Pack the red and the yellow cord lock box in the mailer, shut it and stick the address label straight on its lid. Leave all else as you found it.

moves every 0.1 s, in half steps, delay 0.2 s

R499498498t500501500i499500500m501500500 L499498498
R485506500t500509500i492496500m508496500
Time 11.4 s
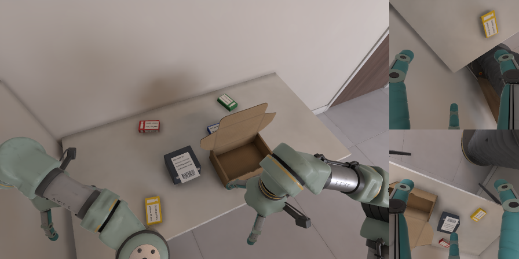C555 R546647289500600500404500473142t500418647i571541647m429541647e610613280 L426649294500600500597500526142t500582647i571459647m429459647e480618259

R463522505t500512500i490494500m510494500
R431540512500502500500t500511500i491494500m509494500
R404558519500504500500t500508499i491495499m509495499
R385570521t500506500i491495500m509495500
R376576523500504500500t500505500i497498500m503498500
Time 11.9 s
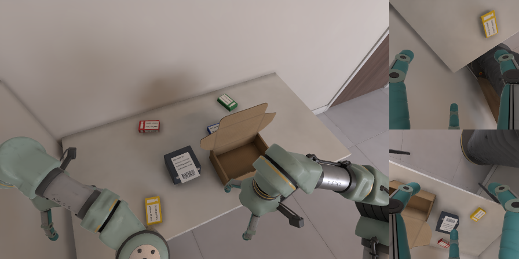C555 R540651290500600500404500474122t500431647i560534647m440534647e603616283 L426649294500600500597500526142t500582647i571459647m429459647e480618259

R374578522502504501500t500506500i496498500m504498500 L499498496
R376578523502504501500t500499500i494497500m506497500
R376578523502504501500t500511501i477487499m523487499
R375578525502504501500t500502500i499499500m501499500
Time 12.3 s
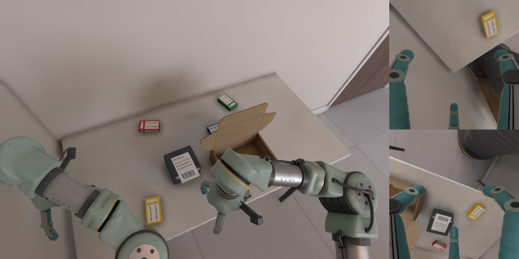C555 R523661294500600499403500476108t500438647i554531647m446531647e590622288 L426649294500600500597500526142t500582647i571459647m429459647e480618259

R375580525t500510500i493496500m507496500
R375580525502504501500t500498499i510506500m490506500
R375580525501504502500
R375578525501504502500
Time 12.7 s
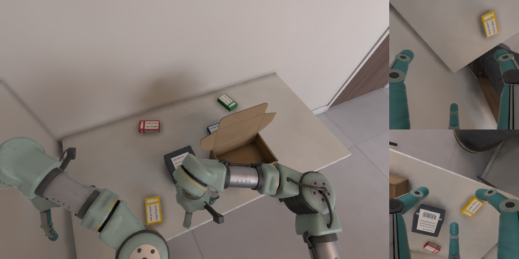C555 R504674298501600500402501478089t500444647i544525647m456525647e572629290 L426649294500600500597500526142t500582647i571459647m429459647e481618259

R377578525501504502500t500498500
R377576525502504501500
R389570522502504501500
R407558517
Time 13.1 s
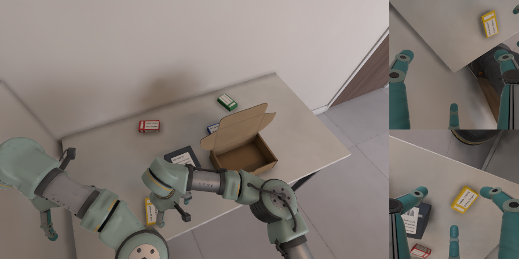C555 R484687302500600499402500480100t500442647i550529647m450529647e552637287 L426649294500600500597500526142t500582647i571459647m429459647e481618259

R436540512
R467520507501502502500
hold
R500500500
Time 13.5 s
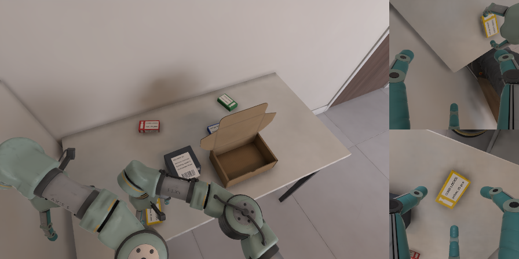C555 R468697305501600499402501481101t500441647i550529647m450529647e533642279 L426649294500600500597500526142t500582647i571459647m429459647e481618259

hold
hold
hold
hold
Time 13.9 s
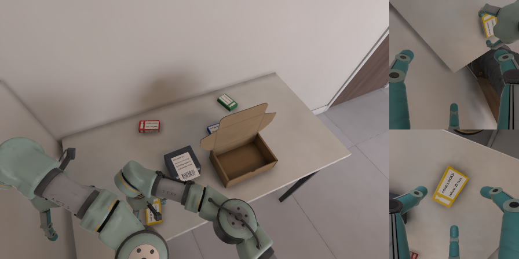C555 R466698306500600500402500482101t500441647i550529647m450529647e531643278 L426649294500600500597500526142t500582647i571459647m429459647e481618259

R503496497
R506494495
hold
R506494495
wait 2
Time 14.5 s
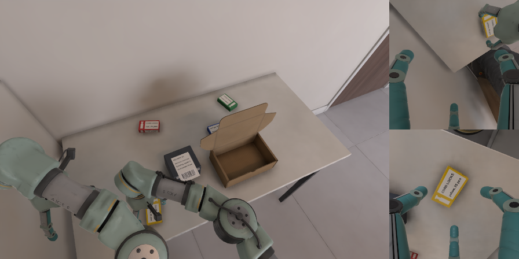C555 R466698306500600500402500482101t500441647i550529647m450529647e531643278 L426649294500600500597500526142t500582647i571459647m429459647e481618259

hold
R505516497
R505536497
R505556497
R503562497
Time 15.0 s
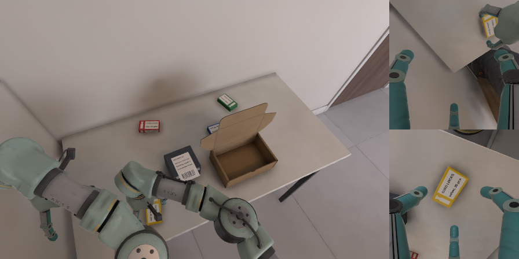C555 R466699306500600500402500482101t500441647i550529647m450529647e532644279 L426649293500600500597500526142t500582647i571459647m429459647e481618259

R503560497
R503554497
R503542497
R503532497
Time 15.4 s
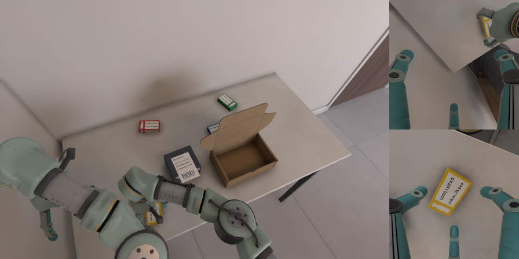C555 R467708306500600500402500482101t500441647i550529647m450529647e532649279 L426649294500600500597500526142t500582647i571459647m429459647e481618259

R503518497
hold
hold
R502498499t500506500i497498500m503498500
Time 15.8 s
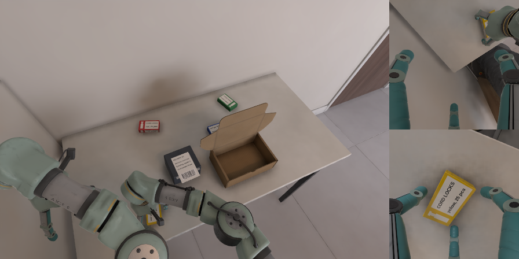C555 R467714305500600500402500482101t500441647i550529647m450529647e532653279 L426649294500600500597500526142t500582647i571459647m429459647e481618259

Rt500514500i491494500m509494500
Ri491494500m509494500
Ri490494500m510494500
Rt500506500i490494500m510494500
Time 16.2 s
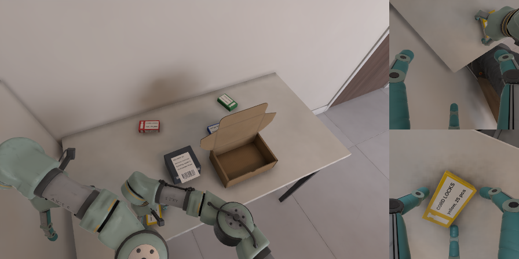C555 R467714306500600500402500482092t500447647i547527647m453527647e532653279 L426649294500600500597500526142t500582647i571459647m429459647e481618259

Rt500500499i496498500m504498500
Rt500499500i501501500m505497500
Rt500503500i497497499m503497499
Rt500511499i487492497m511493497
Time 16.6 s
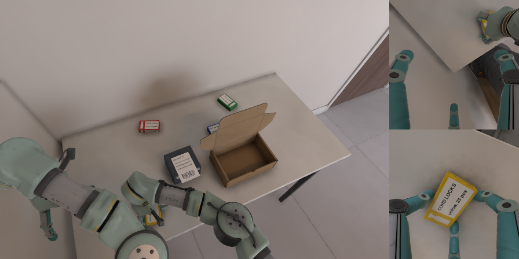C555 R466714305500600500402500482073t500453646i537522647m463522647e532653279 L426649294500600500597500526142t500582647i571459647m429459647e481618259

Rt500518496i479487494m518489494
Rt500520496i481487494m519487494
Rt500523495i487487495m514486495
Rt500522495i494486497m507486497
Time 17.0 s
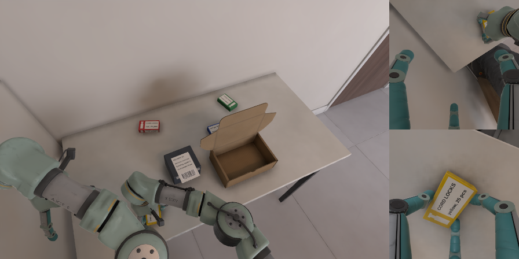C555 R467714306500600500402500482056t500455647i524520644m475520644e532653279 L426649294500600500597500526142t500582647i571459647m429459647e481618259

Rt500521496i491488496m509488496
Ri492488496m508489496
Rt500519496i494489497m506490497
Rt500517497i499491499m501491499
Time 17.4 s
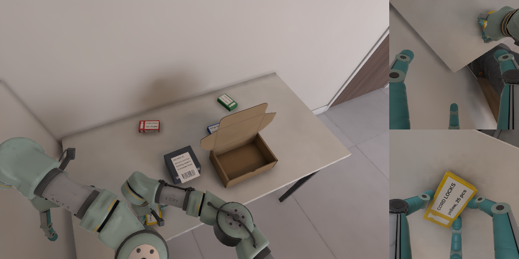C555 R467714306500600500402500482051t500455647i520519644m479519644e532653279 L426649294500600500597500526142t500582647i571459647m429459647e481618259

R503492497t500514497i504493500m496493500
R503472497t500512498i505493500m494493500
R503446497t500511498i505494500m494494500
R507420498500494500500t500512498i503493500m496493500
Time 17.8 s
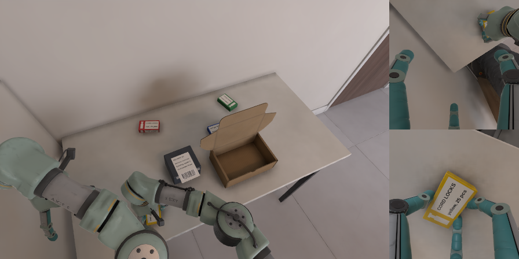C555 R467714305500600500402500482052t500455647i521519644m480520644e532653279 L426649294500600500597500526142t500582647i571459647m429459647e481618259

R511408497500486500500t500516497i496491498m505491498
R521422498500468500500t500520495i490488495m511488495
R532448499500452500500t500521495i490488495m511488495e527472515
R544472499500434500500i492489496m509489496e541486523
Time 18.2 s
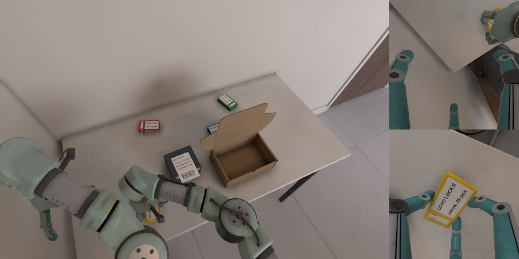C555 R467703306500600500402500478054t500455647i523519644m477519644e533647279 L426649294500600500597500526142t500582647i571459647m429459647e481618259

R550484501500424500500t500519496i495490497m504490498e553494525
R554486500500416500500t500517497i498490498m500492499
R554488500500412500500t500515498i500491500m498492500
R557488499500412500500t500514498i502491500m497493500
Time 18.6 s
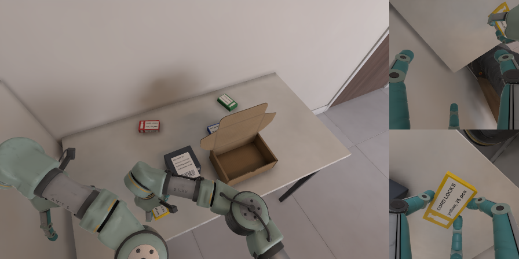C555 R473698306500600500415500447051t500455647i520520644m481520644e539643283 L426649294500600500597500526142t500582647i571459647m429459647e480618259

R556488501500412500500t500513498m496493500
R556488501500412500500i503492499m496493500
R554488500500412500500t500512498i503492500
R554488500500412500500t500513498
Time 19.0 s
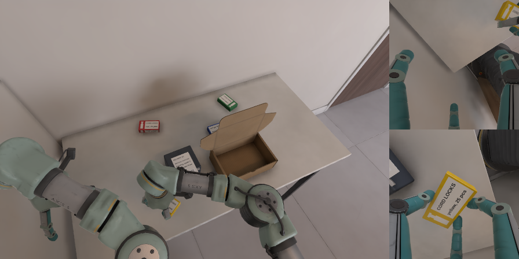C555 R482697306500600500449500414053t500454647i521520644m479520644e549640286 L426649294500600500597500526142t500582647i571459647m429459647e481618259

R554488500501414498500t500515497i500490499m499491499
R548488500500422500500t500516497i498489498m501491499
R542490498498432499500i499489498m500491499
R532492497498448499500
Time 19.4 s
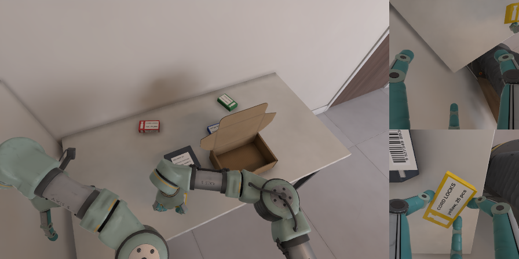C555 R490695307500600500494500400053t500454647i521520644m479520644e557637289 L426649294500600500597500526142t500582647i571459647m429459647e481618259

R523494499500462500500t500515497i501490498m499492499
R515494498500476500500
Rt500514497i501490499m498492499
Rt500517497i499489499m500490499
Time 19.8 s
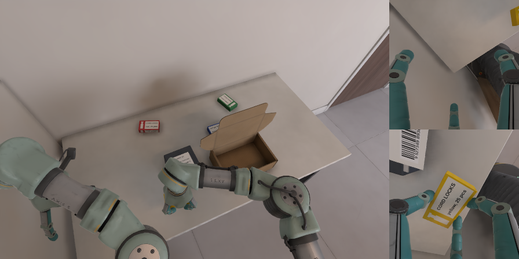C555 R495695307500600500522500403053t500454647i522520644m479520644e563635290 L426649294500600500597500526142t500582647i571459647m429459647e481618259

Rt500520496i496488497m503489498
Rt500521495i494487496m504488497
Rt500520496i496487497m503489498
Rt500519496i497488497m501489498
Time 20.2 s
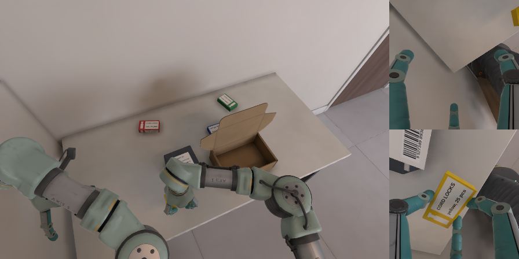C555 R495694307500600500526500403052t500454647i521519644m480519644e564634290 L426649294500600500597500526142t500582647i571459647m429459647e481618259

Rt500518496i499489498m500490498
Rm499490499
R499498498t500517497
Rt500518496i499488498m501490498
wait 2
R501496498t500520496i497487497m502489498
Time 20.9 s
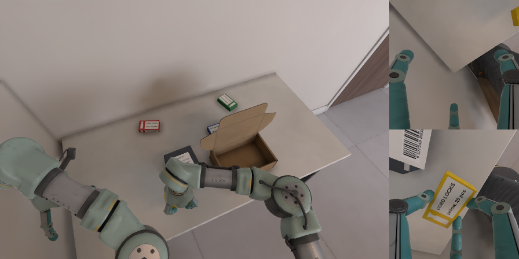C555 R495695307500600499526499403052t500454647i521519644m479519644e564634290 L426649294500600500597500526142t500582647i571459647m429459647e481618259

R501488498t500521496i496487497m503488498e496498501 L501490496e494494500
R501474498502500501500i496486497e496486501 L501476496e494480500
R501456498e496468501 L501456496e494462500
R501440498i497487497m502488498e496450499 L501438498e492446500
R501428498t500520496i498487497m501489498e494438498 L501428498e490434499
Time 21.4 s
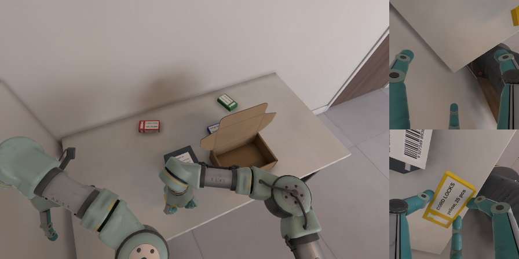C555 R495693307500600500526500403052t500454647i521518644m480518644e564632290 L426647294500600500597500526142t500582647i571459647m429459647e481615258

R501428498t500519496m500489498e494436498 L501428498e490434499
R501434498i499488498e494440498 L501434496e492440500
R501440496m499490498e494446498 L501442496e494446500
R502446499e496450499 L501446496e494450500
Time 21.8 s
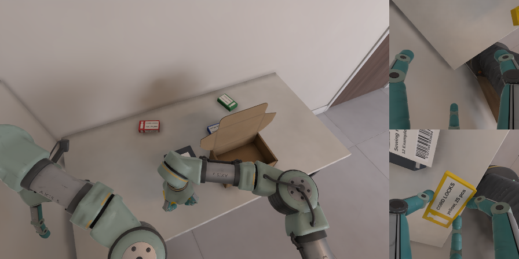C555 R495682307500600500526500403052t500454647i521518644m480518644e564622290 L426637294500600500597500526142t500582647i571459647m429459647e480605258

R502448499e496452501 L501448498e493452502
R502444499i498487497m500489498e496450501 L502444499e493448502
R501444496t500521496m502488498e494448500 L501444498e495448503
R501450496i497486497e496452501 L501450496e496452505
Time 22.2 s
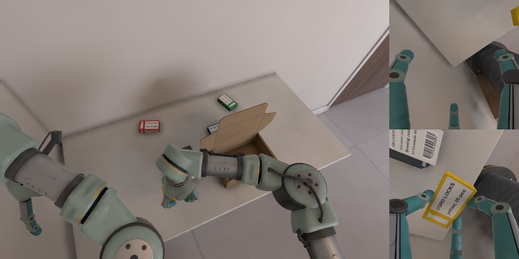C555 R495675307500600500526500403052t500454647i521518644m479518644e564616290 L426629294500600500597500526142t500582647i571459647m429459647e480599258

R501466496 L501466496e496468505
hold
hold
Rt500520496i498487497m500489498
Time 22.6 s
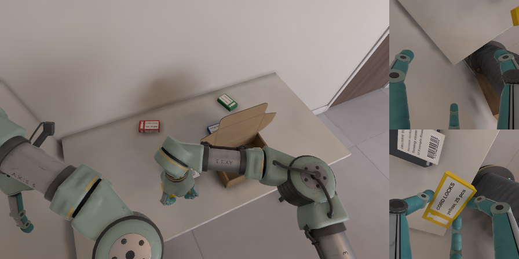C555 R495667307500600500526500403052t500454647i521518644m480518644e564608290 L426622294500600500597500526142t500582647i571459647m429459647e480591258

R501494498
hold
hold
hold
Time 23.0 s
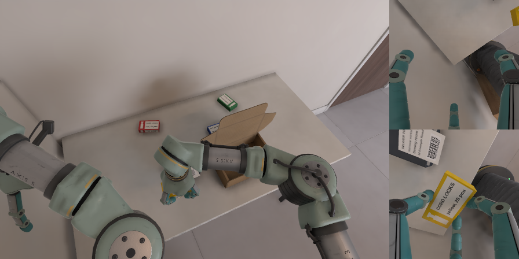C555 R495667307500600500526500403052t500453647i521518644m479518644e564607290 L426621294500600500597500526142t500582647i571459647m429459647e481590259

B502499497
B507498488
B514496476
B521493464
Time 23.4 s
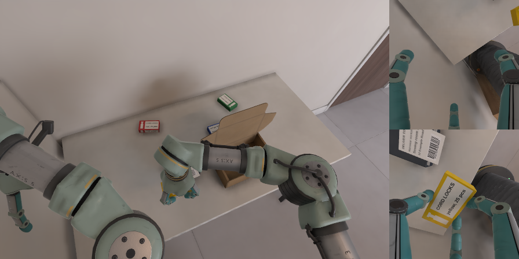C555 R495667307500600500526500403052t500453647i521518644m479518644e564607290 L426621294500600500597500526142t500582647i571459647m429459647e481590259

B527490453
B533487442
B537485433
Ri499486498m500489499 B541483426
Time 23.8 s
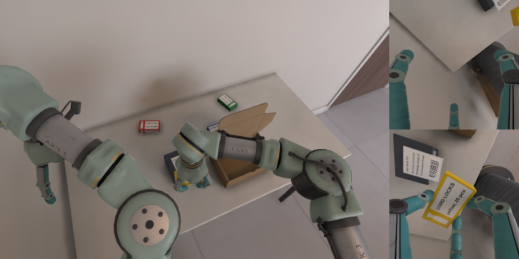C555 R511667320500600500515500401052t500453647i521518644m479518644e580607296 L440621315500600500599500515142t500582647i571459647m429459647e493590276

B544482421
B546482418
B547481416
Ri499486497m498489499 B547481417
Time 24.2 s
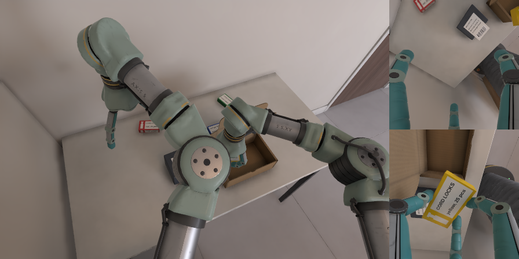C555 R539667337500600500497500400052t500453647i521518644m479518644e600607300 L469621344500600500600500497142t500582647i571459647m429459647e512590295

B545482420
Rt500519496i500487498m497490499 B542483424
Ri501487498 B539484430
B535487438
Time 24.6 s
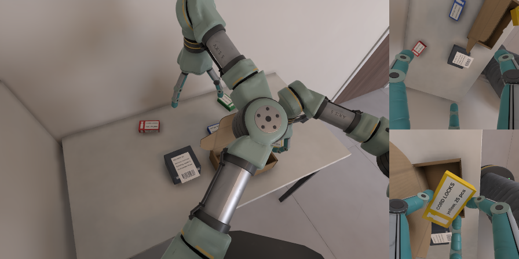C555 R579667350500600500474500404052t500453647i521518644m479518644e630607301 L513622374500600500596500474142t500582647i571459647m429459647e542590316

Rt500520496i500487497m498489498 B530489448
Rt500521496i499486497m499489498 B523492459
B517494471
Rt500522495i498485497m501488498 B509497483
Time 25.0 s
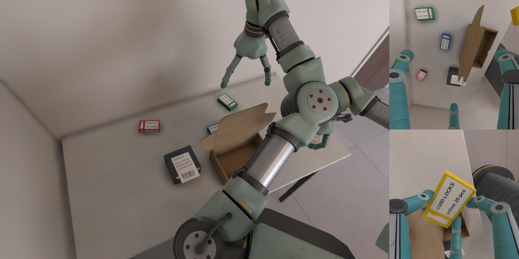C555 R612667354500600500457500410052t500453647i521518644m479518644e653607296 L551621389499600500590501457142t500582647i571459647m429459647e569590326

Rt500523495i497484496
hold
Rt500522495
Ri498485497
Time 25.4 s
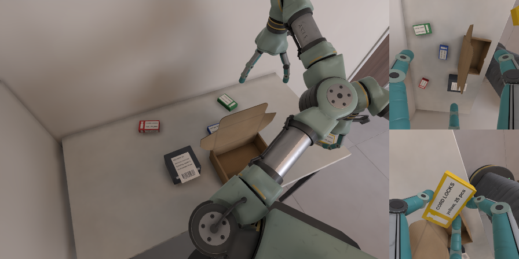C555 R622667353500600500452500412052t500453647i521518644m479518644e660607293 L563621392499600500588501452142t500582647i571459647m429459647e578590328

hold
hold
hold
Ri499485497m499488499
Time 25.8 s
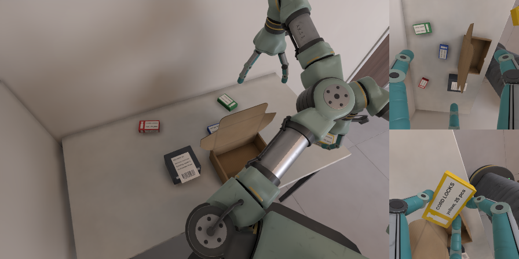C555 R622667354500600500452500412052t500453647i521518644m479518644e659607294 L563621392500600500588500452142t500582647i571459647m429459647e578590329

hold
hold
hold
hold
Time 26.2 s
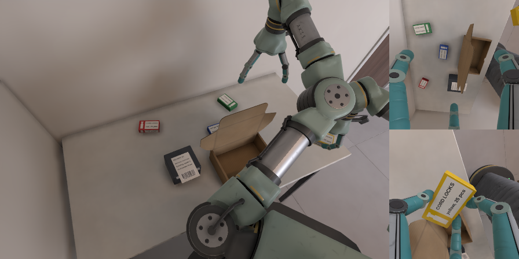C555 R622667354500600500452500412052t500453647i521518644m479518644e660607294 L563621392500600500588500452142t500582647i571459647m429459647e578590329

hold
L496496499
Rt500521496i500486498m498489499 L493492504505500497500
L486488510507500496500
L480482519512500495500
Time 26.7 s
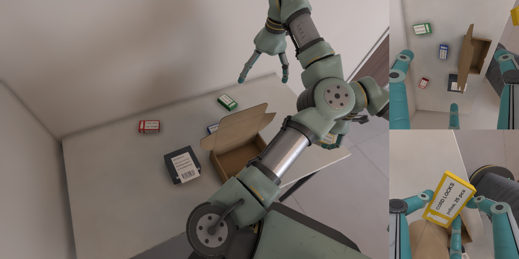C555 R622667354500600500452500412052t500453647i521518644m479518644e660607294 L563621392500600500588500452142t500582647i571459647m429459647e578590329

L473478527514500494500
L467472534521500494500e476506530
Rt500520496 L460464542526500491500e474512532
L452456546530500492500e467514538
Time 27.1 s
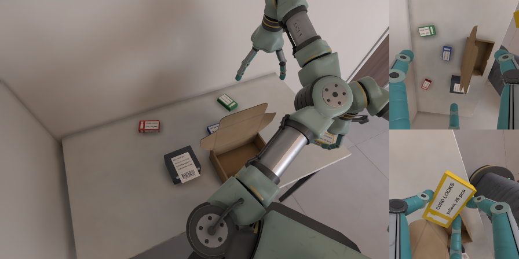C555 R622667354500600500452500412052t500453647i521518644m479518644e660607294 L560619395502600505588501452142t500582647i571459647m429459647e576590330

L447448551533502493500e466514536
L441440555539502495500e460512540
L436432558542506498500e455514543
L432422559547508502500e453516544
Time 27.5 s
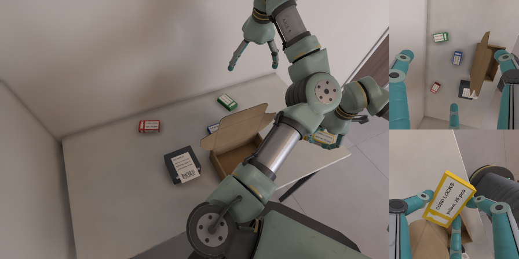C555 R622667354500600500452500412052t500453647i521518644m479518644e660607294 L554613403506598519588504452142t500582647i571459647m429459647e572591335

L431412556551510505500e451518544
L431402554555512511500e449520543
L433394548557516518500e444524546
L439388542558518524500e442526545
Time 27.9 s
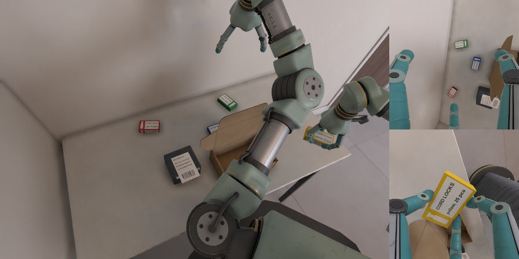C555 R622667354500600500452500412052t500453647i521518644m479518644e660607294 L544602413507591541586515451142t500582647i571459647m429459647e566593341

L448382534560522531500e440528544
L460382528557524538500e439530542
L476382522557528547500e435534541
L493388515554532554500e433536540
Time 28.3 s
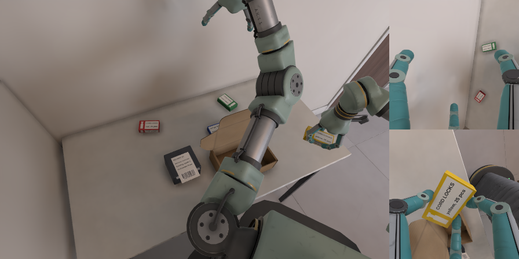C555 R622667354500600500452500412052t500453647i521518644m479518644e660607294 L534585422503575566578539452142t500582647i571459647m429459647e557596347

L514398509551536560500e432536538
L535414502547540567500e428540537
L554432500541542571500e429542533
L570456498533544577500e424538531
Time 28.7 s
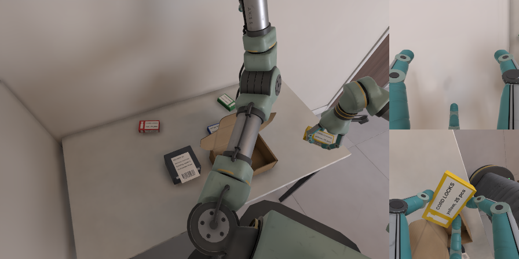C555 R622667354500600500452500412052t500453647i521518644m479518644e660607294 L531565426498549587552575458142t500582647i571459647m429459647e545601354

L581476496528544580500e420536528
L580494493521542582500e420530523
L570504490518540583500e414520520
L552512487514534584500e407510516
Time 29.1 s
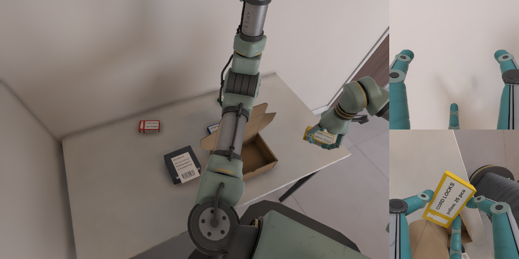C555 R622667354500600500452500412052t500453647i521518644m479518644e660607294 L540558426502534594513593466142t500582647i571459647m429459647e537606358

L533518487510530583500e407500511
L518528489504526581500e406490507
L506542494499522577500e405488502
L499558498494520574500e406488498
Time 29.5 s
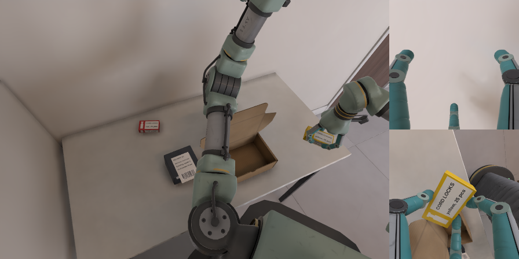C555 R622667354500600500452500412052t500453647i521518644m479518644e660607294 L550559425506527596459589477142t500582647i571459647m429459647e520608361

L489574501489518570500e409490495
L482584503484518566500e414496493
L474592504481516563500e423496491
L469596505479514556500e430496489
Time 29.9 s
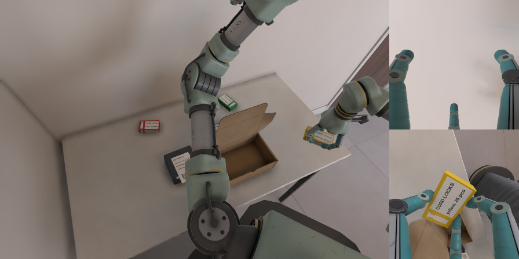C555 R622667354500600500452500412052t500453647i521518644m479518644e660607294 L550567425505531595429568481142t500582647i571459647m429459647e509606361

Rm497488499 L463596503476512551500e435500488
L460594500476510545500e441502488
L459590498476510539500e449502489
Rt500521496m498488498 L459584496477508535500e454502488
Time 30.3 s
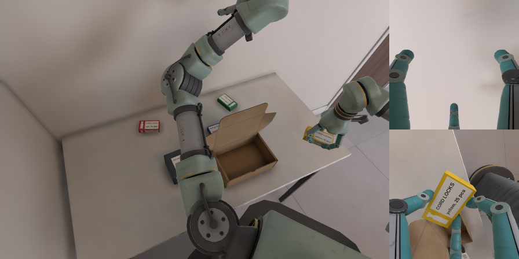C555 R622667354500600500452500412052t500453647i521518644m479517644e660607294 L545585427499543590409536482142t500582647i571459647m429459647e494605358

L462574495479506529500e460502488
L464562493480506523500e469502491
Rt500522495i499485497m500488498 L471552493484504518500e477504493
Rt500523495m500487498 L477540493485504514500
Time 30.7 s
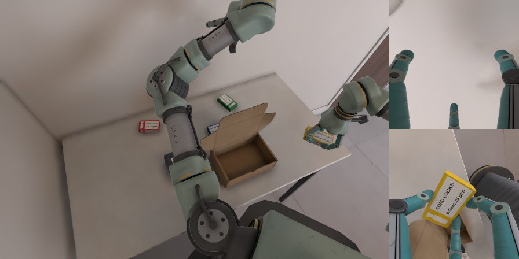C555 R622667354500600500452500412052t500453647i521518644m478517644e660607294 L539597427495552585403518483142t500582647i571459647m429459647e488606357

L485526493491502510500
L491512495
L495504494
hold
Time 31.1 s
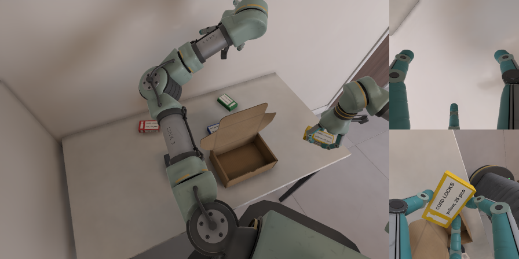C555 R622667354500600500452500412052t500453647i521517644m479517644e660607294 L535605426492558581402508484142t500582647i571459647m429459647e484606356

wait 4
L502494494
L502492492
hold
hold
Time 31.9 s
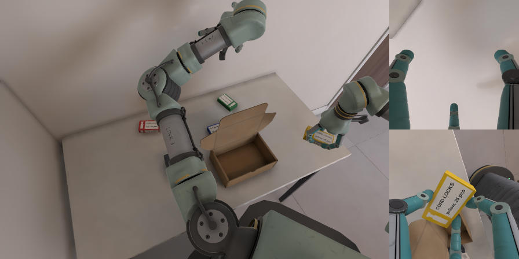C555 R622667354500600500452500412052t500453647i521517644m479517644e660607294 L534606426491559580402507484142t500582647i571459647m429459647e483606355

hold
L502496494
L501498496
L497508497496500501500
L489526503492500500500
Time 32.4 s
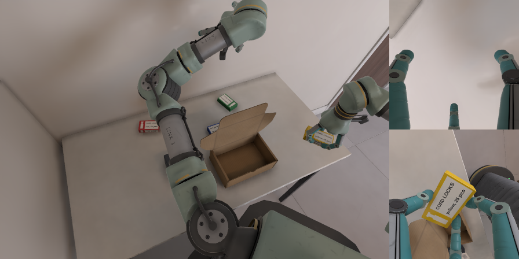C555 R622667354500600500452500412052t500453647i521517644m479517644e660607294 L534606426491559580402507484142t500582647i571459647m429459647e483606355

L477550506484498499500
L465576510478496497500e487540500
L452602513470496495500e482554499
L440624511464494493500e478566497
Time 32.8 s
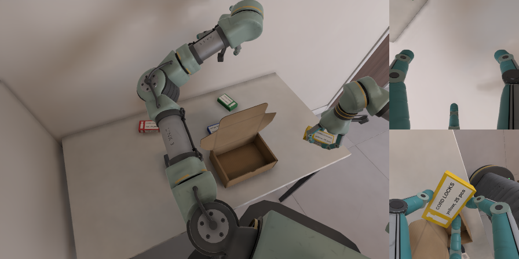C555 R622667354500600500452500412052t500453647i521517644m479517644e660607294 L532610427491563577402507483142t500582647i571459647m429459647e482607355

L427642507460494494500e469574493
L416656499456492493500e466574488
L402666491452490492500e458580479
L393672482451488489500e454576473
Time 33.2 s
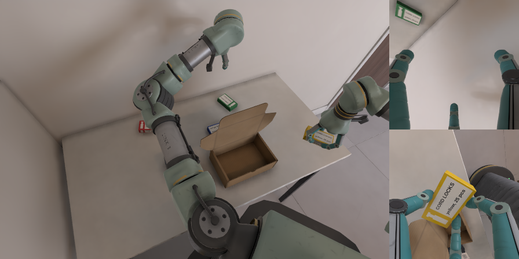C555 R622667354500600500452500412052t500453647i521517644m479517644e660607294 L521634428491579561403506478142t500582647i571459647m429459647e476619354

L382670470451486489500e451572468
L374666459454486488500e447568463
L369656449455484488500e446560458
L367642442460484488500e446554456
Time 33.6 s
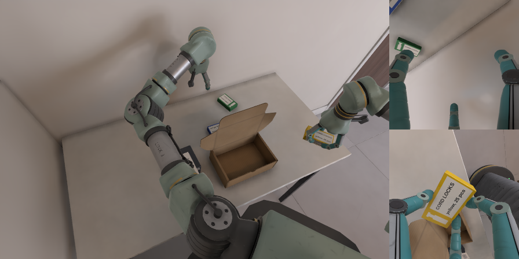C555 R622667354500600500452500412052t500453647i521517644m479517644e660607294 L506658426492591541404505471142t500582647i571459647m429459647e470628350

L368626439464482489500e449544455
L371610435467482490500e451534456
L378592435471482493500e457526457
L386574436475484494500e461518463
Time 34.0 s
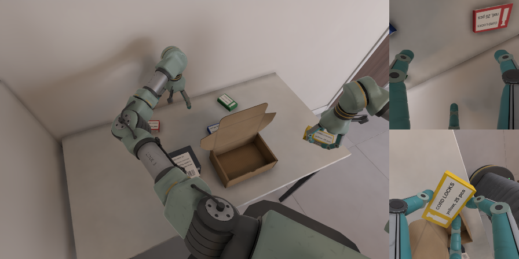C555 R622667354500600500452500412052t500453647i521517644m479517644e660607294 L486681417496598519408504462142t500582647i571459647m429459647e461636343

L399558442479484494500e467512465
L411544448485486495500e471510470
L427532457489488496500
L444522466490492497500
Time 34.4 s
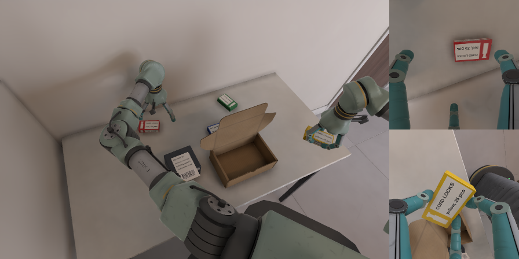C555 R622667354500600500452500412052t500453647i521517644m479517644e660607294 L468694407499600505411501454142t500582647i571459647m429459647e453639336

L460512475
L476506484496496501500
hold
hold
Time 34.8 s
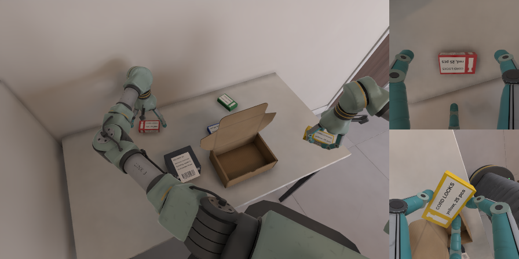C555 R622667354500600500452500412052t500453647i521517644m479517644e660607294 L459698402500600500414500450142t500582647i571459647m429459647e449639332

L501496496500500500500
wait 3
L500512494t500492500i493504500m507504500
L498530493t500488500i489506500m511506500
L497550491502498501500t500489500i490506500m510506500
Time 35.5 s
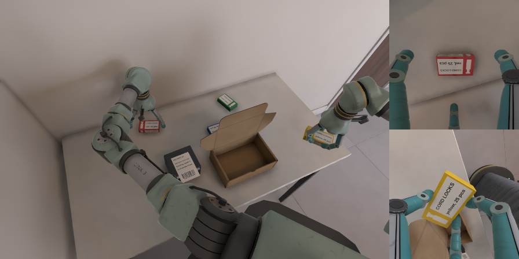C555 R622667354500600500452500412052t500453647i521517644m479517644e660607294 L458698402500600500414500449142t500582647i571459647m429459647e448639331

L498560493t500492500i491505500m509505500
L497562495t500494500i490506500m510506500
L501556496t500495500i497502500m503502500
L499546496t500494500i497502500m503502500
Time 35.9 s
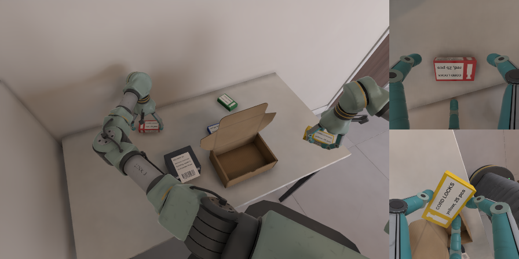C555 R622667354500600500452500412052t500453647i521517644m479517644e660607294 L458706401500600500414500448117t500567647i557467647m443467647e449642331

L501534496t500499500
L501520496i492505500m508505500
Lt500500499i498501500m502501500
Lt500498500i499501500m501501500
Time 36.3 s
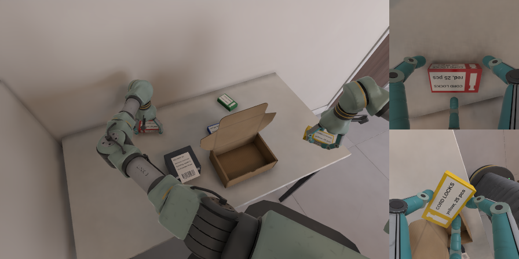C555 R622667354500600500452500412052t500453647i521517644m479517644e660607294 L458713401500600500414500448108t500562647i553469647m447469647e450645331

Lt500490500i492505500m508505500
Lt500497500i498501500m502501500
Lt500491500i492504500m508504500
Lt500491500i490505500m510505500
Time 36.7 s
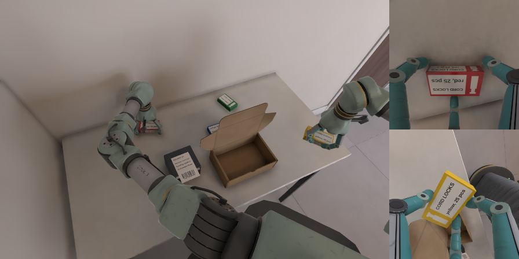C555 R622667354500600500452500412052t500453647i521517644m479517644e660607294 L458715401500600500414500448094t500557647i546474647m453473647e450646331

Lt500490500
Lt500493500i491505500m509505500
Lt500489500i500500499m499500500
Lt500495499i492504498m509505498
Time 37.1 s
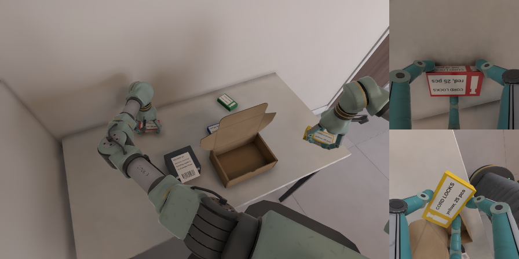C555 R622667354500600500452500412052t500453647i521517644m479517644e660607294 L458715401500600500414500448076t500548647i539478647m461477647e450646331

Lt500490497i484508495m518510495
Lt500487496i478511493m524514492
Li482507495m523514493
Lt500486497i482503496m528517491
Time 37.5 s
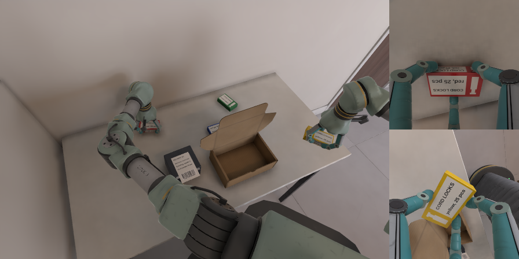C555 R622667354500600500452500412052t500453647i521517644m479517644e660607294 L458715401500600500414500448069t500543646i535482646m461477647e450646331

Li485497498m526517492
Li485495498
Lt500493498i485493497m525517492
Lt500495499i487491498m523517493
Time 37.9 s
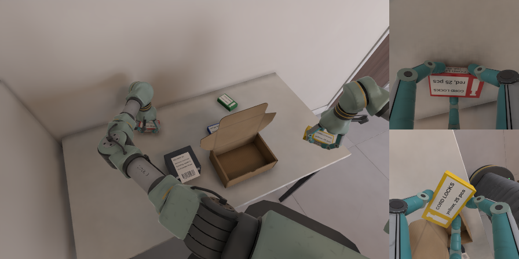C555 R622667354500600500452500412052t500453647i521517644m479517644e660607294 L458715401500600500414500448057t500535645i529491644m461477647e450646331

Lt500498500i490490499m520515495
R500500494 L501492496t500499500i492490499m519514495
R494510486 L501472496
R487526473 L501446496500502500500t500496499i492501498m524511495
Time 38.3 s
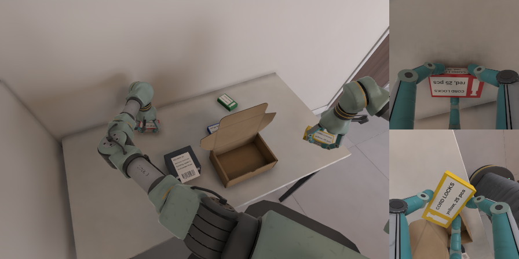C555 R622667354500600500452500412052t500453647i521517644m479517644e660607294 L458715401500600500414500448058t500535645i527489644m458478647e450646331

R477548458 L509418497500504500500t500495499i490503497m527512494
R471566443 L525402493500508500500t500494498i489502496m527513493
R467576436 L560410489500518500500t500494499i488499497m524514494
R467576436 L592426486500526500500t500496499i489496498m521513494
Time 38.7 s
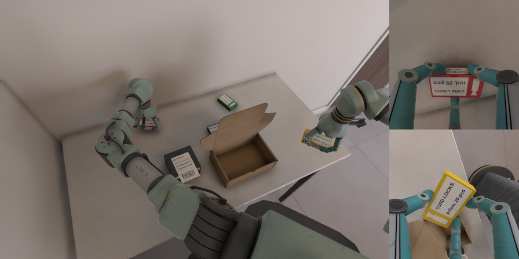C555 R620670351500600500452500412052t500453647i521517644m479517644e661610293 L458709401500600500414500449058t500535645i528491644m459478647e449643331

R470566443 L620444484500534500500t500497499i490495498m520513495
R476552455 L632454484500538500500t500498499i491494499m519512495
R486532471 L637458483500540500500i492494499m518512495
R493514483 L637460483500542500500t500495499i490495498m521513495
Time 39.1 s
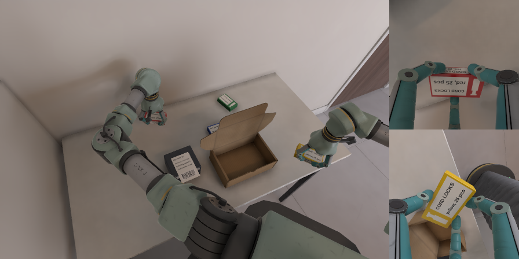C555 R614683341500600500452500412052t500453647i521517644m479517644e665620291 L472696400500600501408500461058t500536645i528491644m459478647e450639333

L635458483500542500500t500492498i486498496m525515493
L632460484500540500500t500491498i484499496m527516492
L615464485500534500500i485499496
L591472488500526500500t500493498i486498497m526516492
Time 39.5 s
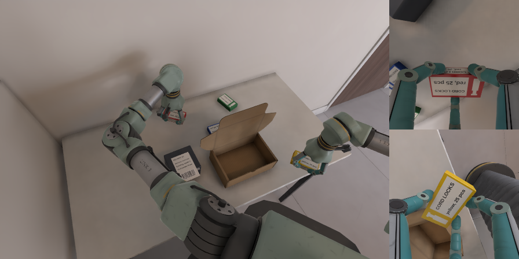C555 R613686338500600500452500412052t500453647i521517644m479517644e665621291 L493690398500600500401500483058t500535645i527490644m459479647e457641339

L559480491500518500500t500494499i488496498m524515494
Lt500496499i490495498m523514494
Li490495498m522514494
Lt500497499i491494498m520513495
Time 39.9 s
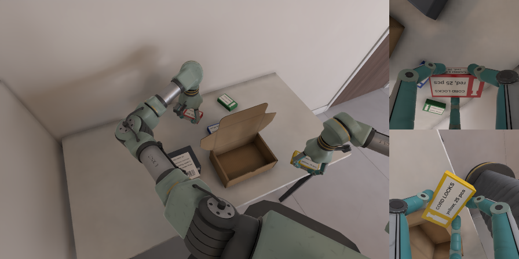C555 R613687338500600500452500412052t500453647i521517644m479517644e665621291 L507687396499600500400500497058t500535645i527490644m458479647e463642343

Li492494499
Li491494498
Lt500494499i489496498m524514494
Lt500493498i487497497m525515493
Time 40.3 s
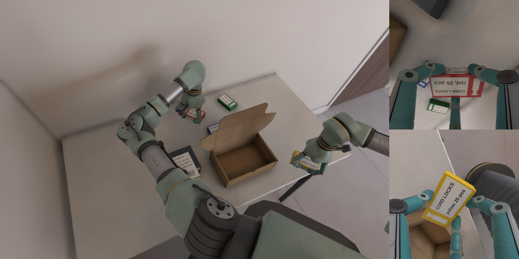C555 R613686338500600500452500412052t500453647i521517644m479517644e665621291 L508686396500600500400500498058t500536645i527490644m458479647e463642343

R503498497 Lm526515493
L501496498i488496497m525515493
Lt500495499i489496498m524514494
Li490495498m523514494
Lt500496499
Lm522513494
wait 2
B500499502
Lm523514494 B499496510
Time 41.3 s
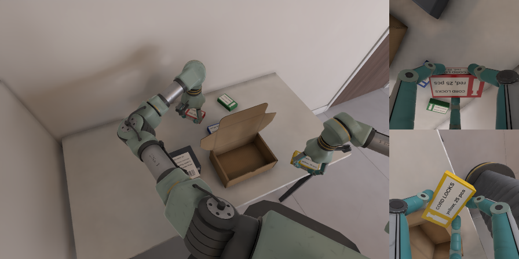C555 R613687338500600500452500412052t500453647i521517644m479517644e665621291 L508686396500600500400500498058t500535645i526490644m458479647e463642343

B498492520
B497487532
B497483542
B496479553
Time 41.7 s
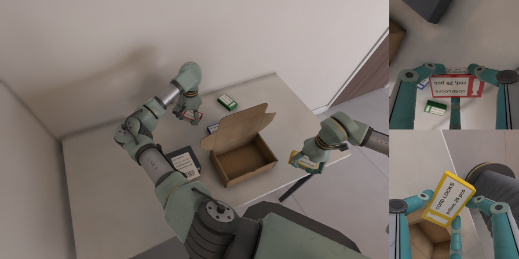C555 R611687339500600500455500411052t500453647i521517644m479517644e665621292 L504687393500600500400500495058t500535645i526490644m457479647e462642340

L501496496 B496475561
B495472569
B495469575
B495468580
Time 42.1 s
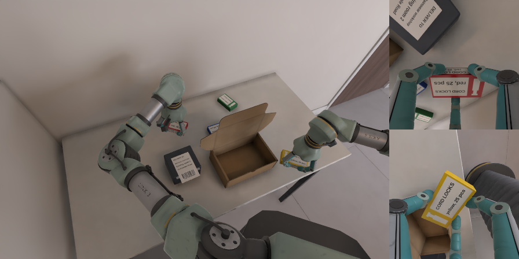C555 R600687341500600500472500404052t500453647i521517644m479517644e661621305 L485686375500600500403500477058t500535645i526490644m457479647e453642313

B495466584
B495466586
B495465586
B495466584
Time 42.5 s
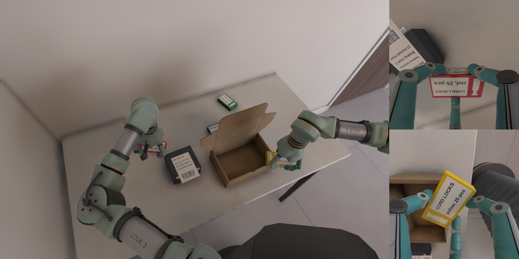C555 R586687340500600500495500400052t500453647i521517644m479517644e653621320 L466686346500600500411500455058t500535645i526490644m457479647e448642279

B495467581
L502496499 B495469577
B496471571
B496474564
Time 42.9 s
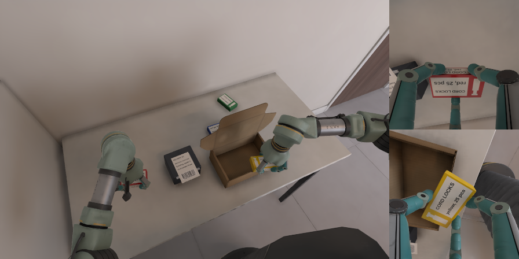C555 R574687337500600500515500401052t500453647i521517644m479517644e645621329 L455686319500600500422500438058t500535645i526490644m457479647e451642253

B496478555
B496482546
B497486535
B498490524
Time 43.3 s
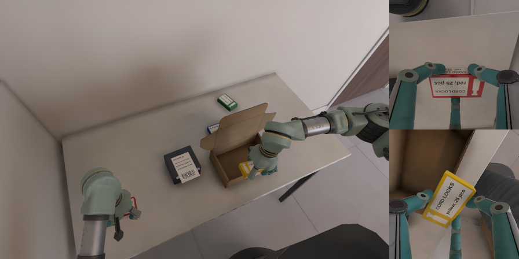C555 R564687332500600500532500405052t500453647i521517644m479517644e635621338 L450686294500600500434500425058t500535645i526490644m457479647e458642227

Li491500498m525511494 B499495513
hold
hold
hold
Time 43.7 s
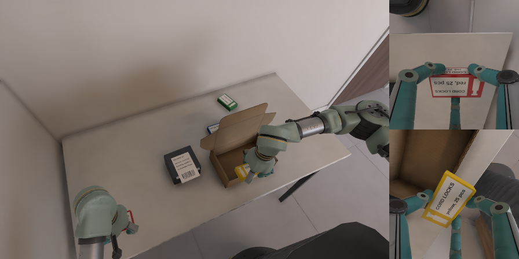C555 R561687330500600500538500407052t500453647i521517644m479517644e631621340 L450686285499600500438500421058t500535645i527490644m458478647e463642217

Lt500496499i490497498m521513495
Lt500497499i490496498
Li491496498m520513495
hold
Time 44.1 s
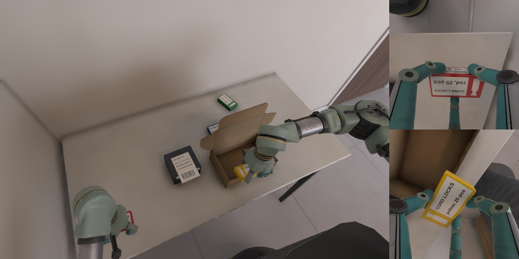C555 R561687330500600500537500407052t500453647i521517644m479517644e631621340 L449687285500600500438500421058t500535645i528491644m459478647e462642217

Lt500495499i489496498m522513495
Lt500493499i487497497m524514494
Lt500492498i486498496m525515493
Lt500493498
Lt500495499i489497498m523514494
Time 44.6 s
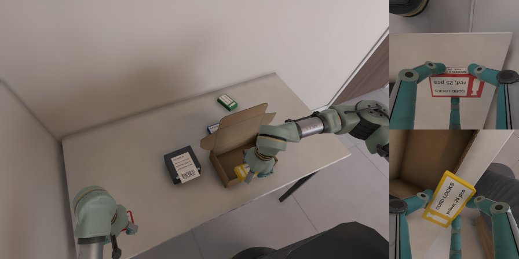C555 R561687330500600500537500407052t500453647i521517644m479517644e631621340 L449687285500600500438500421058t500535645i527491644m458479647e462642217

Lt500496499i490496498m522514495
R503498503 Lt500497499i491495498m521513495
R503498524 Lm520513495
R503500551
R505500585500498500500 Lt500494499i489496498m523514494
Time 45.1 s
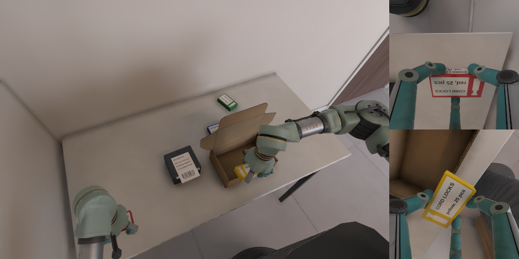C555 R561687330500600500538500407052t500453647i521517644m479517644e631621340 L450687285500600500438500421058t500536645i527490644m458479647e462642217

R506502604 Lt500492498i486498497m526515493
R506502602 Lt500491498i485498496m527516492
R506500583 Lt500492498i486498497
R503498551 Lt500494498i488497497m525515493
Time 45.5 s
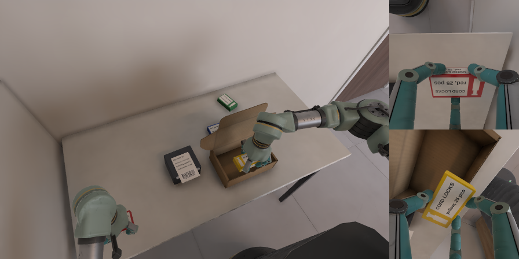C555 R561687343500600500538500408052t500453647i521517644m479517644e632621341 L450687285499600500438500421058t500535645i526491644m458479647e462642217

Lt500495499i490495498m523514494
R502498507 Lt500497499i491494498m521513495
hold
hold
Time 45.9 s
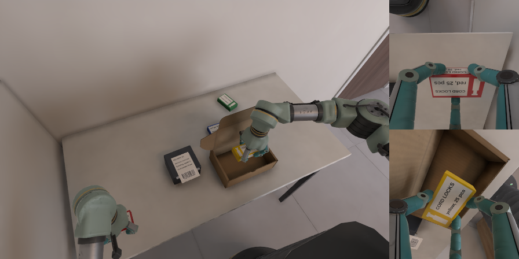C555 R561687352500600500538500408052t500453647i521517644m479517644e631620340 L450687285500600500438500421058t500536645i526490644m458480647e462642217

Lt500494499i489496498m523514494
R504502499 Lt500492498i486498497m526516493
R504520501 Lm527516493
R504544501 Li487497497m526515493
R504566501 Lt500494499i491500498m527511494
R504580501 Lt500495499i492499498m525510494
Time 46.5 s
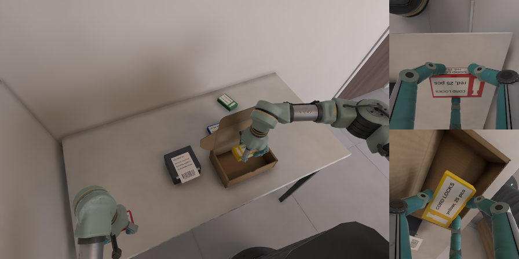C555 R561688352500600500538500408052t500453647i521517644m479517644e631621340 L450687285500600500438500421058t500535645i526490644m457480647e462642217

R504588501 Lt500496499i492499498m524511495
R502586501 Lt500498499i492496498m520512495
R502576499 Lt500499500i493495499m518512496
R503560497 Lt500499500i494495499m517511496
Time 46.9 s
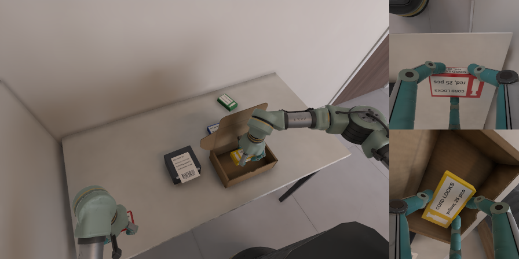C555 R562700352500600500538500408052t500453647i521517644m479517644e630628340 L450687285500600500438500421058t500535645i528491644m459478647e462642217

R503544497 Lt500496499i490497498m520512495
R502530499i500485497m499487498 Lt500494498i488497497m522513494
R502518499 Lm523514494
R502508499t500516497i499491498m500492499
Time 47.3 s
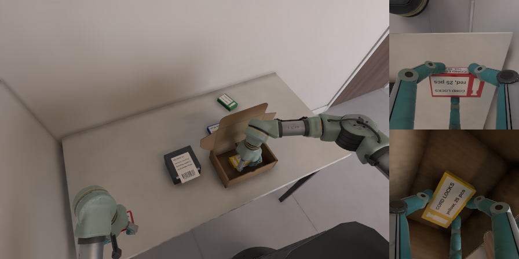C555 R562711352500600500538500408052t500453647i521517644m479517644e629635339 L450687285500600500438500421059t500536645i528491644m459479647e462642217

Rt500505500i500497500m500497500
Rt500499500i501500500m499500500 Lt500494499i488497497
Rt500498500i502501500m498501500 Lm524515494
Rt500497500i504501500m496501500 Li487497497m524515493
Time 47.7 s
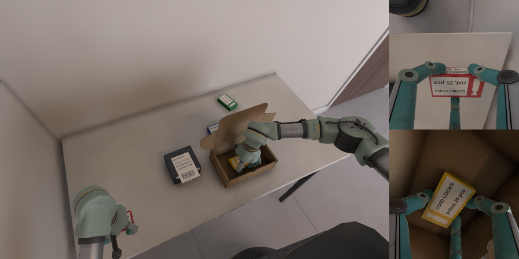C555 R561714352500600500538500408052t500452647i521518644m479517644e629637338 L450686285500600500438500421058t500536645i527491644m459479647e462642217

Rt500497500i506502501m494502501 Li488497497
Rt500492500i520507502m480508502 Li489497498m523514494
Rt500495500m482507502
Rt500499500i514504501m487504501 Lt500495499i490496499m522514495
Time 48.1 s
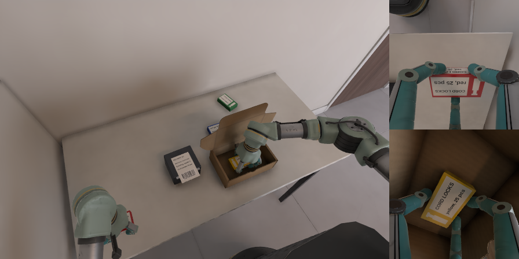C555 R562714352500600500538500408060t500448647i524520644m475519644e629637338 L450687285500600500438500421058t500536645i527491644m458479647e462642217

Rt500504500 Lt500496499i490495498m521514495
Rt500506500m498500500 Lm520513495
Lt500497499i491495498
Rm499500500 Li492495499
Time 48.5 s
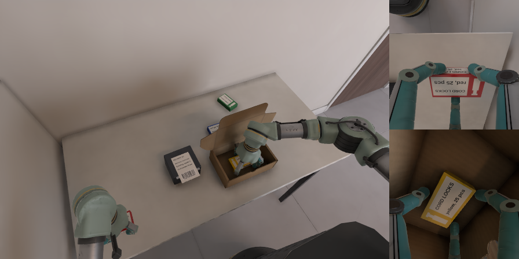C555 R562714352500600500538500408085t500446647i542525646m458525647e629637338 L450686285500600500438500421058t500536645i527490644m458480647e462642217

Rm499500500 Lt500496499
Lt500494499i489497498m523514494
Lt500493498i488497497m524514493
hold
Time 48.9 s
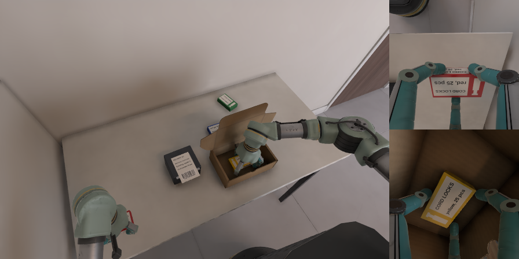C555 R561714352500600500538500408084t500449647i543525646m457525647e629637338 L450687285500600500438500421058t500536645i526491644m457480647e462642217

R502492499 L508496502t500495499i490496498m523514494
R502466499 L529496513
R502436499 L556496530t500496499i491496498m522513495
R502400499 L587496550i491495498
R505378497500498500500t500505500i496497500m504497500 L610498563i492495498m521513495
R512368495500492500500t500512500i490494500m510494500 L624496572
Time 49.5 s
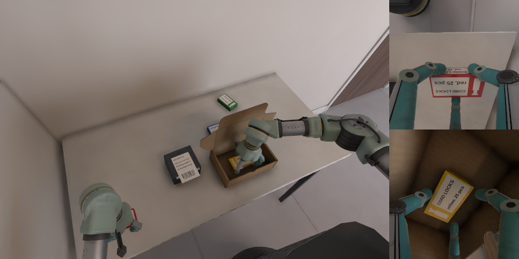C555 R561707352500600500538500408084t500449647i543525646m457525647e630632339 L456687289499600500438500421058t500536645i526490644m457480647e463642220

R526372491499480502500t500512500i490494500m510494500 L630498575i491496498m522513494e522514591
R550396486499462502500t500512500i490494500m510494500 L632498576t500494499i489497498m524514494e528514599
R576418486499444504500t500513500i490494500m510494500 L633498576t500493498i488497497m525515493e533512602
R603432498499432502500t500513500i490494500m510494500 L633496576e539508606
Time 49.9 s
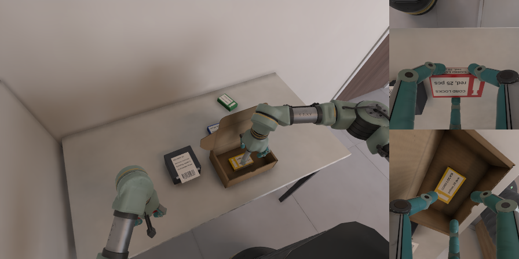C555 R563689352499600500543501410063t500461647i534520647m466520647e632622341 L472687299499600500438499421058t500536645i527490644m457480647e464643228

R619434515501428504500t500506500i490494500m510494500 L633496576501498498500i489497498m524515494e544506608
R624432538501432502500t500506500i496497500m505498500 L632496576t500495499i490496498m524514494e550502610
R620432558499440502500t500502500i498499500m502499500 L632498576e558504610
R612432578499448502500t500507498i494497498m506497498 L632498576m523514494e565500610
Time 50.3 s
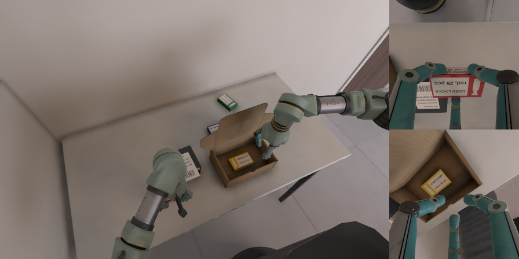C555 R581677353497600500575502434035t500474647i522513647m478513647e652611342 L495687312500600500439500421058t500535645i526490644m458480647e471644248

R601434594499454502500t500502500i499500500m501499500 L632498576e575502611
R584436609499456502500t500506498i493496497m507496497 L632496576t500496499i491496499m522513495e584502609
R562444619499458502500t500498501i501500501m499500501 L630496575
R523456624501456502500 L628498573
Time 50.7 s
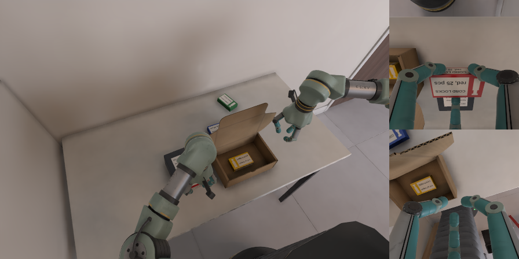C555 R595668365496600499588503453028t500479646i519511646m481511646e663605341 L513687323500600500439500421058t500536645i526490644m457480647e479644261

R486472621501456502500t500497501 L626498572i491495498m521513495
R455488599502458501500 L626498572e608498590
R443500570502466501500 L626498572e618502584
R453504538504478501500 L626498572e627504579
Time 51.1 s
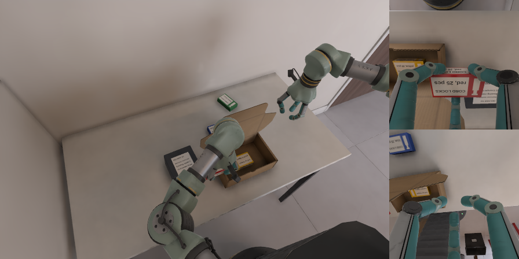C555 R599662384495600497597504475029t500477647i520511647m480511647e659601340 L533687335500600499439500421058t500536645i526490644m457480647e492643276

R473502515504488501500 L625496570
L611496561
L592496549
L558498530
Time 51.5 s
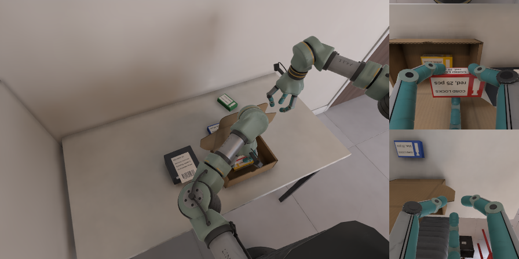C555 R592663391495600498599505487029t500477647i520511647m480511647e645602341 L552688347500600499439500421058t500536645i526490644m457480647e511643289

hold
hold
hold
L499496496
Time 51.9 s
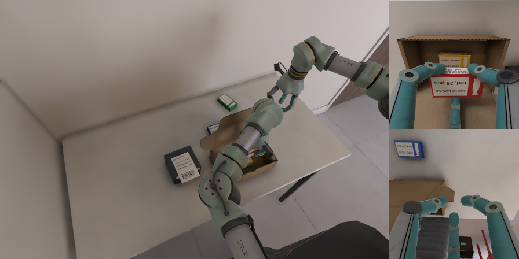C555 R592663392495600498599505487029t500477647i520511647m480511647e644603341 L562688353500600499439500421058t500536645i526490644m457480647e523641295

hold
hold
hold
R500496494 L497496495500498500500
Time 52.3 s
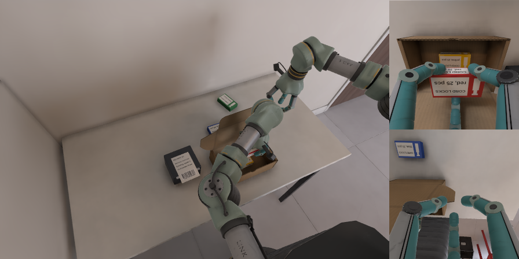C555 R592663392495600498599505487029t500477647i520511647m480511647e644603341 L562688353500600500439500421058t500536645i526490644m457480647e523641295

R498496493 L495496494
hold
R498496493
hold
hold
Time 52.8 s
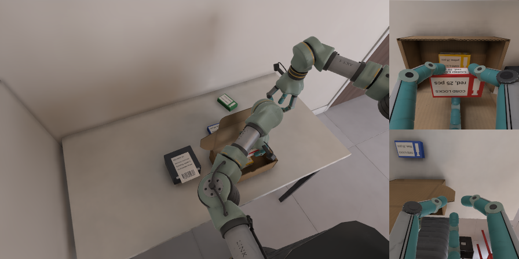C555 R592663391495600498599505487029t500477647i520511647m480511647e644603341 L562688352500600500440500420058t500536645i526490644m457480647e523641295

hold
L499520498
L501544498
L501572498
L501582496
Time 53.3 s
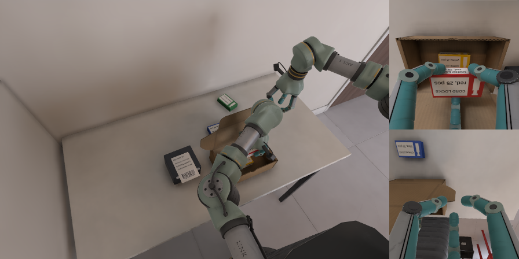C555 R592662391495600498599505487029t500477647i520511647m480511647e644602341 L562689352500600500440500420058t500536645i526490644m457480647e523642295

L501578496
L499568496e522552488
L501550496502502501500
L499538496
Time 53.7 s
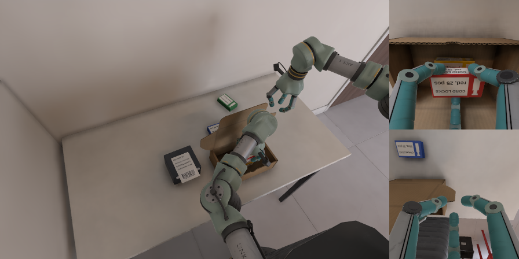C555 R592663391495600498599505487029t500477647i520511647m480511647e644602341 L562701353500600499440500420058t500536645i526490644m457480647e525650293

hold
Lt500497499i495499499m517510497
L499500498t500499500i498499500m506504500
Lt500501500i501499500m499500500
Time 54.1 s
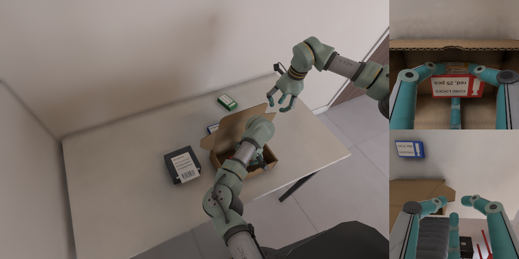C555 R592663391495600498599505487029t500477647i520511647m480511647e644602341 L562708353500600500439500421058t500536645i526490644m457480647e527655291

Lt500502500i502498500m498499500
L499498496t500503500i503497500m498499500
Lt500504500i503497500m497498500
Lt500512501i515488502m493494500
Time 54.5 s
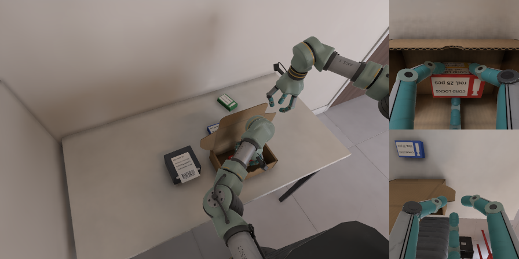C555 R592663391495600498599505487029t500477647i520511647m480511647e644602341 L562708353500600500439500421064t500538645i529490644m454478647e527655291

Lt500510501i513488502m496494499
Li510490501m500497499
Li504495500m504500499
Lt500501500m505502499
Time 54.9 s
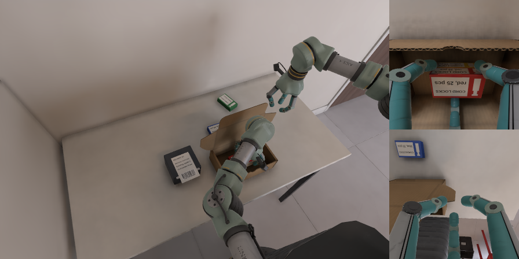C555 R592663391495600498599505487029t500477647i520511647m480511647e644602341 L562708353500600500439500421085t500548646i541479646m450473647e527655291

Lm505502500
hold
hold
L499468498
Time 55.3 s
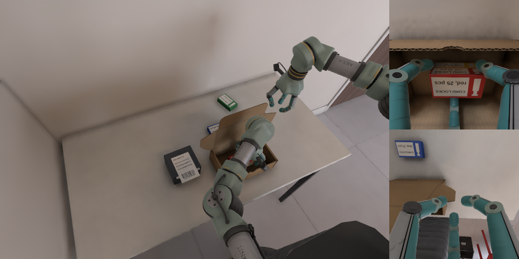C555 R592663391495600498599505487029t500477647i520511647m480511647e644602341 L562708352500600500439500421084t500550646i543476646m455475646e527655291

L499440498i500499500
L499404498
L494384492502502499500t500496500i496502500m504502500
L480382475508510494500t500488500i490506500m510506500
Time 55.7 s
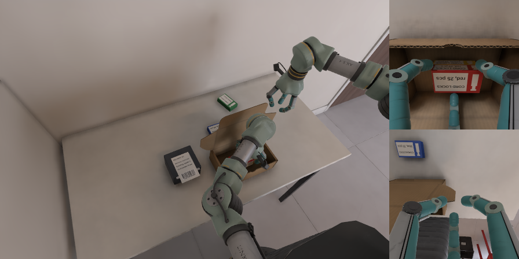C555 R592663391495600498599505487029t500477647i520511647m480511647e644602341 L562702353500600500439500421084t500550646i543475646m456475647e526652292

L459392456516522488500t500488500i490506500m510506500
L430408437527534481500t500488500i490506500m510506500e374504440
L405420429535546475500t500488500i490506500m511506500e361532414
L384426435540552472500t500489500i490506500m511506500e367550396
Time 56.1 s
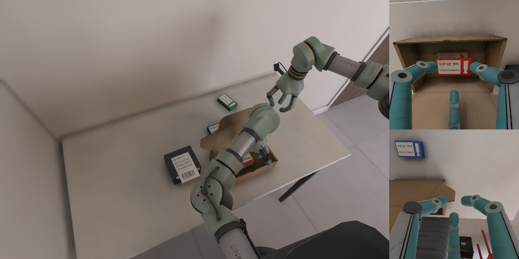C555 R592663391495600498599505487029t500477647i520511647m480511647e644602341 L559686350503600505434506425063t500538646i534480646m465480647e518644292

L373428449542554473500t500490500i490506500m511506500e387556392
L366432472542554473500t500496499i495503499m505503498e415554403
L362436493542554473500t500498500i498501500m503501500e441548419
L361446518542554473500t500497499i496502498m505503498e468540446
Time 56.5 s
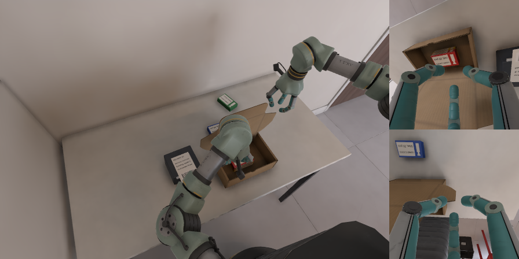C555 R592662391495600498599505487029t500477647i520511647m480511647e644602341 L542675341521595523420530449035t500525646i523487646m477487647e497650278

L363456537542554473500t500491497i489506495m512507495
L372474555541552475500t500499500i498501500m502501500
L386490565539546476500t500495499i493504498m506504498
L414504563533538481500t500504502i505497503m494497503
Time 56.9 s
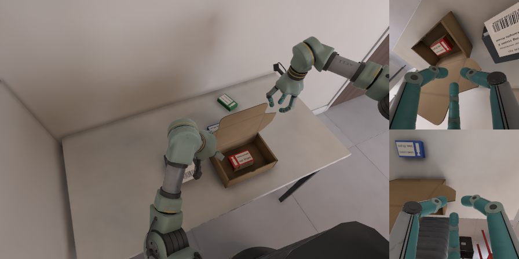C555 R592663391495600498599505487029t500477647i520511647m480511647e644603341 L518666345546582534416553486019t500519644i515491643m486492643e489656267

L440510553526528485500
L469508532517518493500
hold
L499500504
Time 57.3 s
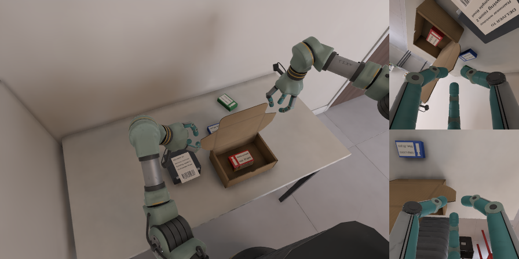C555 R591663391495600498599505487029t500477647i520511647m480511647e644603341 L507666354560572536421561509027t500522646i519489646m481490646e492654271

hold
hold
hold
hold
hold
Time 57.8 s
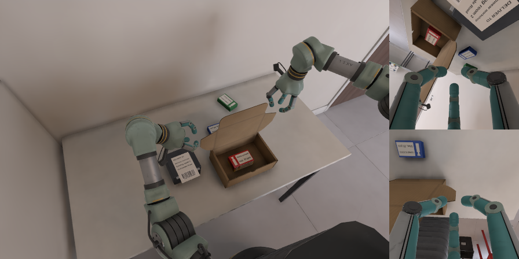C555 R592662391495600498599505487029t500477647i520511647m480511647e644603341 L506667355561571536422561512030t500523646i520488646m480489646e493653273

L503496497
L505496497
hold
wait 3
R500514494 L513508500
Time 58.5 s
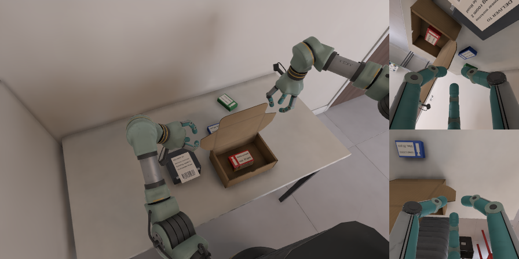C555 R592662391495600498599505487029t500477647i520511647m480511647e644603341 L507667356561571536422561512030t500523646i520488646m480489646e494653273

R498528493 L524518505
R496540493 L531526507
R494542492 L533528510
R494540494 L531530509
R492540491 L529528509e531518514
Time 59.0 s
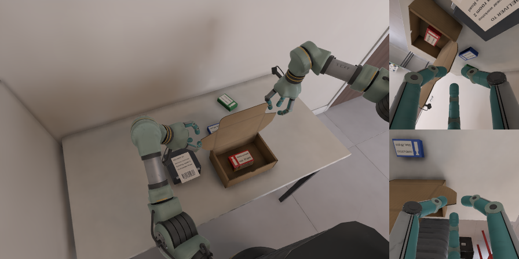C555 R591667391495600498599505487029t500477647i520511647m480511647e645605341 L510670357561571536422561512030t500523646i520488646m480489646e495655274

R492536491 L529526509
R492532491t500505500i496498500m504498500 L527522506t500496500i497502500m503502500
R496524493t500506500i495498500m505498500 L520516502m504502500
R498512493t500506500i495497500m505497500 L513506498500500500500t500496500i496502500
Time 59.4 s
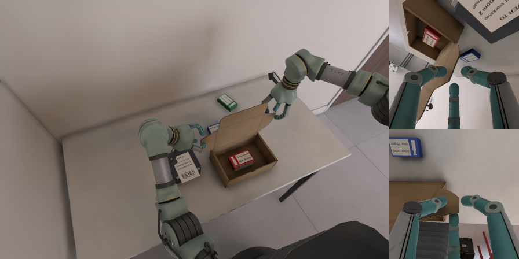C555 R590673390495600498599505487029t500477647i520511647m480511647e644608342 L514675359561571536422561512030t500523646i520488646m480489646e499659275

Rt500506500i495497500m505497500 Lt500496500i496502500m504502500
R502498492t500506500i495497500m505497500 L502498494t500496500i496502500m504502500
Rt500506500i495497500m505497500 L502498492t500496500i496502500m504502500
R504498493t500506500i495497500m505497500 Lt500496500i496502500m504502500
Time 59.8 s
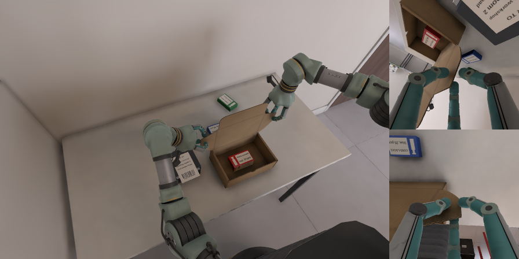C555 R589676389495600498599505487015t500486647i514508647m486508647e644610342 L516676359561571536422561512019t500517646i516491646m485491646e501661275

Rt500506500i495497500m505497500 Lt500496500i496502500m504502500
Rt500502499i495497499m501499499 Lt500496500i496502500m504502500
Rt500500499i494497499 Lt500495500i496503500m504503500
Rt500514493i485492490m518490489 Lt500495500i500501500m504503500
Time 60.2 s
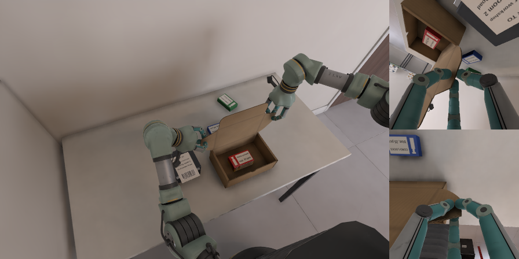C555 R589676389495600498599505487004t500491648i508504647m490506648e645610342 L516677358561571536422561512008t500512647i511493647m490494647e500661274

Rt500525484i473485477m532482475 Lt500495500m504503500
Rt500532475i465480461m539477461 Li498501499
Rt500531476i465480463m538478462 Lt500488493i482510490m515508490
Rm537478463 L501496496t500477483i469518475m528516475
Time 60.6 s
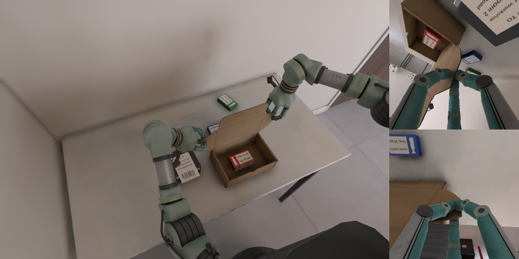C555 R589676389495600498599505487000t500494646i505503646m492505647e645610342 L516677358561571536422561512004t500508648i511493647m493496647e500661274

Lt500470475i462522462m535520462
Li463522463
Lt500472478m533520465
hold
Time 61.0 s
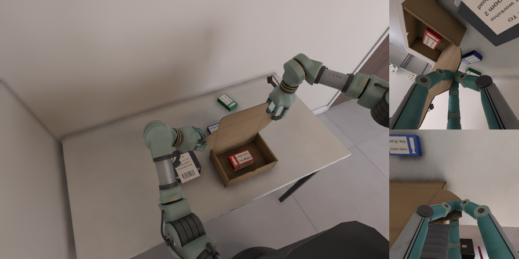C555 R589676389495600498599505487000t500495646i505503645m492505646e645610342 L516677358561571536422561512000t500506645i509495646m496497645e501661274

R504496495498506499500 L502496494500494500500i464521464
R505496491496514499500 L504496489500486500500
R507496485494528498500 L508496481500472500500
R509496478490544497500 L512496474500460500500
R509498471488556498500 L518496470500446500500
R507498469484564497500i466481464 L523496467500438500500e510570447
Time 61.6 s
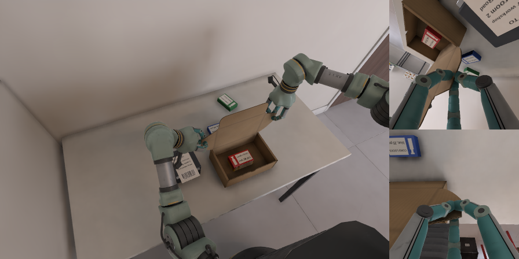C555 R589676388495600497598504481000t500495646i505503645m492505646e645610342 L516677358559571539421561507000t500506645i509494646m496497645e500664272

R504498466484568499500 L526496468500434500500e518568453
R502498465483568501500 L532496472502434499500
R498498466482570503500 L535496475502434499500i464521465m533519465
R495496467482570505500 L538496478502438499500
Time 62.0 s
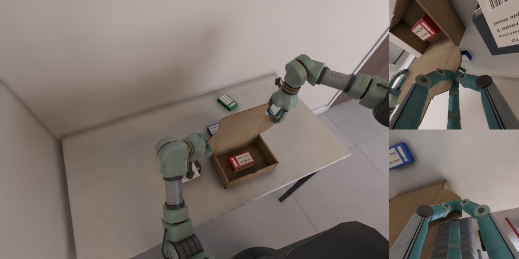C555 R591676383494599491585500447000t500495645i506502646m493506646e648611342 L519677353541571557423560480000t500506645i509495645m496497645e501677262

R492496466484570505500 L541496481501440498500e543536496
R487496467483570507500m534475464 L542496486501442498500e552530508
R485498466484568510500 L543498490501444498500e560526516
R483498468484568510500 L544498493500448500500e564522524
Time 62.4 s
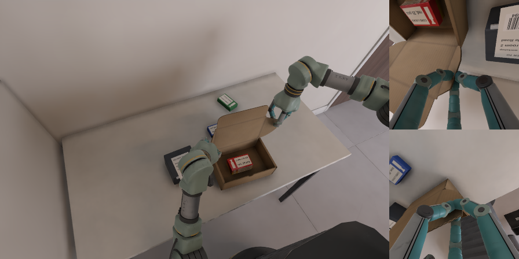C555 R590676379488598486560496420000t500495645i507500646m495508646e653613342 L523676350520571568434561455000t500506645i508495645m495498645e506683259

R480498469486568512500 L543500496500452500500
R476498470488570513500 L544500499500456500500
R473498473489568515500e537540497 L541498502501460498500
R472498475491566516500e532542497 L542498505501466498500
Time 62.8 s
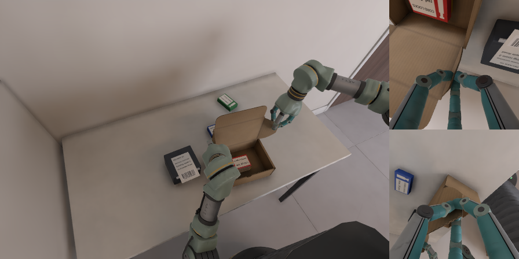C555 R588676375478596485527491404000t500495645i508500645m496508646e660617342 L528676349499570571450561439000t500506645i507495646m494499645e516686262

R476502476495556515500 L537502501504470499500
R485508474504542514500 L535510494511478504500
R495518467515526513500m533474463 L531520480522484509500i466522464
R504528459524512516500 L528530469536492513500
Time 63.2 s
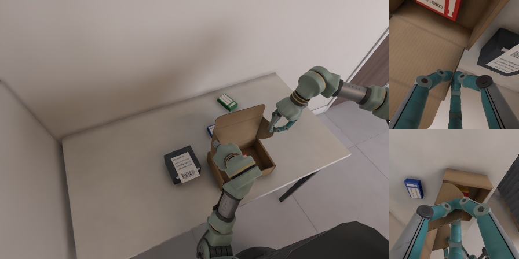C555 R585676372468594490497488401000t500495645i508500645m495508646e665621342 L532676350486570570462562431000t500506645i507494646m493500645e523687265

R510538453533504516500 L527542460547496518500
R513548452536500517500 L526550458554500521500
R512556454538498518500 L525558460558502524500
R513562458538498518500 L522564463559504525500e442528384
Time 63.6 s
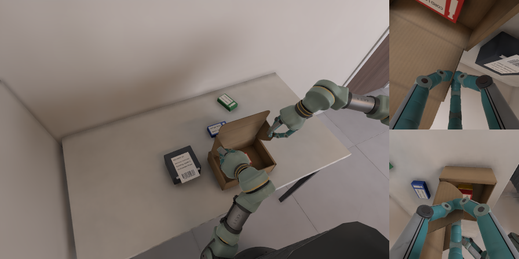C555 R585678367461592504485498401000t500495645i508500645m495508647e674625340 L535679346475557579464570438000t500506645i507494646m493500645e523693256

R510562461538498518500 L521562467558504524500e455522400
R511566464533498516500i464484465m534474462 L521564473552504522500e471518418
R509570465526496512500i464485466 L522564477540506519500i468526464
R507566471517496507500t500530478i466485469m535479465 L519560485529506513500i469528465m536518464
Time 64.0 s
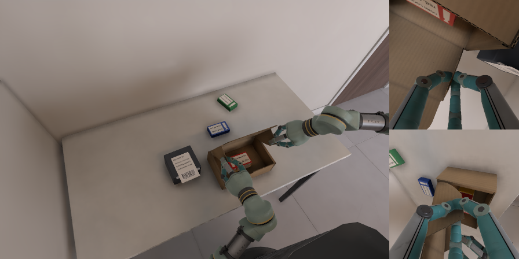C555 R587684362452584525484519403000t500494646i507498644m494507646e684632336 L537686341468525591456581462000t500505645i505492646m493499646e514699238

R505554476510496503500t500516491i481493488m520489487 L519550487516506509500
R502542480t500501500i500501500m501501500 L516542490507506504500
R498526485t500500499i502499500m499503500 L513532491
Rt500494500i505503500m490506502 Li473533465
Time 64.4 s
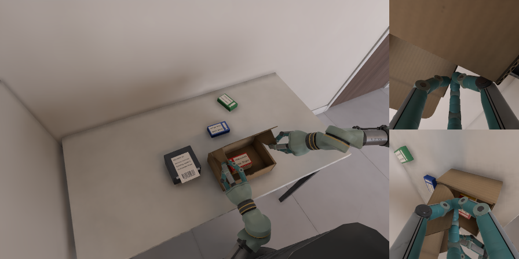C555 R589691359447577536482532407000t500492646i506500645m496503645e689641332 L538691339467501594447583481003t500504644i500483645m493498646e513701230

R493492496t500484499i511509500m485508501
R492488498t500483500i509509501m489506501
R500486487496498499500t500488500i505506501m494502500
R509488469489498495500t500487500i508507501m492504500
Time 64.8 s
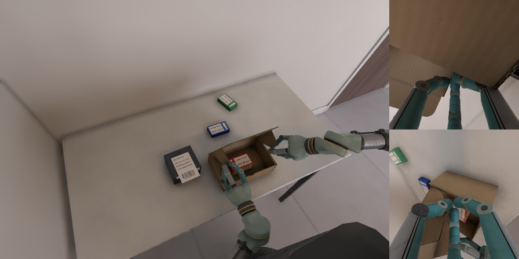C555 R589693358447577535483531406011t500486646i513503645m488508646e689641332 L539691338467500594446582481003t500504644i499483645m493498646e513701230

R522488455481500492500 Lt500475480
R534488450478500491500t500497500
R554486466480500492500t500504500e540468487
R573484493t500502501i504503500m496502500
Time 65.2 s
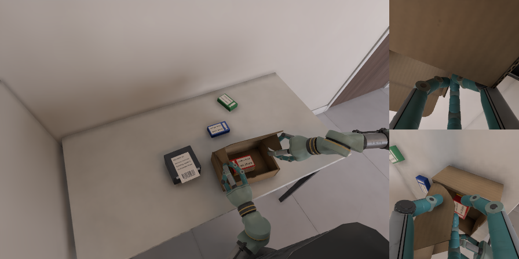C555 R590691353449580531484526405041t500466646i523512647m477513646e691639332 L539691338468500595446582482003t500504644i499483644m493498646e512701230

R584478519489506496500t500491501i511507500m489506500
R580470533490514497500t500489500m489506500
R561458533487532496500t500492500
R535448530483548495500
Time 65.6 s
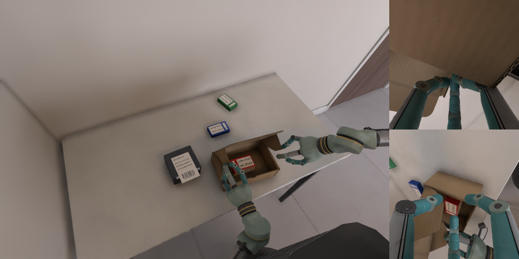C555 R599690351451584525484519403048t500467647i528516647m473516647e698635329 L539691338468500595446582482003t500504644i499483644m493498646e512700230

R513436527479564494500
R503426526476576490500
R498420527474584490500e437444541
R498418529474588490500i501501500
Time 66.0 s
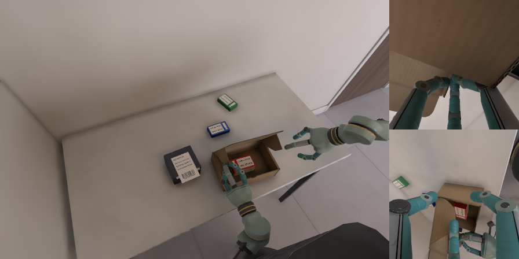C555 R608681357460588528460510409065t500459647i535520647m465520647e699629329 L539691338468500595446582482003t500504644i499483644m493498646e512700230

R490420526472590489500t500491500i508505500m492505500
R478422523469588491500t500483500i515509500m485509500
R459428517467588490500
R438436510465586491500
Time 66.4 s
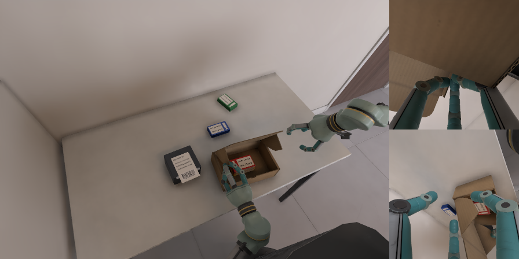C555 R608670362479593528423502437075t500454647i539523647m461522647e687620335 L539691338468500595446582482003t500504644i499483644m493498646e512701230

R421444505463582491500
R412450500462580493500t500499500
R406462494466570494500
R400476486472558496500
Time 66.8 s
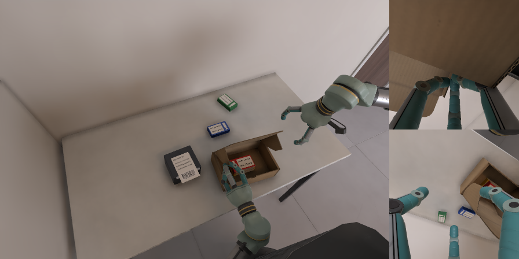C555 R601661364492598518404497473099t500443647i550529647m450529647e673614340 L539691338468500595446582482003t500504644i499483644m493498646e512701230

R392496477480540496500
R389512468488524498500
R390524464494512498500
R395530461498506499500
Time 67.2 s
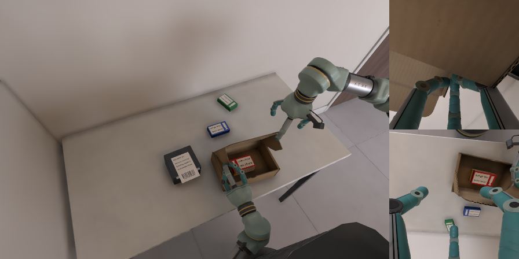C555 R586656362499600503400499507100t500442647i550529647m450529647e653610342 L539691338468500595446582482003t500504644i499483644m493498646e512701230

R416534462
R443536462
R469538463
R494538465503500503500
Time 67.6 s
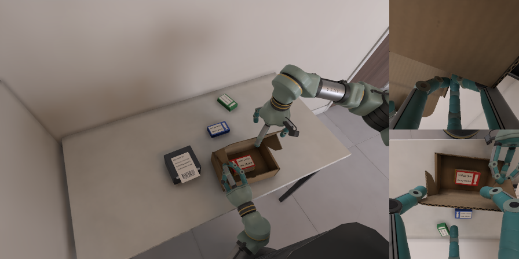C555 R569661356500600500401500513101t500440647i550529647m450529647e637613341 L539691338468500595446582482003t500504644i498483644m493498646e512701230

R506538466505500504500
R512542468507500504500
R512546474
R510550482506500502500
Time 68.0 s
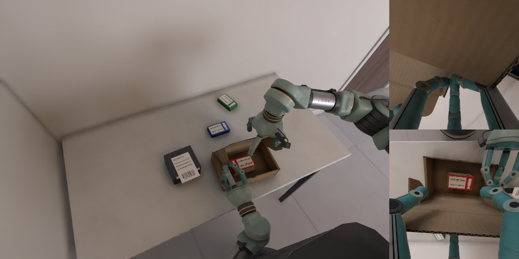C555 R566667350500600501401499513100t500442647i550529647m450529647e635618341 L539691338468500595446582482003t500504644i498483644m493498646e512701230

R504552495502500501500
R499552504
R493548515494500498500
R493552523489500495500
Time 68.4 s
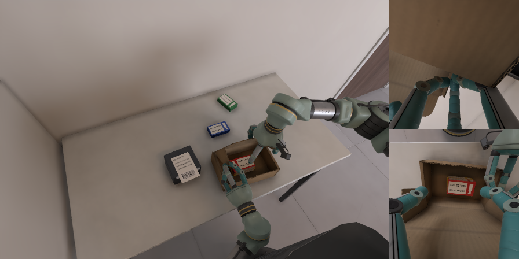C555 R567674347498600504401498513100t500442647i550529647m450529647e638624342 L539691338468500595446582482003t500504644i498483644m493498646e512701230

R491560531480500490500
R490560533471500487500
R492546527467500486500
R492548520465502483500m504497501
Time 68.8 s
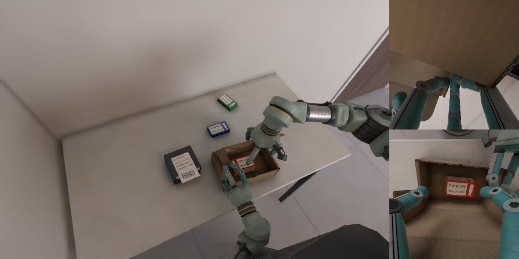C555 R566679350499600501401498513103t500442647i550529647m447531646e635627341 L539691338468500595446582482003t500504644i499482645m493498646e512701230

R492550519468504482500m507495502
Ri501500500m510494502
Rt500505500i494496500 Lt500474480i478526471
Rt500515499i481489498m534481504 Lm537517464
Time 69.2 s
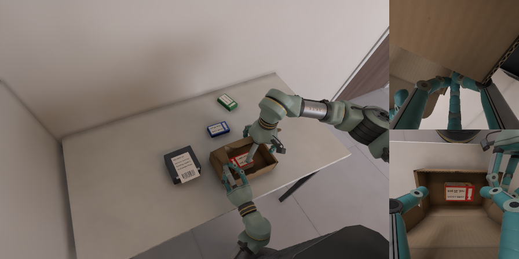C555 R565679352500600494401501510109t500442647i550529647m437535644e632626340 L540693337468501595447582481000t500504644i495490642m492499646e513701230

R501498498500500500500t500519498i477487497m540478503 L501498498
Rt500510499i486493498m535481504
Rt500499500i499500501m530484504
Rt500496501m528485502
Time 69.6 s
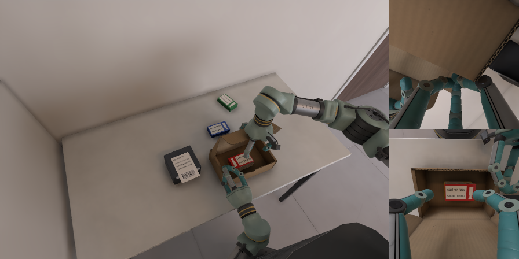C555 R564681354500600493401500511086t500458646i532518645m434536644e632627341 L540694337469502595447583481000t500504644i495491641m492501645e512701229

Rt500499501i501501501m529485502 Lt500475480i479524472m537516464
Rt500502500i498499500 Li479522472m536516465
R503488490t500498500i502501500m525487502 L496490493t500482485i485519478m529512473
R502468492t500486501i515508502m514494503 L490478486t500501496i503508494m509501491
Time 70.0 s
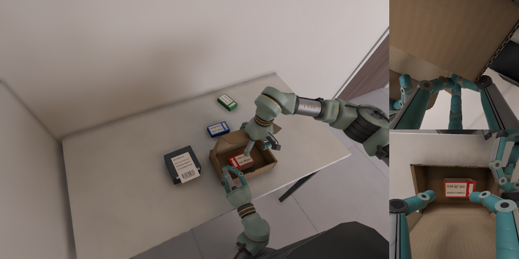C555 R564681355499600494401500511087t500455646i533519646m437535645e633626341 L540694337469502595447583481000t500504644i495491641m492501645e512701229

R505438497t500478501i524514501m505499502 L481468481496504501500t500518502i522497504m489489501
R509414505t500479500i523514500m501501501 L470462480489510501500t500520503i526494506m485486504
R514390515t500485498i518511497 L460456479479518502500t500516503i521494506
R519374520t500494499i507504499 L450450478468528503500t500506501i512497503m493493502e384424498
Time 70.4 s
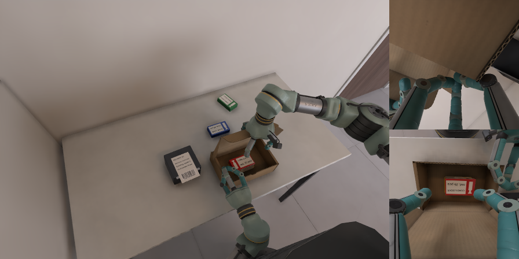C555 R564676354501600492401501512106t500439648i550528648m444532647e632621341 L538691336470503595447582481009t500514644i506492642m488496644e509700227

R524370524500494500500t500499500i501501500 L442440478459536504500i504500501m498498500e350382506
R526374523499486502500t500502500i498499500m499500499 L437432481453544504500e331340513
R530396520501468502500t500502500 L437428487446548504500t500499500i500501500m501501499
R533424514503448505500t500503500 L442428497443550503500m501501500
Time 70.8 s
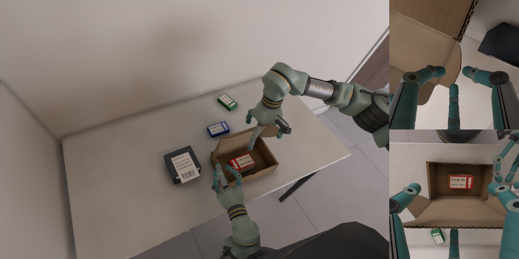C555 R567660357501600491401502511122t500430646i560535647m442534647e632611340 L532685333481516597443579476035t500525646i522487646m478487647e496691227

R538448507504430507500t500510500i493496500m507496500 L453434511444548504500i499501501
R544458507505416510500t500511500i489494500m511494500 L464444520449542503500
R548462506507410511500t500509500i489494500m511494500 L477456526460534502500t500499501
R551464510507406512500t500506500i489494500m511494500 L488466526469526499500i499501500m501501500
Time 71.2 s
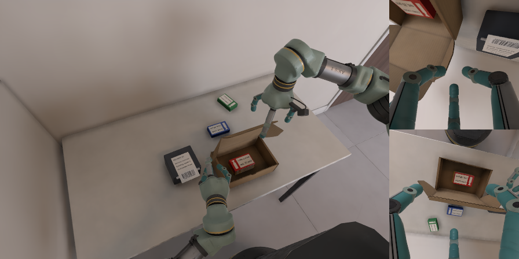C555 R571646360501600492401500489115t500435647i557533646m443533646e635600339 L523676332505543590434569471033t500524646i522488646m479488647e472662230

R552470508507404511500t500504500i489493500m511494500 L494478519480518498500
R553472510505404510500t500504500i490494500m511494500
R553480512505404510500t500506500i490494500m510494500
R554486515505404510500t500508500i490494500m510494500
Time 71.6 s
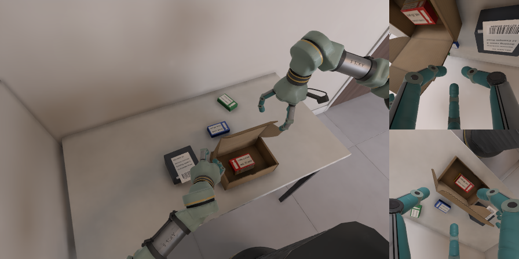C555 R578641362498600495418496443087t500445647i543525646m457525646e644595339 L520671336518559579429563469031t500523647i521489647m480488647e467646235

R552500514505404510500t500511500i490494500m510494500
R552512516507404512500t500512500i490494500m510494500
R549528517507406512500t500512500i490494500m510494500
R544546520507406512500t500512500i494497500m504498500
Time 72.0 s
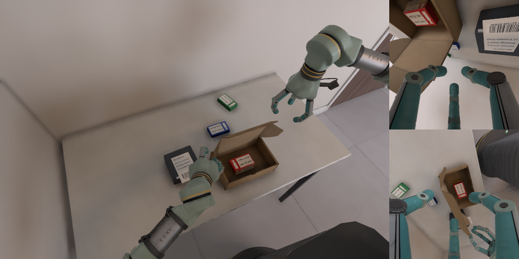C555 R586638364494600496458494409062t500455647i531518647m469518647e653593339 L519670337520561577429563469031t500523647i521489647m480489647e466644235

R538566520505406510500t500512500i496497500m504497500
R531584520505404510500t500506500i499499500m501499500
R525594520505410510500t500508497i487492495m514492495
R518600518505418510500t500504500i498499500m502499500
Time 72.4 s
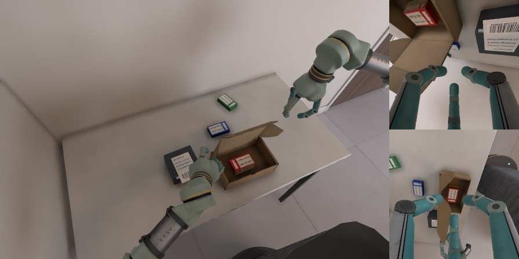C555 R593646368490599495514497401037t500472647i522513647m477513647e662598339 L520670337520561577429563469031t500523647i521489647m480489647e466644235

R512588514506434508500t500509497i489494495m511494495
R507572511505450506500t500520492i479488487m521488487
R505546506503468505500t500501500i498499500m502499500
R504526501501482502500t500492504i511507506m489507506
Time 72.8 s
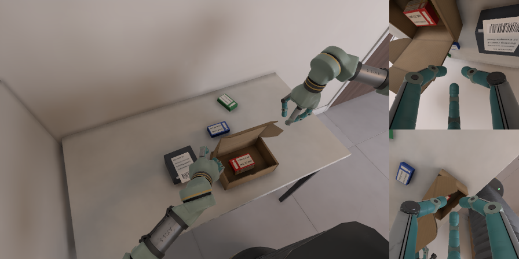C555 R596661371488599493554501416017t500480644i513507643m487507643e665607341 L520670337520561577429563469031t500523647i521489647m480489647e467645235

hold
Rt500495502
R501498498
hold
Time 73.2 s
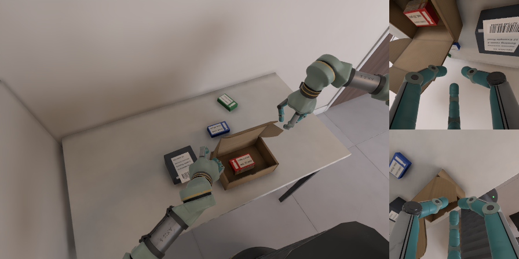C555 R596666371487599492563502423026t500477646i518510646m482511646e665609341 L520670337520561577429563469031t500523647i521489647m480489647e466645235

Rm499500500
R500506494500504500500 L509502499500494500500
R498518485499510502500 L521508498501486498500
R497532482499512502500 L534514500501478496500
R495538484499512502500 L541520502501472496500
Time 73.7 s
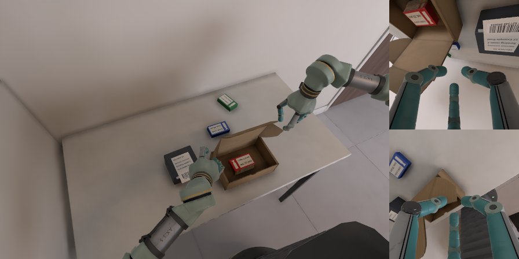C555 R596666371487599492563502422029t500477646i519512647m480511647e665609341 L520671337519561577429563469031t500523647i521489647m480489647e467645235

R494540492499508502500 L538524512503474497500
R492540500499506502500 L528528523503480497500
R491538503 L517528532
R490536505i499499500m501500500 L510528536t500499500i498500500m502501500
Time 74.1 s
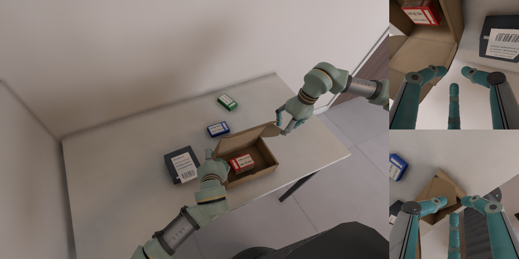C555 R595672369486599493558502419030t500477646i519512647m480511647e666613341 L525674337511560579434564460031t500523647i520489647m480489647e470650241

R491528503t500505500i496497500m505497500 L508522530t500495500i495502500m505503500
Lt500495500
R497506497t500505500i495497500m505497500 L505504506t500494500i495503500m505503500
Rt500505500i495497500m505497500 Lt500495500i495503500m505503500
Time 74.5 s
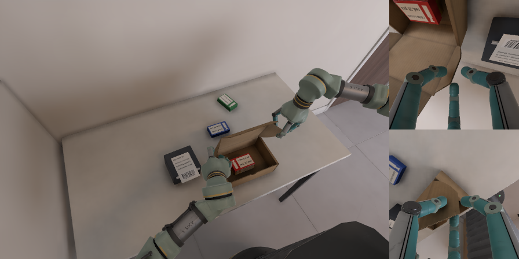C555 R593678370485599492557502418027t500478646i518511647m481511647e665616342 L527678343507559580437565458027t500522647i519489647m482490647e474655246

R500498494t500505500i499500500m505497500 L505498497t500495500i495503500m505503500
R500498494t500505500m505497499 L505498497t500495500i495503500m506503500
R500498494t500501500m505497499 L505498497t500495500i495503500m506503500
Rt500499500m505497500 Lt500495499i495503499m506503499
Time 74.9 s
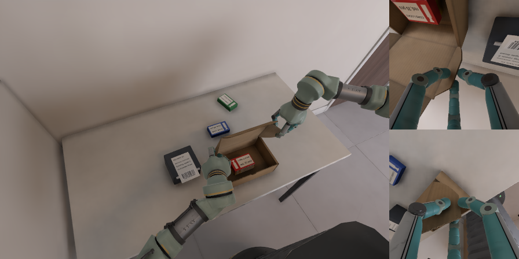C555 R593679370485599493557502418015t500485647i514508647m487507647e664617342 L527679344507559580437565458013t500515647i513492647m488493647e475656246

Lt500494499i499501499m506503499
Rt500507497i492495496m507496496 Lt500494499m502501499
Rt500516492i481489488m517490487 Lt500494500
Rt500523486i473484480m526485477 Lt500493496i487507493m511507493
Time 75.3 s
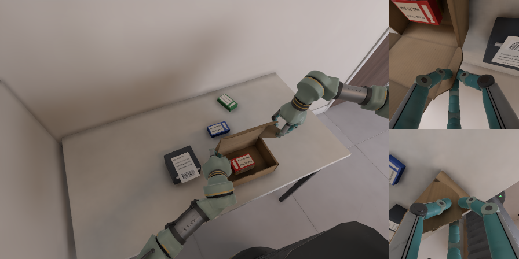C555 R593679370485599493557502418011t500485647i515509647m492505647e665617342 L528679344507559580437565458004t500509647i511494648m493496647e475656247

Rt500521487i474486481m528484475 Lt500482487i473516480m526515479
Rt500521487i473486478m533484470 Lt500472477i463522465m536521464
Rt500521486i472486476m536484466 Lt500471476i462522462m537521461
Ri472486476m537484465 Lt500472477i463521463m536521462
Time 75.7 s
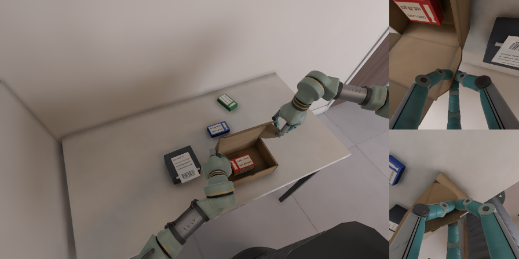C555 R593679370485599493557502418002t500493643i509504644m490502646e665617342 L528679344507559580437565458000t500507646i509495647m494497646e475656247

Ri471485475m538483464 Lt500472478i463521464
Rt499521485i470485474m538483463 L499498498
Ri470485473m539483461
Rt499522484i469485472
Rt499522484m539484462
hold
Rt499521485i469486473m539485463
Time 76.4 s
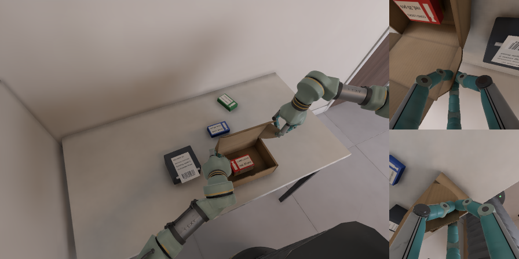C555 R593679370485599493557503418001t500494643i508504644m490502646e664617342 L527679344507559580437565458000t500505645i508495646m495497646e475656247

Rt499520485m540485462
Rt499515490i477490482m530487475
Rt500504498i493497496m510496495
Rt500499500i501500500m499500500
Rt500497500i502501500m499501500
Rt500496500i503502500m498501500
Rm498501499
Rt500497500
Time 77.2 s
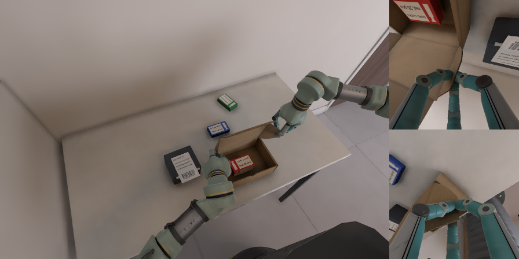C555 R593679370485599493557502418005t500492643i509505644m487503647e664617342 L527679344507559580437565458000t500505645i508495646m495497646e475656246

Rm499501500
Rt500499500
Rm499501500
Rt500498501i502501501m498503500
R496496499502500501500t500496502i503502501
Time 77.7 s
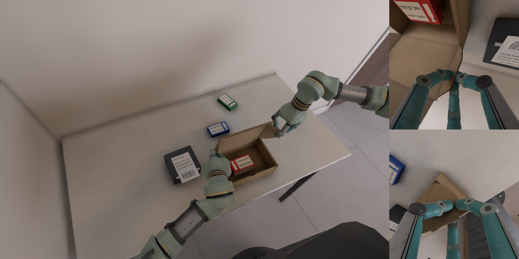C555 R593679370485599493557502418010t500489643i511506644m486504646e664617342 L527679344507559580437565458000t500505645i508495646m495497646e475656246

R494492498504500501500t500495503i504502502m499503500
R490490499505500504500
R490490499505498504500
hold
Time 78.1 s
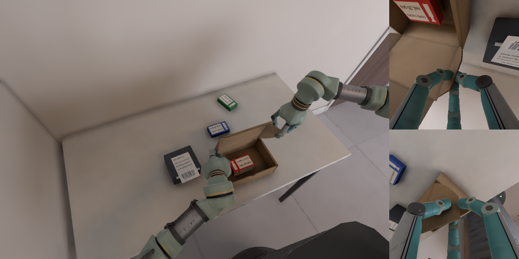C555 R592678370485599494557504418017t500484646i514508646m484508646e664617342 L527679344507559580437565458000t500505645i508495646m495497646e475656246

hold
R499496498502500501500
Rt500504500i496498500m504499500
hold
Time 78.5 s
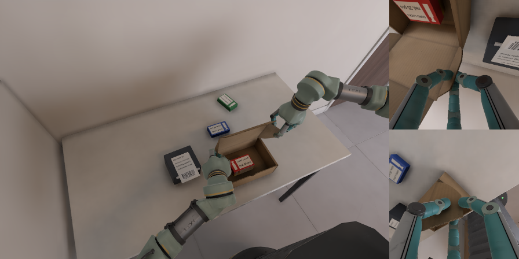C555 R591678370483599495558506418018t500484646i515508646m484508646e664617342 L527679344507559580437565458000t500505645i508495646m495497646e475656246

Rt500504500i496498500m504499500
Rt500504500i496498500m504498500
Rt500504500i496498500m504498500
Rt500499500i496498500m504498500
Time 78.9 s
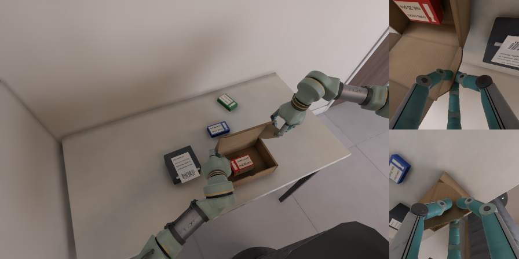C555 R591678370483599496557506418010t500488646i512506647m488507646e664617342 L527679344507559580437565458000t500505645i508495646m495497646e475656246

Ri495498500m500499500
Ri495497500
Ri494497499m500500499
Rt500513494i483491488m518490489
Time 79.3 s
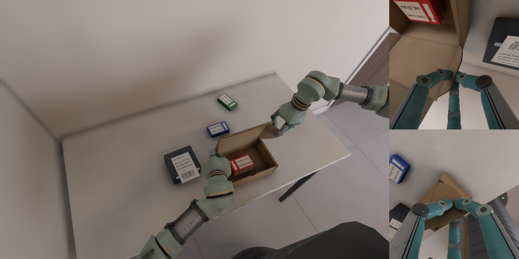C555 R591678370483599496557506418007t500487646i509505647m489506647e664617342 L527679344507559580437565458000t500505645i508495646m495497646e475656246

Rt500524485i471484473m531483475
Rt500529479i465482462m538479463
Rt500524483i467484468m534482469
Rt500518488i473487477m529485477
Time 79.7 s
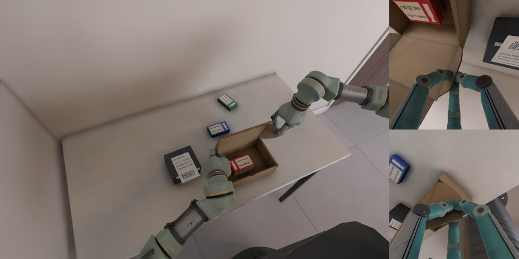C555 R591678370483599496557506418000t500492644i506501646m491504646e664617342 L527679344507559580437565458000t500505645i508495646m495497646e475656246

Rt500517489i474488478m528486478
hold
Rt500518489
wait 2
R499498491497512503500e498516501 L505498497499490498500
R496498486492526506500 L511498497495478494500
R492500479488544511500 L518500497495470494500
R489500476485556516500m528485478 L523500499497466495500
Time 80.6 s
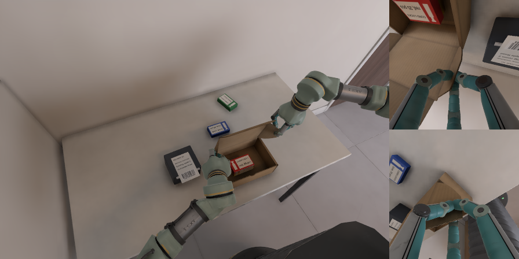C555 R591678370483599496557506418000t500493644i506501646m491504646e665617342 L527679344507559580437565457000t500505645i508495646m495497646e475656247

R485502474484564518500 L525500499501468496500
R481500473483568520500 L525500499501470496500
R479500475485570523500 L527500500501472496500
R476500476487570523500 L527500502501474496500
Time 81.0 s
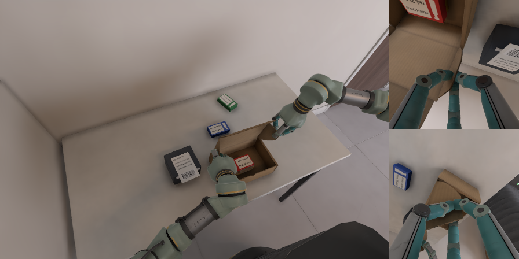C555 R589678367474597495528503404000t500493644i506501646m491504646e669623341 L530679344494560580449567446000t500505645i508495646m495498646e482661254

R477498478490562520500t500519487i472487475m530484475 L524500503501476496500
R478498483493552515500t500522485i469485471m534482470 L522500503501480496500
R484502483498538512500t500524482i466483466m536481465 L517504499506486500500
R489506482505528510500t500526481i465483464m538480463 L517508493510492501500e518520501
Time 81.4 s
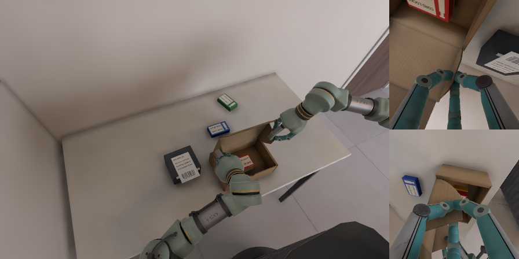C555 R585679364463593501492498400000t500493644i506501646m490504646e673629340 L533679344484560579458568440000t500506645i507495646m494498646e488665260

R496512478512516510500 L515514486517498505500i464522464e511526485
R501516475518506510500 L514520481523500507500e506530473
R506520473520500510500 L513524477529500509500e504538466
R508524473522498511500t500525481 L513526477531500509500
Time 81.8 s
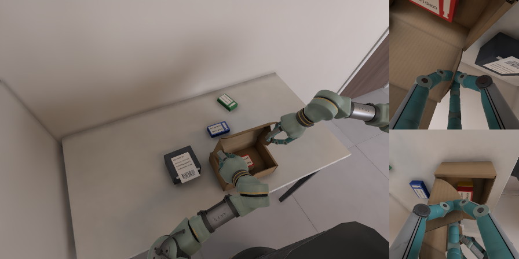C555 R584680362460591508477499403000t500493644i506501645m490504646e675631339 L535680344479556580461570441000t500506645i507495646m494499646e491667261

R508526473522498511500 L513528477531500509500
R508526475522498509500 L513528479530502511500
R507528477520498508500 L510530480530502511500
R505530476520498508500 L510530482530502511500
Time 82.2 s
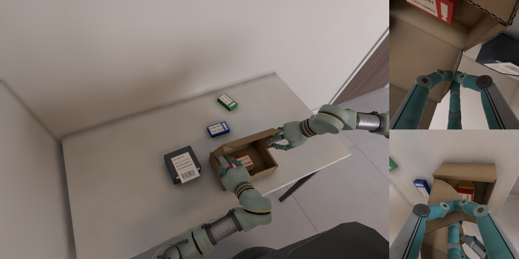C555 R585683359456588519476509403000t500493643i506501645m490505646e680635337 L536684341475542587457576452000t500506645i507495646m494499646e491673255

R506532479520498508500 L510532482530502511500
R506532479522496509500 L509532484530502511500
R505534483522494509500 L509534486531502509500e507520477
R507534483521492506500t500524482 L507534485529502509500e508518480
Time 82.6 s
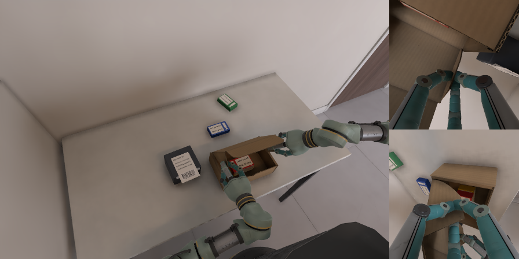C555 R586687356452583529475519405000t500494643i506501645m491505646e684639335 L537688338473525593453580464000t500506645i507495646m494499646e492679249

R507530485520490504500 L504530489527502508500e507514483
R507526490516488501500 L502526488520502508500e506512487
R505518491513490500500 L502516492515502507500
R502512494
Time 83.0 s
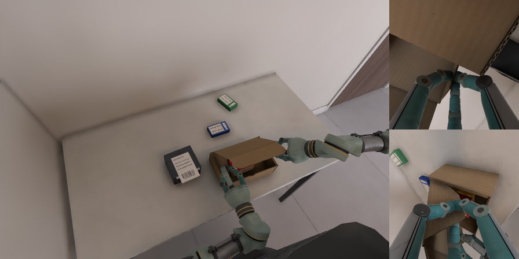C555 R587691354448576539476531408000t500494643i506501645m491506646e688645332 L538693336471507596448583478000t500506645i507495646m494499646e494683245

hold
hold
L501500498
hold
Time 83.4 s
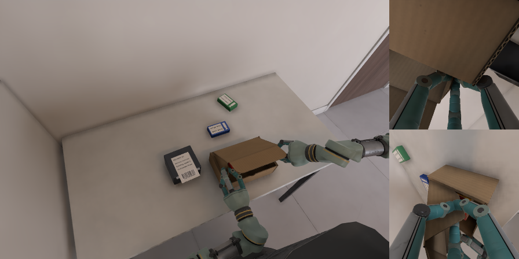C555 R587693353447574541479535409000t500494643i506501645m491506647e689646331 L538694335471502596446582483000t500506645i507495646m494499646e494683245

Rt500524483i466483465m536478464
R499502498t500515490i475488477m527483476
R499500498t500496499i497501494m506496493
R499498498t500483504i514510501m490505500
R501494498t500483504i516512502m487508500
R501490498t500486504i515512504m486509502
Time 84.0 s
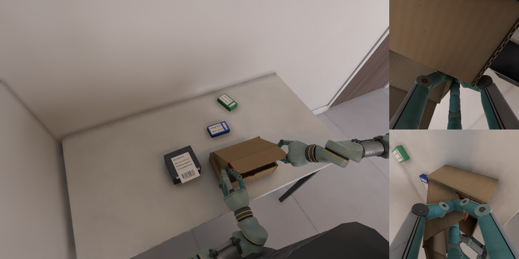C555 R587693353447575540479535409005t500488643i508502643m489506645e688646331 L538694335472501596446582483000t500506645i507494646m494499646e494683244

R502490494498498499500t500496501m494503501
R506490479492500498500t500495500i509507501m495503501
R516490461485500495500i504502500
R530488451480500492500t500497500i501500500m497502500
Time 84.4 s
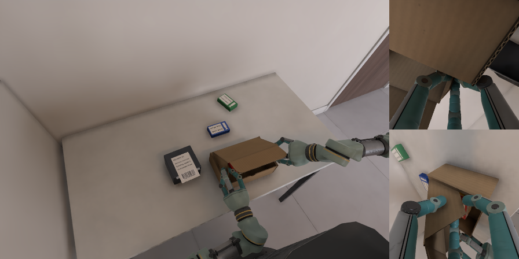C555 R587692353447575539480534408035t500475647i523513647m478513647e689646331 L538694335472501596446582483000t500506645i507494646m494498646e494683244

R546486453478500491500m499500500
R568484477481500492500i498499500
R591484505t500496500i503502500m497502500e580462464
R599478526490508497500t500490500i508505500m492505500e584458459
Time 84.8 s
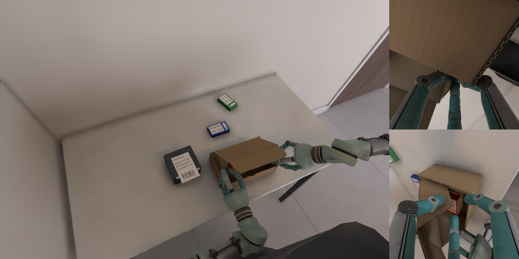C555 R592691346450580532481525405041t500472647i525515647m475514647e691643331 L538694335472501596446582483000t500506645i507494646m494498646e494683244

R594468535490518497500
R567450533484538497500
R535434528480554496500
R511418524475570494500
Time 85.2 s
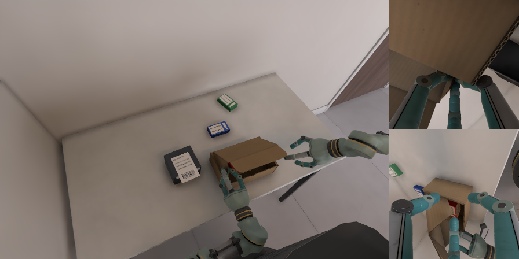C555 R607688350453583529476520405058t500463647i532519647m468518647e703637325 L538694335472501596446582483000t500506645i507494646m494498646e494683244

R501408525473582494500
R498402527471588493500
R496400528469590493500t500496500i503502500m497502500e420430551
R484404524467590492500t500492500i507504500m493504500
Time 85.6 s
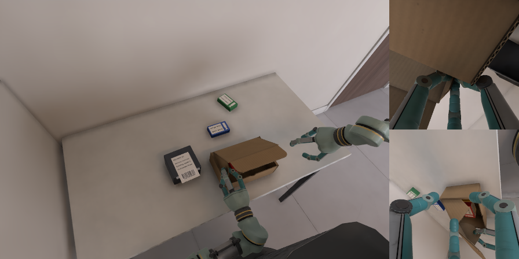C555 R610674355469589533439508421060t500462647i533519647m467519647e698629330 L538694335472501596446582483000t500506645i507494646m494498646e494683244

R469410520465588491500
R443422514463588491500
R422434509461586492500
R406444505460582494500
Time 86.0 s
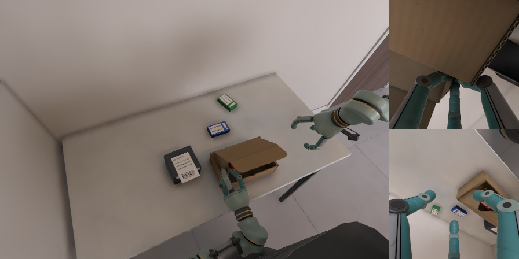C555 R608662359485595528412500453074t500455647i539523647m461522647e688621335 L538694335472501596446582483000t500506645i507494646m494498646e494683244

R399452502462578495500t500496500i504502500m497502500
R394470492468566496500t500488500i511506500m489506500
R390488485474552496500
R389512474484536499500t500492500
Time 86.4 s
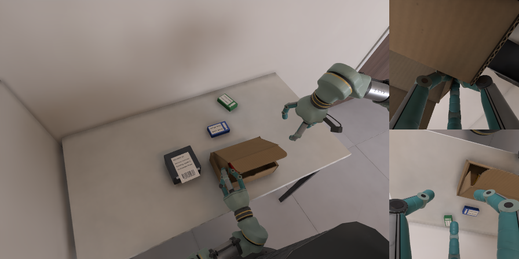C555 R594653359497599510400498496080t500452647i541524647m459524647e666613341 L538694335472501596446582483000t500506645i507494646m494498646e494683244

R391530467490520499500
R395544460
R402550457
R422548459
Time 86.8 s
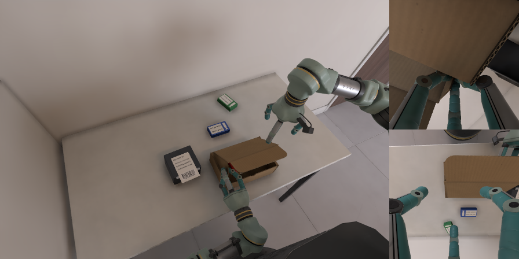C555 R577655356500600500401500516100t500442647i550529647m450529647e646612342 L538694335472501596446582483000t500506645i507494646m494498646e494683244

R447544461
R476540461501500502500
R497540461503500503500
R509540463505500504500
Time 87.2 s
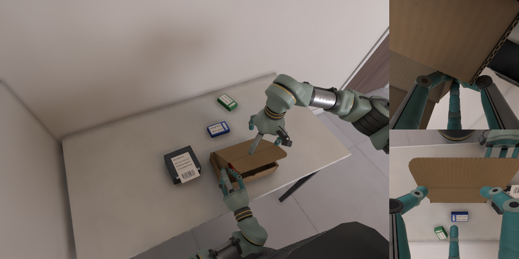C555 R565664349500600500401500517100t500442647i550529647m450529647e633619341 L538694335472501596446582483000t500506645i507494646m494498646e494683244

R514544467508500502500
R512546474508500502500
R507550483506500502500
R504554495502500501500
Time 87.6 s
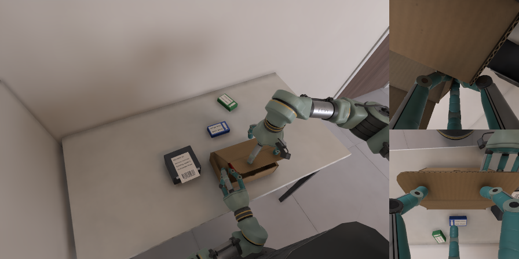C555 R566670344499600503401498517100t500442647i550529647m450529647e635624341 L538694335472502596446582483000t500506645i507495646m494498646e494683244

R500556506498500499500i501500500
R497554516493500496500
R493552523489500495500i501501500
R492542525481500492500
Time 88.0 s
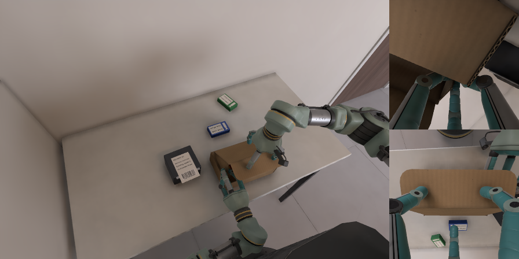C555 R566678344498600502401498517100t500441647i550528646m450529647e636631341 L538695335472502596446582482000t500506645i508496646m495499646e494683244

R493534523476500490500t500501500
R494524519474500490500t500502500
R496516513476500490500i497501501
R498508508483500493500t500502500
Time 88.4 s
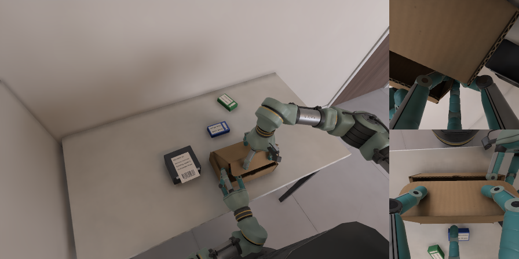C555 R565684347502600492401504517102t500440647i553529646m450529647e633633340 L538694335472502596446582483000t500506645i508495646m495499646e494683244

Ri495502501
Rt500502500m502499500
Rt500507500i489498500m509495500
Rt500506500i490498500
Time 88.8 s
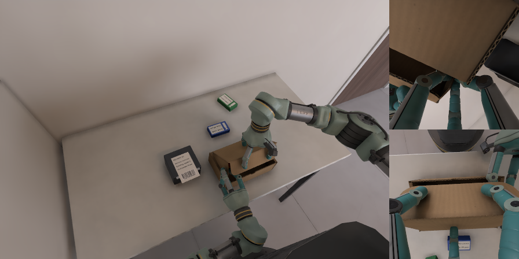C555 R564685348506598483402508516103t500441647i554528647m448530646e629632339 L538694335472502596446582483000t500506645i508495646m494499646e494683244

hold
L503498497
hold
Lt500475482i468519470m533517469
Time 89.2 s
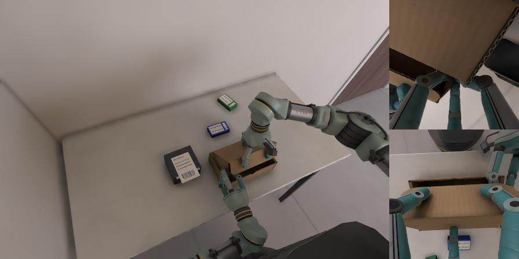C555 R564685348506599484402508516098t500445647i552526646m449529646e629632339 L538694335472502596446582483000t500506645i508495646m494499646e494683244

Rm508497501 L504498495t500489493i485509490m516508489
Rt500501500i494501500m506498501 Lt500501500i500500501m499500500
Rt500499500i495502500m505499501 L504498493t500502500i501499500m498499500
Rt500498500i496503500m504500501 L504498493t500502500i502499500m498499500
Ri497503500 L502498492t500503499i502498498m498498499
Rt500498500i498503500m503500500 L503498490i502499499m497497500
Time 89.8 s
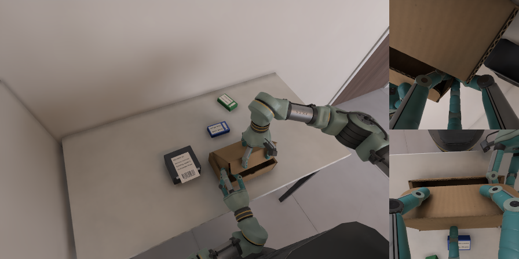C555 R564685348506599484402508516099t500445647i552527646m449529646e629632339 L538694335472502596446582483004t500510646i510494647m492498647e494683244

L505498485500506500500t500506500i504498500m494495500
Rm502500500 L509498478500516500500t500504501i503499501
R502502499i498503501 L512496468500528500500m497497500
Rt500501500i496501501m504498501 L513496458500538500500
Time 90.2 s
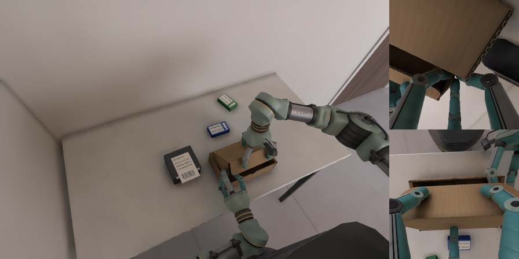C555 R564685348506599484402508516101t500443647i553527646m449529646e629632339 L538694333472502596446582483010t500513645i512493646m489495646e494683243

R502502501500496500500t500505500i490498501m509495501 L503496451500536500500
R503500505502490501500 L483494447500528500500e435446461
R503502505506490502500i491499500 L455492449500510500500e443454453
R504506501508492502500m509497501 L429488453501494498500t500503500i503499500m498498500e451462447
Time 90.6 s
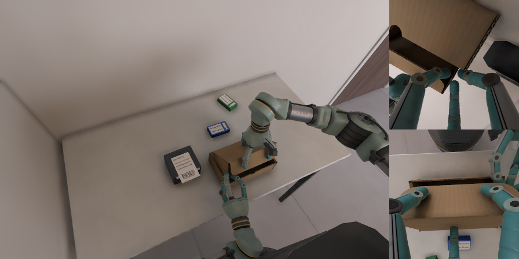C555 R564685348506599484401508515099t500444647i552527647m449529646e629632339 L540694327491502600444582493016t500516646i514492647m486492646e484676237

R505510497511496505500i495500500 L418488460498482493500t500508500i507496500m493496500
R506516494515498507500i495499500m506498500 L416490466496476484500
R507522490519498508500 L428496476491470468500
R510526488522500509500 L439500488489466453500
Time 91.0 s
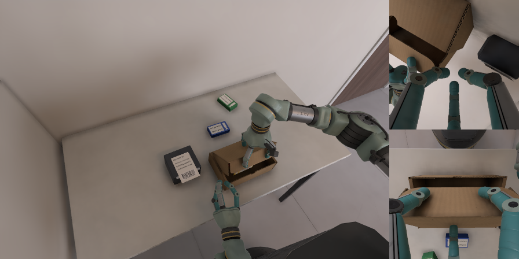C555 R564686348505599489401506512093t500445646i548527647m452527647e631633339 L530693320489503599446583492025t500521646i518490647m482490646e477671229

R510528486524500511500 L447506496487462440500e507518483
R510528486524500511500 L450508499485460433500e509516492
R510528488524498511500 L454506500485462435500
R508528488524498510500 L460506500485466439500
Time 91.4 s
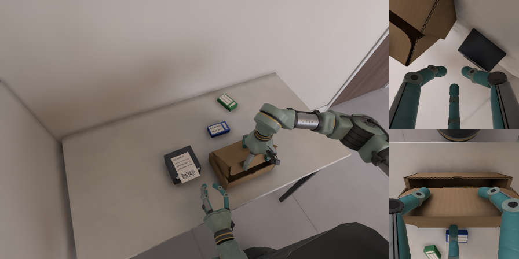C555 R565689347500600500401500512093t500446646i547526647m452526646e634636340 L520693318475511596466592480031t500523646i521488647m479488646e477672224

R508528488522500509500 L468504501489474453500
R508526488519500508500t500500501i499500500m503499500 L477502499492480464500
R508520488t500499500i500501500m502500500 L485500500494488477500
R507516490t500499500i501502500m502500500 L494498500497492489500
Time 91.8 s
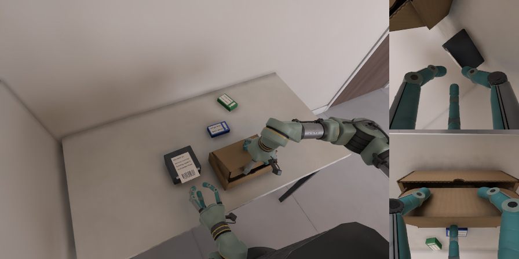C555 R565693346494599513401493511092t500446646i547526647m452527646e639641340 L513695318464529589503595470032t500524646i521488647m479488646e478674223

R507508490489500495500t500499500m502500501 L498498499
R507502490476500490500t500498500i501502500m502500501
R508498488467498486500t500494500i505504500m498502501
R508498488465498485500t500497500i502503500m501500501
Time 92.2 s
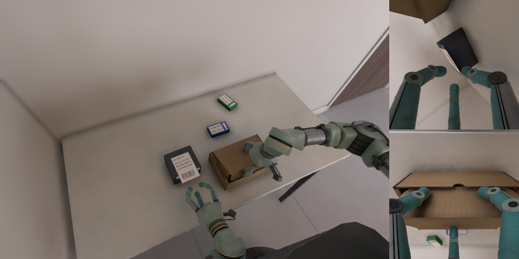C555 R566695344492598518401490511097t500445647i548526647m448529646e641643339 L511696318463534586514594468032t500524646i521488647m479488646e478674223

R508502488469498486500t500493500i507505500m497502501
R506502487474500490500i505503500
R506506487478500491500m499501501
R505508491481500492500
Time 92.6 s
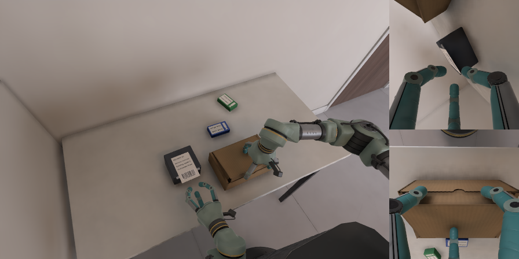C555 R567695342499600502401499511108t500439647i552530647m444532646e638642339 L510696318462534586514594468032t500524646i521488647m479488646e478674223

R504510495485500493500
R503510497489500495500m505499501
hold
Rm507498501
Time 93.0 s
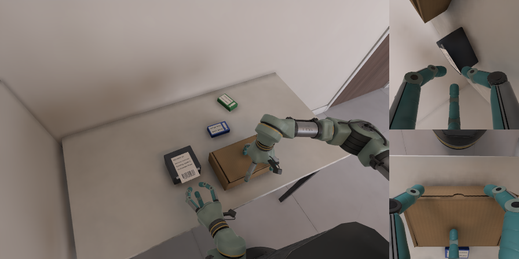C555 R567696341503600492401504512116t500436647i556532647m439534646e636642339 L511696318462534586513594468032t500524646i521488647m479488646e478674223

hold
Rm508497501
hold
Rm508497501
hold
Rm508497501
hold
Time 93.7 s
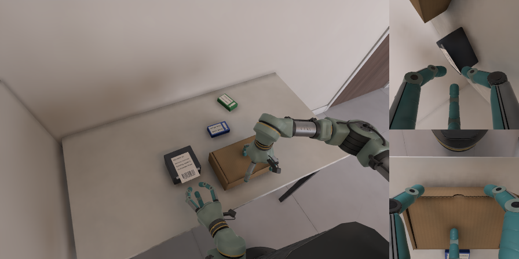C555 R567697341504600491401505512113t500435647i556532647m444533646e635642339 L510696318462534586513594468032t500524646i521488647m479488646e478674223

Rm507497501 L502498501
Rm506497501
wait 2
R505488497m505497501 L498504514
R505472497t500504500i497498500m507495501 L491510529
R506452506t500512500i490494500m511493500 L485516543e499492529
R509438519500500500500m509494500 L483514547e499490531
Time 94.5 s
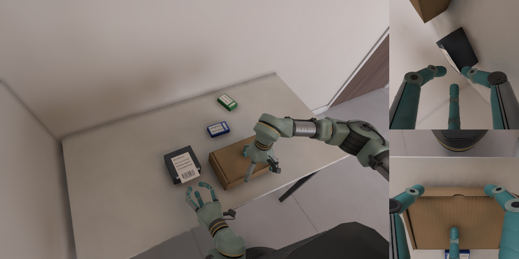C555 R568696341504599491401505512112t500435647i556532647m446532646e635642339 L510696318462534586513594468032t500524646i521488647m479488646e478674223

R517438541505500504500t500508500i490494500m510494500 L483510547e498488533
R523446561509500505500t500504500i490494500m510494500 L485506543
R528454578511500505500t500504500i490494500m510494500 L486500540
R531462585513500506500t500506500i490494500m511494500 L488500534t500497500i496502500m503501500
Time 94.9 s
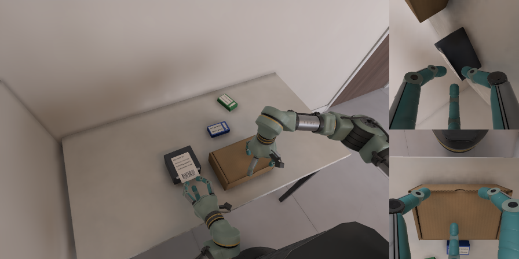C555 R568689343504599490401505511088t500447647i546526647m457525647e636636340 L508699325462534586513594469032t500524646i521488647m479488646e478673227

R529464584513498506500t500510500i489494500m511494500 L491498522t500496500i495503500m504502500
R528468578513498504500t500512500i489494500m511494500 L496500511t500496500
R524470566511500504500t500512500i489494500m511493500 L499500502t500496500i495503499m504502500
R519478548510500503500t500513500i489494500m511493500 L502500499t500496500i495503499m504502500
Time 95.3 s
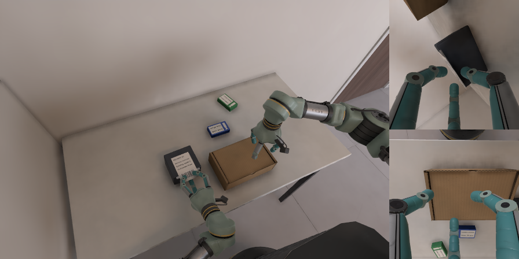C555 R573682357501600497401501511060t500456647i532518647m472517647e641629342 L505700331462534586513594468025t500520646i517490647m482490646e478672231

R513484531t500513500i489494500m505497500 L503500497t500496500i496502500m504502500
Rt500513500i495497500m505497500 L503502497t500496500i496502500m504502500
Rt500511499i495497499m503499499 Lt500496500i496502500m504502500
Rt500508497i489493495m512493495 Lt500496500i496502500m504502500
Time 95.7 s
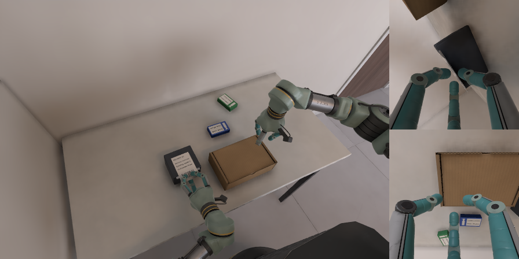C555 R575679365499600502401499511034t500471647i521512647m482510647e643627342 L505700332462534586513594469016t500516646i513493646m485491646e479672231

Rt500503500i497498500m501500500 Lt500496500i496502500m504502500
Rt500507497i491495495m510494495 Lt500496500i496503500m504503500
Rt500516492i482490488m518490488 Lt500496500i496503500m504503500
Rt500499501i503502502m496502502 Lt500501500i495504500m505503500
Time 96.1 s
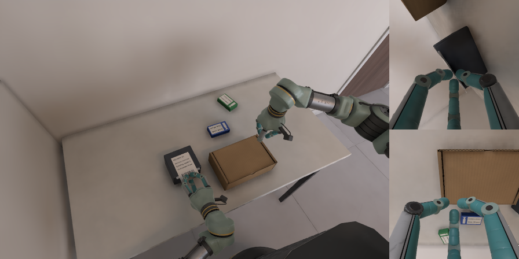C555 R576679366499600502401499511015t500482646i513507645m488507645e643627342 L505700331462534586513594469006t500511646i509494647m490494647e479672231

Rm490506505 Lm505503499
Lt500487493i485510489m515509490
Lt500474485i471518474m528517475
Lt500466476i463523459m536522461
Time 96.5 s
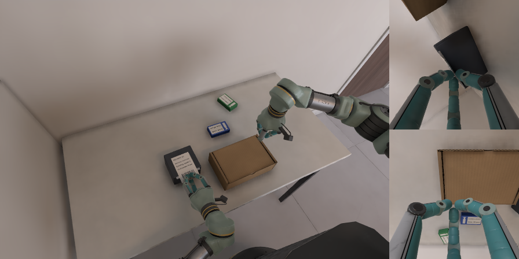C555 R576679366499600502401499511011t500485645i511506645m489506645e643627342 L505700331462534586513594469003t500512647i506495649m493495648e479672231

Lt500470477
R502500501 Lt500471478
hold
hold
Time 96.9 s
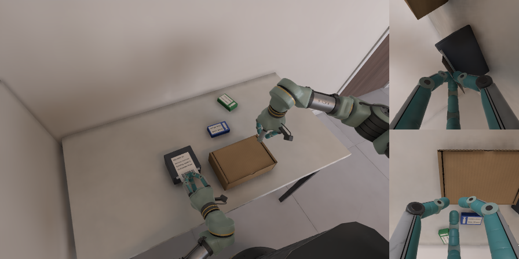C555 R576679366499600502401499511019t500482646i515509647m485509646e643627342 L505699332462533586513594470000t500506645i504494647m495494646e479672231

hold
L504492493
L505478489
L510456482e489484501
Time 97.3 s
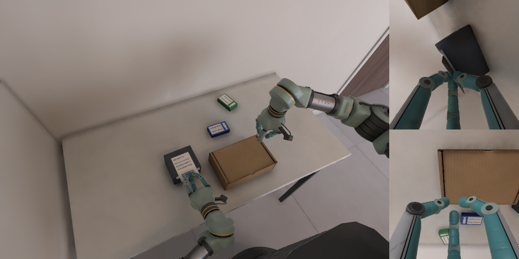C555 R576679366499600502401499511019t500482646i515509647m485509646e643627342 L505699332462533586513594470000t500505645i504494647m495494646e479672231

L515434471e487480500
L521408460500502500500e484474499
L527402458498508499500e481470500
L537420476495524503500
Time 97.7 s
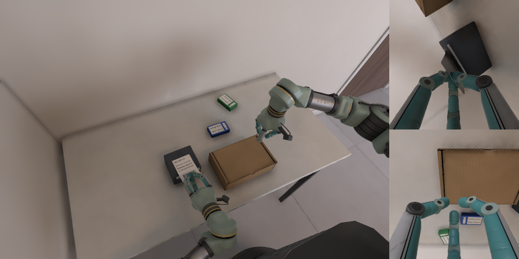C555 R576679366499600502401499511019t500482646i515509647m485509646e643627342 L507691328462534586513594469000t500505645i504495647m495495646e477670230

L547446502491544503500
L557470526488566505500
L565482539486580506500
L570486544484588505500e457394510
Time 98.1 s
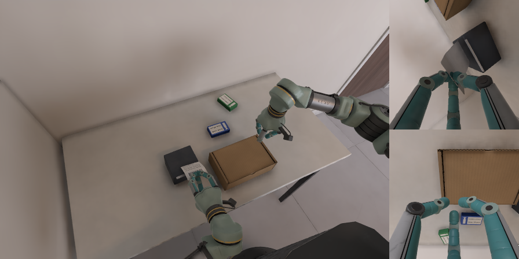C555 R576679366499600502401499511019t500482646i515509647m485509646e643627342 L512682326474537589508593464000t500505645i504495647m495495646e474665230

L573488548484590505500e466392527
L571486549484590505500e477384549
L569486548486586504500e489376570
L557484540489572503500e499378577
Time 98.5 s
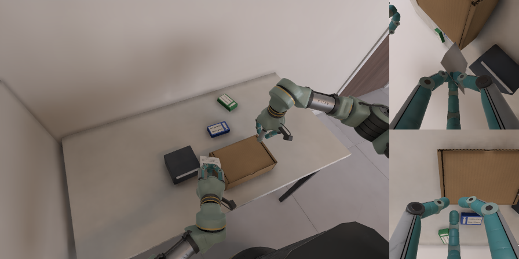C555 R576679366499600502401499511019t500482646i515509647m485509646e643627342 L524681333514545588487589457000t500505645i504495647m495495646e467650231

L543484532491554501500
L530486524493540502500
L530490520495534503500
L528492517495530503500
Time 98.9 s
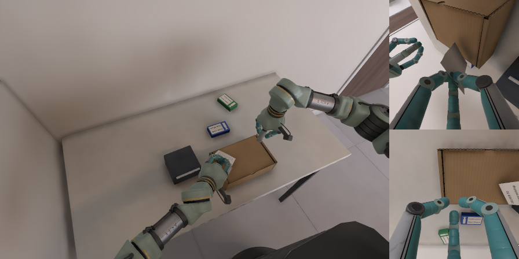C555 R576679366499600502401499511019t500482646i515509647m485509646e643627342 L534680339544551574469586460000t500505645i504495647m495495646e466633241

L528494517495530503500
L525492522495530503500
L525490527494534505500e601354615
L529488528494540505500e598400603
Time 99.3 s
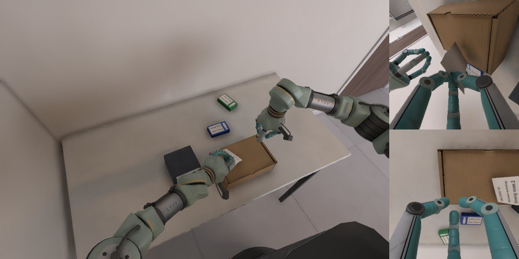C555 R576679366499600502401499511019t500482646i515509647m485509646e643627342 L539679342556553564462585463000t500505645i504495647m495495646e470616252

L534490525490544505500e584448587
L541496523488548505500e576484580
L543500524488548505500e573504577
L549508523491538503500e561522567
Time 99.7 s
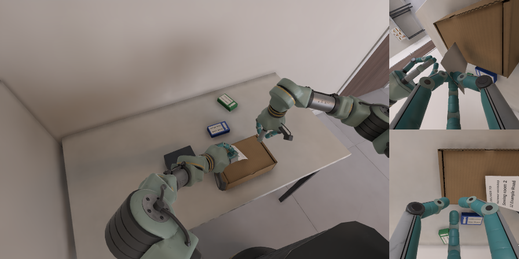C555 R576679366499600502401499511019t500482646i515509647m485509646e643627342 L544677347568556547452583471000t500505645i504495647m495495646e486596270

L552516522495524503500e546534554
L541514515e527530534
R501496496 L525508508e513524519
Le506512508
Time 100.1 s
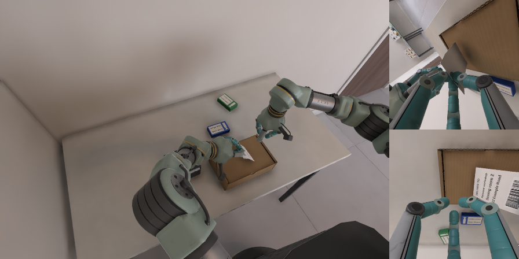C555 R576679366499600502401499511019t500482646i515509647m485509646e643627342 L551679350574559533446581476000t500505645i504495647m495495646e493598277

hold
hold
hold
R494514486 L501516498e498526506
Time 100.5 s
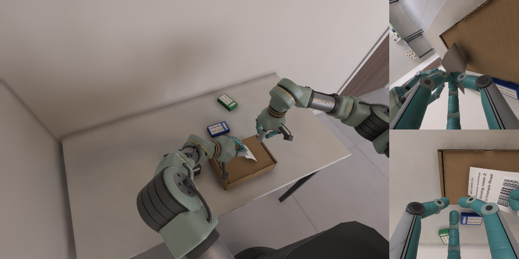C555 R576679366499600502401499511019t500482646i515509647m485509646e643627342 L553680351574559532446581476000t500505645i504495647m495495646e494600279

R484530472 L499534498499500502500e494544506
R474550456 L495550494499500504500e490556505
R467558450 L490552493498500506500e489556503
R468564453 L488546492495500509500e494544505
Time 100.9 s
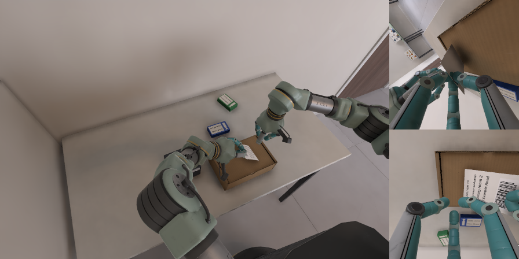C555 R575682364499600502401499511019t500482646i515509647m485509646e643628342 L553683351574559532446581476000t500505645i504495647m495495646e493602279

R474562461 L488540492495500511500e500532506
R483556474 L494526494
R492550485 L497514495498500506500
R498540493
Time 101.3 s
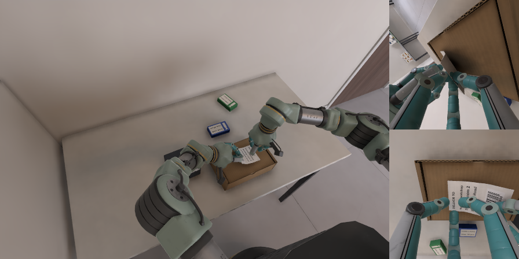C555 R569692357499600502401499511019t500482646i515509647m485509646e639636341 L550691350571563531442578475000t500505645i504495647m495495646e492609279

R499532496 Lt500478485i471519473m528518474
R501520498 Lt500492496i489507493m511507493
Lt500501500i501500500m499500500
Ri501501500 Lt500502500i501499500m498499500
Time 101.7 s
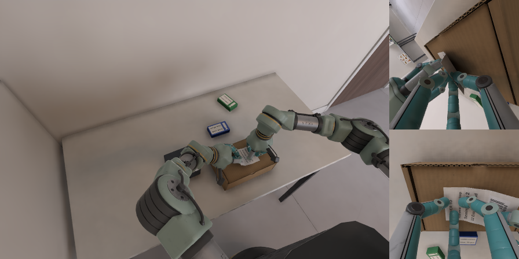C555 R569698356499600502401499511019t500482646i515508646m485508646e638641339 L550692350570564530441577474000t500506645i505495647m495495646e492609279

Lt500503499i502499499m498499499
Lt500504499i503498499m497499499
Rm499501501 Lt500508501i507497500m495498500
Rt500500501i501502501 Lt500509502i506498500m495498501
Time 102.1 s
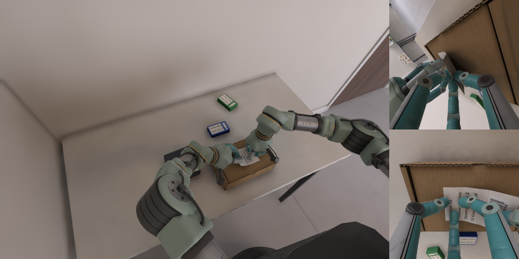C555 R569698356499600502401499511019t500482646i515508646m485509646e638641339 L550692349570564530441577474003t500509645i507494647m492494646e492609279

Lt500509502
Lt500506501
Rt500499501m498501501 L502498499499500504500t500504501i501500500m499500500
L502498499493500517500m499500500e524476516
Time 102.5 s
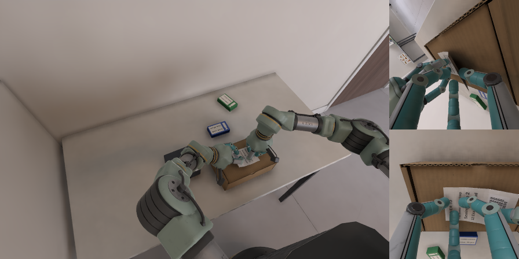C555 R569698356499600502401499511019t500483646i515509646m485509646e638641339 L550692349570564530441577474017t500519647i513492647m487492647e492610279

L504500499486500531500t500500501
Ri502501501 L504502499480500546500t500499500e579430543
L502504499477500556500t500498500e592430547
L499504498474500559500t500498499e593442543
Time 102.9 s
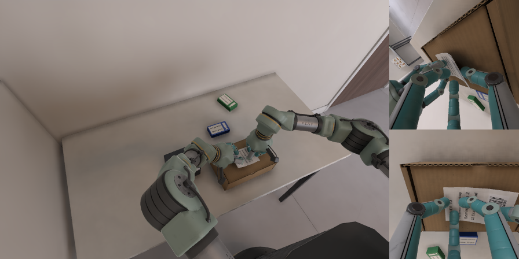C555 R569698356499600502401499511019t500483647i515509646m485509646e638641339 L550693349564572527434570472019t500521648i514492647m487492647e494606281

Rt500498501 L495504496475500559500t500501499i503499500m497499500e590458540
Rm497501502 L492500498477500556500e584470534
L488498498481498549500e571482528
Rm497500501 L483496495488498534500t500504500e541492517
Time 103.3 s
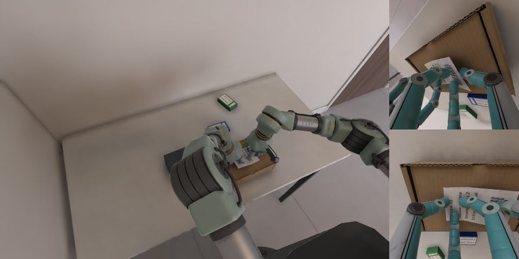C555 R568698356499600502401498511019t500483647i516510647m485510646e638641339 L550695349536592515415539464020t500519646i515491647m485491647e511594289

L480494492t500502501e511500505
L484496491t500498500
Ri501500501
Lt500498500
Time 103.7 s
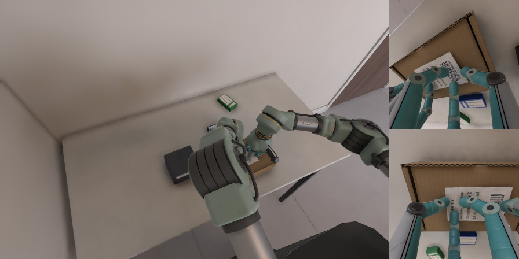C555 R568698356499600502401498511020t500483647i516510647m485510646e638641339 L547694348522597510411525461024t500522647i516491647m484491647e516592290

Rm497500501
hold
Rt500497501i500499501
hold
Rm497500502
Rt500498500
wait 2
Rt500501500
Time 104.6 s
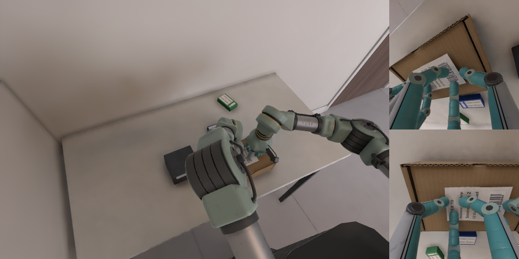C555 R568698356498600502401498511021t500480647i516509647m484509647e638641339 L546694348522597510411524461022t500519647i516491647m484491647e515592290

Ri501500500 L497498497
Rm498501501 L480490490e478504491
R505508497t500501500 L458480479t500504500i504498500m496498500e453500477
R501498496 L435466467t500509500i508495500m492495500e427494459
R498488493 L419458456e410494445
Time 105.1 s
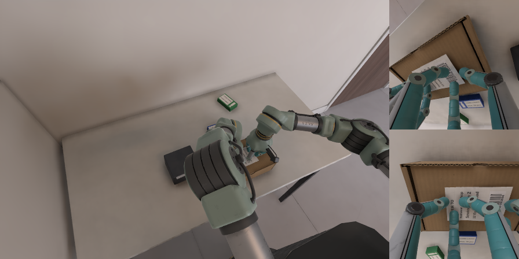C555 R568698356498600503401498511020t500482647i516509647m485509647e638641339 L545694347522597510411524462022t500519647i517491647m484491647e515592289

R492494491499502498500i500499500m497500501 L411448443e396494428
R489504488 L408442430e388496413
R490516491i499500500m500500499 L410436418e388498403
R494518492m502501499 L415438415e393506398
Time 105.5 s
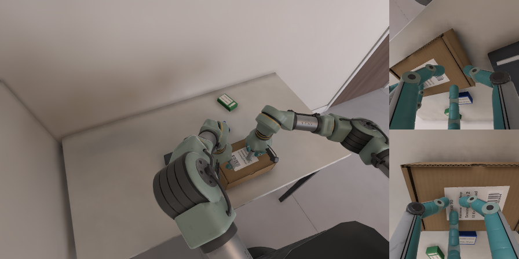C555 R568698356499600502401499511021t500482647i516509647m483509648e638641339 L532688341522597510411524461039t500528647i524486647m476486647e502590281

R494506492 L427444425e411512408
R488494490m502502500 L442458443e432516427
R467490484m502502501 L463474464e461514457
R451490477i502502501 Le482510482
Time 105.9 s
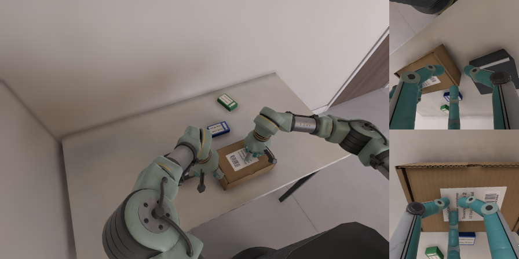C555 R566698355499600503401499512018t500483646i514508646m484508646e636641339 L519679328522597510411525462040t500528647i524486647m476486647e485589265

R445496475i501501500m500500501
R451504475m500499500
R468514482500500500500
R483518488
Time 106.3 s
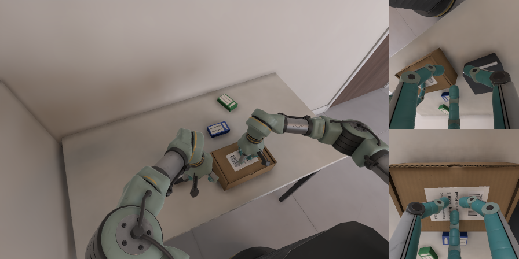C555 R559698352500600502401500512020t500482647i516509647m485510647e630640338 L515677325522597510411524461040t500528647i524486647m476486647e479591259

R490506493m499501500
R490494493 L502498501
R481496488m499503501
R475502486m499503501
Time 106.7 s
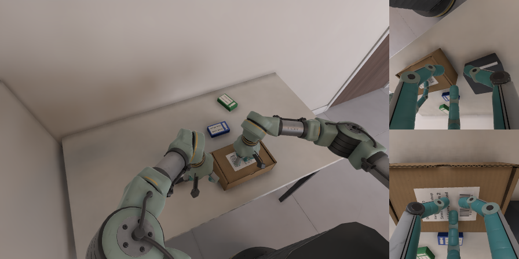C555 R556698350500600502401500512018t500482646i515509646m485507646e625641337 L516676325522597510411524462040t500528647i524486647m476486647e479591259

R479510487
R488514490t500495500i504502500m495505501
R498498493t500485500i513507501m486510501
R502472494t500475499i522513500m477515500
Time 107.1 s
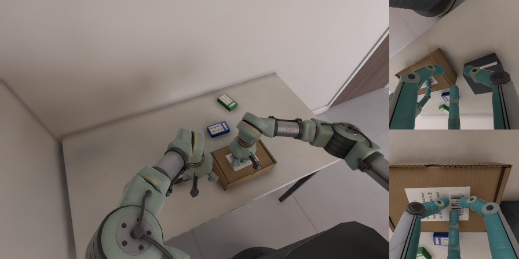C555 R552698349500600502401500512020t500481646i515509646m485508646e622641335 L516676325522597510411524461040t500528647i524486647m476486647e479590259

R516440490t500475499i523513500m476516500
R532412485t500490500i514508500m485509500
R559404470t500502501i501501500m499500500
R583408461i496498500m505496500
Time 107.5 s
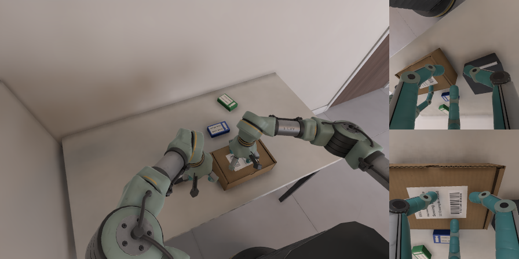C555 R552694348500600502401500512069t500457645i536521646m463522646e622639336 L515677325522597510411524461040t500528647i524486647m476486647e479591259

R598414453t500504500m506496500
R600420453t500502500i497498500e586470520
R586432457
R569446467
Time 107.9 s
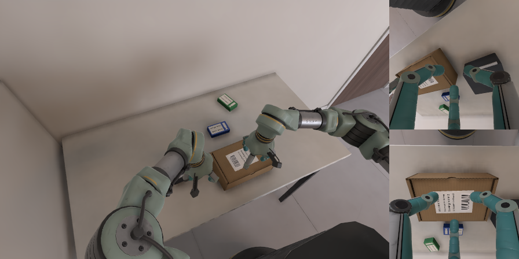C555 R564680342499600502401499512062t500461646i534520646m466520646e632631340 L516676325522597510411524462040t500528647i524486647m476486647e479590259

R544466478
hold
R511492493
hold
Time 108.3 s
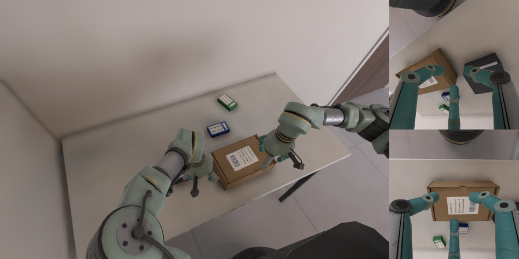C555 R574672338499600502401499512060t500462646i533519646m467520646e643628342 L516676325522597510411524461040t500528647i524486647m476486647e479590259

hold
hold
hold
hold
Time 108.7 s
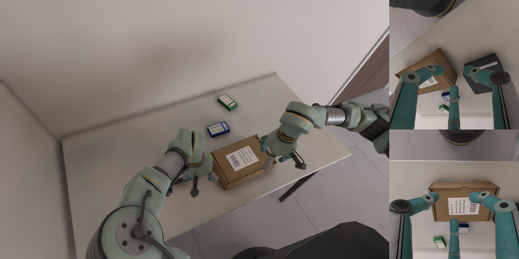C555 R575672337500600502401499512060t500462646i533519646m467520646e644627342 L516677325522597510411524461040t500528647i524486647m476486647e479590259

hold
L502496499
hold
hold
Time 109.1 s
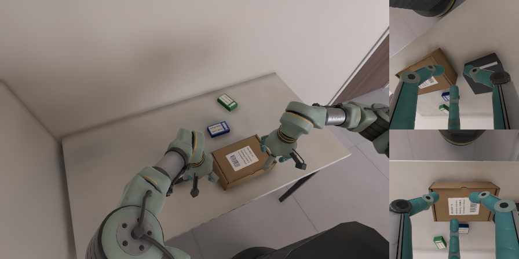C555 R575672337500600502401500512060t500462646i533519646m467520646e644627342 L516676325522597510411524461040t500528647i524486647m476486647e479590259

done
